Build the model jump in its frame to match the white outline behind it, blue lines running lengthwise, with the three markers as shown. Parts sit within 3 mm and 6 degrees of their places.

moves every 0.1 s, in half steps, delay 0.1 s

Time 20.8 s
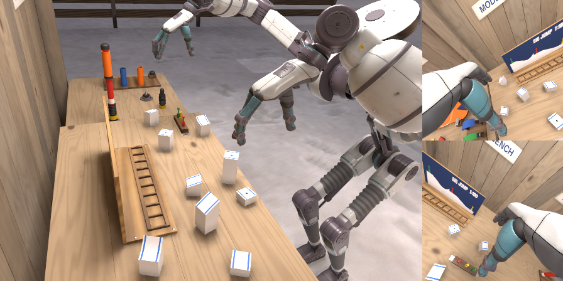C531 R469591569499600500409499459119t521486652i530630654m506630655e564560668 L537587409500600499591501541119t522514652i530370654m506370654e648589370

hold
B500499501
B501495504
B502490508
B503484511
B504479515
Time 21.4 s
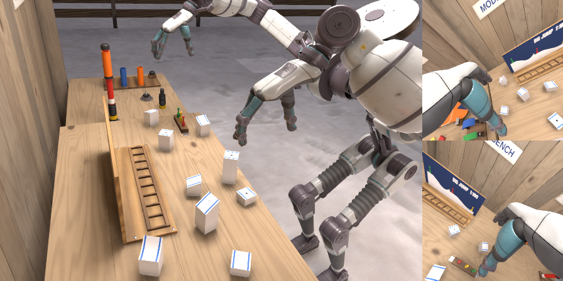C531 R467590567499600500410499457119t521486652i530630654m506630655e559560668 L538587408499600500591501542119t522514652i530370654m506370654e650589373

B505475518
B505471521
B506468523
B507466526
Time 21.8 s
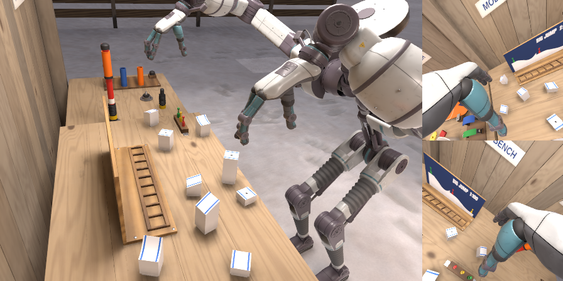C531 R460591565499600500412499453119t521486652i530630654m506630655e545560671 L538587410499600500588501547119t522514652i530370654m506370654e653589381

B508464527
B507463528
B507462528
B507462527
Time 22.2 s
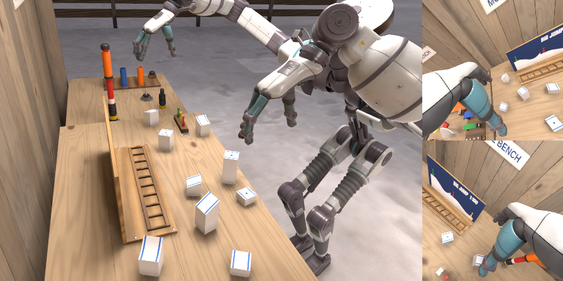C531 R448591560500600500417500445119t521486652i530630654m506630655e526560673 L540587413500600499584501555119t522514652i530370654m506370654e657589392

B508464526
B507466525
B506468524
B506471522
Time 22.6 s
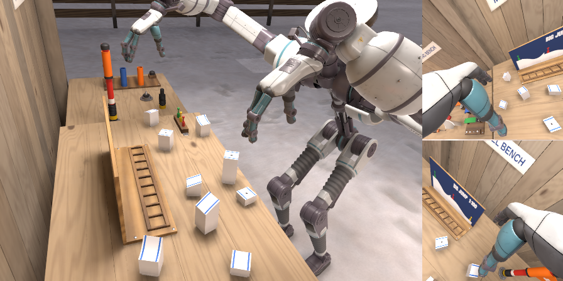C531 R438591555500600500421500439119t521486652i530630654m506630655e508560673 L541587415500600499579501561119t522514652i530370654m506370654e659589403

B505475519
B504480515
B503484511
B502489508
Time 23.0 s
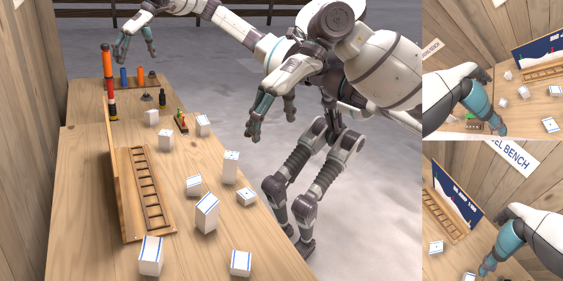C531 R433591551500600500424500435119t521486652i530630654m506630655e496560672 L542587416500600499577501564119t522514652i530370654m506370654e660589410

hold
hold
hold
hold
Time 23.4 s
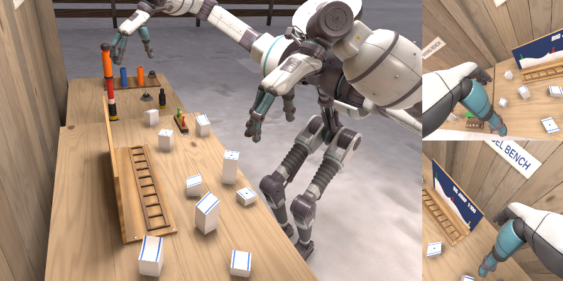C531 R433591550500600500424499435119t521486652i530630654m506630655e495560672 L543587416500600499576501565119t522514652i530370654m506370654e660589411

hold
hold
hold
hold
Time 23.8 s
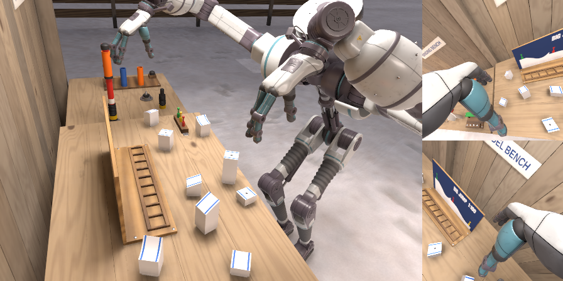C531 R432591550500600500424499435119t521486652i530630654m506630655e495560672 L542587416500600499576501565119t522514652i530370654m506370654e660589411

hold
R506516513t500502501i500498501m500498500
R509534530t500505501i500495501m500494500
R513554546500498500500t500508501i500492501m500491500
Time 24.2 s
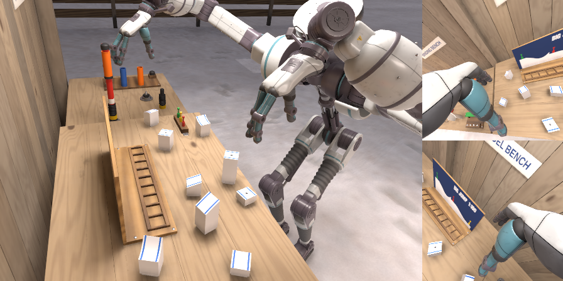C531 R433594553499600500424499435118t521489653i530627654m506628654e496564675 L543587416500600500576501565119t522514652i530370654m506370654e661589411

R516568556500496500500t500510501i500491500m500490500
R519584562500494500500t500510500i500490500m500490500
R520594561501494498500t500511500i500490500m500489500
R519600555499492497500t500501500i500499500m500499500
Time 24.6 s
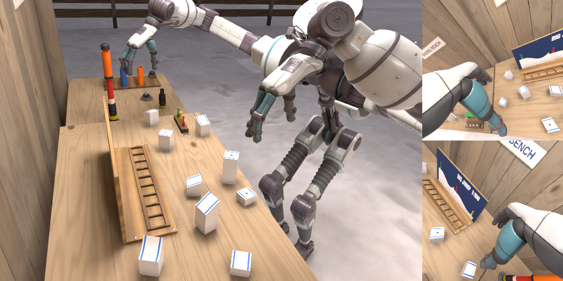C531 R438613567499600500427499432090t522503653i530613655m506613654e498583688 L543587416500600499576501565119t522514652i530370654m506370654e661589411

R516602549501492498500t500510501i500493501m500496500
R512606541501492498500t500503500i500498500
R510608533501494498500m500495500
R507602523500496500500t500497499i500503499m500499500
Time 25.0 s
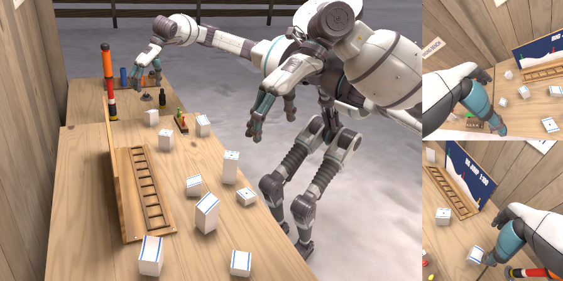C531 R440633574500600499430499428083t522507654i530610655m506611654e503605696 L543587416500600499576501565119t522514652i530370654m506370654e661589411

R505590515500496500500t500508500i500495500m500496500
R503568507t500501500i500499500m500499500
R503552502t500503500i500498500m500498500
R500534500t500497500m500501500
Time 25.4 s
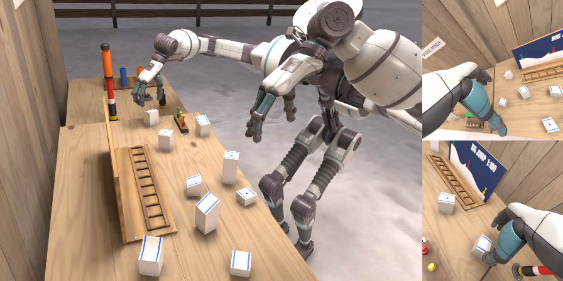C531 R440649576500600499432499427079t522509653i530609655m506609655e506615698 L543587416500600499576501565119t522514652i530370654m506370654e661589411

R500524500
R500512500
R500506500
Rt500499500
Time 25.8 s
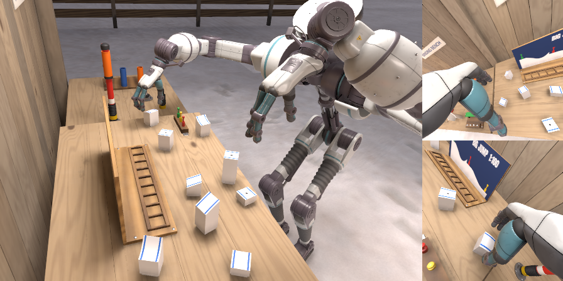C531 R440652577500600499432499427081t522508654i530609655m506609654e507616698 L543587416500600499576501565119t522514652i530370654m506370654e661589411

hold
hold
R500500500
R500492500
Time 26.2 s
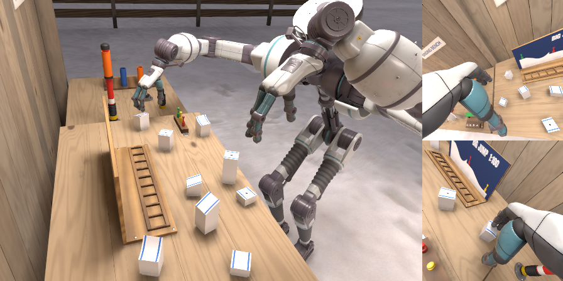C531 R440652577500600499432499427082t521507654i530609655m506609654e507616698 L543587416500600499576501565119t522514652i530370654m506370654e661589411

R498476499
R489468491
R477474476502498501500
R475494472
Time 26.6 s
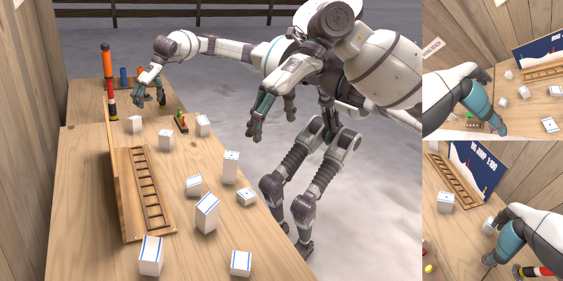C531 R438647574500600500432499427082t521507654i530609655m506609654e504609697 L543586416500600499576501565119t522514652i530370654m506370654e660589411

R483516482
R493528493
R497524501
R499514502
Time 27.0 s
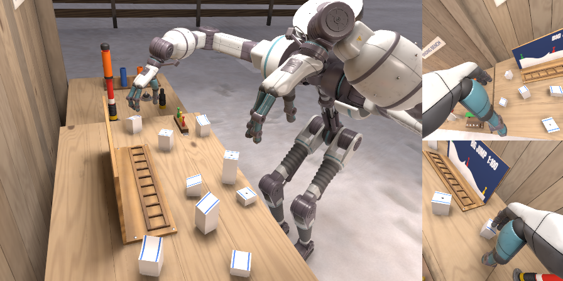C531 R436651572500600500432500426082t521507654i530609655m506609654e502604695 L542587416500600499576501565119t522514652i530370654m506370654e660589411

R500508500
hold
R500502500
hold
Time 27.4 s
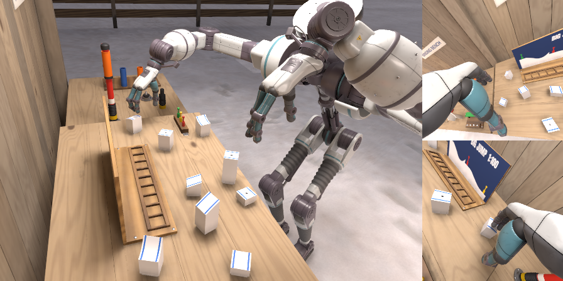C531 R436652572499600500432500426082t521507654i530609655m506609654e502605695 L543587416500600499576501565119t522514652i530370654m506370654e661589411

hold
R499484497
R494468491
R477464473500498500500
R460476455500494500500e468416458
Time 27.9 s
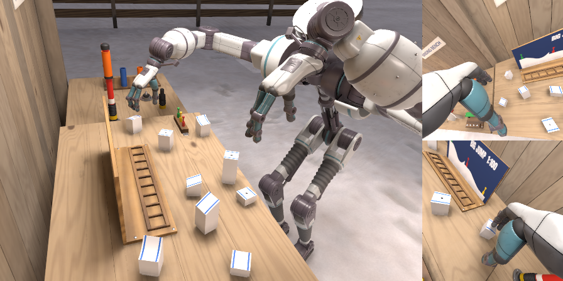C531 R435648571499600500432499426082t521507654i530609655m506609654e500598693 L543587416500600499576501565119t522514652i530370654m506370654e660589411

R454492446500492500500
R455510448
R468520465497498501500
R483526482497498501500
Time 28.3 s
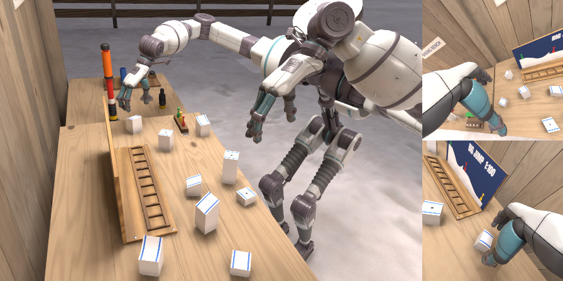C531 R425647559500600500436500423082t521507654i530609655m506610654e493583681 L542587416500600499576501565119t522514652i530370654m506370654e660589411

R493524496
R497518501
R500512500
hold
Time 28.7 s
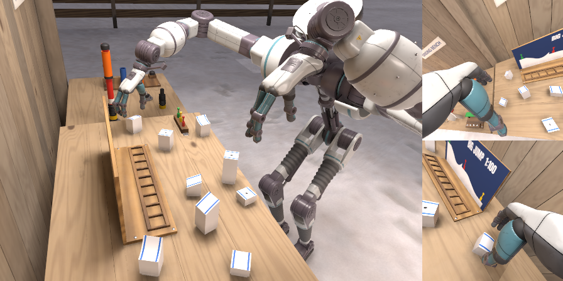C531 R424651558500600499436499423082t521507654i530609655m506610654e493583680 L543587416500600499576501565119t522514652i530370654m506370654e660589411

R500502500
hold
hold
R500512500t500502500i500497500m500497500
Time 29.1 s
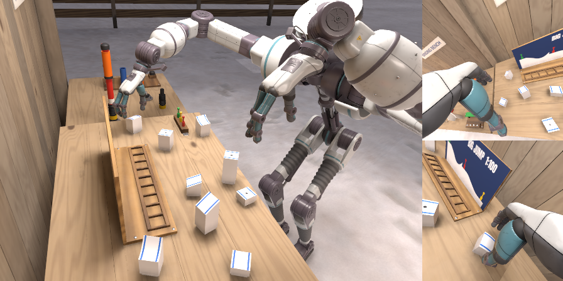C531 R424652558500600499436499423082t521507654i530609655m506610654e493583681 L543587416500600499576501565119t522514652i530370654m506370654e660589411

R500524500502500501500t500506500i500493500m500493500
R500536500t500509500i500490500m500490500
R500542500t500510500i500489500m500489500
R502540501t500510500i500489500m500489500
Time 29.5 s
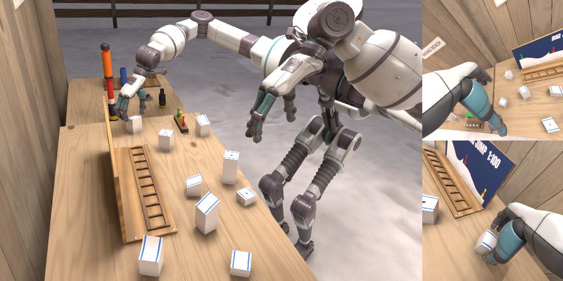C531 R424658558499600500436499423064t522515654i530599655m506600655e492584680 L543587416500600499576501565119t522514652i530370654m506370654e660589411

R502532501t500509500i500489500m500489500
R500522500t500509500i500495500m500494500
R500512500t500509500i500499500m500495500
R500506500t500501499i500497499m500499499
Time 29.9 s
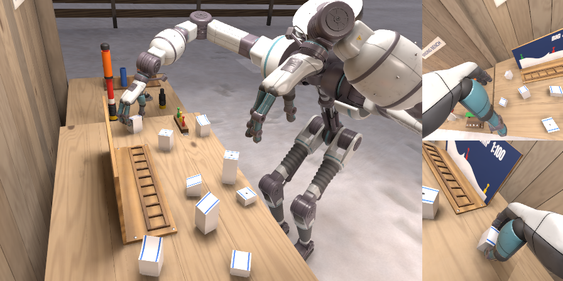C531 R424663558499600500436499423047t522523654i530591655m506591655e491584679 L543587416500600499576501565119t522514652i530370654m506370654e660589411

Rt500507498i500491498m500496499
Rt501514497i500487497m500494498
Rt501517497i500488498
Rt502519497i500487498m500493499
hold
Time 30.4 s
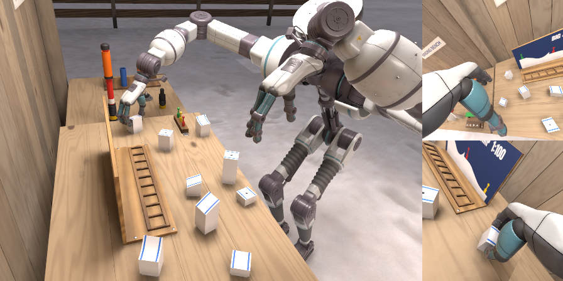C531 R424664558499600500436499423045t521524653i530588654m506589654e491584679 L543587416500600499576501565119t522514652i530370654m506370654e660589411

R500498500
R501480498
R503458492500502500500
R508440465500506500500
R518436435500510500500
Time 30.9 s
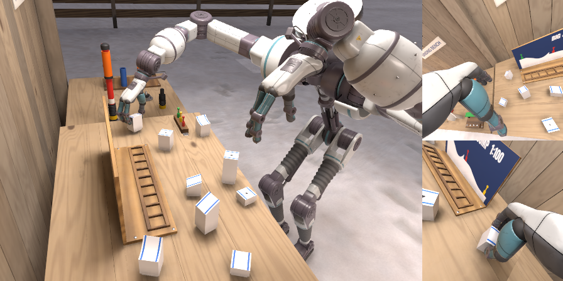C531 R425656556499600499435499424045t522523653i530588655m506589655e491581678 L542587417500600499576501565119t522514652i530370654m506370654e660589411

R527446406500516500500e474426426
R531460392502520501500e470424407
R533474386502522501500
R534480384500524500500
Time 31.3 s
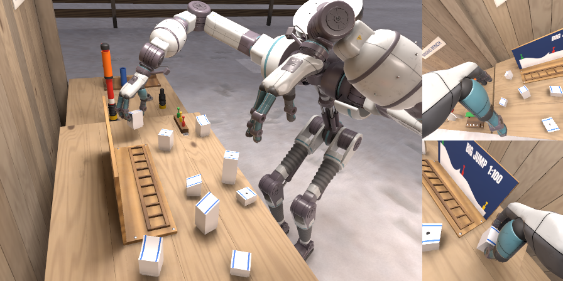C531 R431648534499600500425500434045t522523653i530588655m506589655e485565659 L543587416500600499576501565119t522514652i530370654m506370654e660589411

R534486384500526500500
R534492384500526500500
R535498382499526502500
R535502382499526502500e487474368
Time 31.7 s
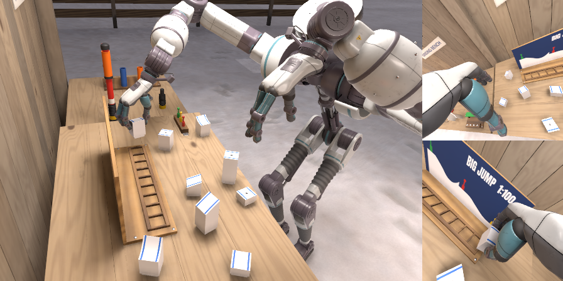C531 R439646510500600500414500449045t522523653i530588655m506589655e482552631 L543587416500600499576501565119t522514652i530370654m506370654e660589411

R532506383499524502500e476518382
R533514386500522500500e465558395
R529522400500518500500e464580412
R524528415499512502500e474570422
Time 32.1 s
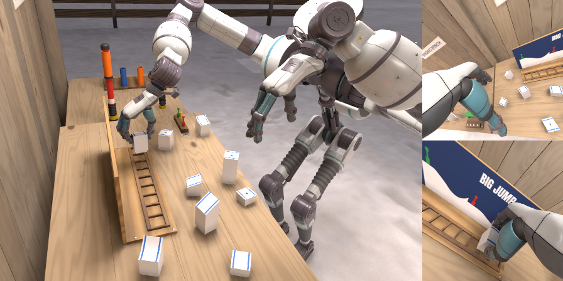C531 R446648486500600501407500464045t522523653i530588655m506589655e476561607 L543587416500600499576501565119t522514652i530370654m506370654e660589411

R516532441499508502500e482556446
R511532464e486550467
R504528486e490536486
R501524498
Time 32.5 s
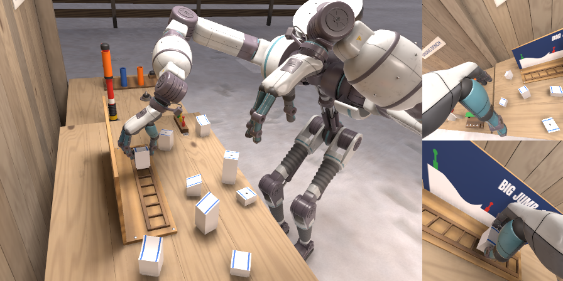C531 R448655477500600501406500467045t522523653i530588655m506589655e473572599 L543587416500600499576501565119t522514652i530370654m506370654e661589411

R499512502
R500506500
hold
hold
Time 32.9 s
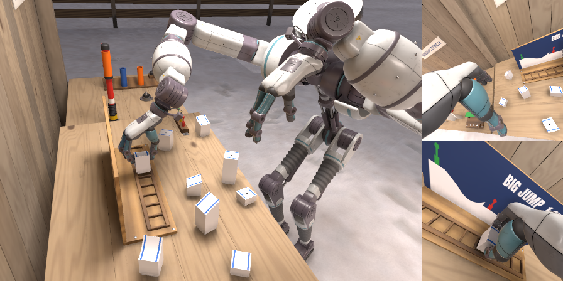C531 R448657477499600500406500467045t522523653i530588655m506589655e472573599 L543587416500600499576501565119t522514652i530370654m506370654e660589411

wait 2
R503502499
R504504498499498502500
R503506499
R502508501
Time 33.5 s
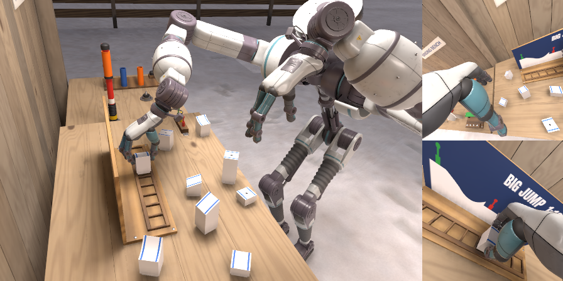C531 R449658477499600500406499466045t522523653i530588655m506589655e472573599 L543587416500600499576501565119t522514652i530370654m506370654e661589411

R500510500
R500510500
R500510500
R500512500
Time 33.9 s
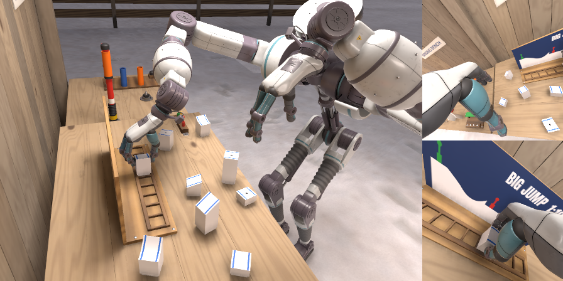C531 R449660477499600500406499466045t522523653i530588655m506589655e472574598 L543587416500600499576501565119t522514652i530370654m506370654e660589411

R500510500
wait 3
Rt501510499i500494499m500497499
Rt500501500i500500501m500499500
Rt500499500i500501500m500501500
hold
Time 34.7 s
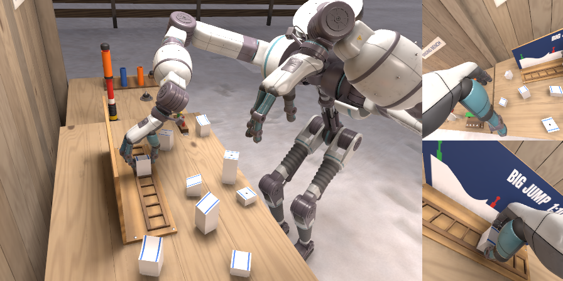C531 R449661477499600500406499466047t522522653i530589655m506589655e472574598 L543587416500600499576501565119t522514652i530370654m506370654e661589411

R500502500t500499500i500501499m500501500
Rm500501500
Rt500495500i500505500m500506500
R500494500t500492500i500509500m500509500
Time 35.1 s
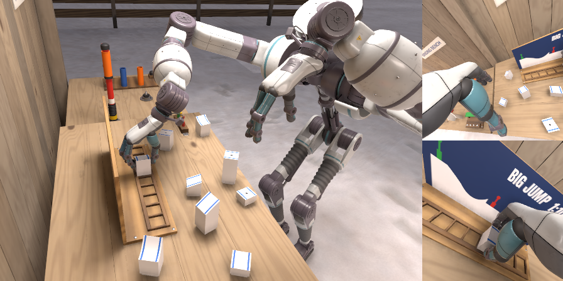C531 R449661477499600500406499466054t521519653i530593655m506594655e472574598 L543587416500600499576501565119t522514652i530370654m506370654e660589411

R500472500t500491500i500512500m500511500
R504448498500496500500t500491500i500512500m500511500
R525430490500482500500t500491500i500511500m500510500
R551424480500464500500t500494500e506476520
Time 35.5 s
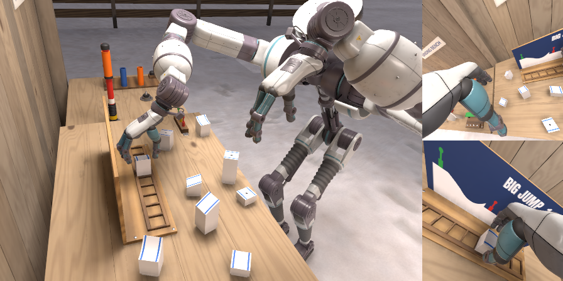C531 R452650476498600500409499458079t521508653i530608655m506607655e473570600 L542587416500600499576501565119t522514652i530370654m506370654e660589411

R574440469501444498500t500498500
R588464464501428498500
R591484461499420497500
R591494461499418497500e493520507
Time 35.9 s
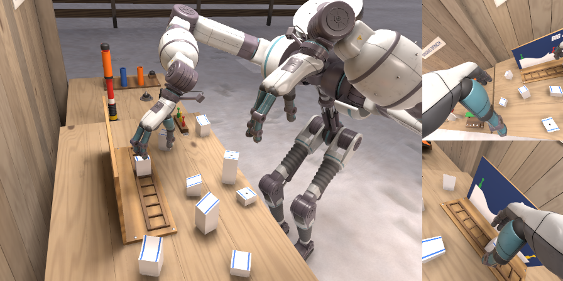C531 R468643469498600500436499423082t521507653i530609655m506609655e474567604 L543587416500600499576501565119t522514652i530370654m506370654e661589411

R590504463499418497500e491530496
R590512463499420497500e491534485
R586522462498428496500e491538473
R579530465498438496500e491544466
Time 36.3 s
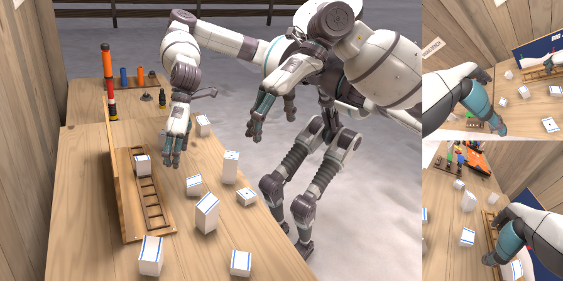C531 R487644462498600500488500401082t521507653i530609655m506609655e472573600 L543587416500600499576501565119t522514652i530370654m506370654e660589411

R559538474499458497500
R537544483499476497500
R516538494499490497500
R506528499
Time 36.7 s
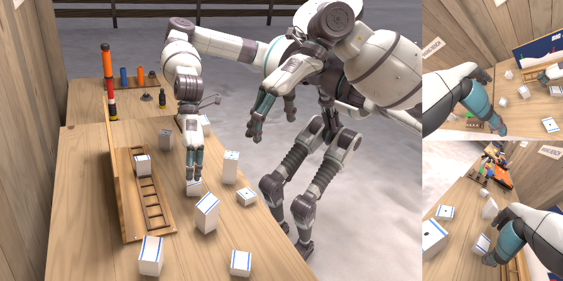C531 R496652458499600500509500400082t521507653i530609655m506609655e471579595 L543587416500600499576501565119t522514652i530370654m506370654e661589411

R500516500
R500510500
hold
R500502500
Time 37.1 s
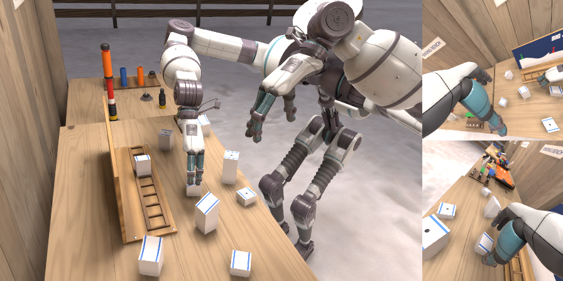C531 R496655458500600499509499400082t521507653i530609655m506609655e471580595 L543587416500600499576501565119t522514652i530370654m506370654e661589411

hold
hold
R500512500t500502500i500498500m500498500
R500528500t500505500i500494500m500495500
R502544501t500508500i500491500m500491500
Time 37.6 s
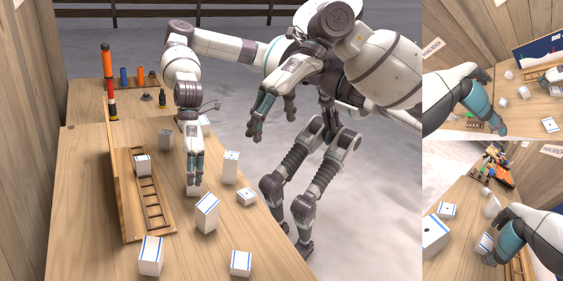C531 R496657458500600499509499400078t521509653i530607655m506607655e471582594 L543587416500600499576501565119t522514652i530370654m506370654e661589411

R500550500t500510500i500490500m500490500e496524495
R500546500t500510500i500489500m500489500e496524495
R500538500t500510500i500489500m500489500e497522493
R500524500t500509500i500489500m500493500
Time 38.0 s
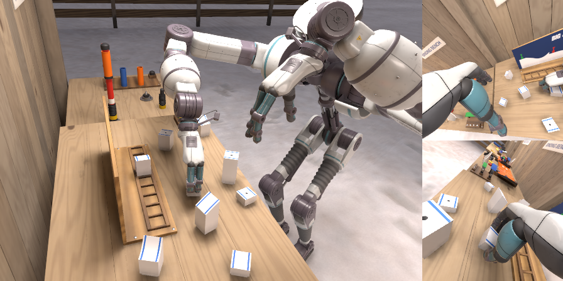C531 R496666458500600499509499400053t521520653i530594655m506594655e470586593 L542586416500600499576501565119t522514652i530370654m506370654e661589411

R501518503t500509500i500495500m500494500
R500506500t500499500i500499500m500499500
Rt500505499i500496499m500497499
Rt501512497i499491498m500495498
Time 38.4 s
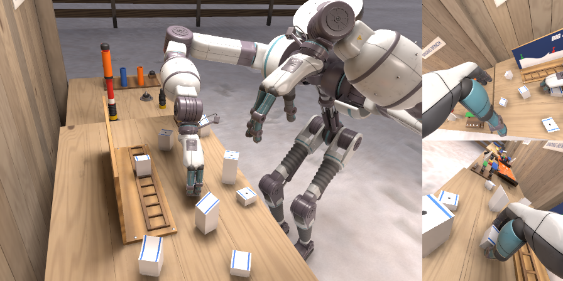C531 R496669458500600499509499400047t521523653i530590655m506590655e470587593 L543587416500600499576501565119t522514652i530370654m506370654e661589411

Rt502518497i499488498m500493498
hold
Rt501519496i500487497m500492498
R499498502
R499476502
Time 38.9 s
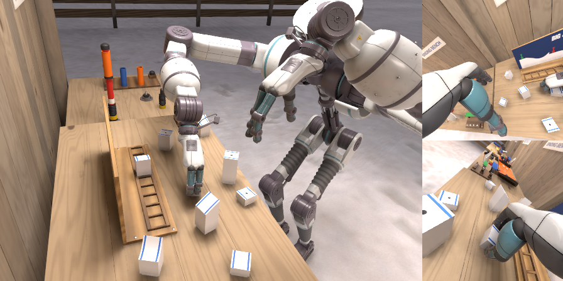C531 R496669458500600499509499400045t522524653i530589654m505589654e470587593 L543587416500600499576501565119t522514652i530370654m506370654e661589411

R497450501500504500500i500488498
R488418507500518500500
R476400515502534501500e509438530
R454394530502552501500e512434541
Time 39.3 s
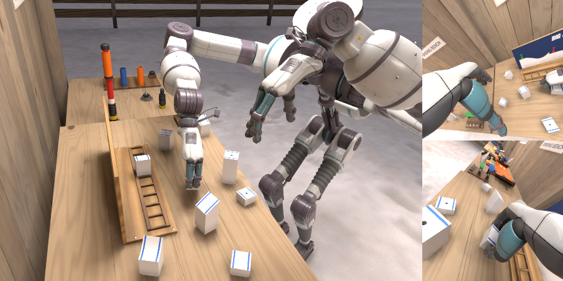C531 R493654460500600499496499400045t521524653i530588655m505589654e471578597 L542587416500600499576501565119t522514652i530370654m506370654e661589411

R434402541500564500500
R414418552500574500500
R403434559500578500500e514450545
R394454565502578501500e511466538
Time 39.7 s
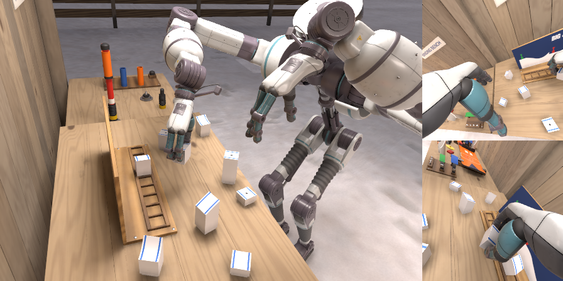C531 R479638468501600499454500411045t521524653i530588655m505589654e474566607 L543587416500600499576501565119t522514652i530370654m506370654e661589411

R390472567502576501500e509474530
R387492568502572501500e505488522
R389510566502564504500e501498517
R408548558502548504500e495516508
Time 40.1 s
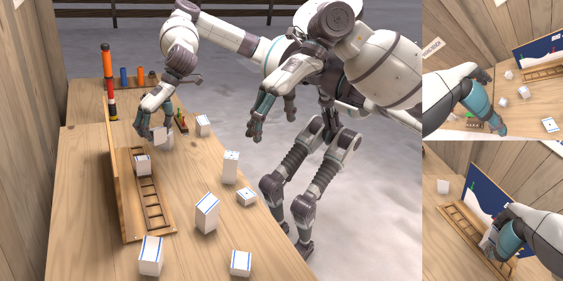C531 R456633482501600498415500447045t521524653i530589655m505589654e475563613 L543587416500600499576501565119t522514652i530370654m506370654e661589411

R432580542502532501500e489532502
R463600524502516501500e486540496
R486600507e487538487
R500584500e490532486
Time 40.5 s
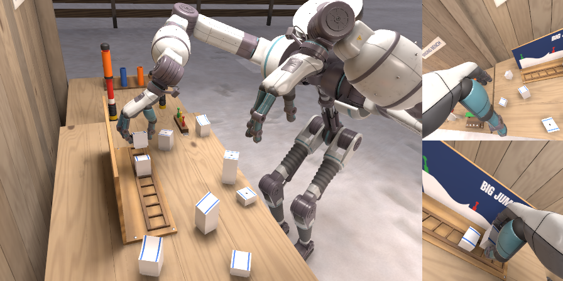C531 R444651490500600499406500466045t521524653i530589655m505589654e472570613 L542587416500600499576501565119t522514652i530370654m506370654e661589411

R503562499e493526486
R502540501e495518497
R500526500
R499516502
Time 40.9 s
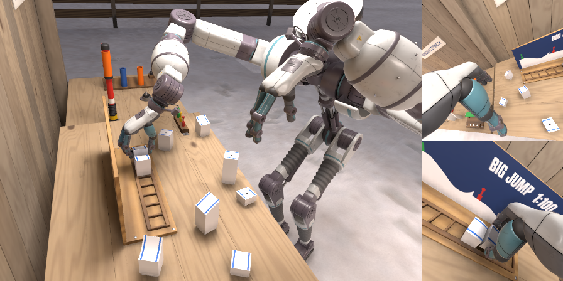C531 R444661490499600499406499465045t521524653i530589655m505589654e471574611 L543587416500600499576501565119t522514652i530370654m506370654e660589411

R500508500
hold
hold
hold
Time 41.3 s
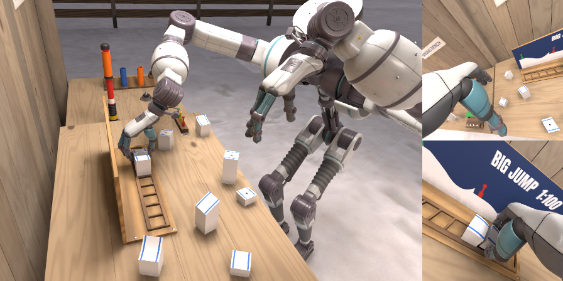C531 R444662490499600499406499465045t521524653i530589655m505589654e471575611 L543587416500600499576501565119t522514652i530370654m506370654e660589411

R501500498
R502502497
R503504495497498501500
R502506497
R500506500
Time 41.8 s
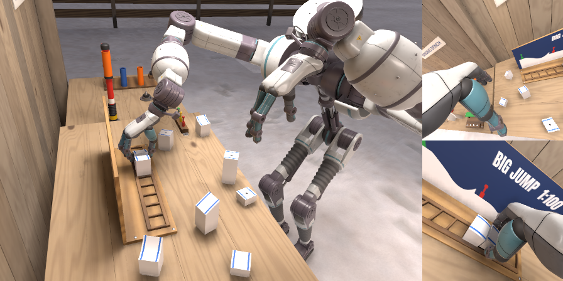C531 R445663489499600498407499465045t521524653i530589655m505589654e471575611 L543587416500600499576501565119t522514652i530370654m506370654e660589411

R500508500
R500510500
R500512500
R500510500
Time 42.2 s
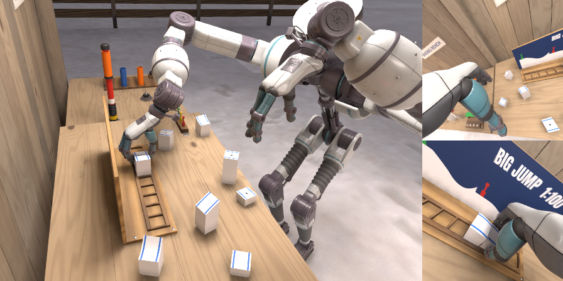C531 R445665489499600498407498465045t521524653i530589655m505589654e471576611 L543587416500600499576501565119t522514652i530370654m506370654e660589411

R500508500
hold
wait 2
R500502500t500514498i500490498m500495499 Lt500499500i500501500m500502500
Rt500505500i500497500m500498500 Lt500495501i500505501m500505500
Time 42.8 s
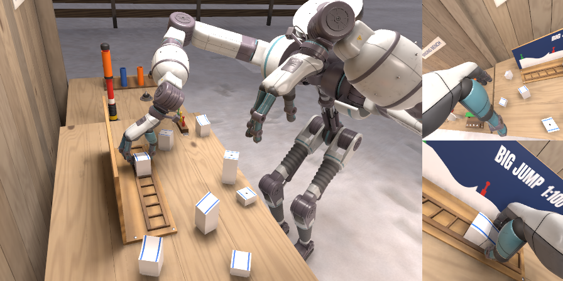C531 R445666489499600498406498465045t521524653i530588655m505589654e471576611 L543587416500600499576501565119t522513652i530371654m506370654e660589411

Rt500499500i500501500m500501500 Lt500492501i500508501m500508500
Lt500490501i500510501m500510500
R502502501i500501500m500501500 Lt500490500i500510500m500511500
Rt500499500i500501500m500501500 L499502497t500489500i500510500m500511500
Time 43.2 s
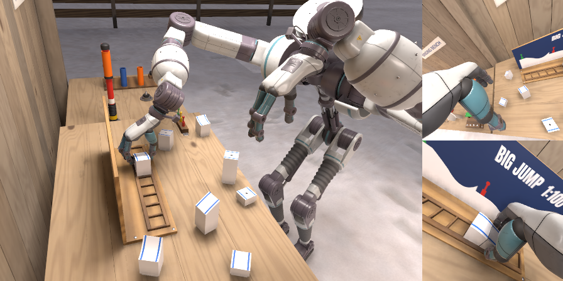C531 R445666489499600498407498465048t521522653i530590655m505590655e471576611 L543587416500600499576501565100t522502653i530383655m506382654e660589411

R500498500t500497500i500503500m500503500 L494516484500494500500t500498500i500499500m500501500
R500494500t500493500i500509500m500509500 L487536468500484500500t500489501i500506500m500504500
R498474499t500491500i500511500m500511500 L480554454500464500500t500496500i500502500
R497450501t500490500i500511500m500511500 L476564444500444500500m500505500
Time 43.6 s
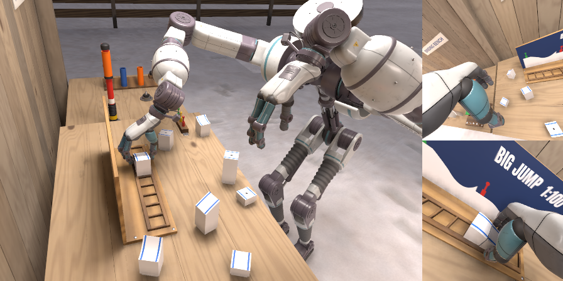C531 R445664489499600498407499465062t521516653i530598655m505598655e471575611 L540593410500600500567500574084t522492654i530389655m506388654e659591411

R498420506t500490500i500510500m500510500 L475566443498430499500m500501500e453508499
R497402519i500507500m500508500 L477568447498424499500t500491500i500506500m500503500e442504501
R494396546t500497500 L480566454498422499500t499500500i500500499m500501500e443484504
R490400572e516472582 L481566459498420499500t499500500i500499500e449456510
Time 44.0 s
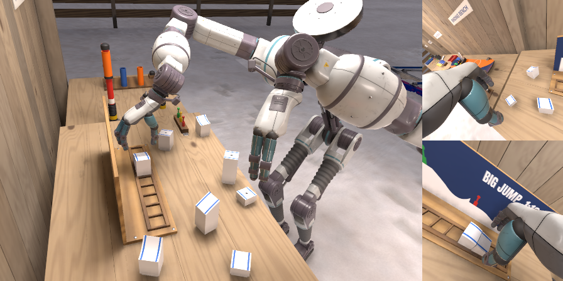C531 R444645493499600498407498465082t521507653i530608655m505609655e474568619 L535607399500600501520499598077t522488653i530392655m506391654e649592411

R487412594e517488599 L483564463497420498500t500505500i500499500e446434518
R484424606e520498606 L485562464497420498500t500503500i500501500e440430523
R483432612503500499500e525504609 L485560464496422500500e432430525
R483442615e528514608 L488566466497422498500e422438529
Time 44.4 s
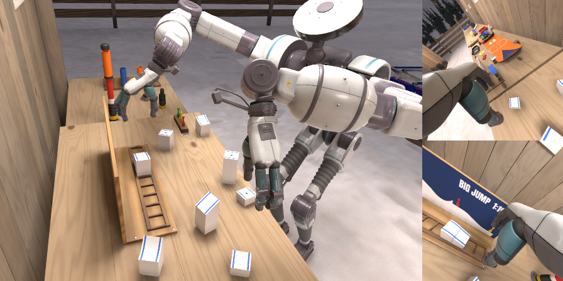C531 R441628515498600498407498465082t521507653i530609655m505610655e478567641 L532621391500600501464499593082t521493653i530391655m506391654e636578415

R485446616e531522608 L489568469498422499500e416444534
R484450618e533530604 L490570472498422499500e412454536
R483454622502502497500e535538601 L492576476498422499500e409478534
R482456624e538544596 L491582480498422499500e412506529
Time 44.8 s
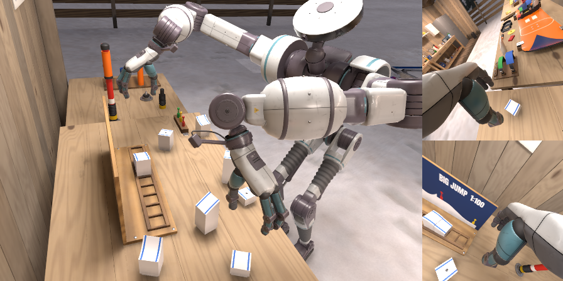C531 R437616543499600499406499465082t521507653i530609655m505610655e485573664 L530639385500600500415500552082t521493653i530391655m506391654e619570422

R482460624503500499500e540552590 L492586483498430499500e424538518
R482462621 L494582487498442499500e440556509
R483464622503500499500 L498572492500462500500e466552502
R485464623 L499558497499480502500e481540497
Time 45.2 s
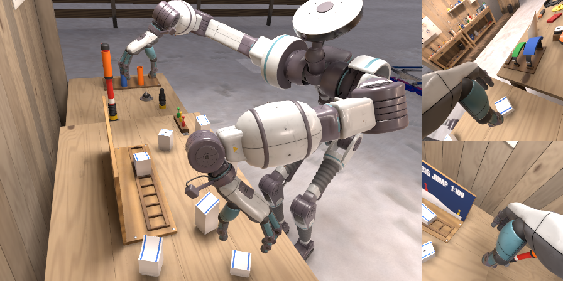C531 R434609566499600499406499465082t521507653i530609655m505610655e494585682 L529654383500600500402500519082t521493653i530391655m506391654e606579424

R486466615 L500538500e492520497
R486472600 L499524502
R488478578 L500512500500500500500
R490488556 L500512500
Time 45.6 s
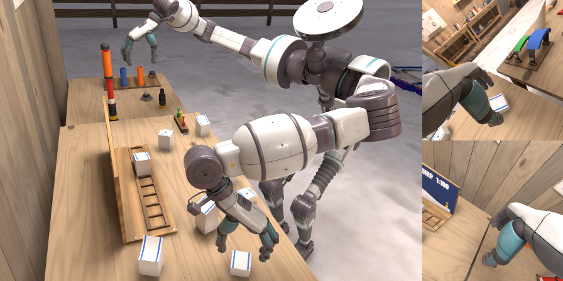C531 R431602588499600499406499465082t521507653i530609655m505610655e500596693 L529660383500600500401500516082t521493653i530391655m506391654e605582424

R493494529
R496498509
hold
hold
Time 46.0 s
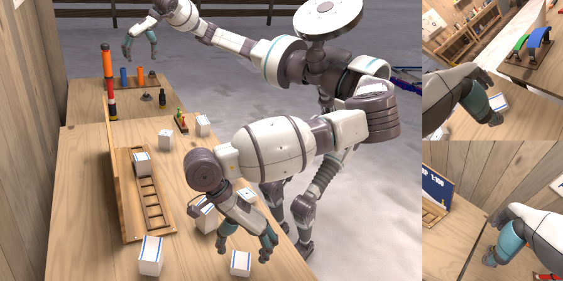C531 R430602591499600500406499465082t521507653i530609655m505610655e501597694 L529661383500600500401500516082t521493653i530391655m506391654e605583424

L500510500t500497500i500504500m500503500
R500500500 L501520498t500494500i500507500m500507500
L503534499t500491500i500510500m500510500
L501538498t500489500i500511500m500511500
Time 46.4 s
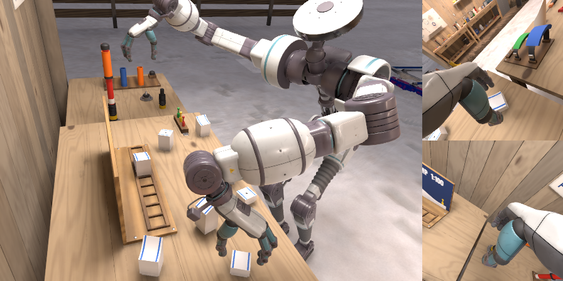C531 R430602591499600500406499465082t521507653i530609655m505610655e501597694 L529666382500600500401500516067t521486653i530400655m506399655e605585423

L500536500t500490500i500511500m500511500
L500528500t500491500i500511500m500511500
L500518500t500491500i500505500m500506500
L500512500t500492500i500505500m500505500
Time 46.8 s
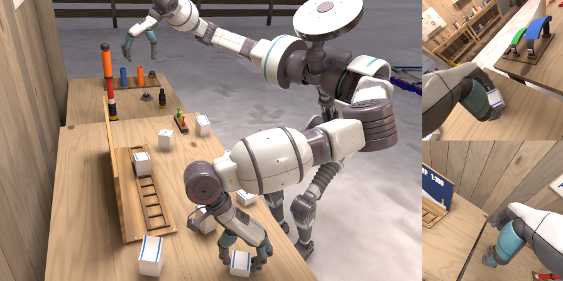C531 R430602591499600500406499465082t521507653i530609655m505610655e501597694 L529671382500600500401500516047t521477654i530410655m506409655e604588423

Lt500499499i500502499m500501499
Lt501493498i500507499m500504499
Lt501485497i500511498m500506498
Lt501482497i500512498
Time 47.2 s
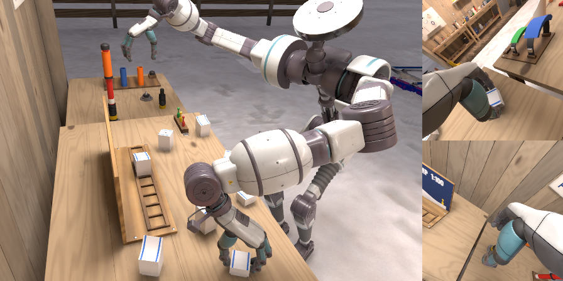C531 R430602591499600500406499465082t521507653i530609655m505610655e501597694 L529671382500600500401500516045t521477653i530412655m506411654e604589423

L500502500t501481497i500513498m500507499
hold
L500498500
L499478502
Re500502500 L498452503499502502500e506468502
L490424515499510502500e508450505
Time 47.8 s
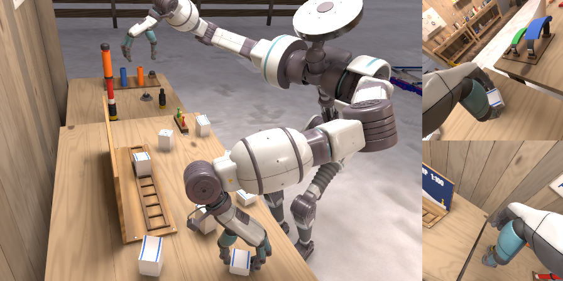C531 R430602591499600500406499465082t521507653i530609655m505610655e501597694 L529667383500600500401500516045t521477653i530412655m506411655e605586423

L478406534500520500500e505444510
L460402555500534500500e496438517
L447414571501544498500e490440522
L437424583500552500500e487442525
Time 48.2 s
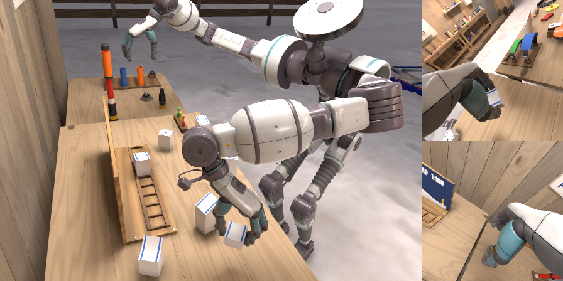C531 R430602591499600500406499465082t521507653i530609655m505610655e501597694 L521647393499600500408500538045t521477653i530412655m506411655e605573426

L433440593500556500500e481452526
L429450599500560500500e479454529
L426458600500564500500e476458530
L425466602500566500500e477466528
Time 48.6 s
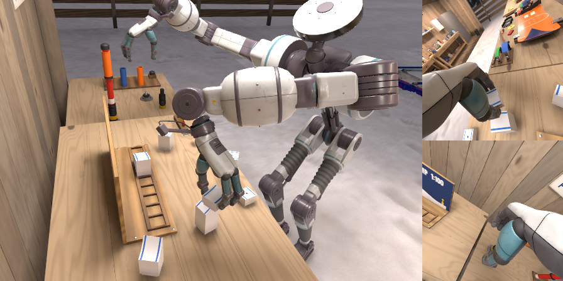C531 R430602591499600500406499465082t521507653i530609655m505610655e501597694 L504635416500600499437501578045t521477653i530412655m506411655e600563432

L425472602500568500500e480468528
L424478603502570501500e481472526
L424482603502572501500e478480524
L423490605501572503500e480488520
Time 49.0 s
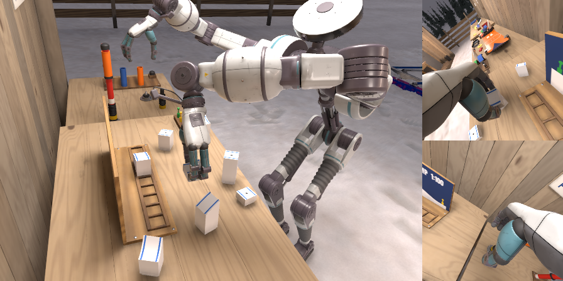C531 R430602591499600500406499465082t521507653i530609655m505610655e501597694 L488631438500600499484501599045t521477653i530412655m506411655e595558438

L423494605501572503500e476496518
L423498605501572503500e478500516
L423500605501572503500e476504515
L423506605501572503500e470510517
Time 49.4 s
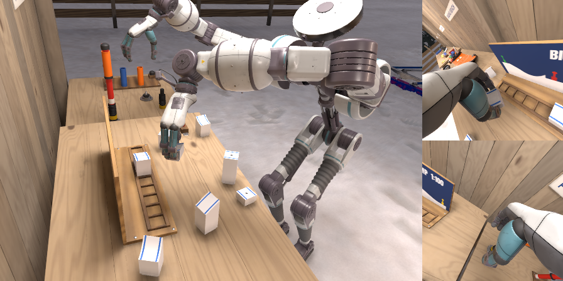C531 R430602591499600500406499465082t521507653i530609655m505610655e501597694 L474630457500600498530502595045t521477653i530412655m506411655e589557443

L421512604502570501500e469518516
L422520602503566502500e463526517
L422524602502562504500e459532519
L425532602502558504500e454538523
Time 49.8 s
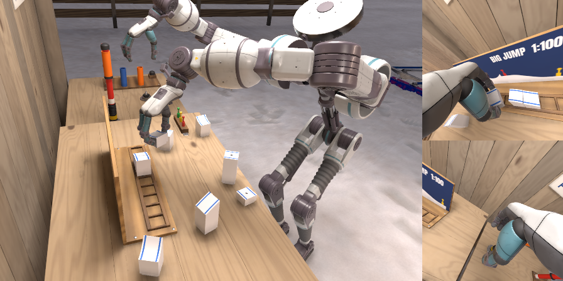C531 R430602591499600500406499465082t521507653i530609655m505610655e501597694 L458633479499600498571502570045t521477653i530412655m506411655e581561448

L427542598503556502500e451546525
L429554592503550502500e449554527
L435568582501544503500t503481497m500507498e448560529
L452584560501528503500e456560524
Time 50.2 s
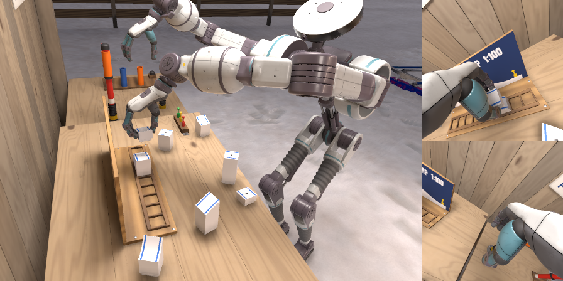C531 R430602591499600500406499465082t521507653i530609655m505610655e501597694 L444644499499600499592502539045t521477653i530412655m506411655e569572455

L470586535503514502500e471558512
L487578513503504502500e484548502
L496560500e492536497
L501542498e498522496
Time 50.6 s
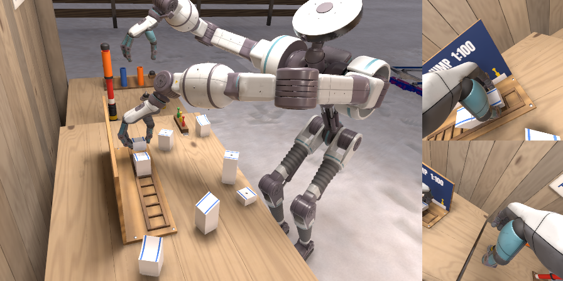C531 R430602591499600500406499465082t521507653i530609655m505610655e501598693 L439660504498600500594502533045t523477653i530412655m506412655e564581457

L500526500e498510499
L500516500e501506498
L500508500
Lt500481496i499513497
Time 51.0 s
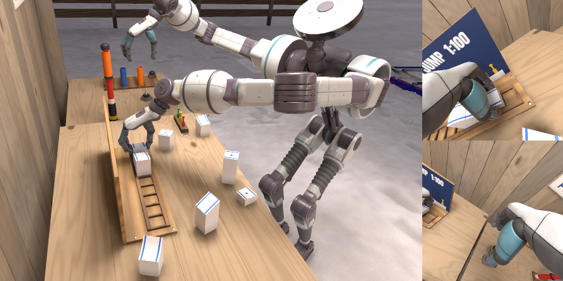C531 R430602591499600500406499465082t521507653i530609655m505610655e501597694 L440664504498600500594502533045t523477653i530412655m506412655e564583457

hold
hold
hold
L498500499
L499502494
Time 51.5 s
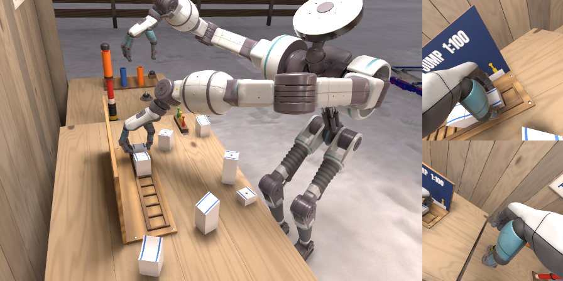C531 R430602591499600500406499465082t521507653i530609655m505610655e501597694 L439664504498600500594502533045t522477653i529412655m506411655e564583457

L498502492500502500500
L498502489499504502500
L498502492
L498506496
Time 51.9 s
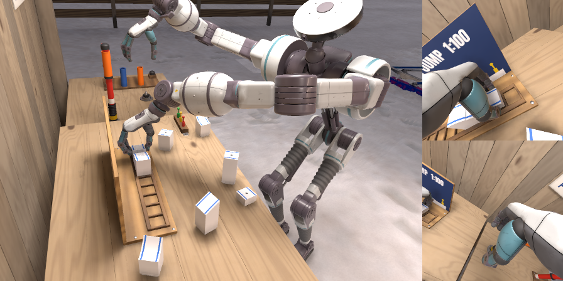C531 R430602591499600500406499465082t521507653i530609655m505610655e501597694 L439664502497600500595503532045t522477653i529412655m506411655e564584456

L498506499
L500506500
L500506500
L500508500
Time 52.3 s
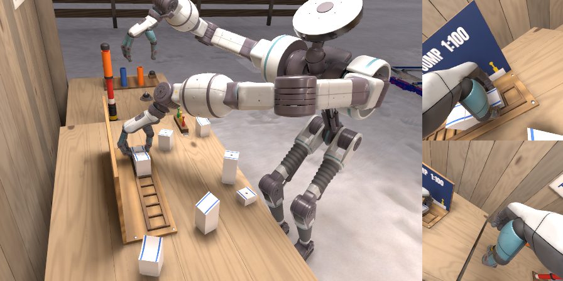C531 R430602591499600500406499465082t521507653i530609655m505610655e501597694 L439666502497600500595503532045t522477653i529412655m506411655e564585456

L500510500
L500514500
L501516498
L498500499
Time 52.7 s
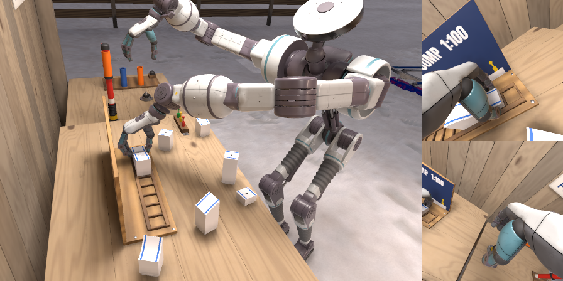C531 R431602591499600500406499465082t521507653i530609655m505610655e501597694 L439666502497600500595503532045t522477653i529413655m506412654e564586456

hold
hold
hold
hold
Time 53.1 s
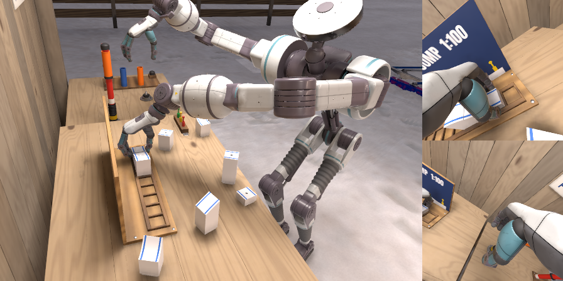C531 R430602591499600500406499465082t521507653i530609655m505610655e501597694 L439666502497600500595503532045t522478653i529413654m506413654e564586456

hold
L500502500
L500506500
L498510499t500480497i501511497m500505498
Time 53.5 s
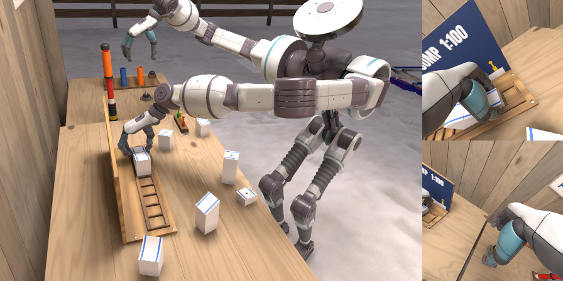C531 R430602591499600500406499465082t521507653i530609655m505610655e501597694 L439667502497600500595503532045t522478653i529413654m506413654e564586455

L498510499
L499508497
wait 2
Lt499487498i500507498m500503499
L498504499t500497500i500502500m500501500
Lt500501500i500499500m500499500
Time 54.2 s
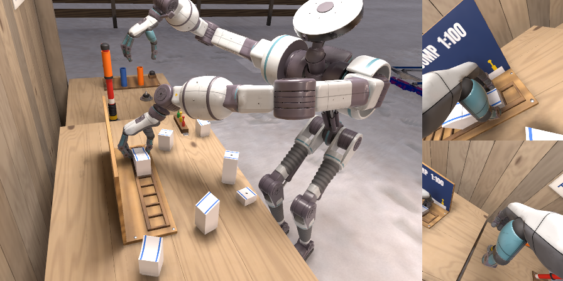C531 R430602591499600500406499465082t521507653i530609655m505610655e501597694 L439668502497600500595503532045t522478653i530413654m506412654e564587455

hold
Lt500501500i500499500m500499500
Li500499500m500499500
L500498500t500503500i500496500m500496500
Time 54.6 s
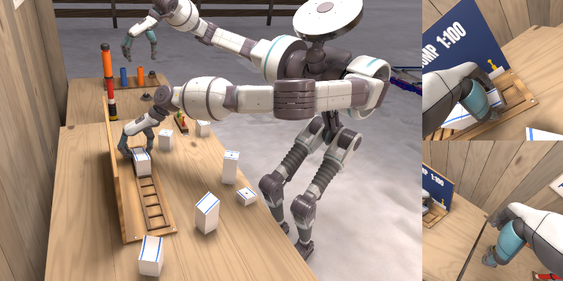C531 R430602591499600500406499465082t521507653i530609655m505610655e501597694 L439668502497600500595503532050t522481653i530411654m506411654e564587455

L500494500t500506500i500491500m500491500
L500474500t500509499i500488500m500488500
L503452502500496500500t500509500i500487501m500487501e505468503
L513428513500478500500t500509500i500488500m500488500e502444516
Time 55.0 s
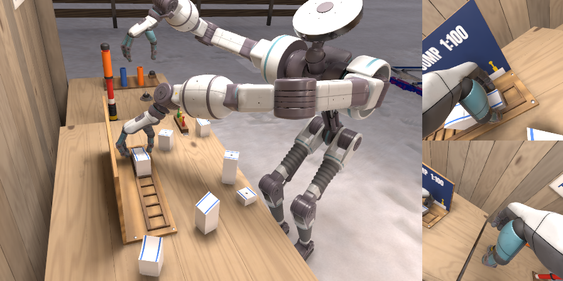C531 R430602591499600500406499465082t521507653i530609655m505610655e501597694 L439661502497600500594503534073t522490653i530397655m506397655e565584455

L525420528501456498500t500505500m500492500e493434533
L537430543501438498500t500502500
L548452555499428497500e468484550
L554468561499422497500e459540542
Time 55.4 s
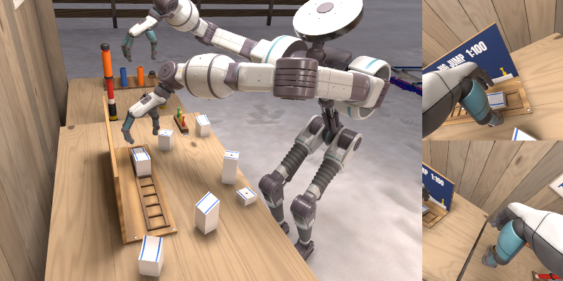C531 R430602591499600500406499465082t521507653i530609655m505610655e501597694 L446649510497600500574502567082t522494653i530391654m506391654e562574463

L557484560500422496500e453566544
L556496557500430496500
L553502555500440496500
L545512548498456496500
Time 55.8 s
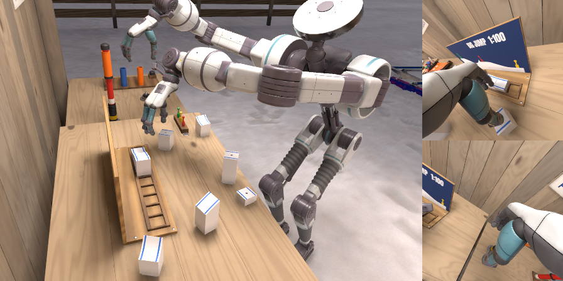C531 R430602591499600500406499465082t521507653i530609655m505610655e501597694 L458647522498600501532500595082t522494653i530391654m506391654e554583471

L534520536498474496500
L518526521499488497500
L506524506
L500516500
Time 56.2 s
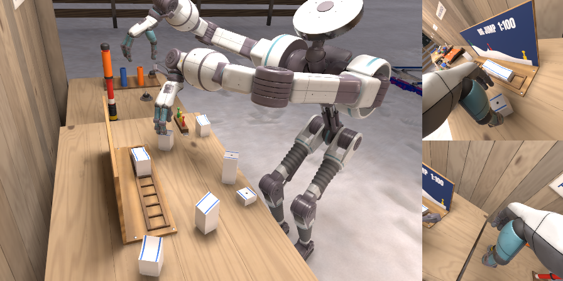C531 R430602591499600500406499465082t521507653i530609655m505610655e502597694 L462651527499600500520500598083t522494653i530391654m506391654e551587475

L500510500
hold
hold
hold
hold
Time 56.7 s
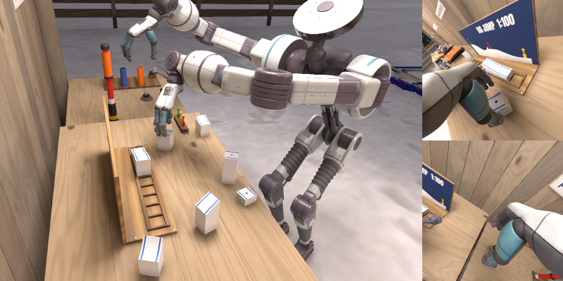C531 R430602591499600500406499465082t521507653i530609655m505610655e502597694 L462652527500600500520500598082t522494653i530391654m506391654e551587475

L502510501t500495500i500504500m500504500
L501520503t500492500i500508500m500507500e500504500
L501532503t500489500i500511500m500510500e496514502
L501538503t500488500i500511500m500511500e496516502
L502538501t499489500i500511500m500511500
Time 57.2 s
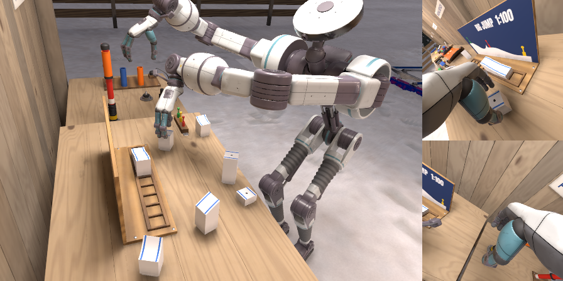C531 R430602591499600500406499465082t521507653i530609655m505610655e501597694 L463657527500600500520500598065t522485653i530400654m506399654e550590475

L500528500t499490500i500511500m500511500
L500518500t500491500i500505500m500505500
L500512500t500503500i500499500m500501500
Lt501496499i500503499m500501499
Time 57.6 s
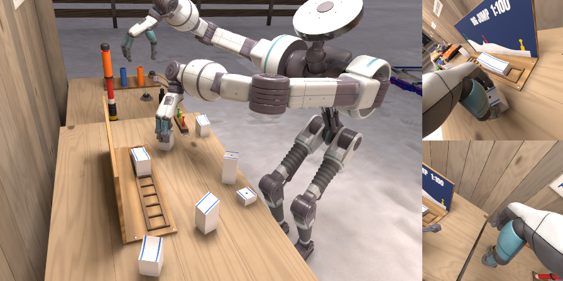C531 R430602591499600500406499465082t521507653i530609655m505610655e501597694 L463662527500600500520500598047t521476654i530409655m506409655e550592475

Lt501489498i500509499m500504499
Lt502482497i499512498m500505499
Lm500505499
Lt501481497i500513498m500507499
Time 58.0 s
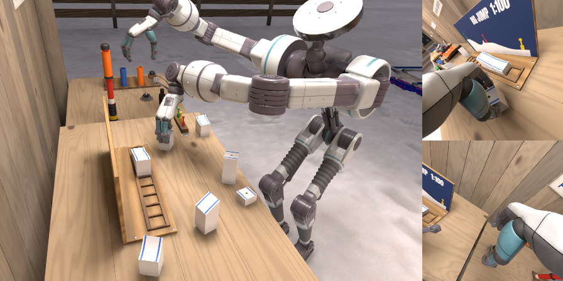C531 R430602591499600500406499465082t521507653i530609655m505610655e501597694 L463663527500600500520500598045t521476653i530410654m505410654e550593475

hold
L500496500
L500476500
L499448497500502500500
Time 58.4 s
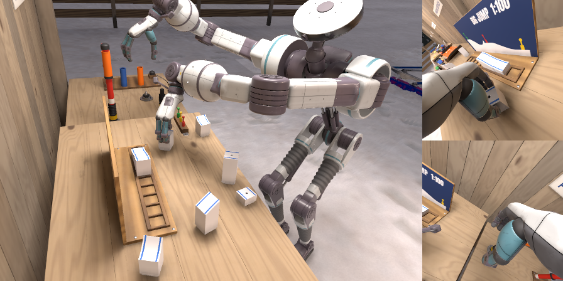C531 R430602591499600500406499465082t521507653i530609655m505610655e501597694 L463663527500600500520500598045t521476653i530411655m505410655e550592475

Re500502500 L497418486500514500500e516450482
L493400470500528500500e533434464
L490394441500540500500e551432440
L488402419501550498500e564444422
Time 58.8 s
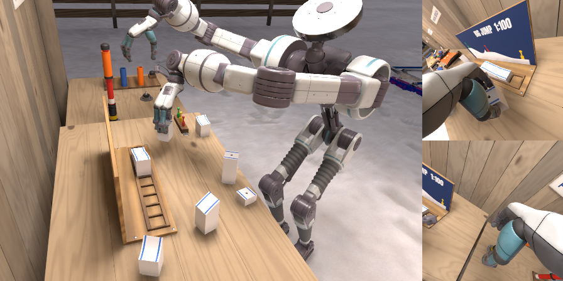C531 R430602591499600500406499465082t521507653i530609655m505610655e501598694 L462645523499600500533500594045t521476653i530411655m505410655e556580468

L483418397503558499500e578464405
L482440384502562501500e583484401
L478456372502562501500
L479474370502560501500
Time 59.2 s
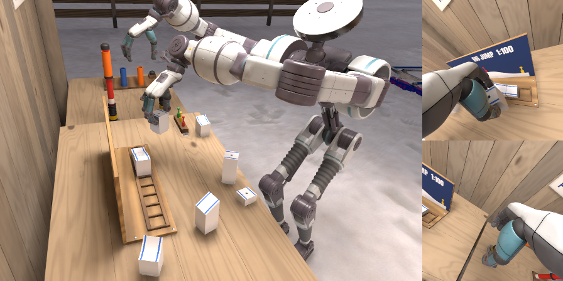C531 R430602591499600500406499465082t521507653i530609655m505610655e501597694 L458628498501600500573500568045t521476653i530411655m505410655e572575450

L478492367502556501500e572538421
L477512369501550503500e561544435
L481546388501538503500e543554452
L486580418502524501500e527562465
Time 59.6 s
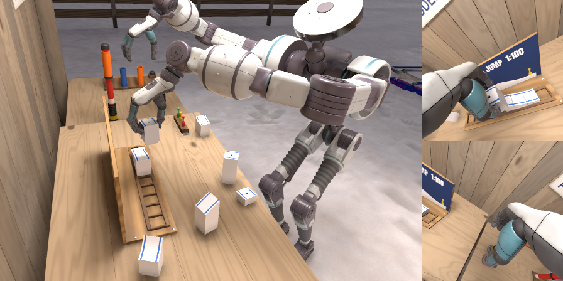C531 R430602591499600500406499465082t521507653i530609655m505610655e501597694 L454628474500600499591500541045t521476653i530411655m505410655e584583436

L492602457502512501500e514560478
L497602486e506552487
L500582500
L502564501
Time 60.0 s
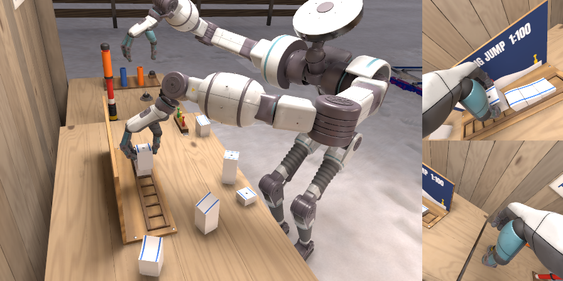C531 R430602591499600500406499465082t521507653i530609655m505610655e501597694 L452648466500600500594500533045t521476653i530411655m505410655e586595433

L500540500
L502528501
L500514500
L500508500
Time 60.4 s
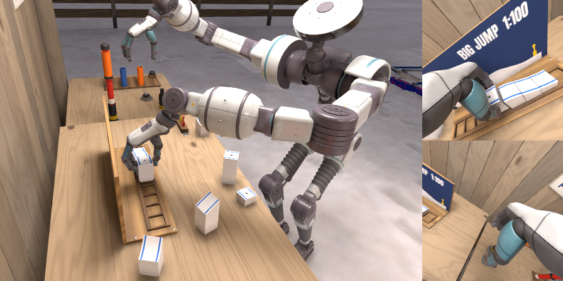C531 R430602591499600500406499465082t521507653i530609655m505610655e501597694 L453656466499600500594500533045t521476653i530411655m505410655e586599433

hold
hold
hold
L499502502
L498502503499500502500
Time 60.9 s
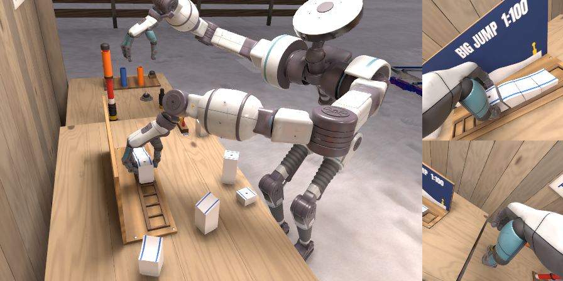C531 R430602591499600500406499465082t521507653i530609655m505610655e501597694 L452657466499600500594501533045t521476653i530411655m505410655e586599433

L497504505
L498506503
L500508500
L501508498
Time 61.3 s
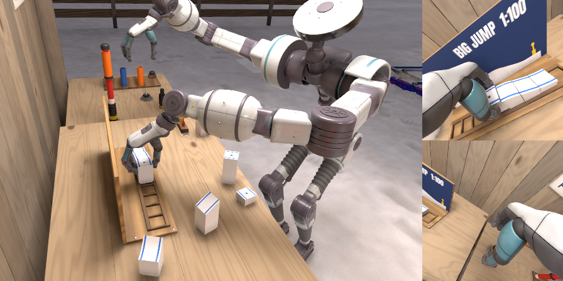C531 R430602591499600500406499465082t521507653i530609655m505610655e501597694 L452658467499600500594501533045t521476653i530411655m505410655e585600433

L500508500
L502510501e500498500
L500512500
hold
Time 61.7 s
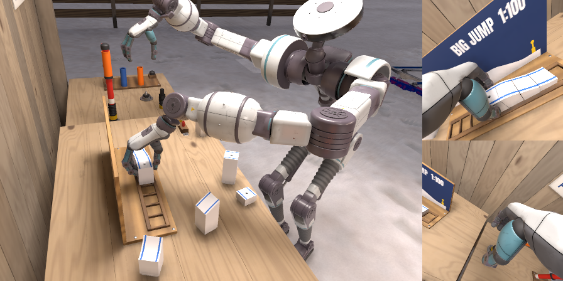C531 R430602591499600500406499465082t521507653i530609655m505610655e501597694 L452660467499600499594501533045t521476653i530411655m505410655e585600433

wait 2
Lt502486498i499509498m501505499
Lt501495499i500503499m500502499
L500502500t500501500i500499500m500499500
hold
Li500499500m500499500
L500502500t500501500i500499500m500499500
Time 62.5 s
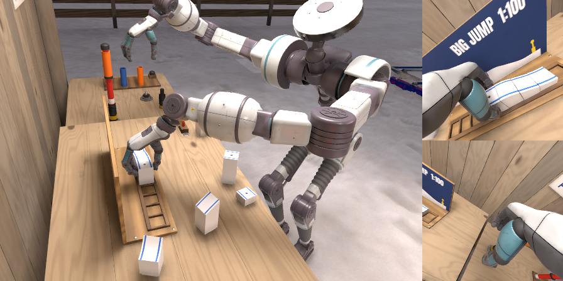C531 R430602591499600500406499465082t521507653i530609655m505610655e501597694 L452660467499600500594501533049t521478653i530409655m506409655e585600433

Lt500503500i500497500m500497500
L500496500t500506500i500492500m500493500
L500476500t500508500i500490500m500491500
L501452498t500509500i500489500m500490500
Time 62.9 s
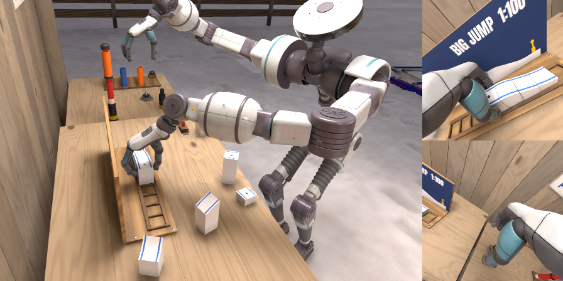C531 R430602591499600500406499465082t521507653i530609655m505610655e501597694 L452659467499600500594501533061t521483653i530402655m505402655e585599433

L514432485500502500500t500510500i500490500m500490500e518464490
L531424470500504500500i500492500m500491500e535460479
L550428444500508500500e562468463
L566444423501514498500e580484454
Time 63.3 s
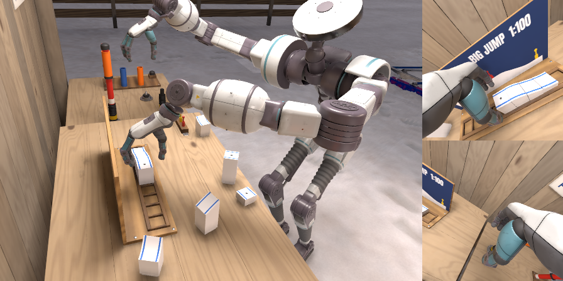C531 R430602591499600500406499465082t521507653i530609655m505610655e501597694 L460643459498600499596502529081t521493653i530391655m505391655e593592429

L571460408501516498500e588492452
L567472400501518498500e585502457
L556482394501520498500e578508464
L546486387501520498500
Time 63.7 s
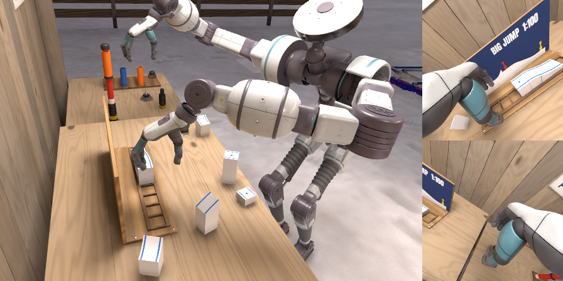C531 R430602591499600500406499465082t521507653i530609655m505610655e501597694 L472637440499600499598501518082t521493653i530391655m505391655e610592420

L534490384501520498500
L523498379500520500500
L510500378500520500500e505518496
L498506377500520500500e481516504
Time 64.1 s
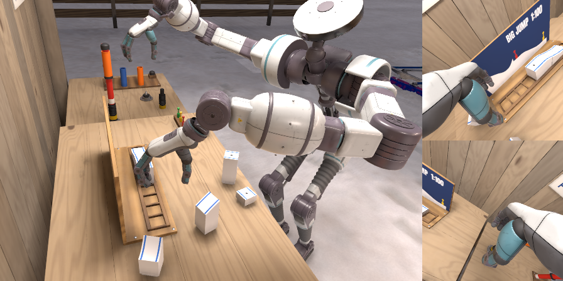C531 R430602591499600500406499465082t521507653i530609655m505610655e502597694 L477636412499600500600501501082t521493653i530391655m505391655e616597417

L487508380500518500500e458518513
L480516383498516499500e443518523
L477520395498512499500e431512529
L478526412497510501500
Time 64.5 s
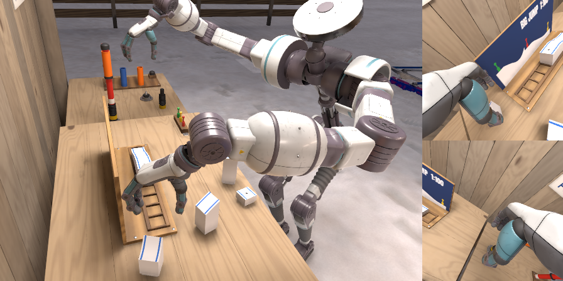C531 R430602591499600500406499465082t521507653i530609655m505610655e501598694 L474639391500600501600500491082t521493653i530391655m505391655e605600421

L482530439497506501500
L489534465
L494528484
L499520494
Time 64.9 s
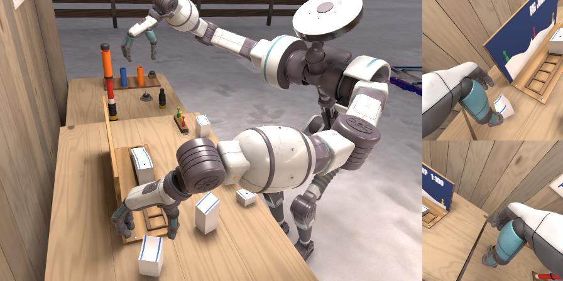C531 R430602591499600500406499465082t521507653i530609655m505610655e501597694 L472645381499600501599501488082t521493653i530391655m505391655e596603426

L500514500
L500508500
hold
hold
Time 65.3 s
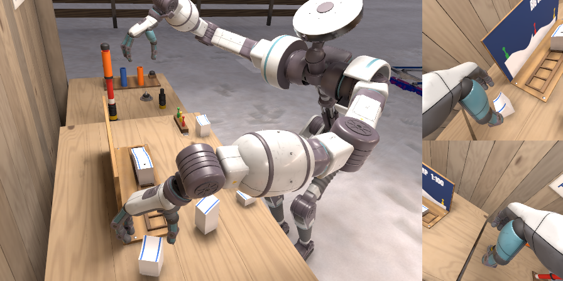C531 R430602591499600500406499465082t521507653i530609655m505610655e501597694 L472647381499600500599501488082t521493653i530391655m505391655e597604426

L499512502t501498500i499501500m500502500
L499524502t501495500i499504500m500505500
L499540502t500491500i500508500m500509500
L500546500t500489500i500510500m500510500
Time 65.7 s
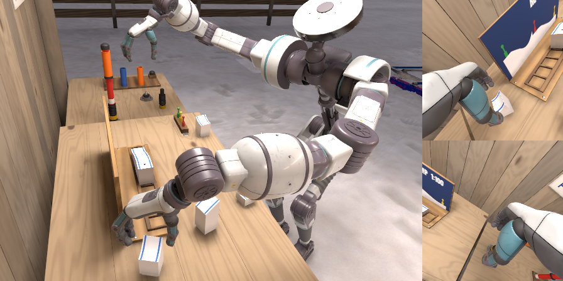C531 R430602591499600500406499465082t521507653i530609655m505610655e501597694 L472653381499600500599500488070t521487653i530397655m505397655e597607426

L500550500t500489500i500511500m500511500e501520498
L500548500t500490500i500511500m500511500
L500540500t500491500i500511500m500511500
L500534500498500499500t500492500i500506500m500505500
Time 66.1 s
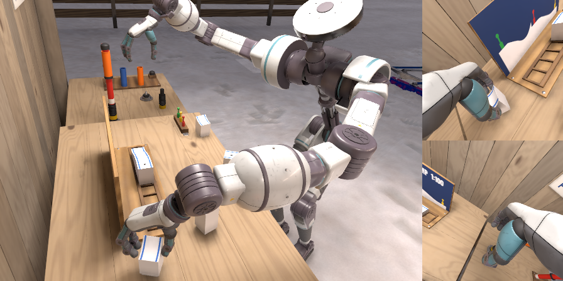C531 R430602591499600500406499465082t521507653i530609655m505610655e501597694 L472663381500600500599500488047t521477654i530409655m505409655e597611425

L500524500t500502500i500501500m500501500
L500516500t500495499i500505499m500502499
Lt501487497i500510498m500505498
L500502500t501481496i500512497m500506498
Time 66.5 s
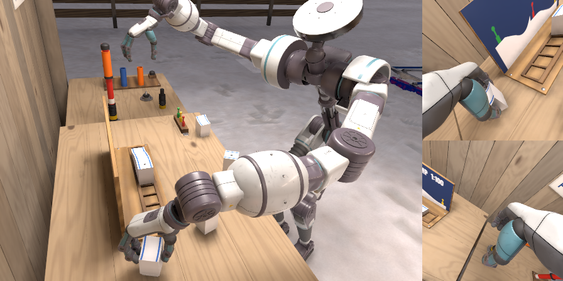C531 R430602591499600500406499465082t521507653i530609655m505610655e501597694 L472665381500600499599500488045t521476653i530411655m505410654e597613426

hold
Lt501481496i500513497m501508498
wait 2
L502476504
L504452512
L515436540500496500500e549464475
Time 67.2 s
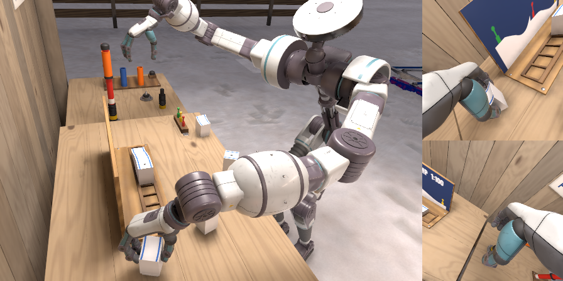C531 R430602591499600500406499465082t521507653i530609655m505610655e501597694 L472661382500600499599500488045t521476653i530411654m506411654e599611425

L528440575500490500500
L535450605502484501500
L531460622502480501500
L518472631502478501500
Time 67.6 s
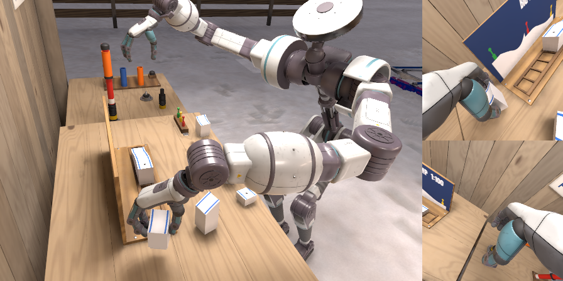C531 R431602591499600500406499465082t521507653i530609655m505610655e501597694 L477651399499600499600501497045t521476653i530411654m506411654e615604417

L505482634503476499500e526464493
L486490633503476499500e492466505
L469494630501476498500e461472516
L447504623501478498500t502481497e432480528
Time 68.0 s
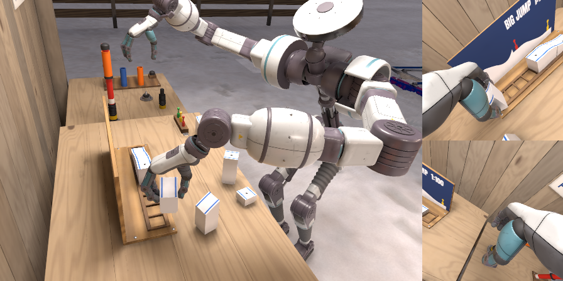C531 R430602591499600500406499465082t521507653i530609655m505610655e501597694 L476647430499600499599501517045t521476653i530411654m506411654e615598417

L430512612501480498500e414488538
L425520594502482501500e415496540
L431528574500486500500
L450532549500492500500
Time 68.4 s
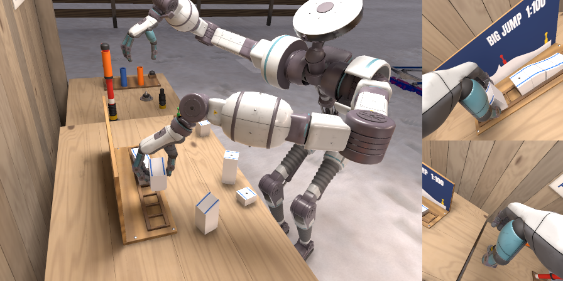C531 R430602591499600500406499465082t521507653i530609655m505610655e501598693 L461651450500600499596500529045t522476653i530411654m506411654e597597426

L469534530
L488530511
L497522505
L500516500
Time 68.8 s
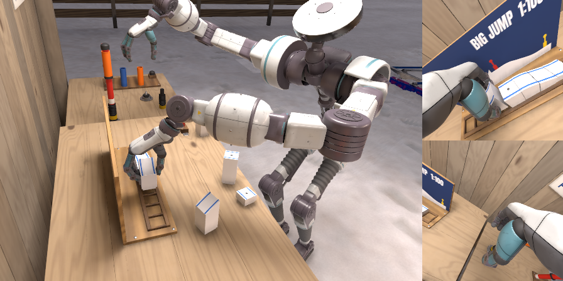C531 R430602591499600500406499465082t521507653i530609655m505610655e501598693 L457657454500600500595500531045t522476653i530411654m506411654e592600428

hold
L500502500499498502500
hold
L500500500500500500500
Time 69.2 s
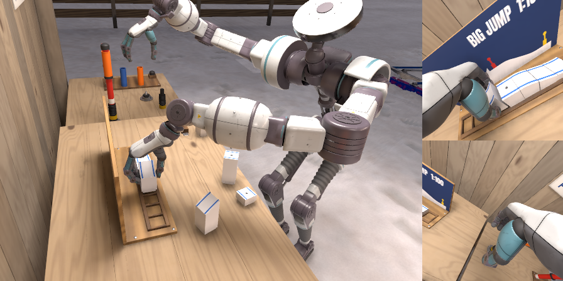C531 R430602591499600500406499465082t521507653i530609655m505610655e501598694 L457659454499600499595501531045t522476653i530411654m506411654e592601428

hold
hold
hold
L499500502
L498502503499498497500
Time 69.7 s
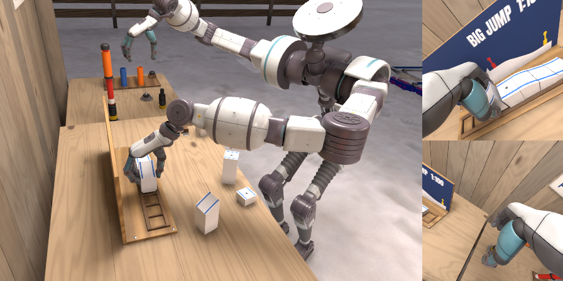C531 R430602591499600500406499465082t521507653i530609655m505610655e501598694 L457659454499600499595501531045t522476653i530411654m506411654e592601428

L498504503
L499506502
L501508498e503496499
L501510498
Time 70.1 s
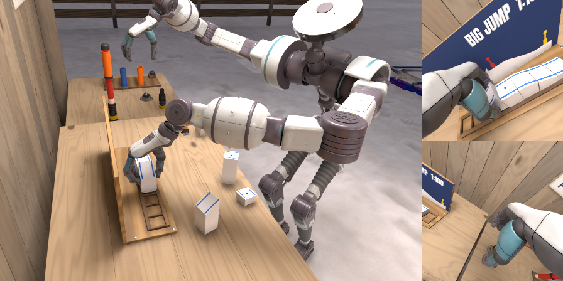C531 R430602591499600500406499465082t521507653i530609655m505610655e501597694 L456660455501600499595500532045t522476653i530411654m506411654e591601429

L500508500
L500514500
L500510500
hold
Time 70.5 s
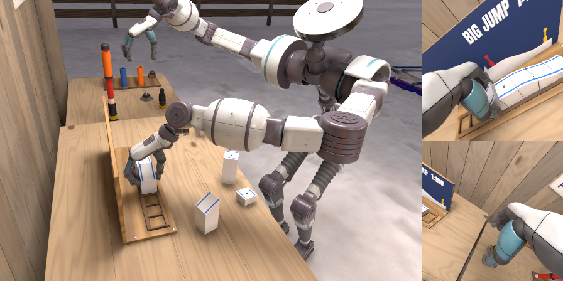C531 R430602591499600500406499465082t521507653i530609655m505610655e501597694 L456662455501600499595500532045t522476653i530411654m506411654e591601429

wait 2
Lt501490498i500506499m500503499
L500502500t500499500i500501500m500501500
Lt500501500i500499500m500499500
hold
Lt500501500i500499500m500499500
Li500499500m500499500
L500498500t500505500i500495500m500494500
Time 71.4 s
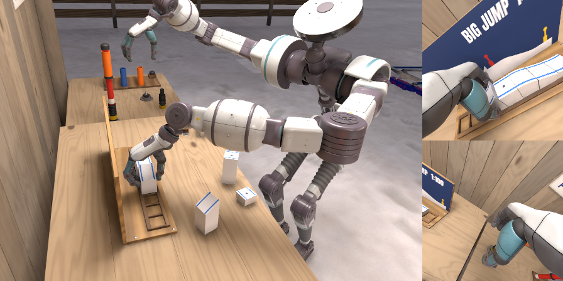C531 R430602591499600500406499465082t521507653i530609655m505610655e501597694 L456662455501600499595500532049t522479653i530409654m506409654e591602429

L500494500t500508500i500491500m500491500
L500474500t500510500i500489500m500489500
L500448500t500510500i500489500m500489500
L501418506t500508500i499490500m500490500e501456503
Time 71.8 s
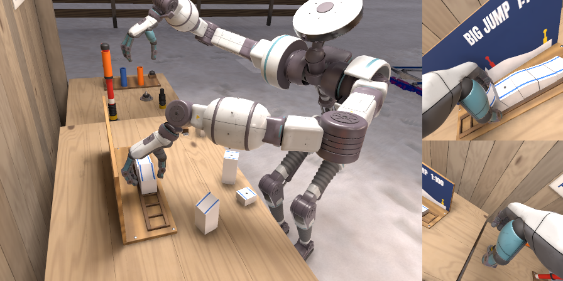C531 R430602591499600500406499465082t521507653i530609655m505610655e501597694 L456657455501600499595500532071t522488653i530397655m506397654e591599429

L507404519500506500500e503450502
L523410553500530500500e512460496
L538432586501556498500i500499500e521480490
L543452599501572498500e519502489
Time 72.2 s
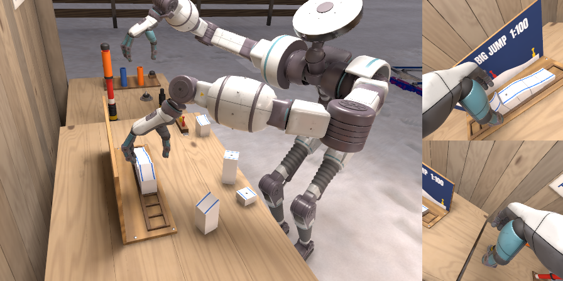C531 R430602591499600500406499465082t521507653i530609655m505610655e501597694 L461639465500600499599500512082t521493653i529391655m506391654e594591428

L542470598503578499500e510516492
L539482591503578499500e499524497
L537486590503578499500e488530504
L536488588503580499500e476538511
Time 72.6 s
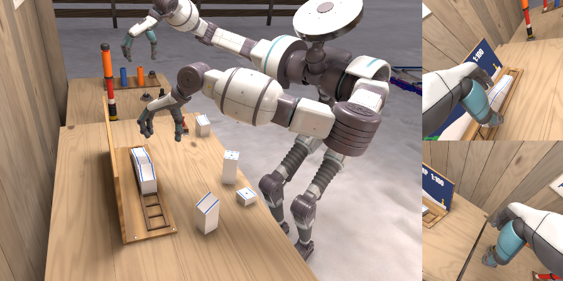C531 R430602591499600500406499465082t521507653i530609655m505610655e501597694 L469634485499600498590500457082t521493653i530391655m506391654e594595427

L534492584504580498500e466536519
L534494581504578498500
L534496581501578498500
L534500581501580498500e440528542
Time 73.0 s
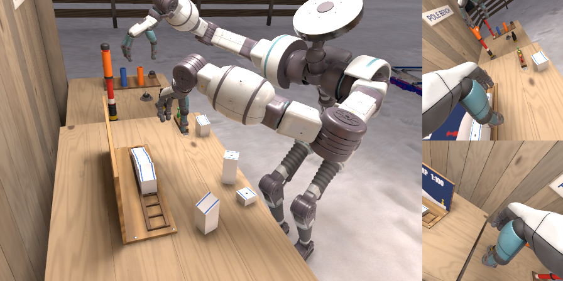C531 R430602591499600500406499465082t521507653i530609655m505610655e501597694 L476632502498600499553500415082t521493653i530391655m506391654e587602432

L532500583502580497500e438520548
L532500583502578497500e434518555
L534502584499578497500e433512559
L536504585499580497500e432508566
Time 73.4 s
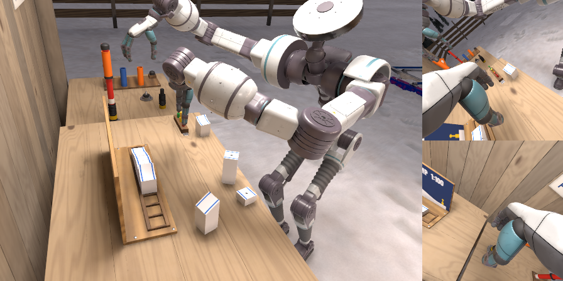C531 R430602591499600500406499465082t521507653i530609655m505610655e501597694 L483632519498600500499500400082t521493653i530391655m506391654e574606442

L536504588499580497500e433508571
L537506590499578497500e431504577
L540510597499578497500e435484579
L543516606499578497500e443442578
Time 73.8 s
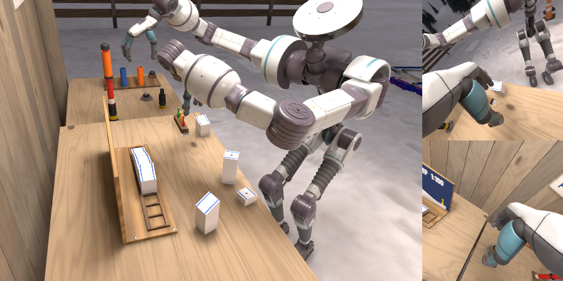C531 R430602591499600500406499465082t521507653i530609655m505610655e501597694 L493633540499600501439500421082t522493653i530391655m506391654e561605457

L546522610499574497500e453410577
L541536595499556497500e464420567
L532548573501534498500e478460545
L518556538501514498500
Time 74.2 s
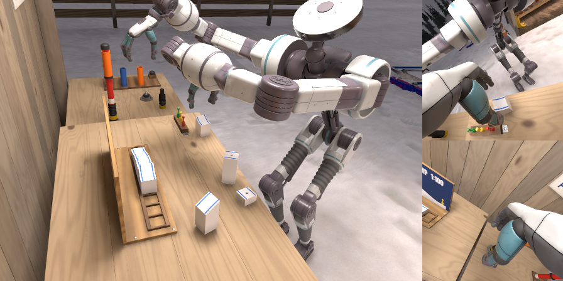C531 R430602591499600500406499465082t521507653i530609655m505610655e501597694 L500641559500600500415500448082t521493653i530391655m506391654e553591470

L505554510
L499542497
L500528500
L502514501
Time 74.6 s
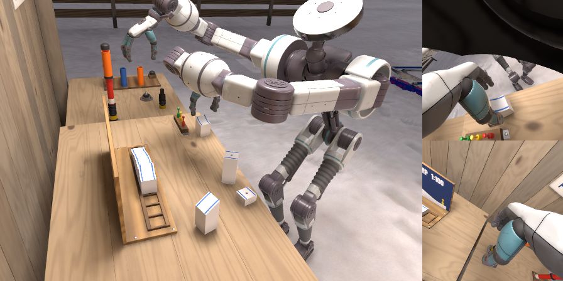C531 R430602590499600500406499465082t521507653i530609655m505610655e501597694 L500649559500600501415501447082t521493653i530391655m506391654e552596471

L502506501
L500502500
hold
hold
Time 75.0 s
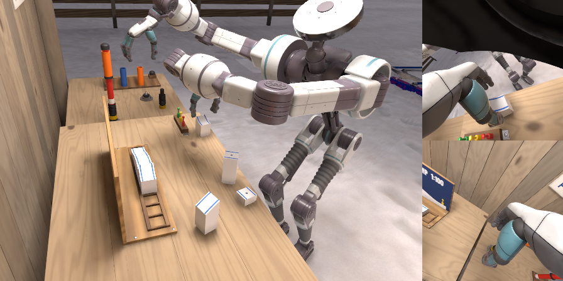C531 R430602591499600500406499465082t521507653i530609655m505610655e501597694 L501650559500600501415500447082t521493653i530391655m506391654e552597471

hold
L500514500499502502500t500498500i500502500m500502500e500498500
L498530499t500495500i500505500m500505500e501504498
L498546499t500491500i500508500m500508500e497522501
L497554501t500489500i500510500m500510500e502530497
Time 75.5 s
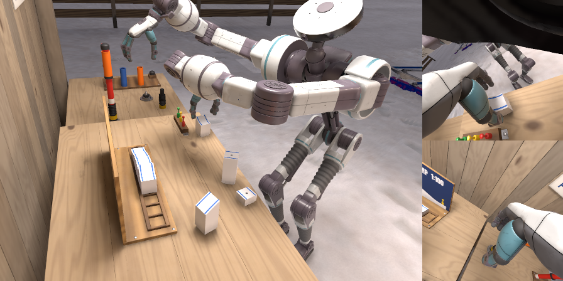C531 R430602591499600500406499465082t521507653i530609655m505610655e501597694 L500654559499600500414500448076t522490653i530394655m506394654e552599471

L500552500502500501500t500489500i500511500m500511500e498530499
L500540500t500490500i500511500m500511500e502516497
L502530501t500491500i500511500m500511500e501514498
L500514500t500491500i500505500m500505500e500508500
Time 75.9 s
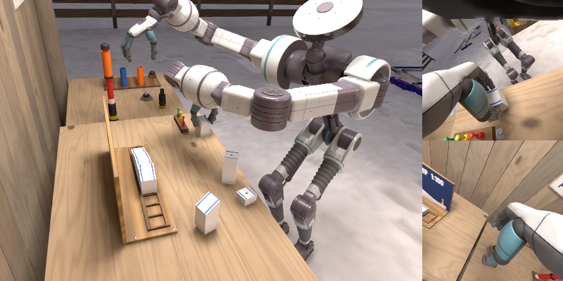C531 R430602591499600500406499465082t521507653i530609655m505610655e501597694 L500664559499600501414500448050t522478653i530407655m506407655e552603470

L500508500t500502500i500501500m499500500
Lt500494499i500504499m500501499
Lt501487497i500509498m500504498
Lt501482496i500511497m500506498
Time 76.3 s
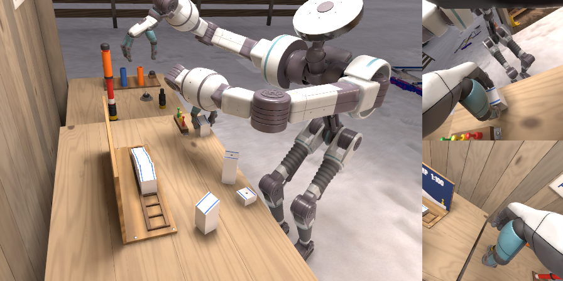C531 R430602591499600500406499465082t521507653i530609655m505610655e501597694 L500665559499600501414499448046t522476653i530410654m506410654e552604470

Li500511498
Lt501482497i500513498m500507499
L500494500
L501474498
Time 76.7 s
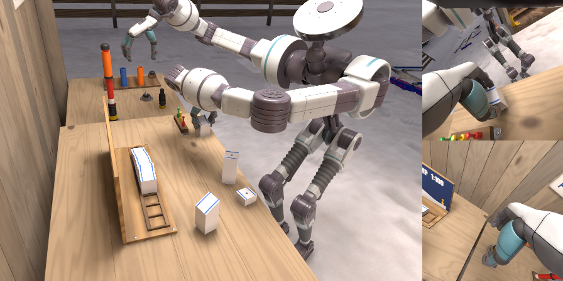C531 R430602591499600500406499465082t521507653i530609655m505610655e501597694 L500664559499600501414499448045t521476653i530411655m506410654e552604470

L499450494500498500500
L492424478500484500500e513456480
L485408460500466500500e530446457
L476406430500446500500e547450435
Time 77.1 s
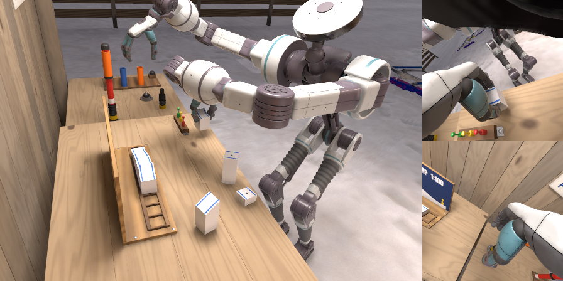C531 R430602591499600500406499465082t521507653i530609655m505610655e501597694 L498648553499600500424499435045t521476653i530411655m506410654e555596466

L468416408500432500500e565456418
L464434396502424501500e572462413
L464448394502422501500e578468415
L464462396500420500500e577468424
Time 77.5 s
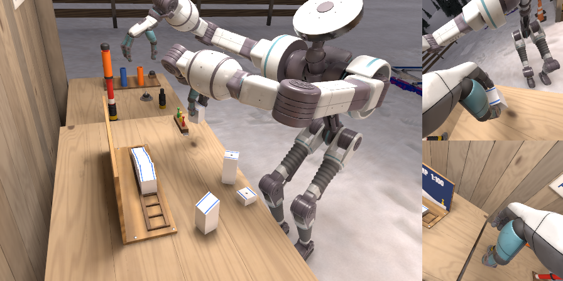C531 R430602591499600500406499465082t521507653i530609655m505610655e501597694 L491635531499600500470499405045t521476653i530411655m506410654e569588449

L465468399500420500500e580468430
L467474403502422501500e582470436
L468480401501422503500e578464445
L468486401499420502500e574460455
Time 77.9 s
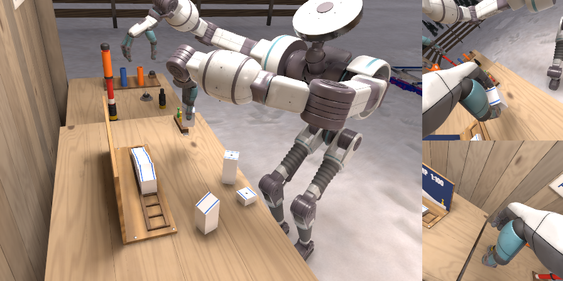C531 R430602591499600500406499465082t521507653i530609655m505610655e501597694 L485630513499600500520500402045t521476653i530411655m506410654e585580436

L467488403499420502500e568456465
L466490405501422503500t502481496e564448474
L466494402501422503500e557440485
L467498400499420502500
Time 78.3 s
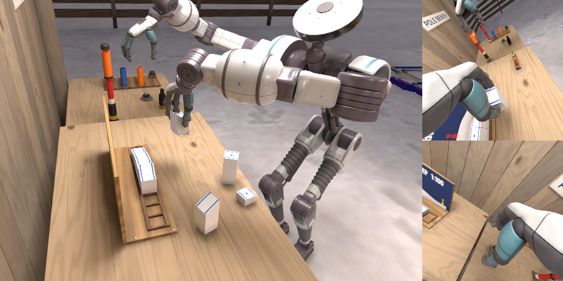C531 R430602591499600500406499465082t521507653i530609655m505610655e501597694 L477628490500600500575500434045t522476653i530411655m506410654e598570431

L465502399498420503500
L463506395498420503500e525430516
L461510390497422501500e510444521
L459518386497422501500e496476514
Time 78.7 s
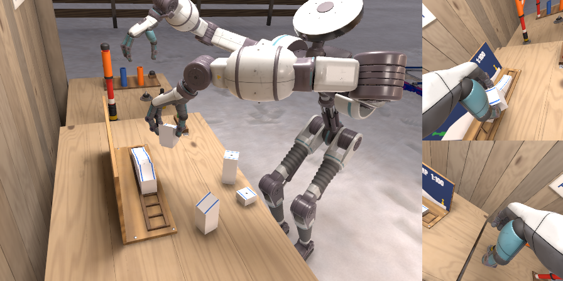C531 R430602591499600500406499465082t521507653i530609655m505610655e501597694 L470628471500600500598500479045t522476653i530411655m506410654e604558433

L458532380496424502500e483502508
L459548383496434502500
L463564395497446501500
L475582432496468500500e467522510
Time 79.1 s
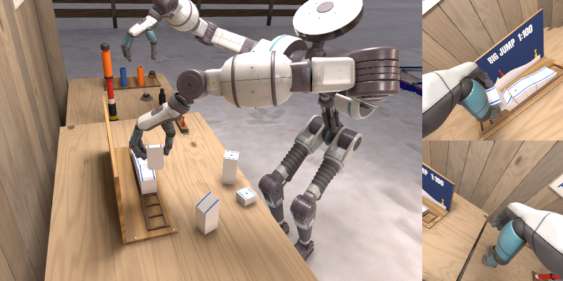C531 R430602591499600500406499465082t521507653i530609655m505610655e501597694 L462637447499600501596500527045t522476653i530411655m506410655e599560434

L488594471e475530503
L497584493e482530498
L500566500497500501500e487524499
L502542501
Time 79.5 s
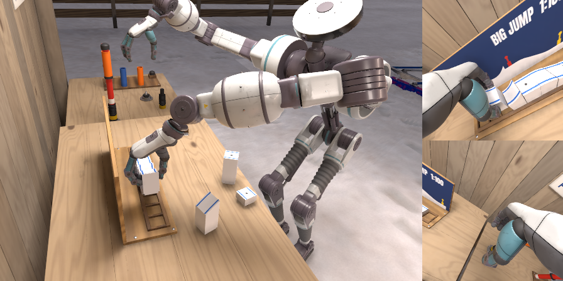C531 R430602591499600500406499465082t521507653i530609655m505610655e501597694 L461655443500600500595501532045t522476653i530411655m506410655e595566434

L501528503
L500514500
L500510500
hold
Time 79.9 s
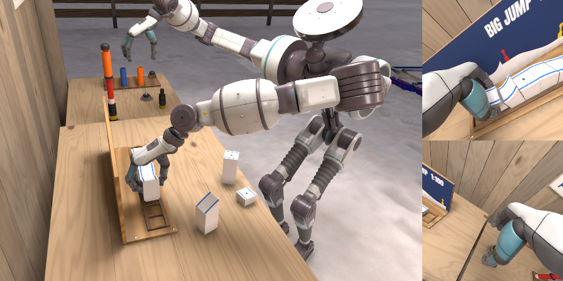C531 R430602591499600500406499465082t521507653i530609655m505610655e501597694 L461658443499600499595501532045t522476653i530411655m506410655e594568434

hold
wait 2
L499502502
L500504504
L501506503
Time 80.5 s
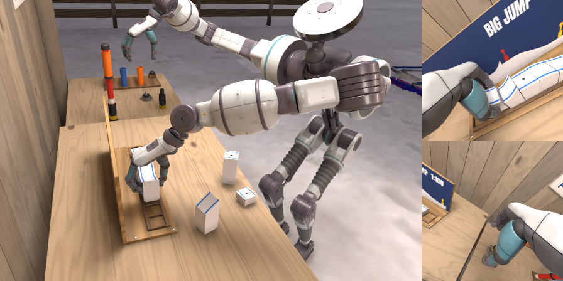C531 R430602591499600500406499465082t521507653i530609655m505610655e501597694 L460658443499600499595501532045t522476653i530411655m506410655e594568434

L500508500
L500512500
L500512500
L500510500
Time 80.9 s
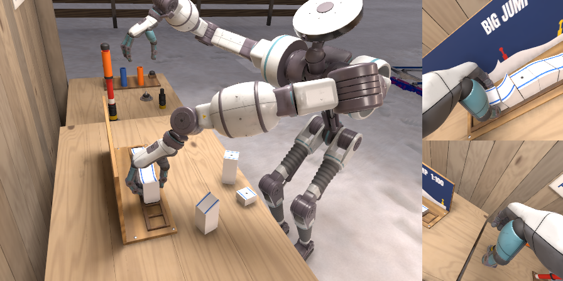C531 R430602591499600500406499465082t521507653i530609655m505610655e501597694 L460661443499600499595501532045t522476653i530411655m506410655e594569434

L500510500501500503500
L500510500
L500506500500500500500
hold
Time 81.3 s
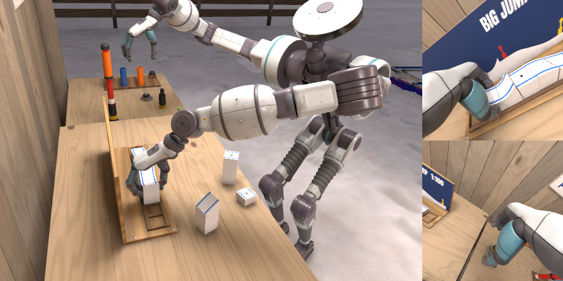C531 R430602591499600500406499465082t521507653i530609655m505610655e501597694 L460662443498600499595502532045t522476653i530411655m506410654e594570434

hold
L500502500t502484498i499511498
Lt501493499i500504499m500502499
Lt500501500i501500500m500499500
Li500499500
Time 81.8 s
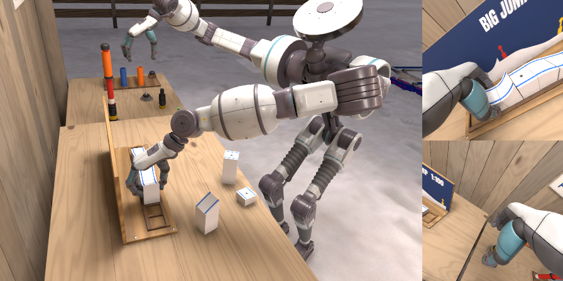C531 R430602591499600500406499465082t521507653i530609655m505610655e501597694 L460662443499600499595501532048t522478653i530409655m506409655e594570434

L500500500i500499500m500499500
Lt500501500m500499500
Lt500502500i500498500m500498500
L500494500t500506500i500493500m500494500
L500476500t500508500i500490500m500491500e507480504
L501452498t500510500i500489500m500489500
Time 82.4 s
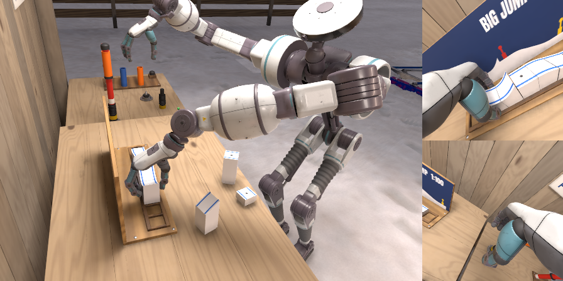C531 R430602591499600500406499465082t521507653i530609655m505610655e501597694 L460660443499600499595501532060t521483653i530403655m505403655e594569434

L504424498500494500500t500510500i500489500m500489500
L509410497500482500500t500508500i500492500m500491500e523472498
L525410487500460500500e523464501
L540426478501440498500t500502500e522466502
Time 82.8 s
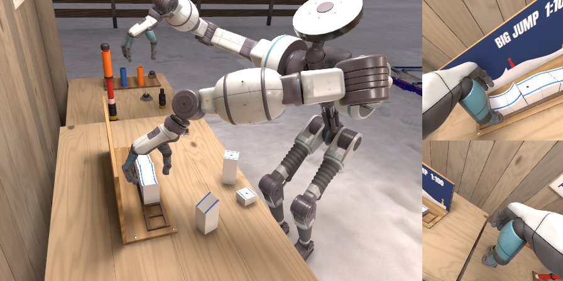C531 R430602591499600500406499465082t521507653i530609655m505610655e501597694 L463643442499600499589502546081t521493653i530392655m505391655e598562434

L549444472501430498500e515466507
L553462470499426497500e508480505
L554472468498426499500e502490504
L556482469499426497500e496488509
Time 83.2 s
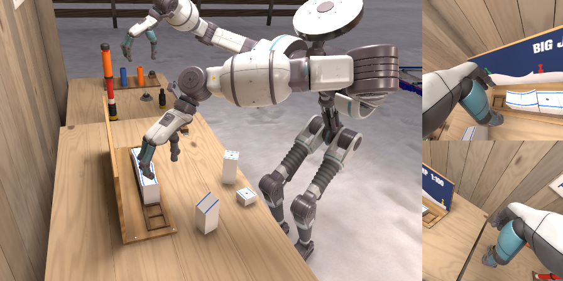C531 R430602591499600500406499465082t521507653i530609655m505610655e501597694 L474634436498600500554501584082t521494653i530391655m505391655e601558434

L557486467499428497500e490482515
L556490469499428497500e487498509
L558494468499426497500e487518499
L559502467499426497500e486516500
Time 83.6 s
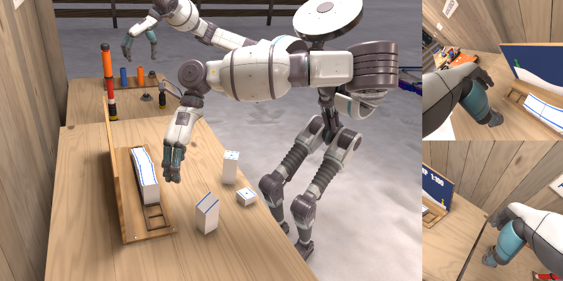C531 R430602591499600500406499465082t521507653i530609655m505610655e501597694 L488631429498600500498500600082t521494653i530391655m505391655e600557435

L562508463500426496500e489510502
L563512465500428496500e488500507
L563520465499434497500e495498504
L558526468499444497500e500508496
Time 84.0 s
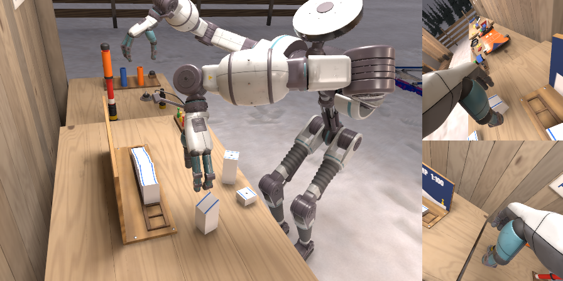C531 R430602591499600500406499465082t521507653i530609655m505610655e501597694 L499633422498600500455499589082t521494653i530391655m505391655e599558435

L544536476499462497500e501516491
L527542484501478498500
L512536493501490498500
L504526498
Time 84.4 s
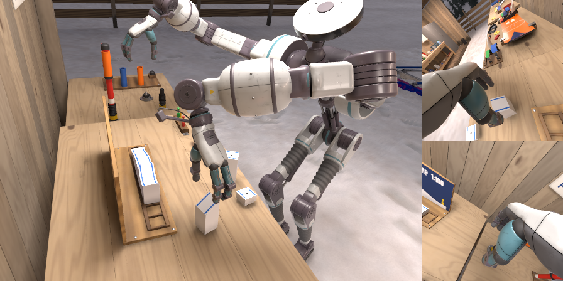C531 R430602591499600500406499465082t521507653i530609655m505610655e501597694 L506641418499600500438499579082t521494653i530391655m505391655e600562433

L499514502
L499508502
hold
hold
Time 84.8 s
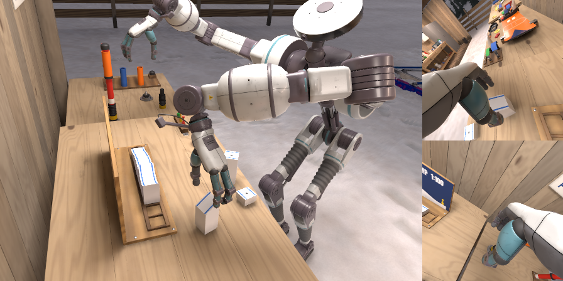C531 R430602591499600500406499465082t521507653i530609655m505610655e501597694 L505643419499600500438499579082t521494653i530391655m505391655e599563433

hold
L502516501t500496500i500503500m500504500
L502532501t500492500i500506500m500507500
L503550499t500489500i500509500m500510500
L501558498t500488500i500510500m500511500e491522496
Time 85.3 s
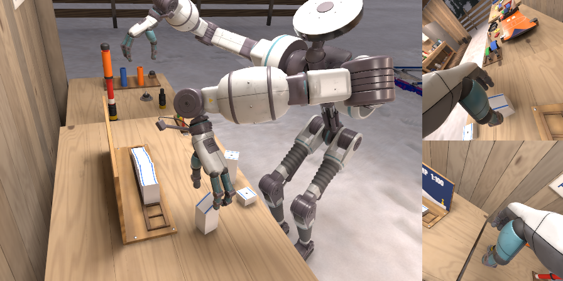C531 R430602591499600500406499465082t521507653i530609655m505610655e501597694 L506648419499600500438499579069t521487653i530397655m505397655e599566432

L500554500t500489500i500511500m500511500
L499542502t500491500i500511500m500511500
L500528500t500491500i500506500m500505500
L500516500t500498500i500506500m500501500
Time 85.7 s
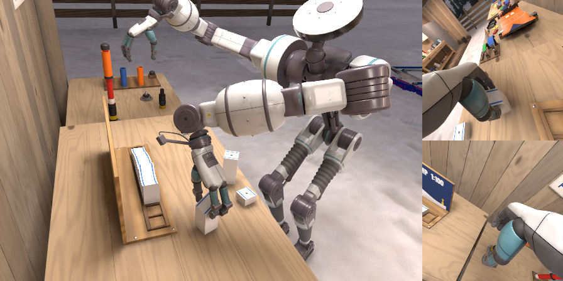C531 R430602591499600500406499465082t521507653i530609655m505610655e501597694 L506658419499600500438499579047t521476653i530409655m505409655e597570431

L500508500t500497499i500504499m500502499
Lt501490498i500509498m500505498
Lt501483496i500512497m500507498
hold
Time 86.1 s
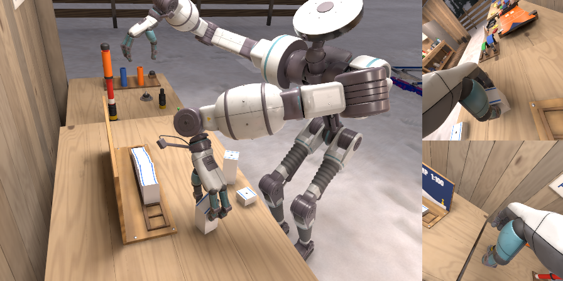C531 R430602591499600500406499465082t521507653i530609655m505610655e501597694 L506659419499600500438499579045t521475653i530411654m505410654e597571431

Lt501482497i500513498m501507499
hold
L500498500498502499500
L497480501498504499500
L491460503500510500500
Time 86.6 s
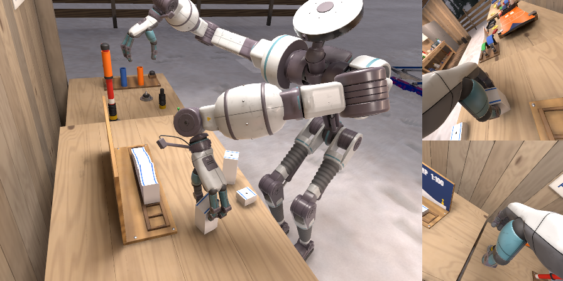C531 R430602591499600500406499465082t521507653i530609655m505610655e501597694 L505656419500600500440500580045t521476653i530411655m506410655e597570431

L474452507502530501500e507470507
L461460513500552500500e507470507
L451470516500566500500e516476501
L447478516500572500500t502481496e519484496
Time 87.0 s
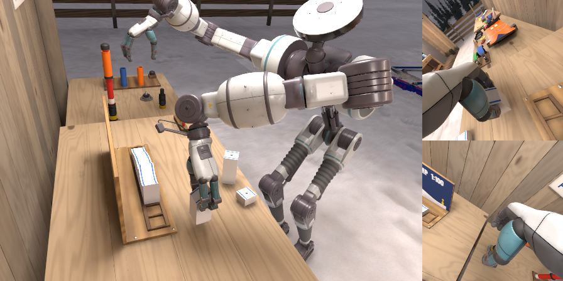C531 R430602591499600500406499465082t521507653i530609655m505610655e501597694 L498649421500600500468500595045t521476653i530411655m506410655e599564433

L450486515502576501500e525490490
L450492515501576503500e530494486
L453492515501576503500e531502482
L453492515501576503500e529508481
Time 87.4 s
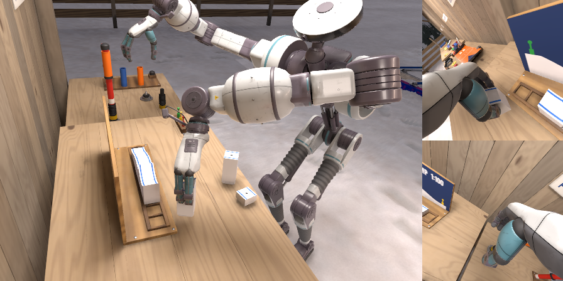C531 R430602591499600500406499465082t521507653i530609655m505610655e501597694 L488647424501600500522500598045t521476653i530411655m506410655e604563430

L453496515502576501500e528520478
L453498515502576501500e526524478
L450500515503576502500e517530480
L447502516502574504500e508534484
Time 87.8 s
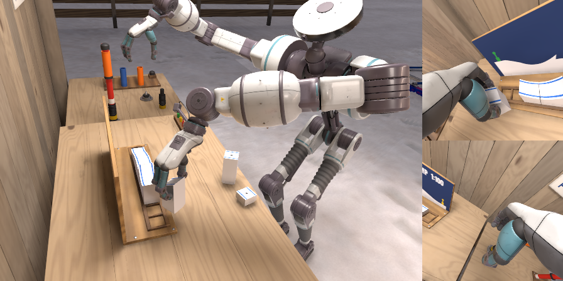C531 R430602591499600500406499465082t521507653i530609655m505610655e501597694 L476646428502600500574499567045t521476653i530411655m506410655e607567427

L448504514502568504500e496540488
L451508514501560503500t503481497i499512497e488540492
L456514512501542503500e479536499
L466520512502526501500e477530502
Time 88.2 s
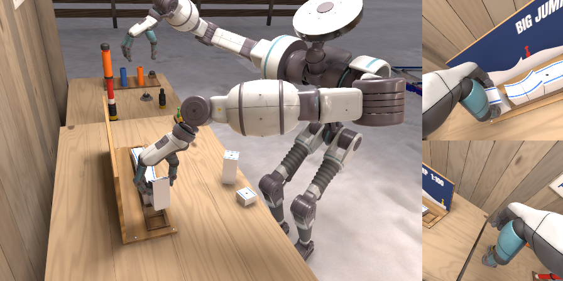C531 R430602591499600500406499465082t521507653i530609655m505610655e501597694 L467649430501600499594499535045t522476653i530411655m506411655e604575426

L482522505502512501500e486524500
L493516500e497514498
L502516501e499510497
L499506502e500500500
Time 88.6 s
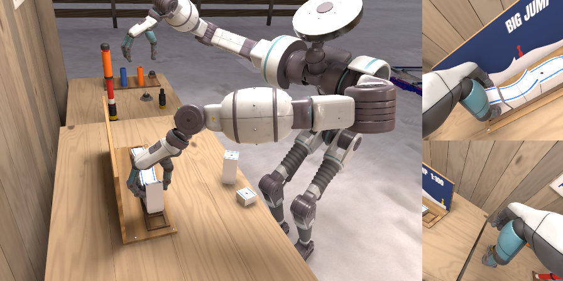C531 R430602591499600500406499465082t521507653i530609655m505610655e501597694 L465652431501600499595500532045t523476653i530411655m506411655e603578426

hold
hold
hold
hold
hold
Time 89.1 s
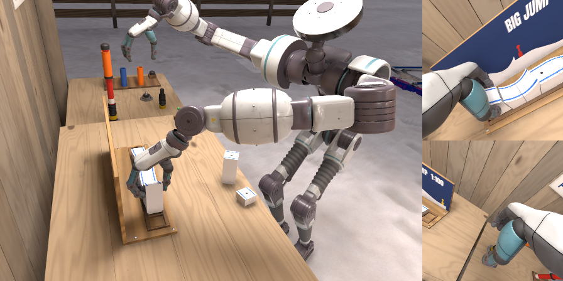C531 R430602591499600500406499465082t521507653i530609655m505610655e501597694 L465652431500600499595500532045t523476653i530411655m506411655e602578426

L499500502500502500500
L498500503500504500500
hold
L500502500
L500506500
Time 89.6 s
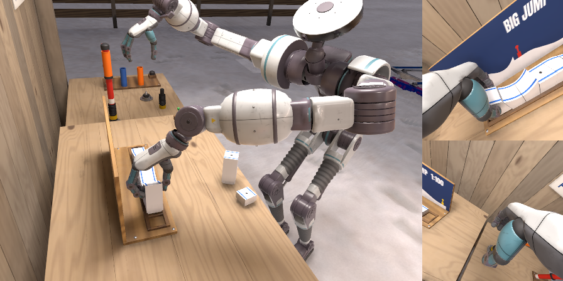C531 R430602591499600500406499465082t521507653i530609655m505610655e501597694 L465653431500600499595500530045t523476653i530411655m506411655e602579426

L500510500
L499510502t501481496m500506498
L500512500
L500508500
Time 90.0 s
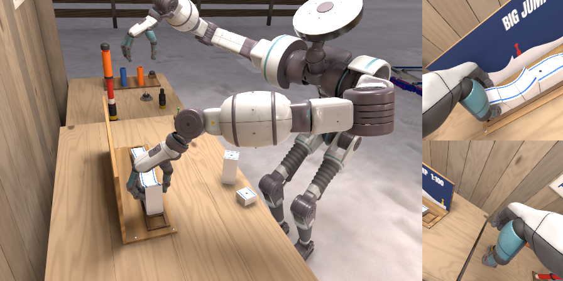C531 R430602591499600500406499465082t521507653i530609655m505610655e501597694 L465655431500600499595500530045t523476653i530411655m506411654e602580426

L500504500
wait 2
Lt500491499i500506499m500503499
Lt501500500i500501500m500501500
Lt500501500i500499500m500499500
hold
Lt500500499i500499500m500499500
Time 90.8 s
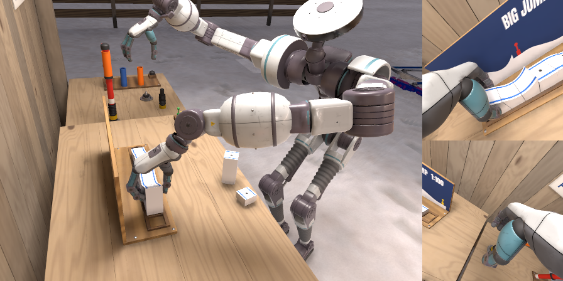C531 R430602591499600500406499465082t521507653i530609655m505610655e501597694 L465655431500600499595500530048t522478653i530409655m506410654e602580426

L500500500t500501500i500499500m500498500
L500498500t500504500i500495500m500494500
L500494500t499508500i500491500m500491500
L500476500t499510500i500489500m500489500
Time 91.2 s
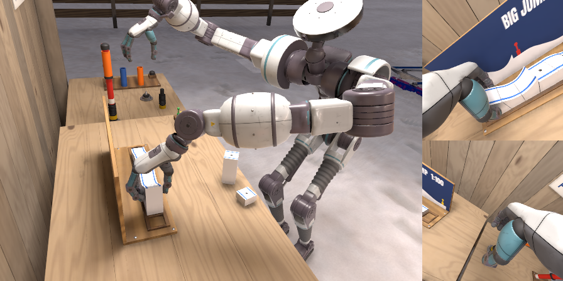C531 R430602591499600500406499465082t521507653i530609655m505610655e501597694 L465655431500600499595500530057t522482653i530405655m506404655e602580426

L502452501t499510500i500489500m500489500
L507426504t500509500i500490500m500490500e511460505
L517414514500494500500t500505500e520446506
L547420535500480500500e537436502
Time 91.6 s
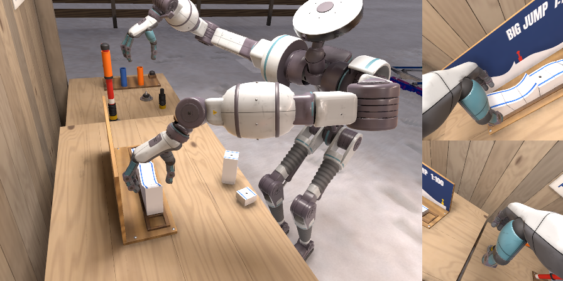C531 R430602591499600500406499465082t521507653i530609655m505610655e501597694 L466642433500600499595500532081t521493653i530392655m506391655e605573426

L574440555500466500500e551428502
L591458566500456500500e551426506
L595472570501450498500e543442506
L597486572501446498500e529474500
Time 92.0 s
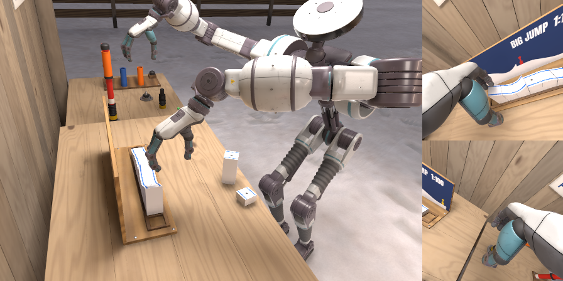C531 R431602591499600500406499465082t521507653i530609655m505610655e501597694 L486631447499600500578501562082t521493653i530391655m506391655e615559427

L596492573501442498500e513486501
L597498572501442498500e503500499
L598502573500444496500e492498505
L598510573500446496500e483484515
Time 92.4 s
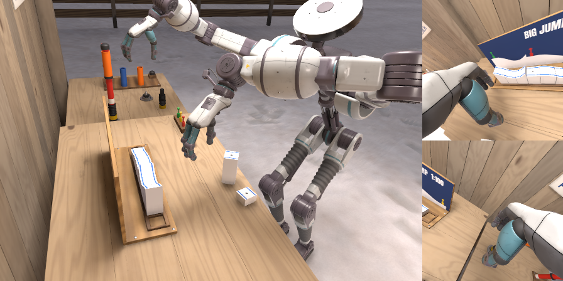C531 R430602591499600500406499465082t521507653i530609655m505610655e501597694 L504631461498600501551500586082t521493653i530391655m506391655e618558426

L596514573500450496500e480474520
L585522567499458497500e479480518
L572530554500468496500e477494514
L550536537500480496500e478504508
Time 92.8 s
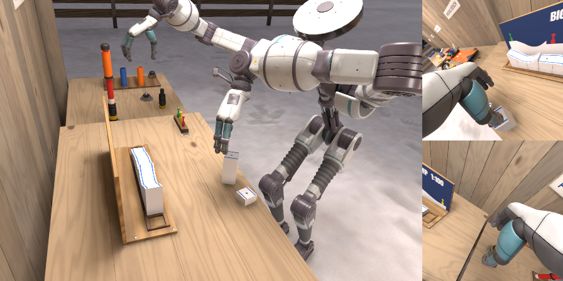C531 R430602591499600500406499465082t521507653i530609655m505610655e501597694 L523636475498600500521500598082t521493653i530391655m506391655e615554429

L529538521e484510502
L512534510
L502526504
L500514500501498498500
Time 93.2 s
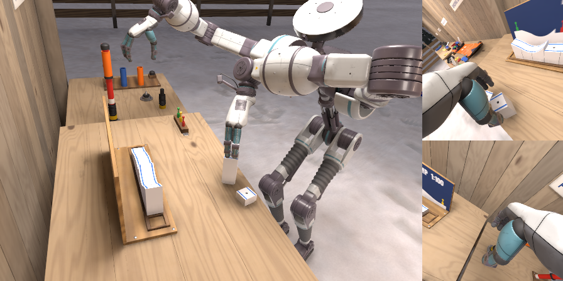C531 R430602591499600500406499465082t521507653i530609655m505610655e501597694 L526641477499600500519500598082t521493653i530391655m506391655e613557429

L500508500
hold
hold
hold
L500512500t500495500i500503500m500504500
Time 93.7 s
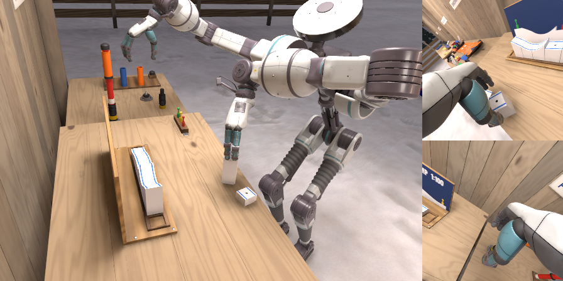C531 R430602591499600500406499465082t521507653i530609655m505610655e501597694 L526642477500600501518499598082t521493653i530391655m506391655e612557429

L498526499t500491500i500506500m500507500
L498540499t500488500i500509500m500510500
L499548502t500488500i500511500m500511500e484518499
L500544500t500490500i500511500m500511500
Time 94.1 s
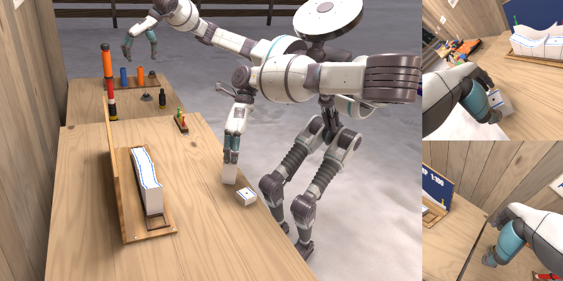C531 R430602591499600500406499465082t521507653i530609655m505610655e501597694 L525651477500600501518499598058t521480653i530402655m506403655e610561429

L500536500t500491500i500511500m500511500
L500522500t500492500i500506500m500505500
L500514500t500504500i500506500m500501500
Lt500497499i500504499m500502499
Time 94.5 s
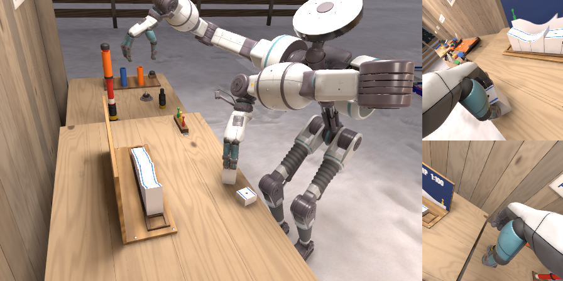C531 R430602591499600500406499465082t521507653i530609655m505610655e501597694 L525655477500600501518500598048t521477653i530409655m506409655e608564428

Lt501489498i500508498m500504499
Lt502480496i500510497m500506498
Lt502482497i500510498
Lt502481497i500512498m500507499
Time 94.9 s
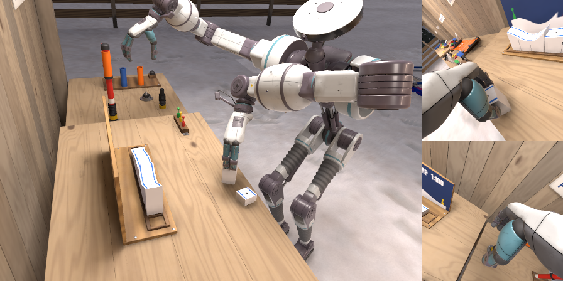C531 R430602591499600500406499465082t521507653i530609655m505610655e501597694 L525656477500600501518499598045t522475653i530410654m506410654e608564428

Lt501482497
L500496500
L500476500m500507498
L498450499
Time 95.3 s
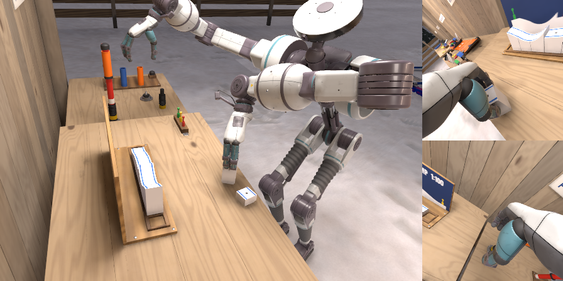C531 R430602591499600500406499465082t521507653i530609655m505610655e501597694 L525653477500600501518499598045t522475653i530410654m506410655e608563428

L496418495500508500500e532456506
L490396489500516500500e547446504
L480382480500524500500e554452501
L468380468500530500500e554472494
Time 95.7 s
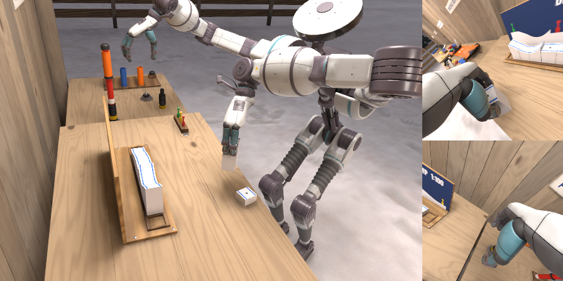C531 R430602591499600500406499465082t521507653i530609655m505610655e501597694 L523634475500600500528500596045t522475653i530411654m506410655e617554429

L454388454500534500500e545506481
L442400442500536500500e537516479
L431414430500540500500e523528479
L424426423499542502500e510542478
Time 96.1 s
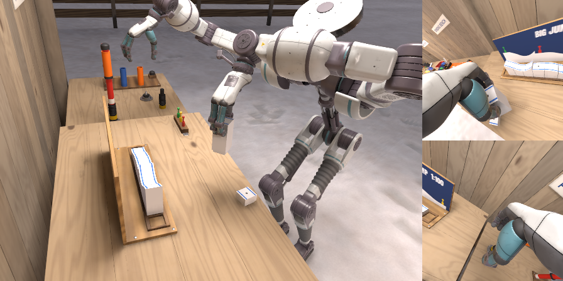C531 R430602591499600500406499465082t521507653i530609655m505610655e501597694 L510610461501600500556500583045t522475653i530411654m506410655e624556425

L418446417501542503500e499546480
L412462411501542503500e490532489
L409480406501542503500e481532493
L406496406501540503500e470538495
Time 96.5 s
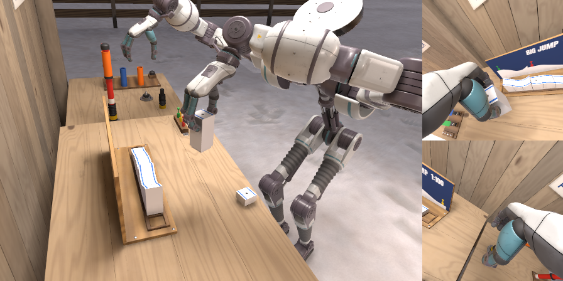C531 R430602591499600500406499465082t521507653i530609655m505610655e501597694 L494602445501600500576499565045t522475653i530411654m506410655e622563423

L407518407499538502500e459546497
L411538409499536502500e452550500
L419564419501534503500e455558500
L430586431501530503500e458566499
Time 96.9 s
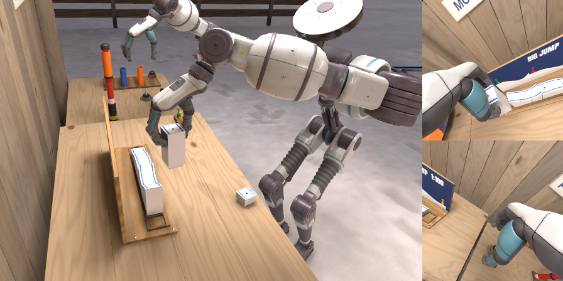C531 R430602591499600500406499465082t521507653i530609655m505610655e501597694 L476609426502600500590498543045t522475653i530411654m506410655e612573423

L454610454499520502500e475570494
L473624476498512503500e490566489
L490622494e500558488
L497608501e505554489
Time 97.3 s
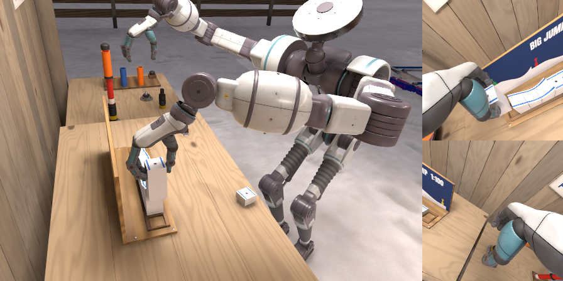C531 R430602591499600500406499465082t521507653i530609655m505610655e501597694 L469635419501600499594499533045t522475653i530411654m506410655e608586422

L501582503e503538492
L502566501e506528494
L500542500
L500526500
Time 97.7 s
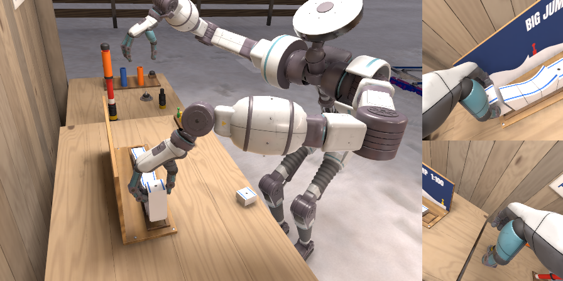C531 R430602591499600500406499465082t521507653i530609655m505610655e501597694 L469647419500600499594500533045t522475653i530411654m506410655e609593420

L501514503
L501508503
hold
hold
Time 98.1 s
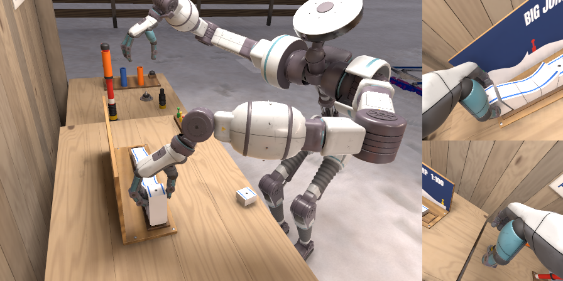C531 R430602591499600500406499465082t521507653i530609655m505610655e501597694 L469649419500600499594500533045t522475653i530411654m506410655e609594420

L500498500
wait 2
L498500503501502498500
L497502505
L497506505
L499506502
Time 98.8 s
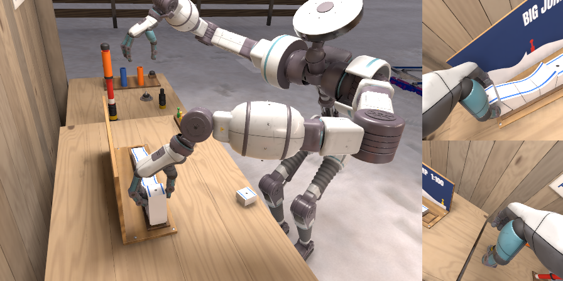C531 R430602591499600500406499465082t521507653i530609655m505610655e501597694 L469650420501600500595499532045t522475653i530411654m506410655e608594421

L500508500
L500508500
L500510500
L500510500
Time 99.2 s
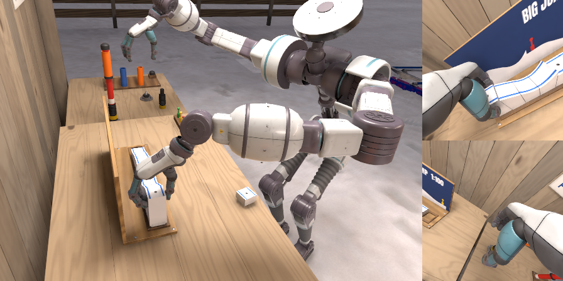C531 R430602591499600500406499465082t521507653i530609655m505610655e501597694 L469652420501600500595499532045t522475653i530411654m506410655e608595420

L502510501
hold
hold
hold
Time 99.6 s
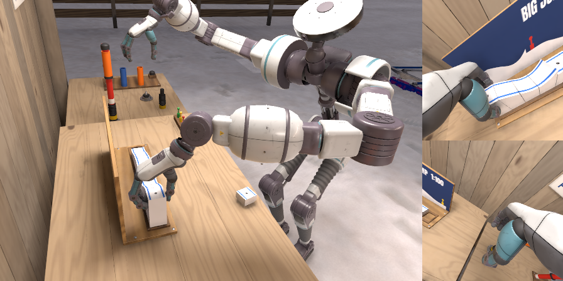C531 R430602591499600500406499465082t521507653i530609655m505610655e501597694 L469652420501600500595499532047t521477653i530410655m506410655e608596420

Lt501486498i499509499m501506499
L500502500t500495500i500503500m500502500
Lt500501500i500499500m500499500
hold
Li500499500m500499500
Lt500501500i500499500m500499500
L500498500t500503500i500497500m500497500
L500494500t500507500i500492500m500492500
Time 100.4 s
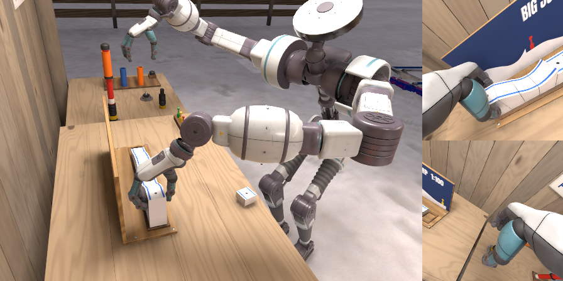C531 R430602591499600500406499465082t521507653i530609655m505610655e501597694 L469653420501600500595499532050t521478653i530408655m506408655e608596420

L500472500t500509500i500490500m500490500
L503448499t500510500i500489500m500489500e506470502
L516420508t500510500i500490500m500490500e516458498
L537406517i500493500m500493500e536452492
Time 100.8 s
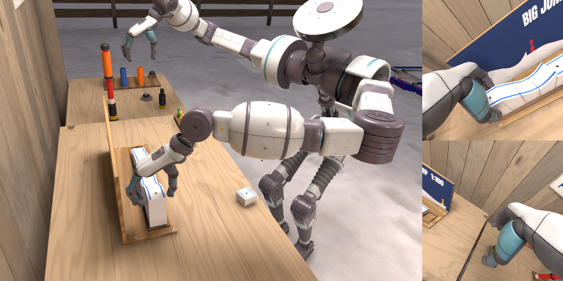C531 R430602591499600500406499465082t521507653i530609655m505610655e501597694 L470643420501600500595499532074t521489653i530395655m506395655e609591420

L570418531500496500500e566454483
L601438543500492500500e589458476
L620466551501488498500e603476473
L625480554501488498500e603486476
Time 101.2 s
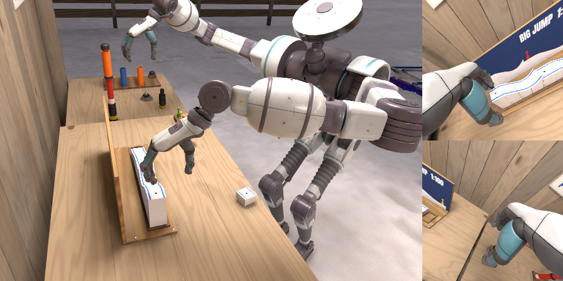C531 R430602591499600500406499465082t521507653i530609655m505610655e501597694 L489629429500600499593501537082t521493653i530391655m506391655e626583416

L626500555501486498500e603490480
L625516554501486498500e598500484
L622530554503486499500e593508488
L619544552503486499500e586518491
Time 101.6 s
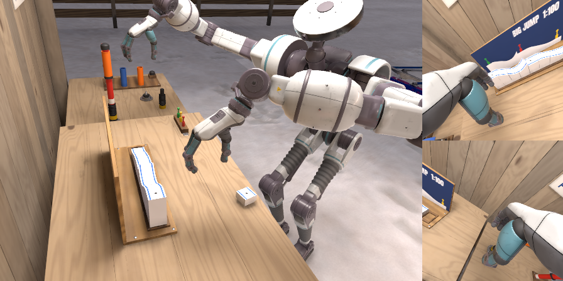C531 R430602591499600500406499465082t521507653i530609655m505610655e501597694 L515631440499600499589502546082t521493653i530391655m506391655e648583412

L612564548502486497500e575522494
L599582542502488497500e565532494
Re498498499 L574592533501490498500e545538496
L550592522e527542496
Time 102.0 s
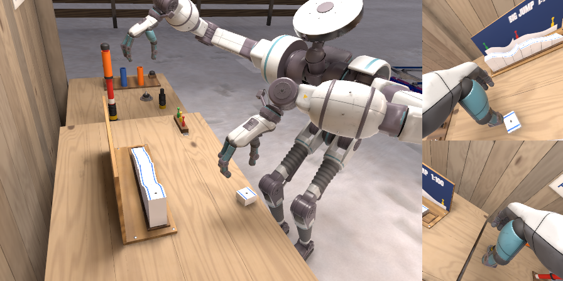C531 R430602591499600500406499465082t521507653i530609655m505610655e501597694 L534644448498600499585502553082t521493653i530391655m506391655e662589411

L527580513e514536497
L513562506e504528498
L503544502501500498500e496514500
L502528501e498510499
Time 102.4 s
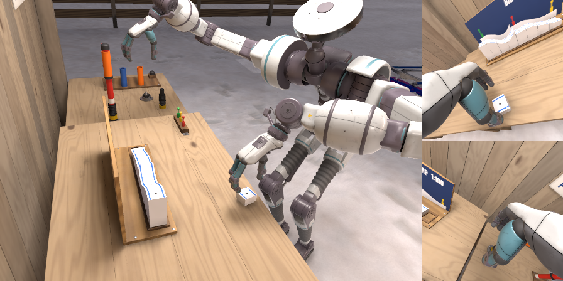C531 R430602591499600500406499465082t521507653i530609655m505610655e501598694 L539660451499600500584501555082t521493653i530391655m506391655e664595411

L500514500
L502512501
hold
L498500499
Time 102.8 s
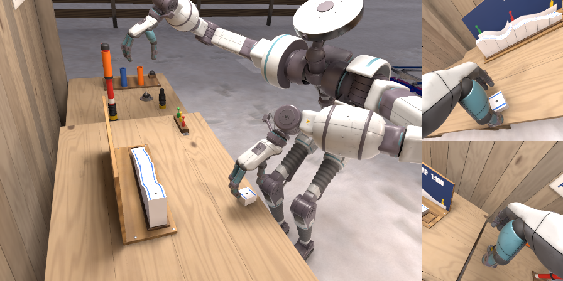C531 R430602591499600500406499465082t521507653i530609655m505610655e501597694 L539662451499600500584501555082t521493653i530391655m506391655e663596410

hold
hold
L500514500t500497500i500501500m500502500
L500528500500498500500t500493500i500504500m500505500
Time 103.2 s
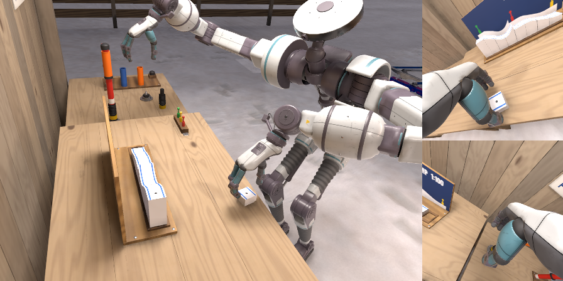C531 R430602591499600500406499465082t521507653i530609655m505610655e501597694 L539662451499600500584501555082t521493653i530391655m506391655e663596410

L500536500t500490500i500508500m500509500
L499534502t500489500i500510500m500510500
L499524502t500489500i500511500m500511500
L500514500t500490500i500511500m500511500
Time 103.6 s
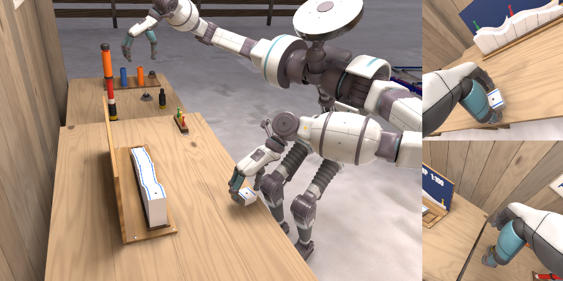C531 R430602591499600500406499465082t521507653i530609655m505610655e501597694 L539669451500600500583500555061t521482653i530400655m506401655e662600410

L500506500t500491500i500511500m500511500
Lt500493500i500506500m500506500
Lt500500499i500502499m500501499
L500502500t501492498i499506498m500503498
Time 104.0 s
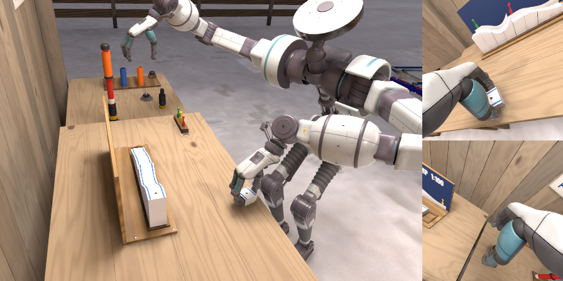C531 R430602591499600500406499465082t521507653i530609655m505610655e501597694 L539671451500600500583501555047t521477654i530409655m506409655e662600410

Lt501485497i499510498m500505498
Lt501482497i500511498m500506498
L500496500t501481497i500512498m500507499
L499476502e503482499
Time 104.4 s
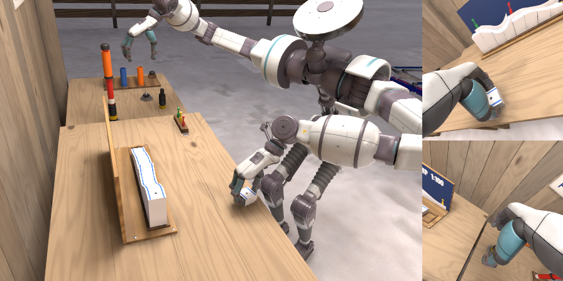C531 R430602591499600500406499465082t521507653i530609655m505610655e501597694 L539671451500600500583500555045t521476653i530410654m505410654e662601410

L491454506e493474500
L468438520m501507498e461466501
Re502498501 L444434535500502500500e430462502
L418440550500504500500e398460508
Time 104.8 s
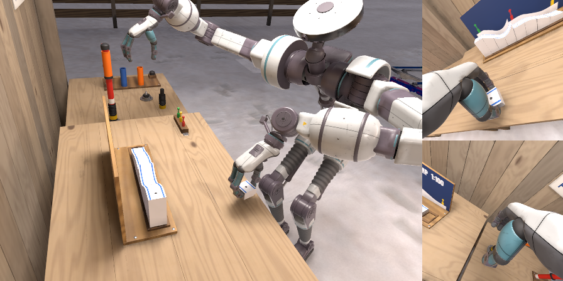C531 R431601591499600500406499465082t521507653i530609655m505610655e502597694 L533659455499600500584501555045t521475653i530411654m506410655e655594410

L404454560500506500500e383468513
L397462564500508500500e377474518
L396470566500508500500e377480525
L396476566499508502500e380482532
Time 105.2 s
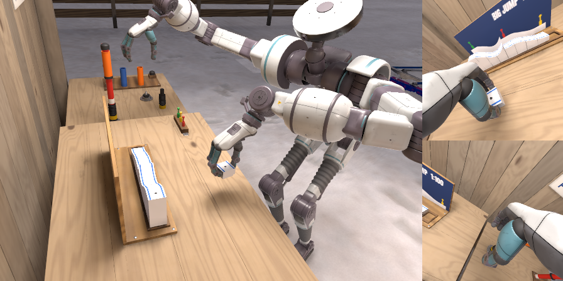C531 R430602591499600500406499465082t521507653i530609655m505610655e501597694 L514651466500600500586500551045t521476653i530411654m506410655e630588414

L394482565499510502500e386484536
L393486567499512502500e386490544
L393488567499512502500e390492548
L393492567501510503500e397498550
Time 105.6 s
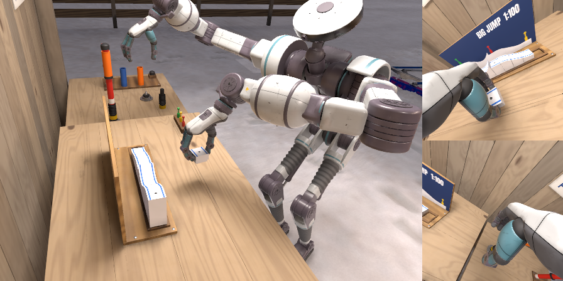C531 R430602591499600500406499465082t521507653i530609655m505610655e501597694 L492648480500600500589500545045t521476653i530411654m506410655e605585423

L393496567501510503500e401502555
L393498567501510503500e402508560
L393502567499510502500e407510564
L391506566499510502500e407512571
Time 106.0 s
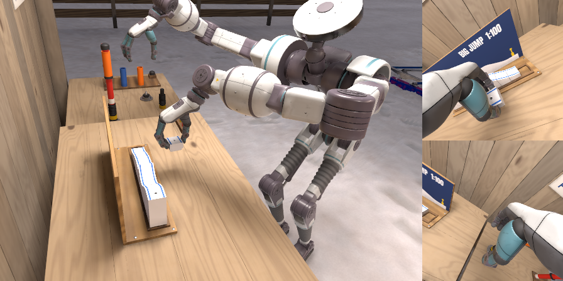C531 R430602591499600500406499465082t521507653i530609655m505610655e501597694 L466647496500600500593500537045t521476653i530411654m506410655e584586436

L391510566501508503500e412516574
L394514565501506503500e416516579
L398522563501506503500e422522581
L414536552e435528572
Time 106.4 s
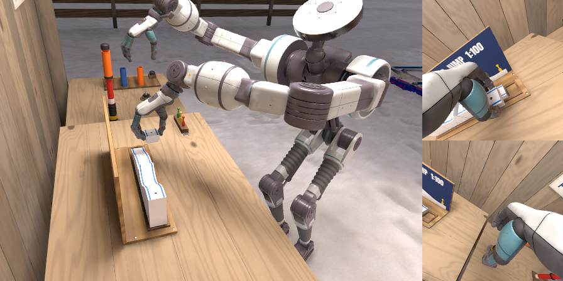C531 R430602591499600500406499465082t521507653i530609655m505610655e501597694 L447649508501600500594499533045t521476653i530411654m506410655e565589453

L436548537
L466554516
L489552502
L500540496
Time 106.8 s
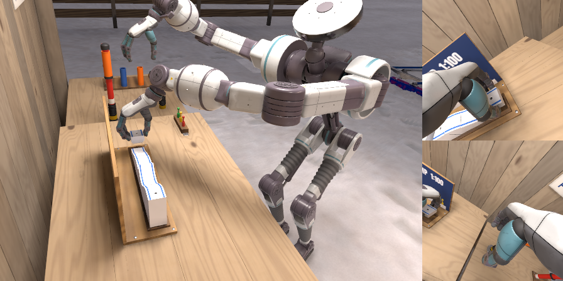C531 R430602591499600500406499465082t521507653i530609655m505610655e501597694 L435660515500600500595500532045t521476653i530411654m506410655e558596461

L502528497499500502500
L501514498
L500508500
hold
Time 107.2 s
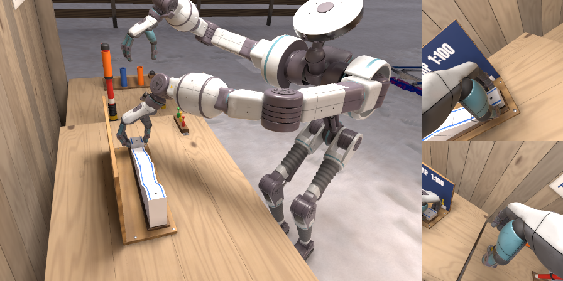C531 R430602591499600500406499465082t521507653i530609655m505610655e501597694 L435664515500600500595500532045t521476653i530411654m506410655e558598461

hold
hold
L501502498
L500502496498500499500
L502504494
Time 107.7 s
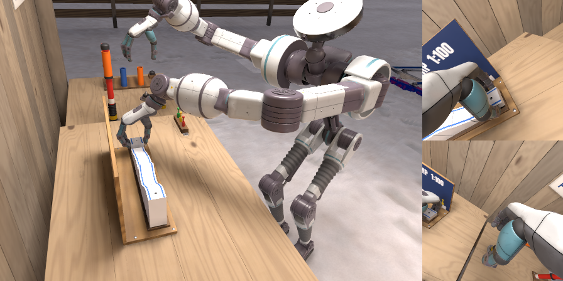C531 R430602591499600500406499465082t521507653i530609655m505610655e501597694 L435664515500600500595500532045t521476653i530411654m506410655e558599461

L499506497e499496502
L500510500
L500510500
L500512500
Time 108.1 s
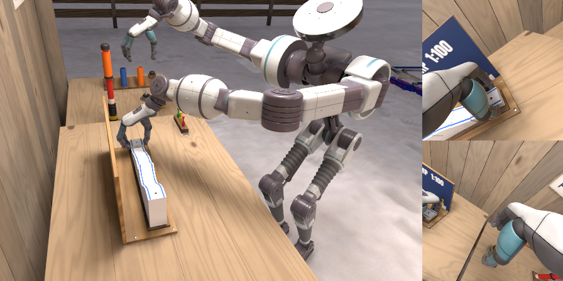C531 R430602591499600500406499465082t521507653i530609655m505610655e501597694 L435666514500600499595500532045t521476653i530411654m506410655e558599461

L500512500
L500510500
L500506500
hold
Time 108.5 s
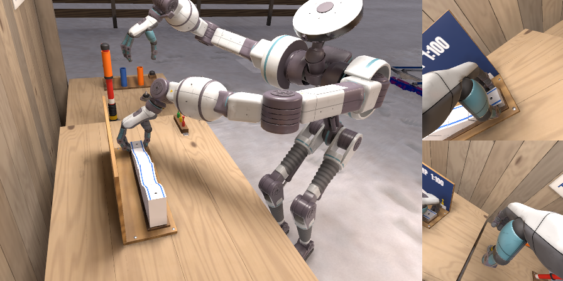C531 R430602591499600500406499465082t521507653i530609655m505610655e501597694 L435668514500600499595500532045t521476653i530411654m506410655e558600461

hold
Lt500491499i500506499m500504499
L500500500t500501500i500501500m500501500
Li500499500m500499500
hold
Lt500500499i500499500m500499500
Lt500501500i500499500m500498500
Lt500504500i500494500m500494500
L500494500t500508501i500491500m500491500
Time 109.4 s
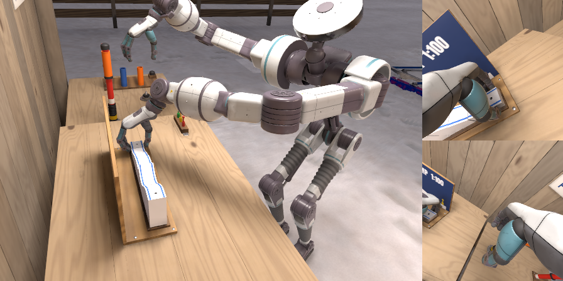C531 R430602591499600500406499465082t521507653i530609655m505610655e501597694 L435668514500600499595500532054t521480653i530406655m506405655e558600461

L502476501t500510500i500489500m500490500
L504454505t500510500i500489500m500489500e503470499
L516438522500504500500t500510500i500489500m500489500e508462495
L532432542500512500500t500511500i500489500m500489500e510460492
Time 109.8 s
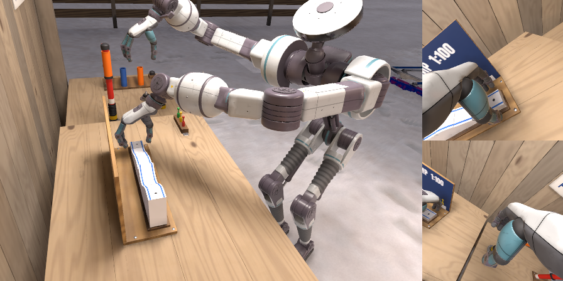C531 R430602591499600500406499465082t521507653i530609655m505610655e501597694 L438658517500600499595500530081t521493653i530391655m506391655e559595461

L545440555501516498500i500492500m500492500e511466490
L547452556503516499500e512472489
L541470550503510499500e510478492
L530480538500506500500
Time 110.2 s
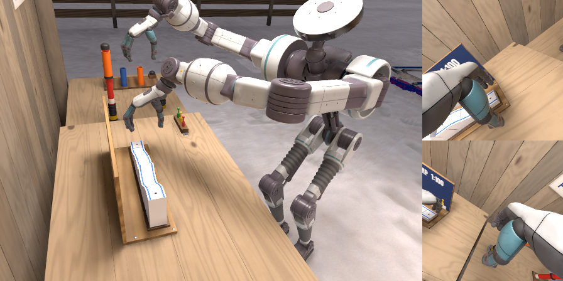C531 R430602591499600500406499465082t521507653i530609655m505610655e501597694 L446649527499600500598501521093t521499653i530386655m506386655e561589458

L515488521
hold
L500502500
hold
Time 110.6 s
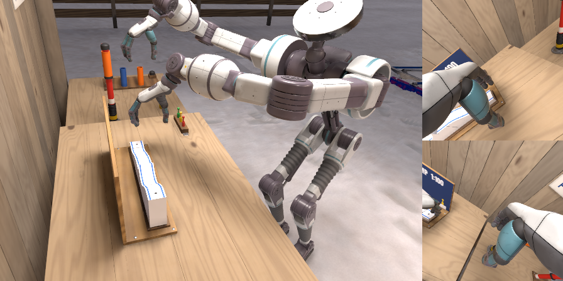C531 R430602591499600500406499465082t521507653i530609655m505610655e501597694 L448648530499600500598501520093t521499653i530386655m506385655e561587459

hold
Lt500502500i498497500m500506498
Lt500506500i496492500m500528489
Lt500511500i493488499m501553464
Lt501511499i494490498m502550447
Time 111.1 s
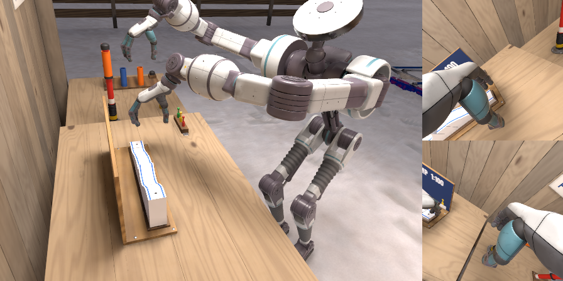C531 R430602591499600500406499465082t521507653i530609655m505610655e501597694 L448648530500600500598500520089t521506653i526377655m507417641e561588459

Lt501508498i496494498m501529456
Lm501509479
Lm501503491
Lm501500494
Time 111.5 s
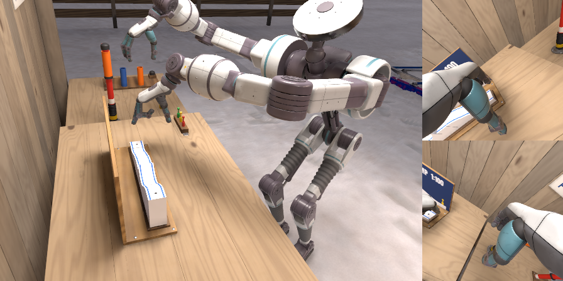C531 R430602591499600500406499465082t521507653i530609655m505610655e501597694 L448648530500600500598500520083t522513652i522374654m508446598e561588459

Lt500501500
hold
hold
hold
hold
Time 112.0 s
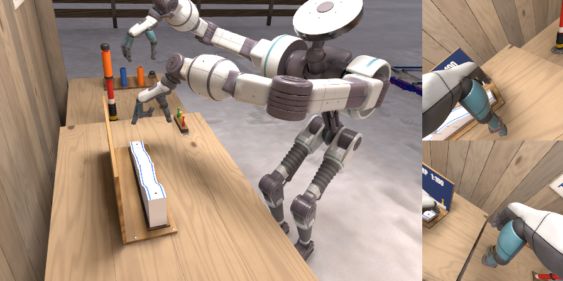C531 R430602591499600500406499465082t521507653i530609655m505610655e501597694 L448648530500600500598500520084t522514652i522374654m509445593e561588459

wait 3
L506484509t500492502i499502501
L514468519498502499500t500488502i499506501
L534468543492508497500t500486501i500509500
L552480567483512496500t500488500i500510500e491462525
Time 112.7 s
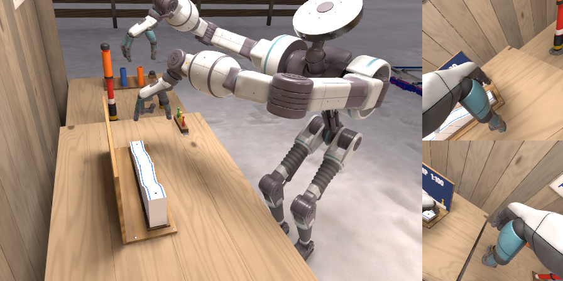C531 R430602591499600500406499465082t521507653i530609655m505610655e501597694 L453643536500600496599500516066t522501653i522383655m509445593e561585460

L564492589476518497500t500490500i500510500e482472536
L570500595472522496500t500490500i500510500e471492545
Re500500500 L573508597469524497500t500489500i500511500e471486553
L571512593469524499500t500489500i500510500
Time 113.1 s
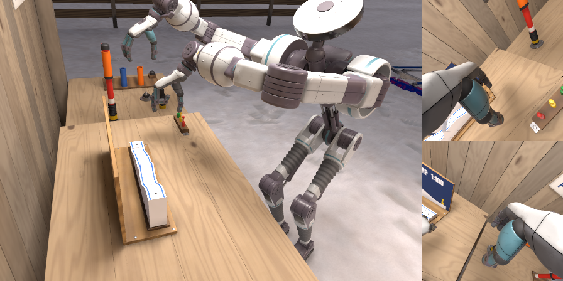C531 R430602591499600500406499465082t521507653i530609655m505610655e502596694 L468643555499597476600501501047t522488653i522396655m509445593e556580469

L566526583474520500500t500490500i500510500e468508553
L553524570481516500500t500490500i500511500e471526541
L536536547489510498500t499491500i500511500e478528531
Re498504499 L520538525494504498500t499491500i500506500e484538518
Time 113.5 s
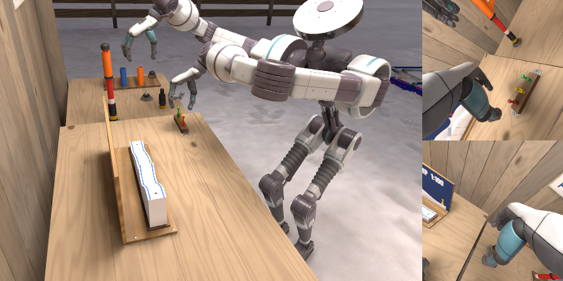C531 R430602591499600500406499465082t521507653i530609655m505610655e502597694 L477649567496593464600501491029t521476653i522409655m509445593e551582478

L508532510t500493500i501505500e488546507
L502520504t500497500i500504500e494540498
L500512500t500501500i500502500e497528498
L502510501500502500500t501496499i501506499m500500499e498514499
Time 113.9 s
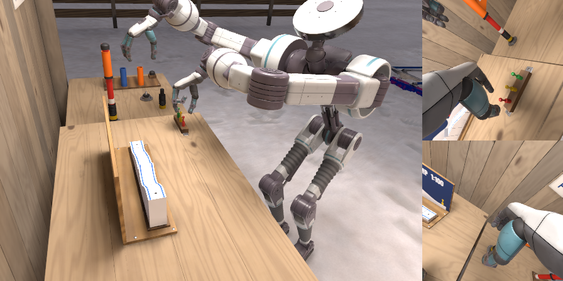C531 R430602591499600500406499465082t521507653i530609655m505610655e501597694 L478653568497593464600500491023t521472653i522413655m509445593e549591478

Lt500499500i500501500
Lt500497500i500503500
Lt500500501i500499500
Li500499500m500500501
L498502499t500499500i500502500
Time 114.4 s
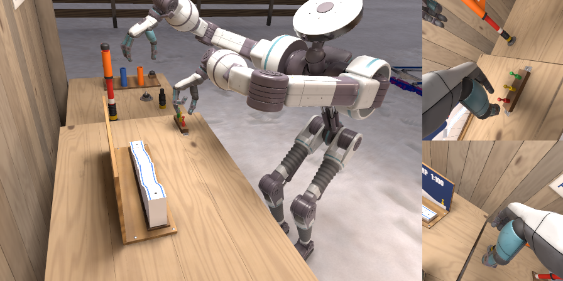C531 R430602591499600500406499465082t521507653i530609655m505610655e501597694 L478654568496593464599500490020t521470654i523415655m509445592e549591478

L497512498t500495499i500504500
L498526496t500493499i500505500e498536496
L498542496497498501500i501505500e495566497
L497552498i501505500e496566500
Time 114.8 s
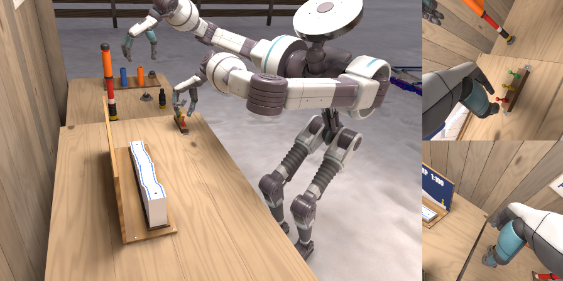C531 R430602591499600500406499465082t521507653i530609655m505610655e501597694 L477660567496593463600500491011t521464653i523420655m509446593e548598478

L498548499500500500500t500497500i501505500e498562499
L500536500i500505500e501562498
L502526501t500497500i500504500e501548498
L500516500t500497500i500505500
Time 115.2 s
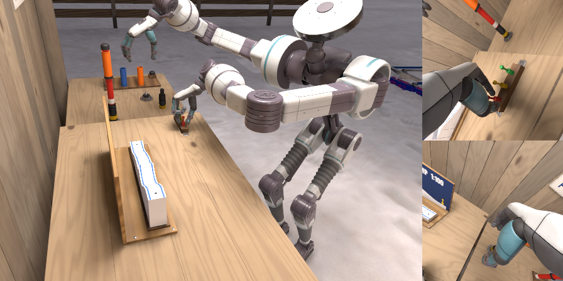C531 R430602591499600500406499465082t521507653i530609655m505610655e501597694 L477667567496593463600500491005t522461653i524426655m509445593e548610477

Lt500497500i501505500
Lt500501500i501505500
Li501505500
Lt500497499i500502499
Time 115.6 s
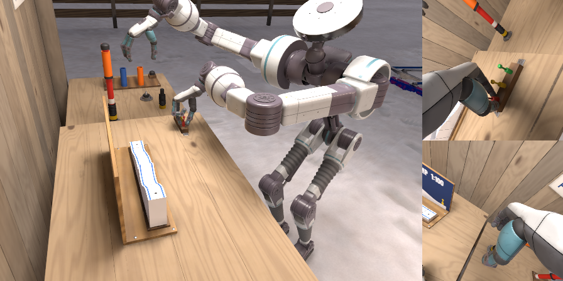C531 R430602591499600500406499465082t521507653i530609655m505610655e501597694 L477667567496593463600500490004t521462653i525430655m509445593e548610477

Lt501492499i501505498m500500497
Lt501488497i501508496m500501496
Lt501488497i501509497
Li501510497m500500496
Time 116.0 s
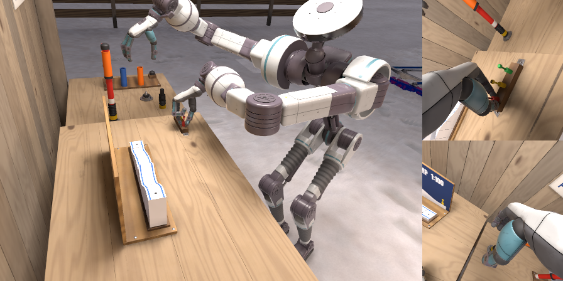C531 R430602591499600500406499465082t521507653i530609655m505610655e501597694 L477668567496593463600500490001t521459653i524430655m509446589e548610477

L500496500m500500496
L500474500m500500496
L499448497m500500496
L494424480500498500500
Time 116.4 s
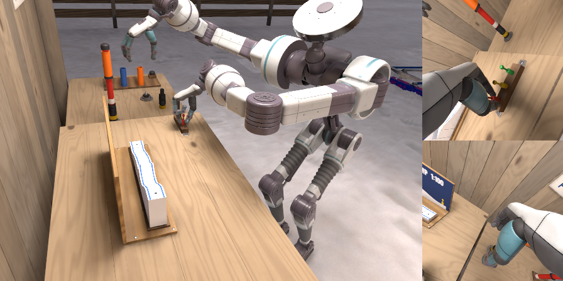C531 R430602591499600500406499465082t521507653i530609655m505610655e501597694 L477662567496593463600500490001t521459653i524430655m509446585e548608477

L487412454498494499500m500500496e513438475
L478414419498490499500e526406460
L473424397498486499500m500500497e536414447
L470442381499484497500m500499497e541454440
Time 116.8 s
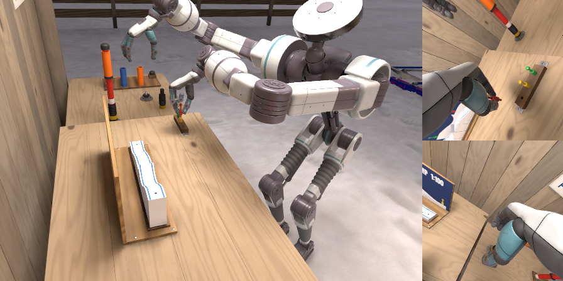C531 R430602591499600500406499465082t521507653i530609655m505610655e501597694 L473643549500592462600500498001t521459653i524430655m509446580e553593469

L466456376499482497500e537478446
L463468372499482497500e539482447
L464474370498482499500
L466478369498482499500
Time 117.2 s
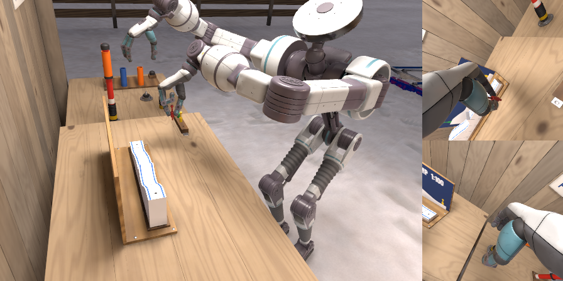C531 R430602591499600500406499465082t521507653i530609655m505610655e501597694 L467637525506592462599498510001t521459653i524430655m509445579e562589458

L466486369497480498500e531494463
L464492367497480498500e528496468
L464498367498482499500e527500470
L464504370498484499500e523516472
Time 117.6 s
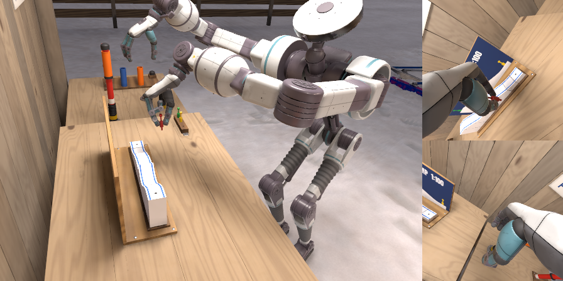C531 R430602591499600500406499465082t521507653i530609655m505610655e501597694 L460635497513592463597496524001t521459653i524430655m509445579e567589451

L464508370498486499500e517524478
L470520383498488499500
L474524400500490500500t503491498m500499500
L480530430
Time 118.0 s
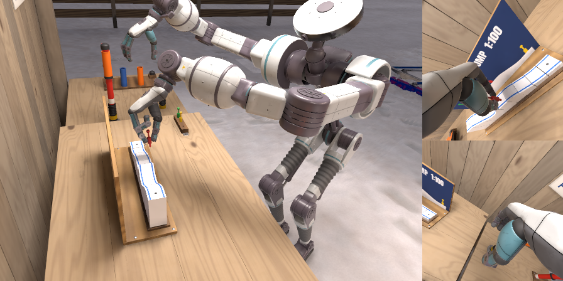C531 R430602591499600500406499465082t521507653i530609655m505610655e501597694 L454639473518592464594495533002t521459653i524430655m509445579e570594447

L488534456
L494530480
L499524494
L501516503
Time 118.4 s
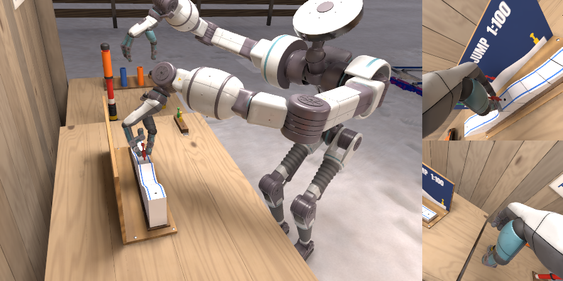C531 R430602591499600500406499465082t521507653i530609655m505610655e501597694 L452645466518592464594495533002t521459653i524430655m509444579e571598445

L501510503
hold
hold
hold
L499500497501500503500
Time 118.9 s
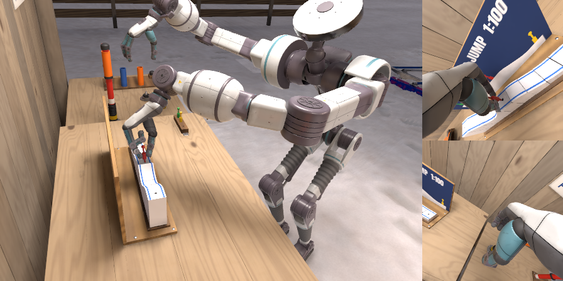C531 R430602591499600500406499465082t521507653i530609655m505610655e501597694 L452646467517592464594495533002t521459653i524430655m509444579e571598445

L500502496503500509500
L502504497505498510500e515506484
L504508498
L500510500
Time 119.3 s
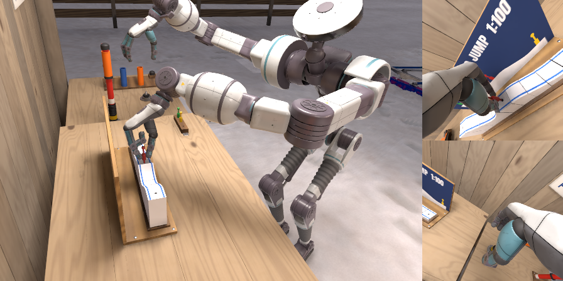C531 R430602591499600500406499465082t521507653i530609655m505610655e501598694 L452647466513593466594499534002t521459653i524430655m509444579e574600443

L499510502
L500508500
L501508498
L501508498
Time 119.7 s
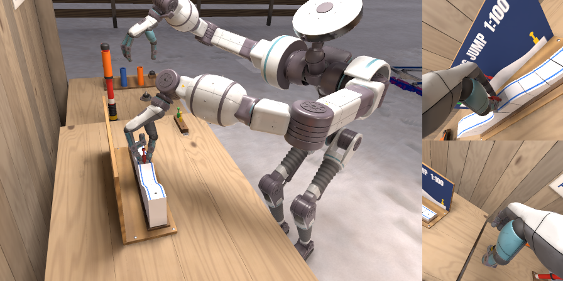C531 R430602591499600500406499465082t521507653i530609655m505610655e501597694 L452649466513593466594499534002t521459653i524430655m509444579e574601443

L500510500
L500512500
L499514502
L500512500
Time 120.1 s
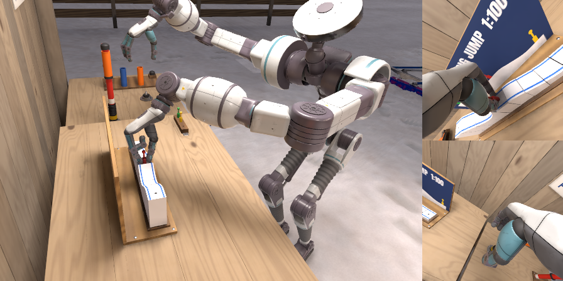C531 R430602591499600500406499465082t521507653i530609655m505610655e501598694 L452651466513593466594499534002t522459653i524430655m509444579e574602443

hold
L500500500
hold
hold
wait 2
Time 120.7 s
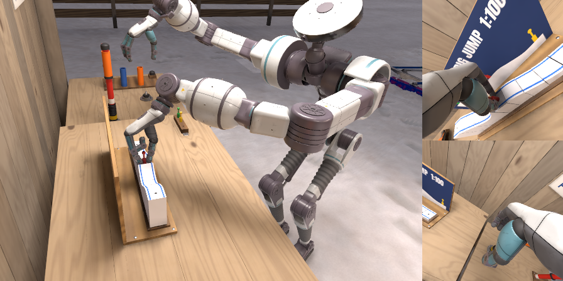C531 R430602591499600500406499465082t521507653i530609655m505610655e501597694 L452651466513593466594499534002t521459653i524430655m509444579e574602443

hold
Lt502491498i502509497
L500498500t501496499i501504499
Lt500501500i500499500
hold
Lt500501500
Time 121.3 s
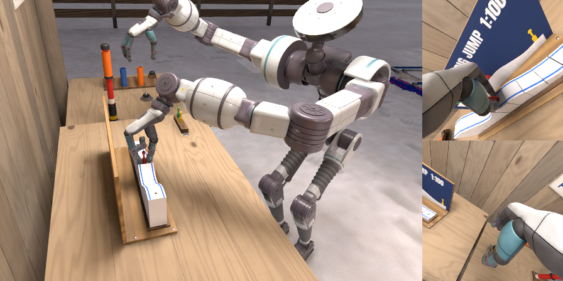C531 R430602591499600500406499465082t521507653i530609655m505610655e501598694 L452651466513593466594499534004t521461653i524428655m509444579e574602443

Lt500501500i499499500
Lt500502500i499498500
L500494500t500506500i499493500m500501502
L500474500t501509500i499489499m500499505
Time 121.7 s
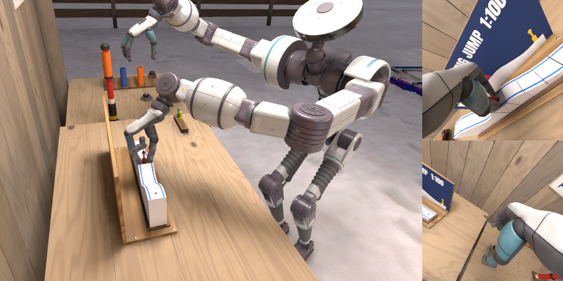C531 R430602591499600500406499465082t521507653i530609655m505610655e501598694 L452651466513593466594499534008t521463653i524426655m509444579e574602443

L500450500t500510500i498488499m500500506
L500420500t500506500m500501509
L502404508t500502500m500502507e497450508
L510414547500504500500t500499500m500500503e494446513
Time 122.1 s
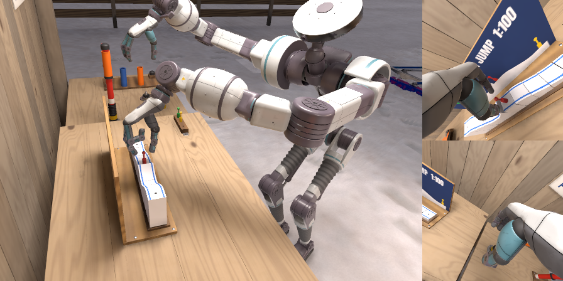C531 R430602591499600500406499465082t521507653i530609655m505610655e501598693 L452636467513593466594500534022t521472653i522414654m509445589e573595444

L518438590498506499500m499500503
L523462617498510499500
L524480625498512499500m500501504e478484526
L526492626500512500500m500500502e477486528
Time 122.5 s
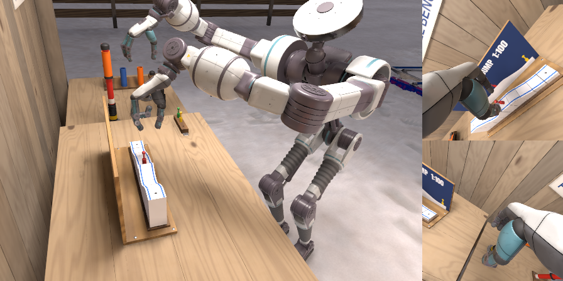C531 R430602591499600500406499465082t521507653i530609655m505610655e501597694 L457626492509593464597500526021t521471653i522414654m509446592e570589448

L527496629500514500500e470490535
L528498627501516498500e469494537
L528504627501516498500e466496542
L526506626500516500500e467494543
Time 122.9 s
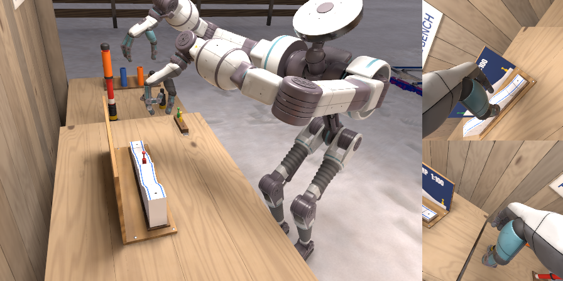C531 R430602591499600500406499465082t521507653i530609655m505610655e501598693 L462626515506593464599500517021t521471653i522414654m508446593e563587456

L526510626500516500500e467488548
L526516626500518500500e470452557
Re498504499 L527520624500516500500e477430561
L527524624500516500500e472452565
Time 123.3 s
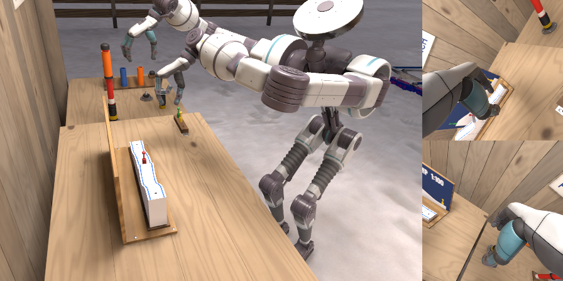C531 R430602591499600500406499465082t521507653i530609655m505610655e501597694 L468630545500593462600501503021t521471653i522414654m508446593e557578467

L528534623501516498500e465492566
L524540618501514498500
L524550611501512498500
L520560594502510501500
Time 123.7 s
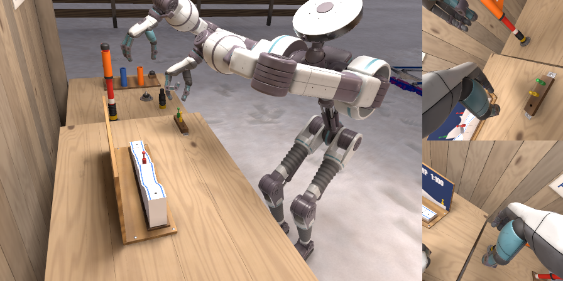C531 R430602591499600500406499465082t521507653i530609655m505610655e501597694 L472638567498593462600500494021t521471653i522414654m508446593e549579482

L515562574502508501500e471548541
L510560544500506500500e480548528
L504552519e489534514
L501538506
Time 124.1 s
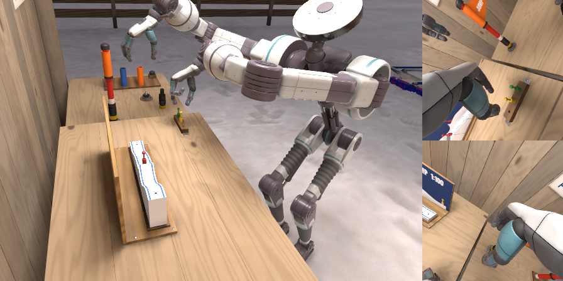C531 R430602591499600500406499465082t521507653i530609655m505610655e501597694 L474650578496592462599500490021t521471653i522414654m508446593e545588488

L502526501
L500514500
L500508500
hold
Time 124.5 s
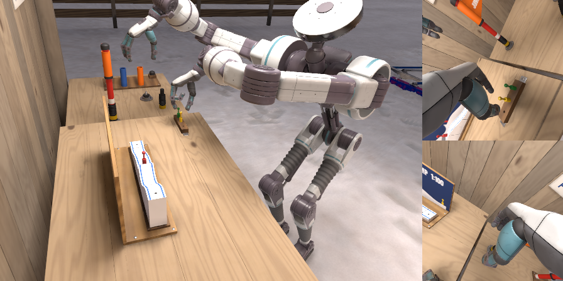C531 R430602591499600500406499465082t521507653i530609655m505610655e501597694 L474654578496593462599500490021t521471653i522414654m508446593e545590488

hold
hold
L497512501t500497500i500502500
L496528502503500499500t500495500i500503500e496538500
L496544502e494568498
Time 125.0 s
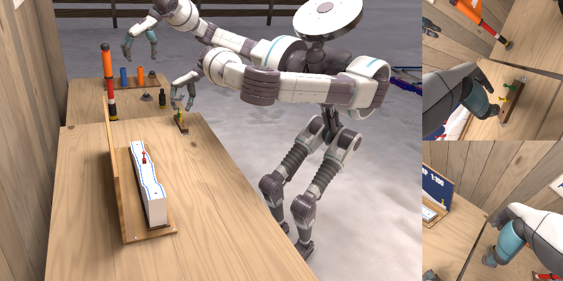C531 R430602591499600500406499465082t521507653i530609655m505610655e501597694 L474656579496593463599500490018t521468653i523415654m508446593e544593488

L497550501t500496500i500503500e496584495
L500546500t500497500i500503500e497580501
L502538501t500497500i501503500e500554500
L500526500t500497500i501503500
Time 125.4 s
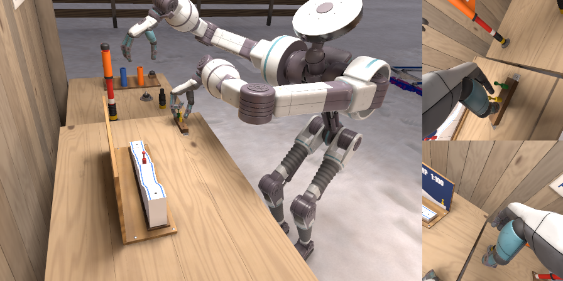C531 R430602591499600500406499465082t521507653i530609655m505610655e501597694 L474666579496593464599500490011t522464653i523419654m508446593e544608488

L500516500t499496500i500503500
Lt500496500i500503500
Lt500496500i500503500
Lt500501500i500503500
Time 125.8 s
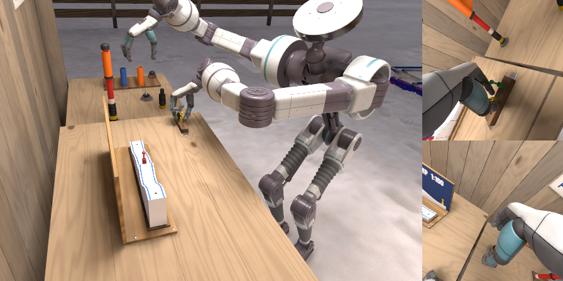C531 R430602591499600500406499465082t521507653i530609655m505610655e501597694 L474668579496593463599500490007t521461653i524422655m508445593e544609488

Li500503501
Li500503501
Li500505500
Li501507500
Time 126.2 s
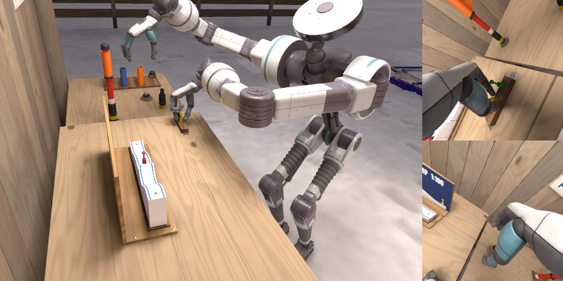C531 R430602591499600500406499465082t521507653i530609655m505610655e501597694 L474668579496593463599500490006t521462653i524427655m508445593e544609488

Li501507500
Li501506500
Lt501497500i501504499
Lt501493498i501507497m500500498
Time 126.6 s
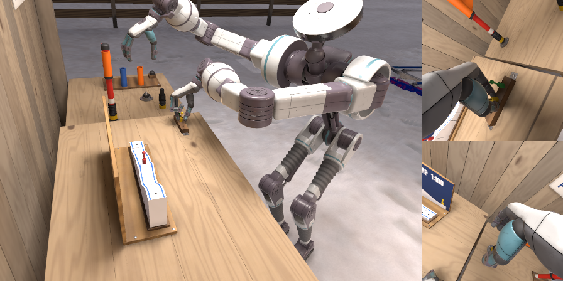C531 R430602591499600500406499465082t521507653i530609655m505610655e501597694 L474668579496593464599500490004t521462653i525431656m508445593e544609488

Lt501489497i502510496m500501496
Lt501489497i502511496
Li502512496m500500496
Lm500500496
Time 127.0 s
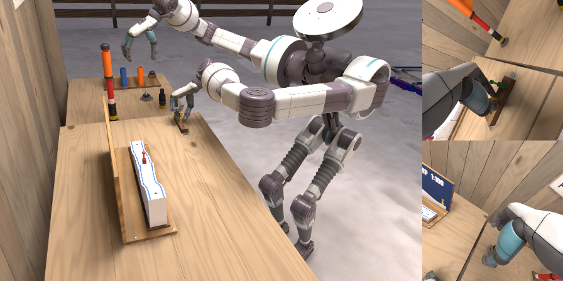C531 R430602591499600500406499465082t521507653i530609655m505610655e501597694 L474668579496593464599500490001t521460653i525431655m508446588e544609488

Lm500500496
L500496500m500500496
L500476500
L499452494500498500500m500500496
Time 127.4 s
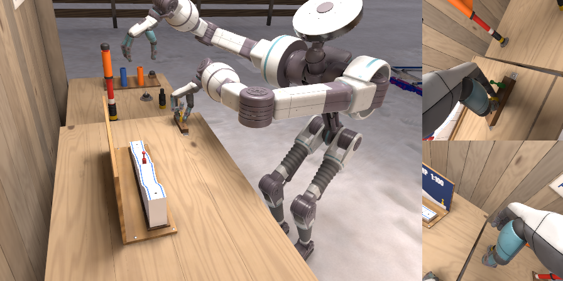C531 R430602591499600500406499465082t521507653i530609655m505610655e501597694 L474665578496593463599500490002t521460653i525431655m508446583e544609488

L487430475500494500500
L472422451500490500500m500499497e507456481
L453432422500486500500e513462468
L440448404500482500500e517472463
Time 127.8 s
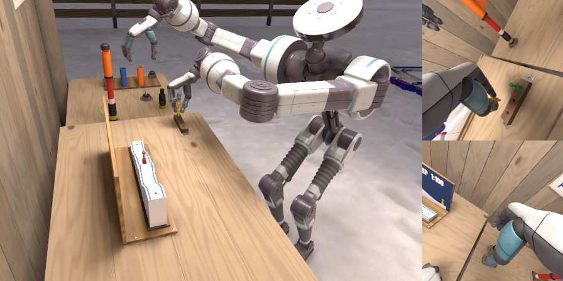C531 R430602591499600500406499465082t521507653i530609655m505610655e501598694 L467650566499593463600500498002t520460653i525431655m508445580e545601484

L433466393500478500500m500499499e515480469
L431476389500474500500e513488473
L432486387499474502500e509494479
L430496386497476501500e509498482
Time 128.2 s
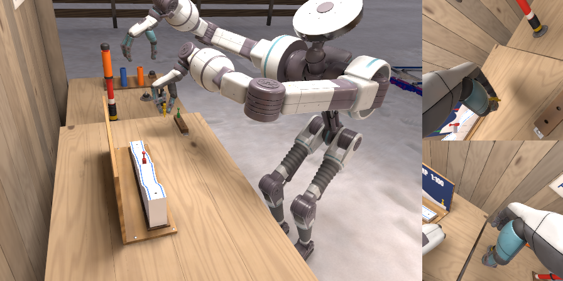C531 R430602591499600500406499465082t521507653i530609655m505610655e501598693 L453646543506593464599500516002t520460653i525431655m508444579e548599478

L429500388499476502500e509496487
L433510390499478502500e505504492
L441522400499482502500e500514496
L450528415499486502500e498514499
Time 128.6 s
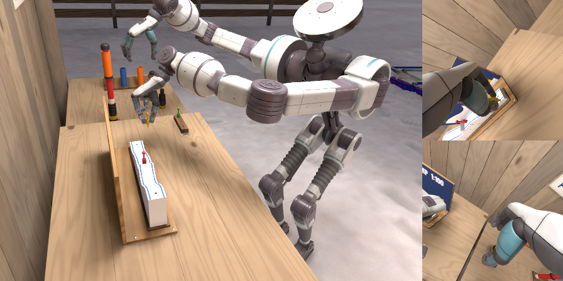C531 R430602591499600500406499465082t521507653i530609655m505610655e501597694 L441647523511593465595499530002t520460653i525431655m508444579e549599476

L464536441499492502500t503490497i501511496
L477536466
L493534486499500502500
L498526496
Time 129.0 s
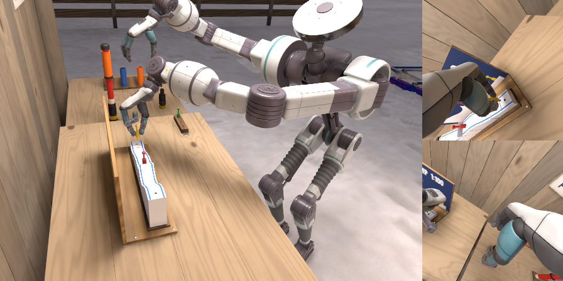C531 R430602591499600500406499465082t521507653i530609655m505610655e501597694 L436655514513593465594500534002t521460653i524431655m508444579e549603476

L500516500
L499508502
hold
hold
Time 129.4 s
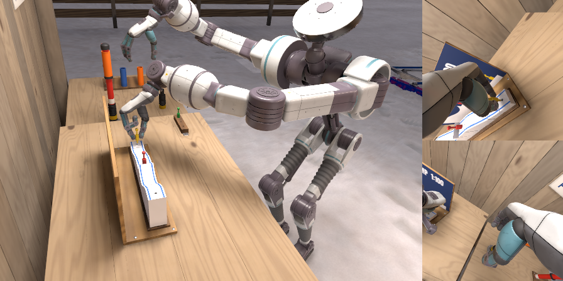C531 R430602591499600500406499465082t521507653i530609655m505610655e501597694 L436657514512593465594500533002t521460653i524431655m508444579e549605476

hold
L498502499498500499500
L494504498499500494500
L493506500
L496508502499500497500
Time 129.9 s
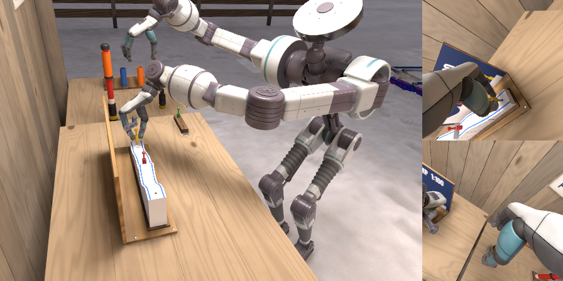C531 R430602591499600500406499465082t521507653i530609655m505610655e501597694 L435658514515592465594498534002t521460653i524431655m508444579e548605478

L499510502
L500508500
L500506500
L500506500
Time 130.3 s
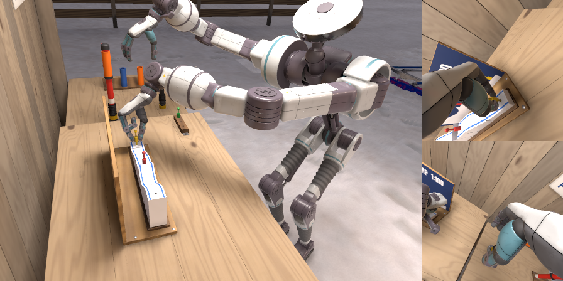C531 R430602591499600500406499465082t521507653i530609655m505610655e501597694 L435659514515592464594498533002t521460653i524431655m508444579e548606478

L500508500
L500508500
L500508500
L500510500
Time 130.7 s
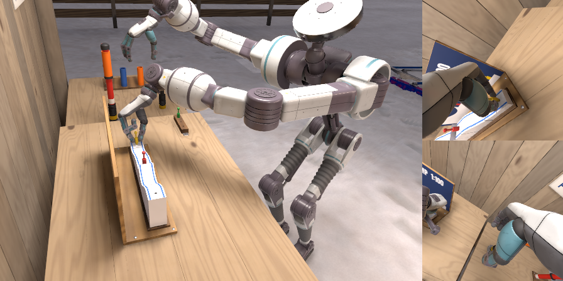C531 R430602591499600500406499465082t521507653i530609655m505610655e501597694 L435661514515592464594498533002t521460653i524431655m508444579e548607478

L500512500
L500512500
L500508500
L500500500
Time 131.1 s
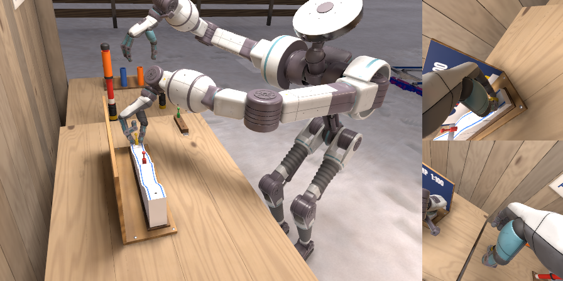C531 R431602591499600500406499465082t521507653i530609655m505610655e501597694 L435662514515592464594498533003t521460653i525432655m508444579e548608478

hold
hold
Lt504489498i502510497
hold
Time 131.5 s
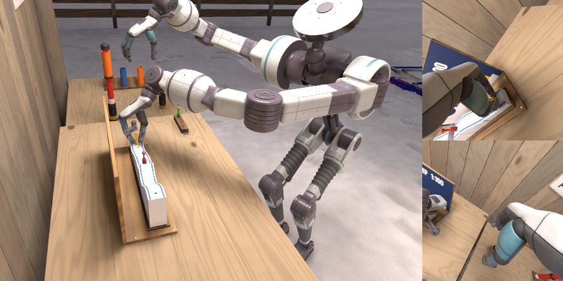C531 R430602591499600500406499465082t521507653i530609655m505610655e501597694 L435662514515592464594498533002t521460653i525431655m508444579e548608478

hold
Lt502494499i501506498
L500500500t500499499i500501499
Lt499501500i499500500
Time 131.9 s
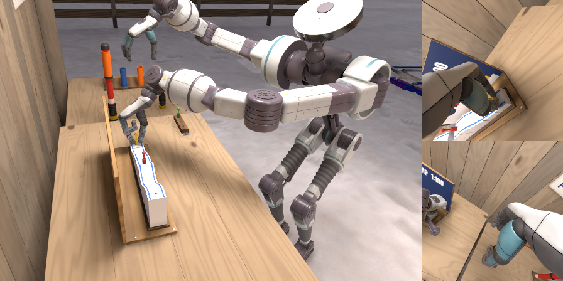C531 R430602591499600500406499465082t521507653i530609655m505610655e501597694 L435662514515592464594498533004t522461653i525430655m508444579e548608478

hold
Lt500501500i500500499
Lt500501499i500499499
L498498499t501504499i500496499
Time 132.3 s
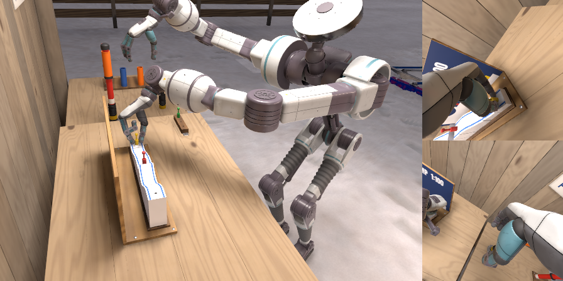C531 R430602591499600500406499465082t521507653i530609655m505610655e501597694 L435662514515592464594498533006t521463653i524429655m508444579e548608478

L498494499t501509500i499488500m500499504
L500474500t500511501i498485500m500501508
L502452504m500504508
L507430514500502500500t500503500m500501507
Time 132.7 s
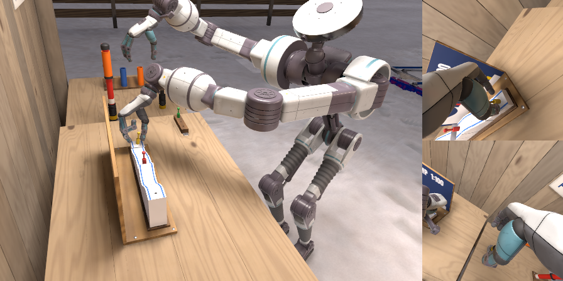C531 R430602591499600500406499465082t521507653i530609655m505610655e501597694 L435657514515592464594498533022t521473653i523415655m508446586e548605478

L514422533500506500500m500500503e501456503
L532434565500516500500t500498500m500500503e505462496
L548454595500528500500t500498500m500500503e504474493
L557474611500536500500t500498500e504476493
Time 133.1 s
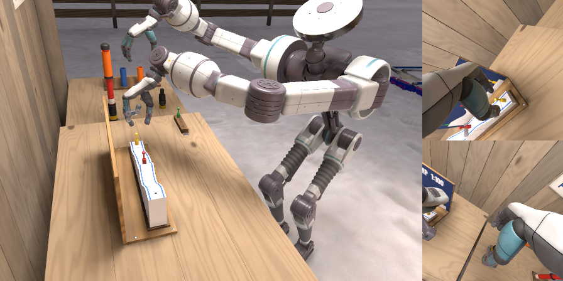C531 R430602591499600500406499465082t521507653i530609655m505610655e501598694 L441643527510592463597499522022t521472653i522413655m509446591e548598477

L558484613502540501500m500499502e505458496
L558492613503544499500e504466498
L558496613503546499500m500500501e504484498
L560502614503546499500e497506505
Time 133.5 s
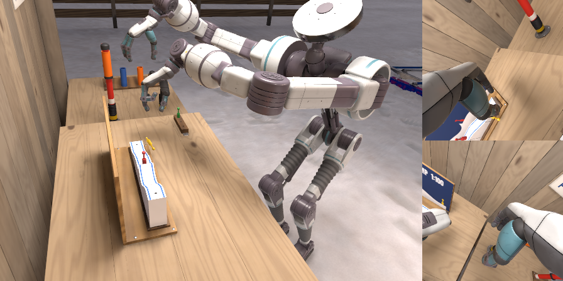C531 R430602591499600500406499465082t521507653i530609655m505610655e501598694 L452641551497592462600499491021t521471653i522413655m509446592e549592477

L558506613503546499500e496510507
L558516613503544499500e491516513
L555516611503540499500e489512521
L551524602503534499500e488518523
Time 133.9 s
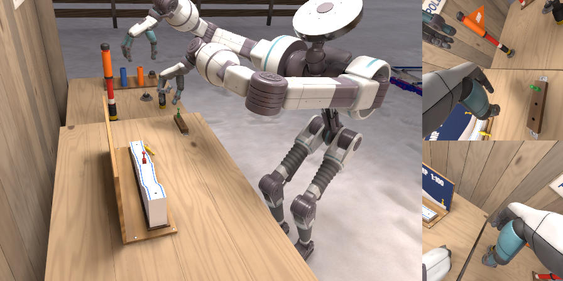C531 R430602591499600500406499465082t521507653i530609655m505610655e501597694 L464643574485592465592500461021t521471653i522413655m509446593e548594480

L543530585503526499500e488522523
L529534559503516499500e490522520
L518536535
L507532514
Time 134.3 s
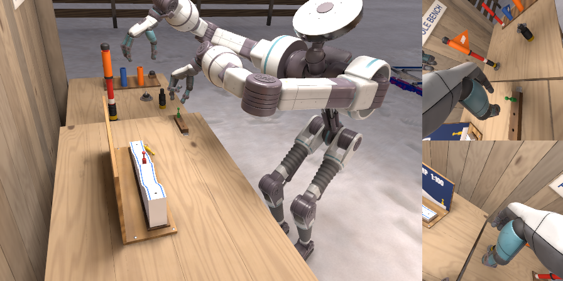C531 R430602591499600500406499465082t521507653i530609655m505610655e501597694 L470649588480593468586501449021t521471653i522413655m509446593e545598484

L502526504
L500514500
L500506500
hold
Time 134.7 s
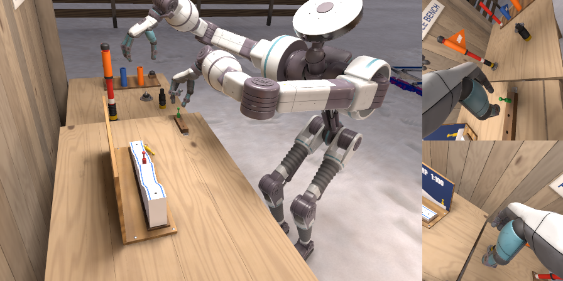C531 R430602591499600500406499465082t521507653i530609655m505610655e501597694 L471653589481593468586501449021t521471653i522413655m509446593e545600485

L500502500
hold
hold
L499512502t500499500i500501500
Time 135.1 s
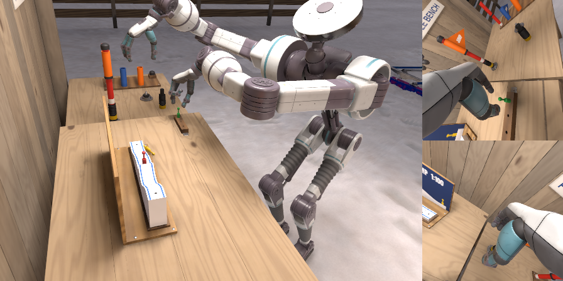C531 R430602591499600500406499465082t521507653i530609655m505610655e501597694 L470653589481593469586501449021t521471653i522413655m509446593e545600485

L499528502t500496500i500504500
L499546502
L498554499t500496500i501504500e498522503
L500550500t500497500i501505500e499522502
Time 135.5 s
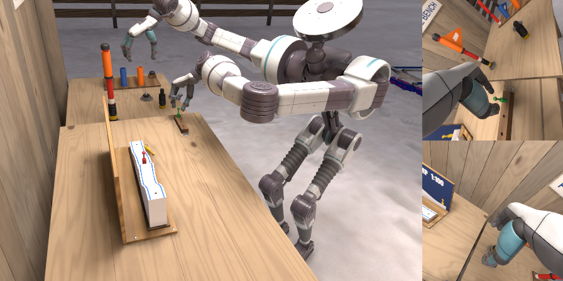C531 R430602591499600500406499465082t521507653i530609655m505610655e501598694 L470662589481593469586501449015t522467653i523417655m509446593e545605485

L500538500497502501500t500497500e501538498
L500526500t500497500i500504500e501550503
L500516500500500500500t500497500i500504500e502542501
L500508500t499497500i500504500e502520497
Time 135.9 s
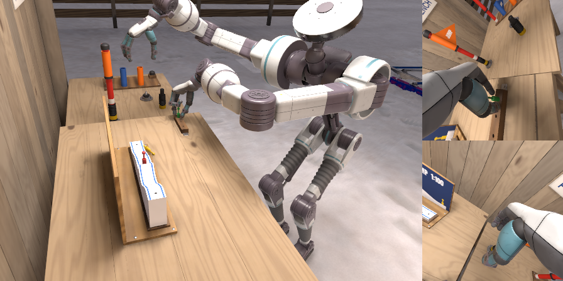C531 R430602591499600500406499465082t521507653i530609655m505610655e501597694 L470667589481593468586500449010t522464653i524422655m509446592e545613485

Lt499496500i500504500e500508500
Lt500496500i501504500
Lt500501500i500505500
Li500505500
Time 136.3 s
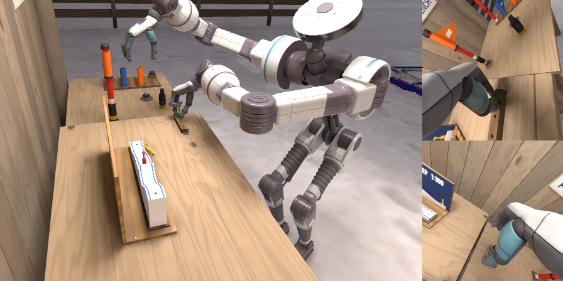C531 R430602591499600500406499465082t521507653i530609655m505610655e501598694 L470668589481593468586500449005t521462653i524428655m509446592e545614485

Li500505500
Lt500499500i500502500
Lt501495499i501504498
L501498498t501491498i501507497m500500496
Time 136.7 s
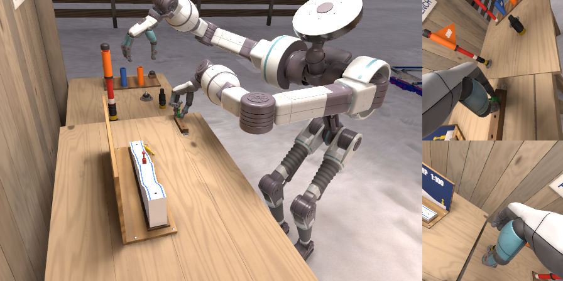C531 R430602591499600500406499465082t521507653i530609655m505610655e501598694 L470668589481593468586500449004t521462653i524430655m509446592e545614485

L501476498t501489497i502510496
L500450496t500492498i501508497m500500496
L499424480t500496499i500505499m500500496
L499410457500498500500t501495499i501505499m500500496e512450470
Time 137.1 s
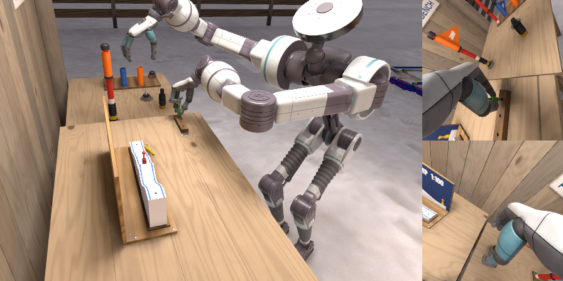C531 R430602591499600500406499465082t521507653i530609655m505610655e501598693 L470659587480593468586500449002t520460653i524430654m509446587e545610484

L498412425499494497500t502496499i501504499m500500496e525430447
L497422401499492497500m500500496e538402429
L496436384499492497500t502495499i501505498e552384422
L497446379499490497500t501494499i500506498m500499497e557414422
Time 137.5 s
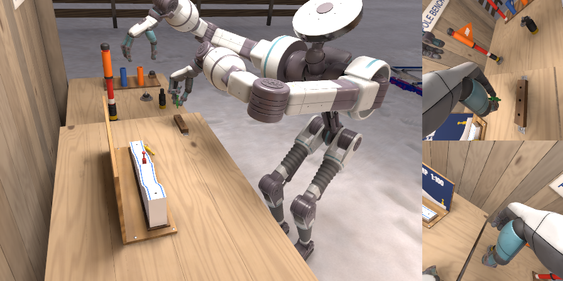C531 R430602591499600500406499465082t521507653i530609655m505610655e501598693 L470643568483593466588499453003t521461653i525430655m509445582e553591470

L497454375499490497500t502493499i501507498m500499497e556454424
L498468373498490496500t502492498i501508497e556488427
L495468371498488496500t501495499i501505498e554488430
L495474371498488496500t501497499i500504499e557492437
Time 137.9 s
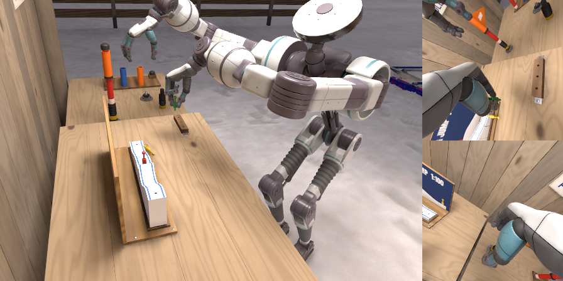C531 R430602591499600500406499465082t521507653i530609655m505610655e501597694 L470634541487593465591498460003t521460653i525430654m509444580e565584455

L498480370498488496500i500503499m500500501e556496439
L496480369499488497500i500504499e555496445
L496482369499488497500m500500502
L496486369498488496500e550514451
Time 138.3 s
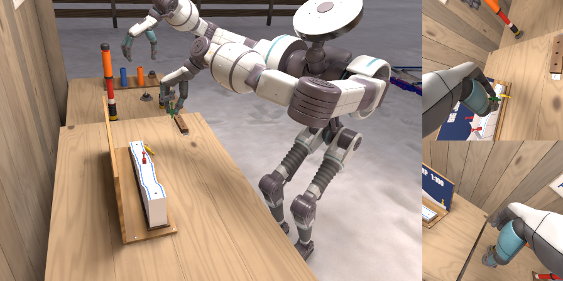C531 R430602591499600500406499465082t521507653i530609655m505610655e502597694 L469629510493593463595495469003t521461653i524430655m509444581e577584442

L496490369498488496500t502496499i501505498
L496492369498488496500t502495499i501506498
L496492369498488496500i501505499m500500499
L496496369498488496500t501494499i501505499e544502469
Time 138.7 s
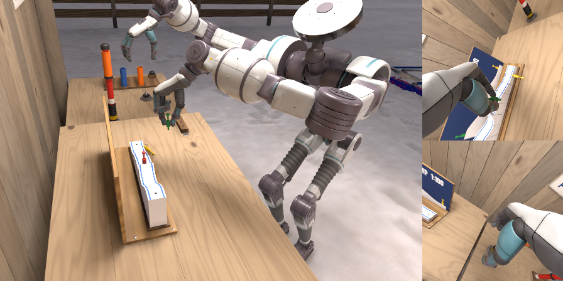C531 R430602591499600500406499465082t521507653i530609655m505610655e501598694 L469628482499592462597492477003t521460653i525430655m509444581e587587433

L497498367499488497500t501493499i501506498m500500498e543504470
L497500367498490499500t501493498i501508497e542506472
L496504369498490499500t501492498i501509497e534512477
L496502369497490498500t501491498m500500499e528504482
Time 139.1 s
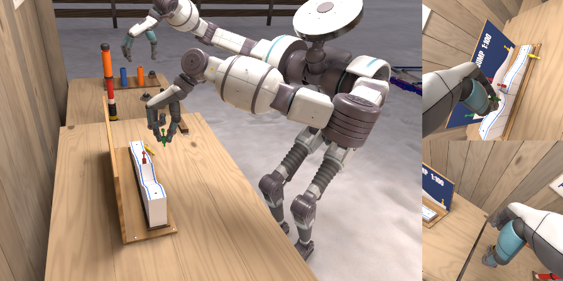C531 R430602591499600500406499465082t521507653i530609655m505610655e501597694 L468628454503592462598490485002t521460653i524430655m509444580e596589428

L499508369499490497500t502490498i502510497e524506485
L497510372499492497500
L497516382498494499500
L498524399
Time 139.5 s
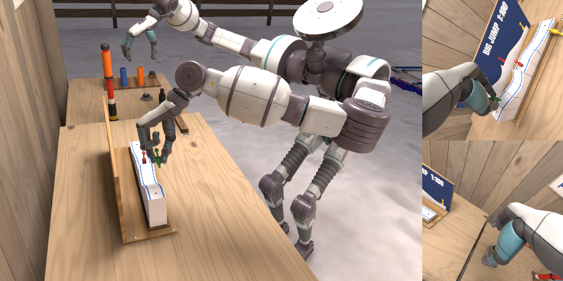C531 R430602591499600500406499465082t521507653i530609655m505610655e501597694 L468630431507592462599488489002t521459653i525430655m509444579e600591425

L499528428
L499528454499498502500
L500528478
L500522493t502494499i500507498
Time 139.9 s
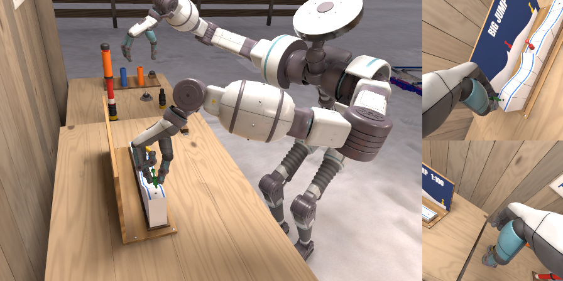C531 R430602591499600500406499465082t521507653i530609655m505610655e501597694 L468636419507592462599488491002t521459653i525430655m509444579e601595424

L500514500t502497499i500504499e501500498
L499508502m500500502
hold
Lm500501503
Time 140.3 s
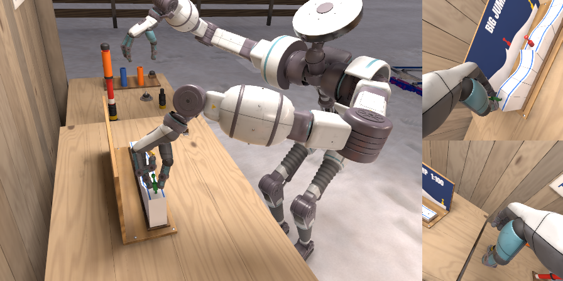C531 R430602591499600500406499465082t521507653i530609655m505610655e501598693 L468638420507592461599489491003t522460653i524430655m509444580e601596423

hold
hold
L503500499501500503500
L503500499504502512500
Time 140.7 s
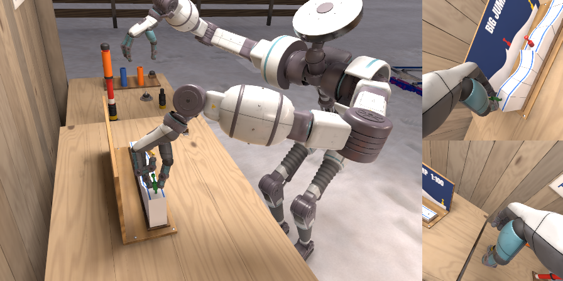C531 R430602591499600500406499465082t521507653i530609655m505610655e501598693 L468638420505592462599490491003t522460653i524430655m509445582e602596423

L503500499505502515500
L503502499t501495499
L500504500501500503500t501496499
L498508503
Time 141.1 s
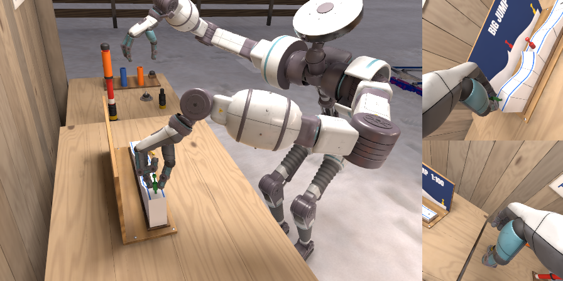C531 R431602591499600500406499465082t521507653i530609655m505610655e501598693 L469638419500593463599496490003t522460653i524430655m509445582e606598421

L499508502
L500508500
L501510498
L500512500
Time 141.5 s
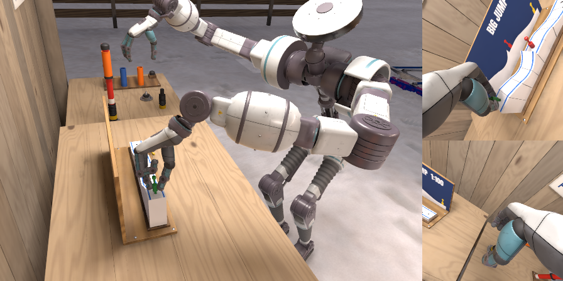C531 R430602591499600500406499465082t521507653i530609655m505610655e501598693 L468641419500593463599496490003t522460653i524430655m509445582e606599421

L500512500
L499510502
L500508500
Lt501495499
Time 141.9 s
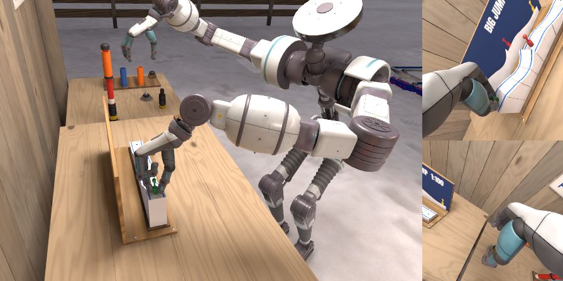C531 R430602591499600500406499465082t521507653i530609655m505610655e501598693 L468642420500593463599496490003t522461653i524430655m509445582e606600421

L500500500t501494499i501506498
Lt501493499m500499499
Li501507498m500499498
hold
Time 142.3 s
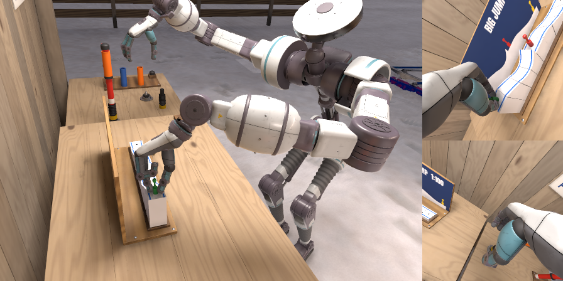C531 R430602591499600500406499465082t521507653i530609655m505610655e501598693 L468642420500593463599496490003t522460653i524430655m509444581e606600421

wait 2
Lt501495498i501505498m500500499
L500498500t500498500i500502500
Lt500501500i500499500m500500501
Lm500500501
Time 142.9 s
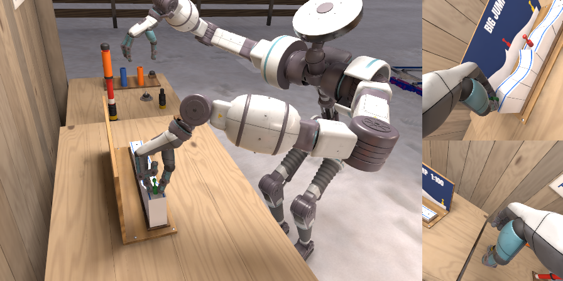C531 R430602591499600500406499465082t521507653i530609655m505610655e501598693 L468642420500593463599496490004t521461653i524430656m509444580e606600421

Lt500501500i500499500
Lt500501500i500499500
Lt500503500i499497500
L500498500t500506500i499492500m500500502
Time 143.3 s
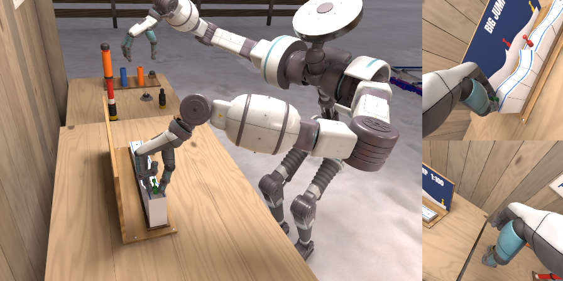C531 R430602591499600500406499465082t521507653i530609655m505610655e501598693 L468642420500593463599496490006t521462654i524428655m509444581e606600421

Lt500508500i498488500
Lt500509500i498488500m500503506
Lt500505500m500501505
Lt500501500m500500503
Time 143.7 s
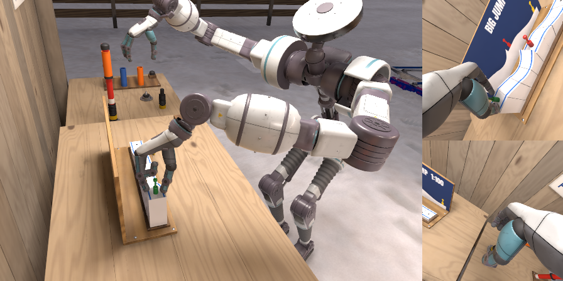C531 R430602591499600500406499465082t521507653i530609655m505610655e501598693 L468641420500593463599496490020t521471654i523416655m509446585e606600421

Lt500498500m500500503
L500496500m500500503
L500474500
L500448500m500500503
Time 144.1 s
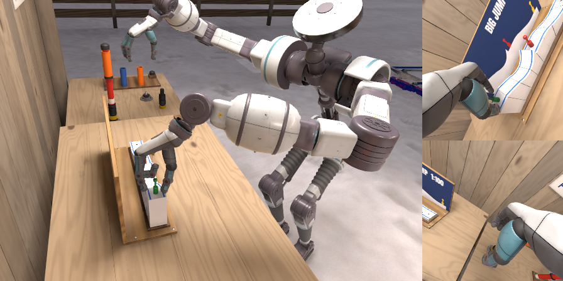C531 R430602591499600500406499465082t521507653i530609655m505610655e501598693 L468640420500593463599496490020t521470654i522414655m509446589e606599421

L500416504m500500503
L499402516e491448511
L494422558494512501500m500499502
L487462601489524502500
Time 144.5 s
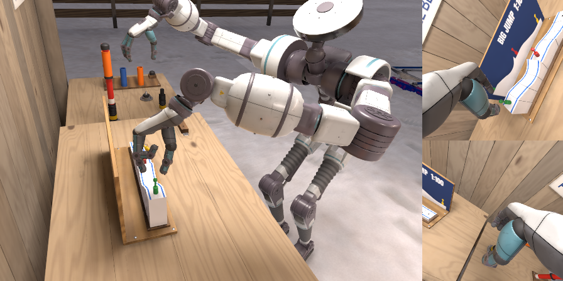C531 R430601591499600500406499465082t521507653i530609655m505610655e502596694 L468621424498592462599497487020t521470654i522414655m509446592e604590423

L486512626486534503500e484506506
L483534630485538505500e488514504
L486554626487542506500e485524505
L487554625487546509500e485530505
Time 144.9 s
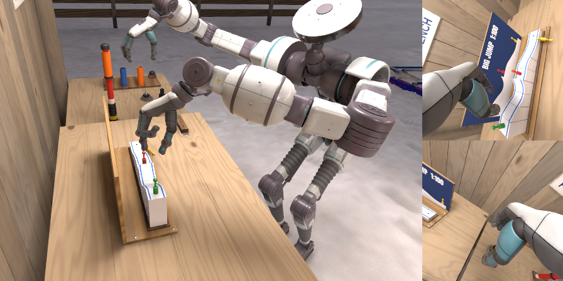C531 R430602591499600500406499465082t521507653i530609655m505610655e501598693 L464627451484588454592497461020t521470654i522414655m509445593e601593424

L490562622486548510500e489542502
L489570621485550512500e485546505
L486570617487550513500e484548506
L488574616489548514500e480554509
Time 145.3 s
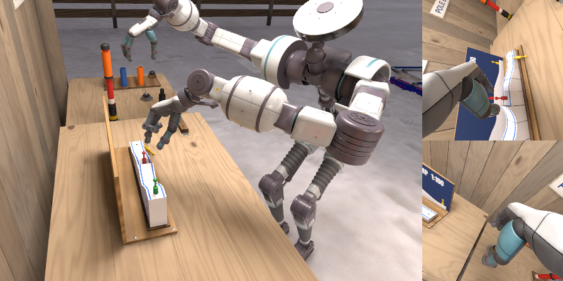C531 R430602591499600500406499465082t521507653i530609655m505610655e501597694 L460639476460580455573498432020t521470654i522414655m509445593e597601426

L488574616493546515500e478554512
L489572614493542515500
L490566601494536513500
L490560589496528509500
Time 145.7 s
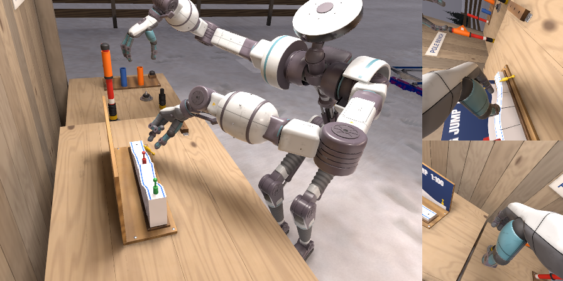C531 R430602591499600500406499465082t521507653i530609655m505610655e501598693 L456655503439572466548499412020t521470654i522414655m509445593e591612429

L492546568498520506500
L493534552500512504500
L496522533
L498514522
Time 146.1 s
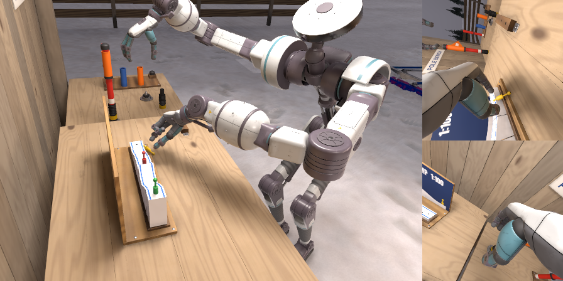C531 R430602591499600500406499465082t521507653i530609655m505610655e501598693 L455662513435570470542500409020t521470654i522414655m509445593e587619433

L499508513
L498504506
L499502502
hold
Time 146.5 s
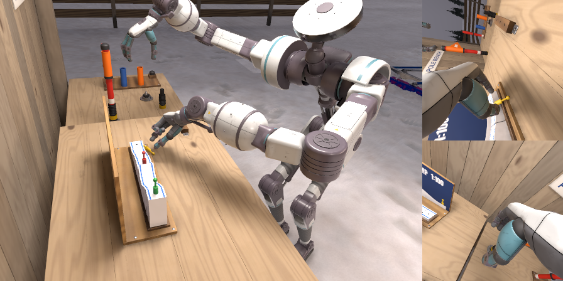C531 R430602591499600500406499465082t521507653i530609655m505610655e501598694 L455662514435570470542500409020t521470654i522414655m509445593e586620434

hold
L491510496500502500500t500497500i500505500e496494502
L481522493t500494500i501508500
L476528489501502498500i501508500
L476528489t500495500i501508500
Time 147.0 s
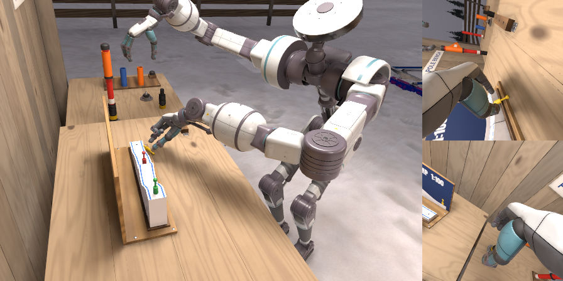C531 R430602591499600500406499465082t521507653i530609655m505610655e501598694 L452665513435570471541500409014t521466654i523419656m509445593e584620435

L482520491t500495500i501507500
L491512496t500495500i501507500
L495504497t500495500i501508500
Lt500495500i501507500
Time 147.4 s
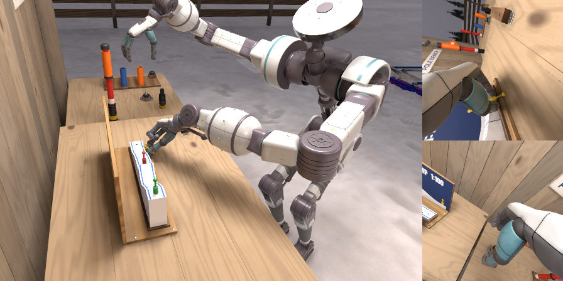C531 R430602591499600500406499465082t521507653i530609655m505610655e501598694 L449669512435570471540500408003t521460654i524428656m509445593e583621436

Lt500497499i501504498
Lt500493498i501507497m500500498
Lt501489496i502511495m500501496
Lt502488496
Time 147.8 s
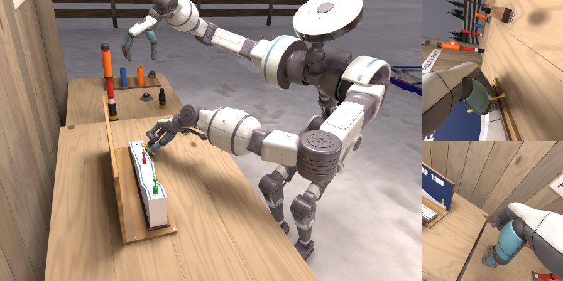C531 R430602591499600500406499465082t521507653i530609655m505610655e501598694 L449669511435570471540500409001t520459653i524430655m509446591e583621436

Lm500500496
Lm500500496
L502498501m500500496
L505486503503496495500m500500496
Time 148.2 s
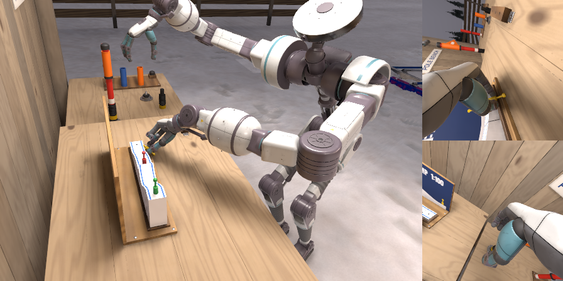C531 R430602591499600500406499465082t521507653i530609655m505610655e501598694 L449669512435570471540500409000t521459653i525430655m509446586e583621436

L508472505506492487500
L516470508513486473500m500500496
L524480511520480461500
L527490513529474452500m500500497e479474515
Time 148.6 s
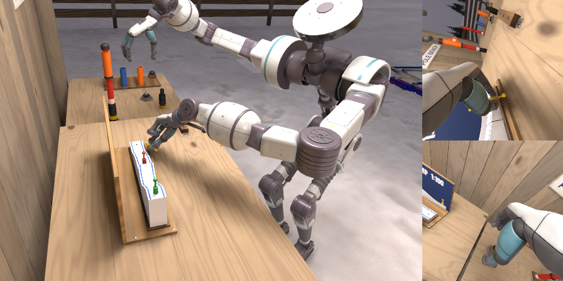C531 R430602591499600500406499465082t521507653i530609655m505610655e501597694 L452665513447580472547500412001t521459653i525430655m509446582e581616437

L526496512532472450500t503490498m500499498e478484516
L524504511537470450500e484500514
L523512508537472453500e487518513
L520520506536474459500e495526508
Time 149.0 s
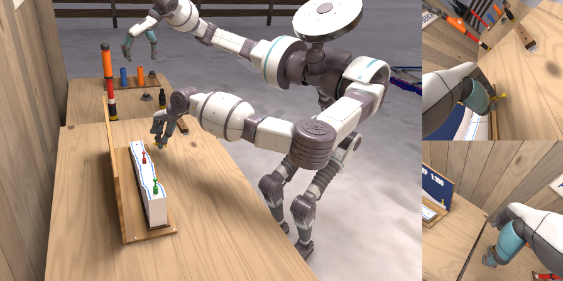C531 R430602591499600500406499465082t521507653i530609655m505610655e501598693 L459666516484598488565501424001t521459653i525430655m509445580e577615440

L515526503533478467500
L510528499526482474500
L506530499518488483500
L503526499510494492500
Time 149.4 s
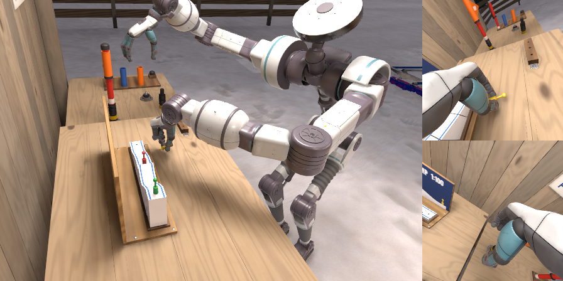C531 R430602591499600500406499465082t521507653i530609655m505610655e501598693 L463672517508599510576501435001t521459653i525430655m509445579e577622441

L500520500t503489497m500499499
L498512499
L500508500
hold
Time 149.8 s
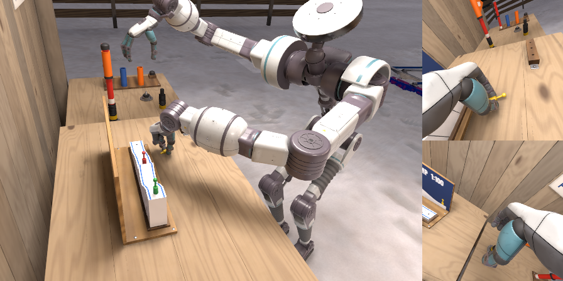C531 R431602591499600500406499465082t521507653i530609655m505610655e501598693 L463674517508599512576501435002t521459653i525430655m509444579e577625441

hold
L500504500t502492498i501508498
L500502500t500497499i500503499
Lt500501500i500500499
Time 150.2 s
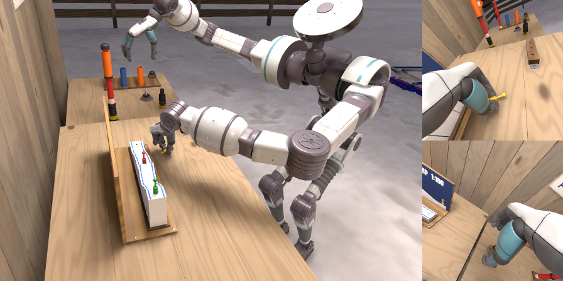C531 R430602591499600500406499465082t521507653i530609655m505610655e501598694 L463674517509599512576501435002t521459653i525430655m509444579e577624441

Li500500499
L500500500t500501500i500499500
L500500500497500501500t500502500
L503496502490500508500t500504500i500498500
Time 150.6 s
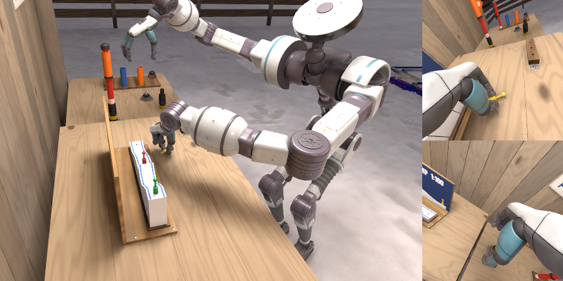C531 R430602591499600500406499465082t521507653i530609655m505610655e501598694 L463674517508599511576501435005t521460653i524427655m509444579e577624441

L507492504478500519500t500508500i499492500m500502503
L510492506463502531500t501509500i499489500m500501504e512448481
L513492509454502539500t500507500i498489500m500501509e512438481
L514494511450502544500t500503500m500499506e509432487
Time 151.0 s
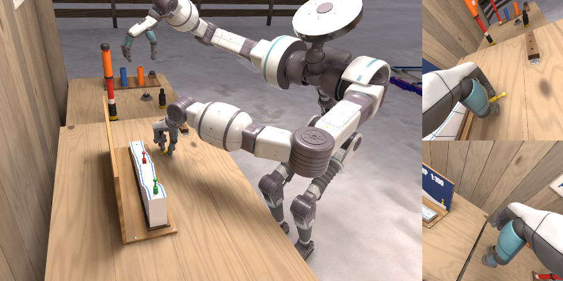C531 R430602591499600500406499465082t521507653i530609655m505610655e501598693 L464673518489599487576500435018t521469653i523418655m509445583e579615438

L512498510449502546500t500500501m500500504e499452497
L510502511448504545500t500499500m500500503e491482506
L508508510449502543500e489514510
L505506508457502537500m500500503e487520513
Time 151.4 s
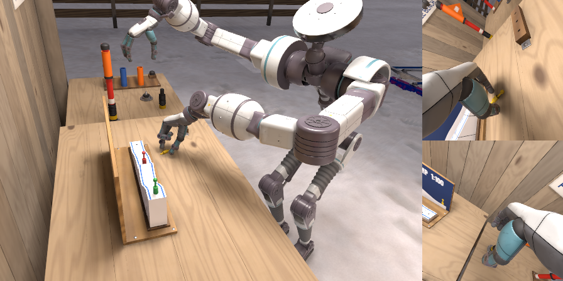C531 R430602591499600500406499465082t521507653i530609655m505610655e501598693 L465672518459579455575500433019t521469653i522414655m509445589e578610438

L504504505468502527500m499500503e487516513
L502504504480500516500
L501502503490500508500m500500502
L500502500495500504500m500500502
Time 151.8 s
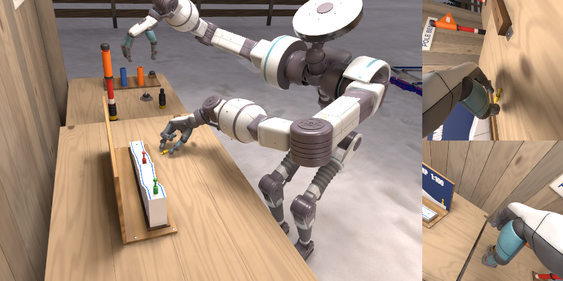C531 R430602591499600500406499465082t521507653i530609655m505610655e501598693 L465672519449565444574500433019t521469653i522414655m508446592e577613440

hold
hold
hold
L499504502t500498500i500503500
L496508502t500495500i501506500
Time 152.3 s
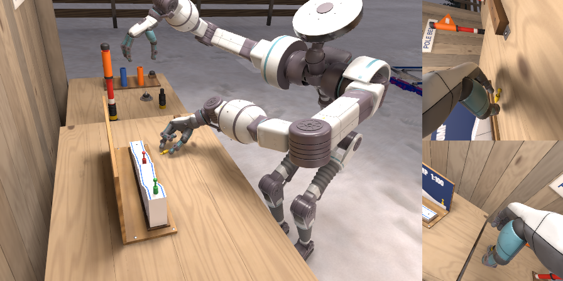C531 R430602591499600500406499465082t521507653i530609655m505610655e501598693 L465672519448564443574500433019t521469653i522414655m508446593e577613440

L496512502i501506500
L496510502503500499500t500496500i501506500
L499508502t500496500i501506500
L499504502t500496500i500506500
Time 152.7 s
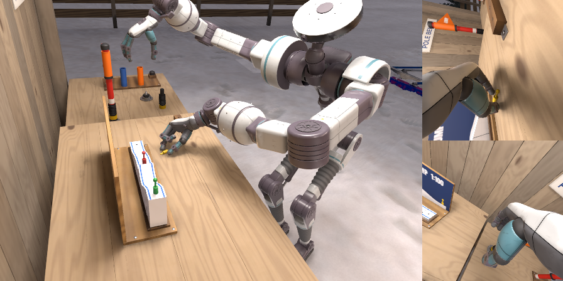C531 R430602591499600500406499465082t521507653i530609655m505610655e501598693 L464674519448564443574500433010t521464653i524421655m508446593e576615441

L500504500t500496500i501506500
Lt500496500i501507500
Lt500496500i501508499
Lt500496500i501509499
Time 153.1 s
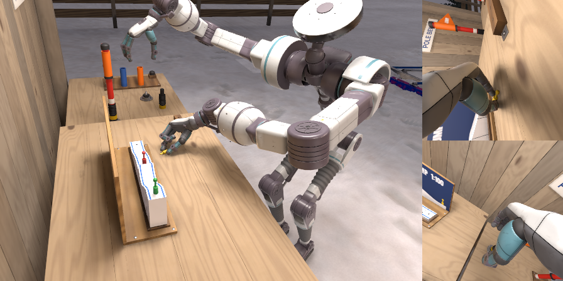C531 R430602591499600500406499465082t521507653i530609655m505610655e501598693 L464674520448564444574501433002t522459653i524427656m508446593e576615441

Lt500496500i501509499
Lt500497499i501507498m500500499
Lt501493497i502510496m500500496
Lt501490496i502512495
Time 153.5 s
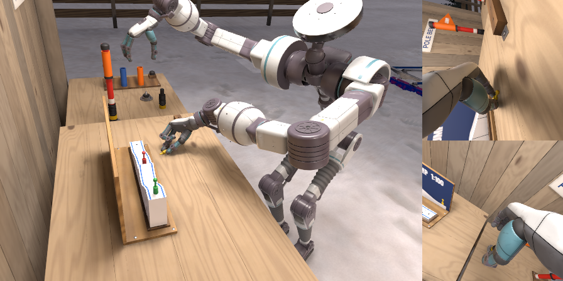C531 R430602591499600500406499465082t521507653i530609655m505610655e501598693 L464674520448564444574501433000t521458653i524429656m508446593e576615441

L501500498m500500496
L501480498t501490497i502513496m500500496
L498456499501496498500i502512496m500500496e498468499
L489440498516484486500t502491498i502511497m500500496e487454509
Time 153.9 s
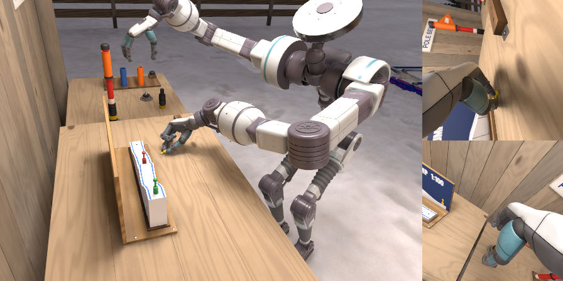C531 R430602591499600500406499465082t521507653i530609655m505610655e501598693 L464672519448565444574501433000t521457653i524430655m508445587e576613440

L482436495532472476500t501494499i501507498m500500496e480454516
L474442493545464467500t501495499i501506498m500500496
L466448490552460467500t501493499i501507498
L462458485556456472500t501494498i501506498m500499498
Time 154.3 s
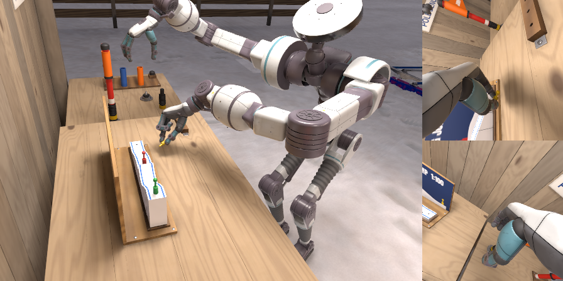C531 R430602591499600500406499465082t521507653i530609655m505610655e501598693 L461660519473585454587501450000t521458653i524430655m508445582e572606444

L462466481558456476500e491520511
L461474480560458481500i501506498m500500501e497530505
L459476479561458487500e502540501
L460488477562458492500t502493499i501507498m500500501e508554495
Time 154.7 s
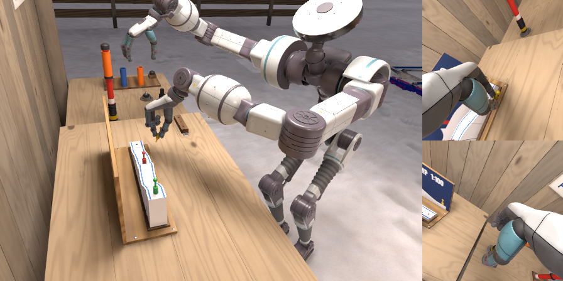C531 R430602591499600500406499465082t521507653i530609655m505610655e501598693 L453653516499600496599500484000t521458653i524430655m508445582e571612445

L459488476562456497500t502492498i501509497m500500499
L459496476561456501500t502491498m500499498
L459498479561458506500t502490498i502511497m500499497
L462506478556462510500t502489497i502511496
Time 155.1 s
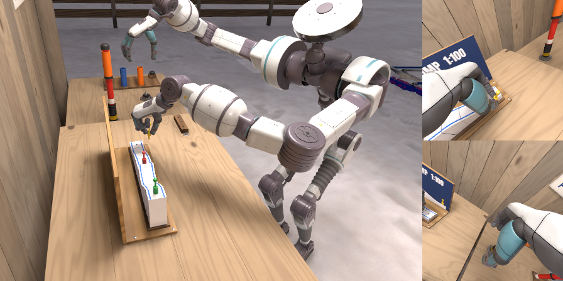C531 R430602591499600500406499465082t521507653i530609655m505610655e501598693 L446651513496594535599500511000t522458653i524430655m508444581e574626444

L462510481546466513500
L468518487533476512500e519554500
L475524491521484509500
L486524496t501492498i501510497
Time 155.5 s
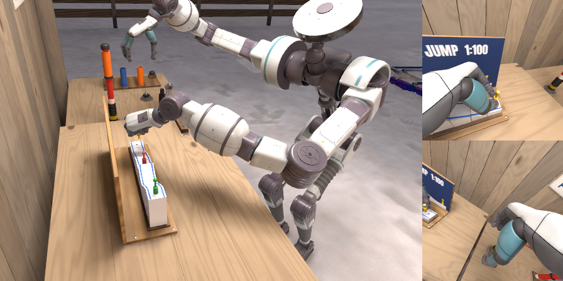C531 R430602591499600500406499465082t521507653i530609655m505610655e501598693 L437654510479577560594500533000t522457653i524430655m508444579e578638444

L496524500503498502500t501493498i501509498
L499514502t501496499i501506499
Lm500501502
L502502501m500501503
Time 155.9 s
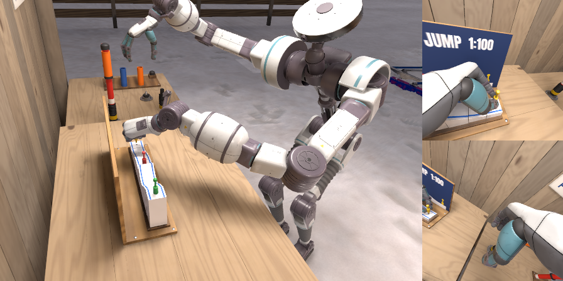C531 R430602591499600500406499465082t521507653i530609655m505610655e501598693 L436657510478576561594500534000t522458653i524430656m508444579e578640445

Lt501495499
L500502500
hold
hold
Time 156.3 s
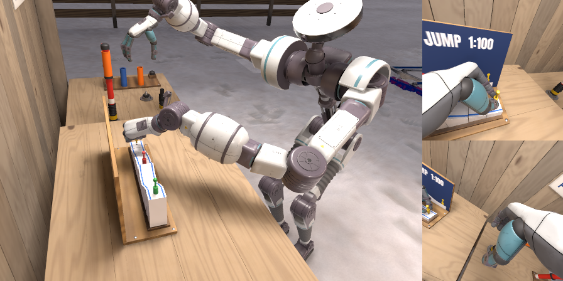C531 R430602591499600500406499465082t521507653i530609655m505610655e501598693 L436657510478576561594500534000t522458653i524430656m508445582e578641445

hold
L500502500
L500506500
L500510500
L500510500
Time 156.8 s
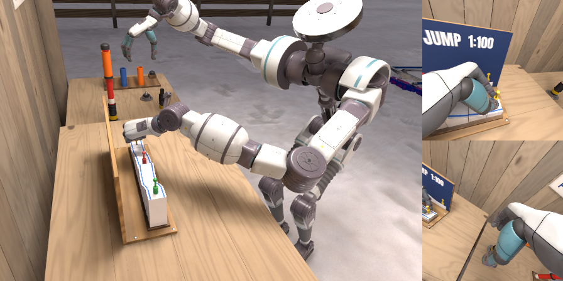C531 R430602591499600500406499465082t521507653i530609655m505610655e501598693 L436659510478576561594500534000t522458653i524430656m508445582e579641445

L500508500
L500508500
L500508500
L500510500
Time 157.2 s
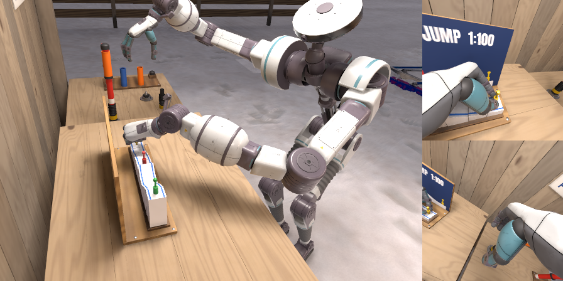C531 R430602591499600500406499465082t521507653i530609655m505610655e501598693 L436660510478576561594500534000t522458653i524430656m508445582e579642445

L500510500
L500512500
L500512500
hold
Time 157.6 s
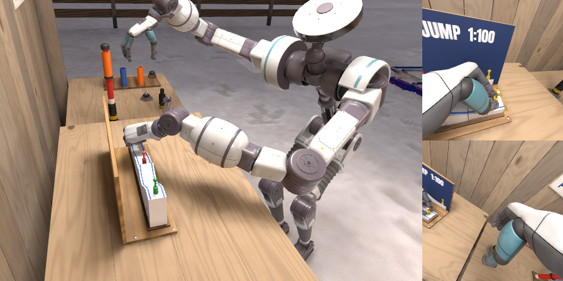C531 R430602591499600500406499465082t521507653i530609655m505610655e501598693 L436663510478576561594500534000t522458653i524430656m508445582e579644446

L500500500t502494498m500500501
Lt502492498i501507498m501500500
Lm500500499
Lt501493498
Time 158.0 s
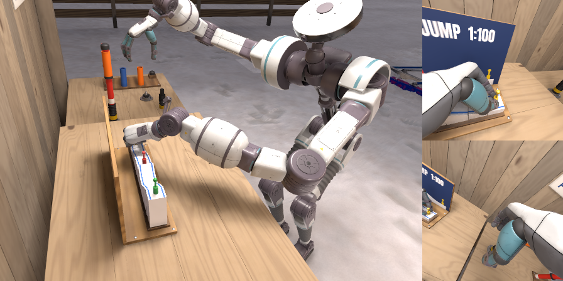C531 R430602591499600500406499465082t521507653i530609655m505610655e501598693 L436663510478576561594500534000t523458653i524430656m509445581e579644446

Lm500500498
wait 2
Lt500497499i500503499
Lt500501500i500499500m500500501
L502498501
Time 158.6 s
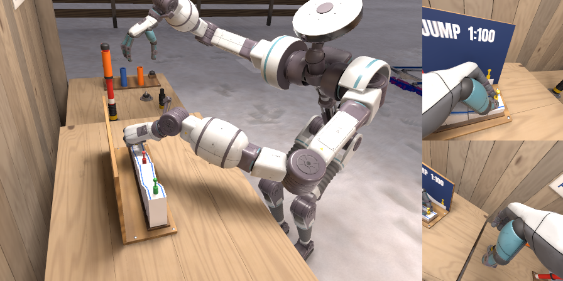C531 R430602591499600500406499465082t521507653i530609655m505610655e501598693 L436663510478576561594500534001t522458653i524430656m509445580e579644446

Li500499500
L500500500t500501500i500499500
Lt500502500i500499500
Lt500506500i499495499m500500501
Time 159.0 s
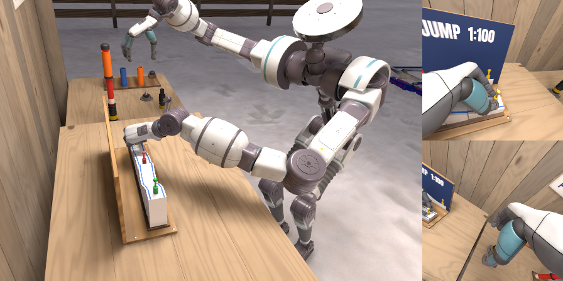C531 R430602591499600500406499465082t521507653i530609655m505610655e501598693 L436662510478576561594500534003t522460653i524428656m509445581e579644446

Lt500508500i499490499m500501506
Lt500510500i499488499m500501507
Lt500511500i499488500m500499505
Lt499511500i498490500m500499504
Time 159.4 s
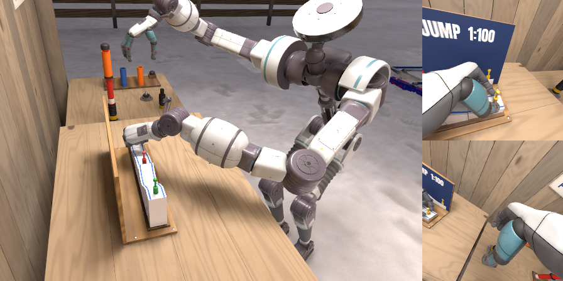C531 R430602591499600500406499465082t521507653i530609655m505610655e501598693 L436662510478576561594500534020t522470653i523416655m509445587e579644446

Li499493500
Lt500503500m500500503
Lt500499500
Lm500501503
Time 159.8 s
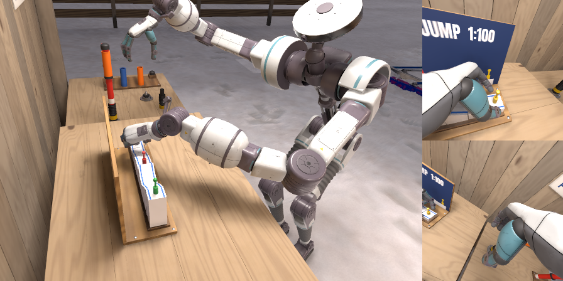C531 R430602591499600500406499465082t521507653i530609655m505610655e501598693 L436662510478576561594500534028t521476653i522409655m509446593e579644446

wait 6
L500498500
hold
hold
hold
L500478500
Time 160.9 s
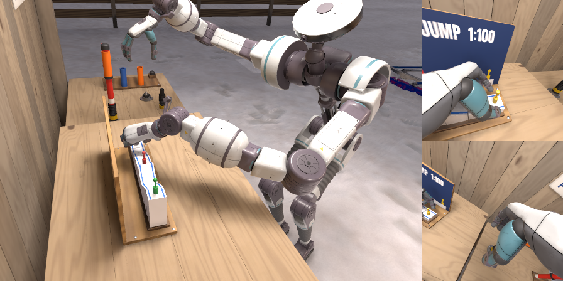C531 R430602591499600500406499465082t521507653i530609655m505610655e501598693 L436662510478576561594500534028t521476653i522409655m509446593e579643446

L500450500
L500418500
L507404500498500499500e490446489
L536404492496500500500e512444470
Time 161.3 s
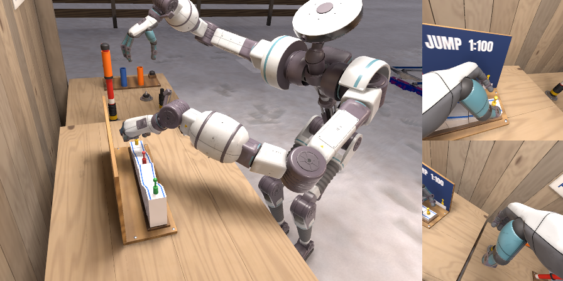C531 R430602591499600500406499465082t521507653i530609655m505610655e501598693 L436650510478576561594500534028t521476653i522409655m509446593e577636444

L570414483492500497500e535448453
L599432478487500494500e553454444
L612446477481502493500e560452443
L618460476478502490500e563452446
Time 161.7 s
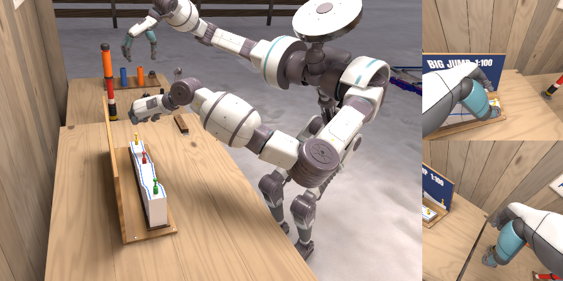C531 R430602591499600500406499465082t521507653i530609655m505610655e501598693 L452634507479581555594501535028t521476653i522409655m509446593e587626433

L618466476476502489500e563450450
L619472477476502489500e565452454
L618474476478502490500e564452460
L609478478479502491500e564460463
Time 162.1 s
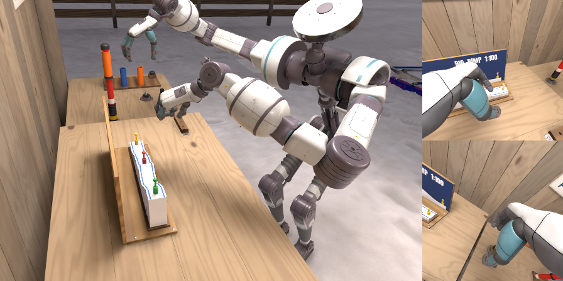C531 R430602591499600500406499465082t521507653i530609655m505610655e501598694 L480626501484591538594502534028t521476653i522409655m509446593e601616423

L596484481485502493500e557470470
L575488484492502495500
L555492488
L539496492
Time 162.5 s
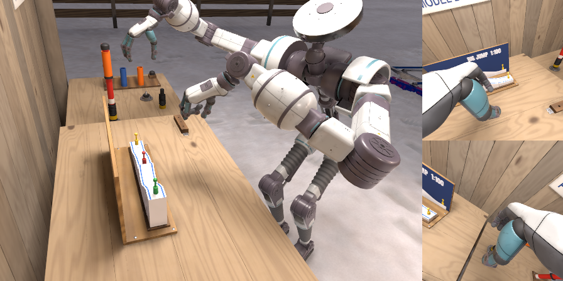C531 R430602591499600500406499465082t521507653i530609655m505610655e501598693 L497623497487594532594502534028t521476653i522409655m509446593e612612418

L525498495
L511500498
hold
hold
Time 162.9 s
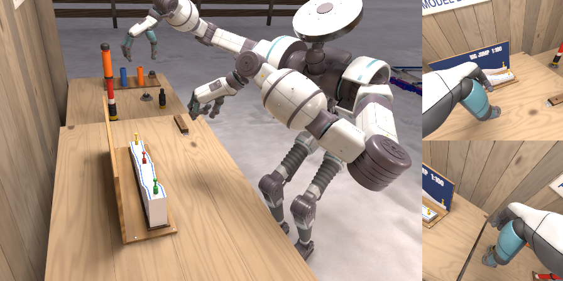C531 R430602591499600500406499465082t521507653i530609655m505610655e501598693 L500623496487594532594501533028t521476653i522409655m509446593e615612417

hold
hold
hold
hold
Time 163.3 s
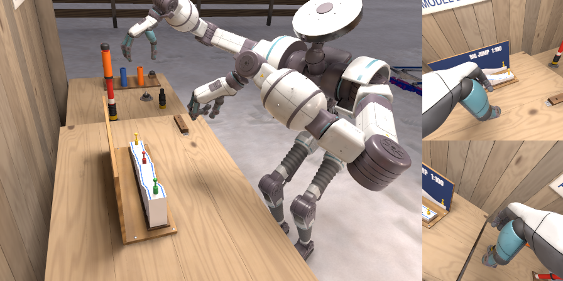C531 R430602591499600500406499465082t521507653i530609655m505610655e501598693 L500623496488594532594501533028t521476653i522409655m509446593e615612417

hold
hold
hold
hold
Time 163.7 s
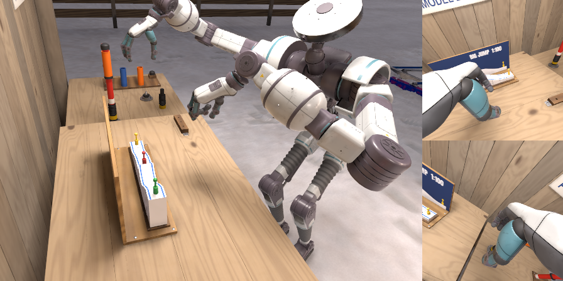C531 R430602591499600500406499465082t521507653i530609655m505610655e501598693 L500623496488594532594501533028t521476653i522409655m509446593e615612417

hold
hold
hold
hold
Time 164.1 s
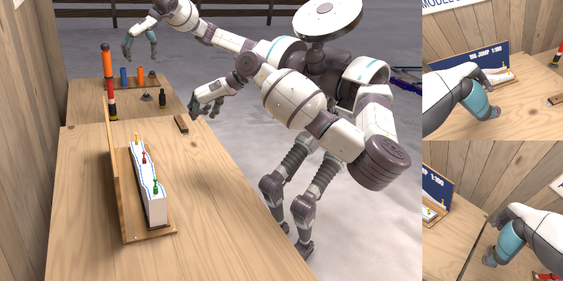C531 R430602591499600500406499465082t521507653i530609655m505610655e501598693 L500623496488594532594501533028t521476653i522409655m509446593e615612417

done
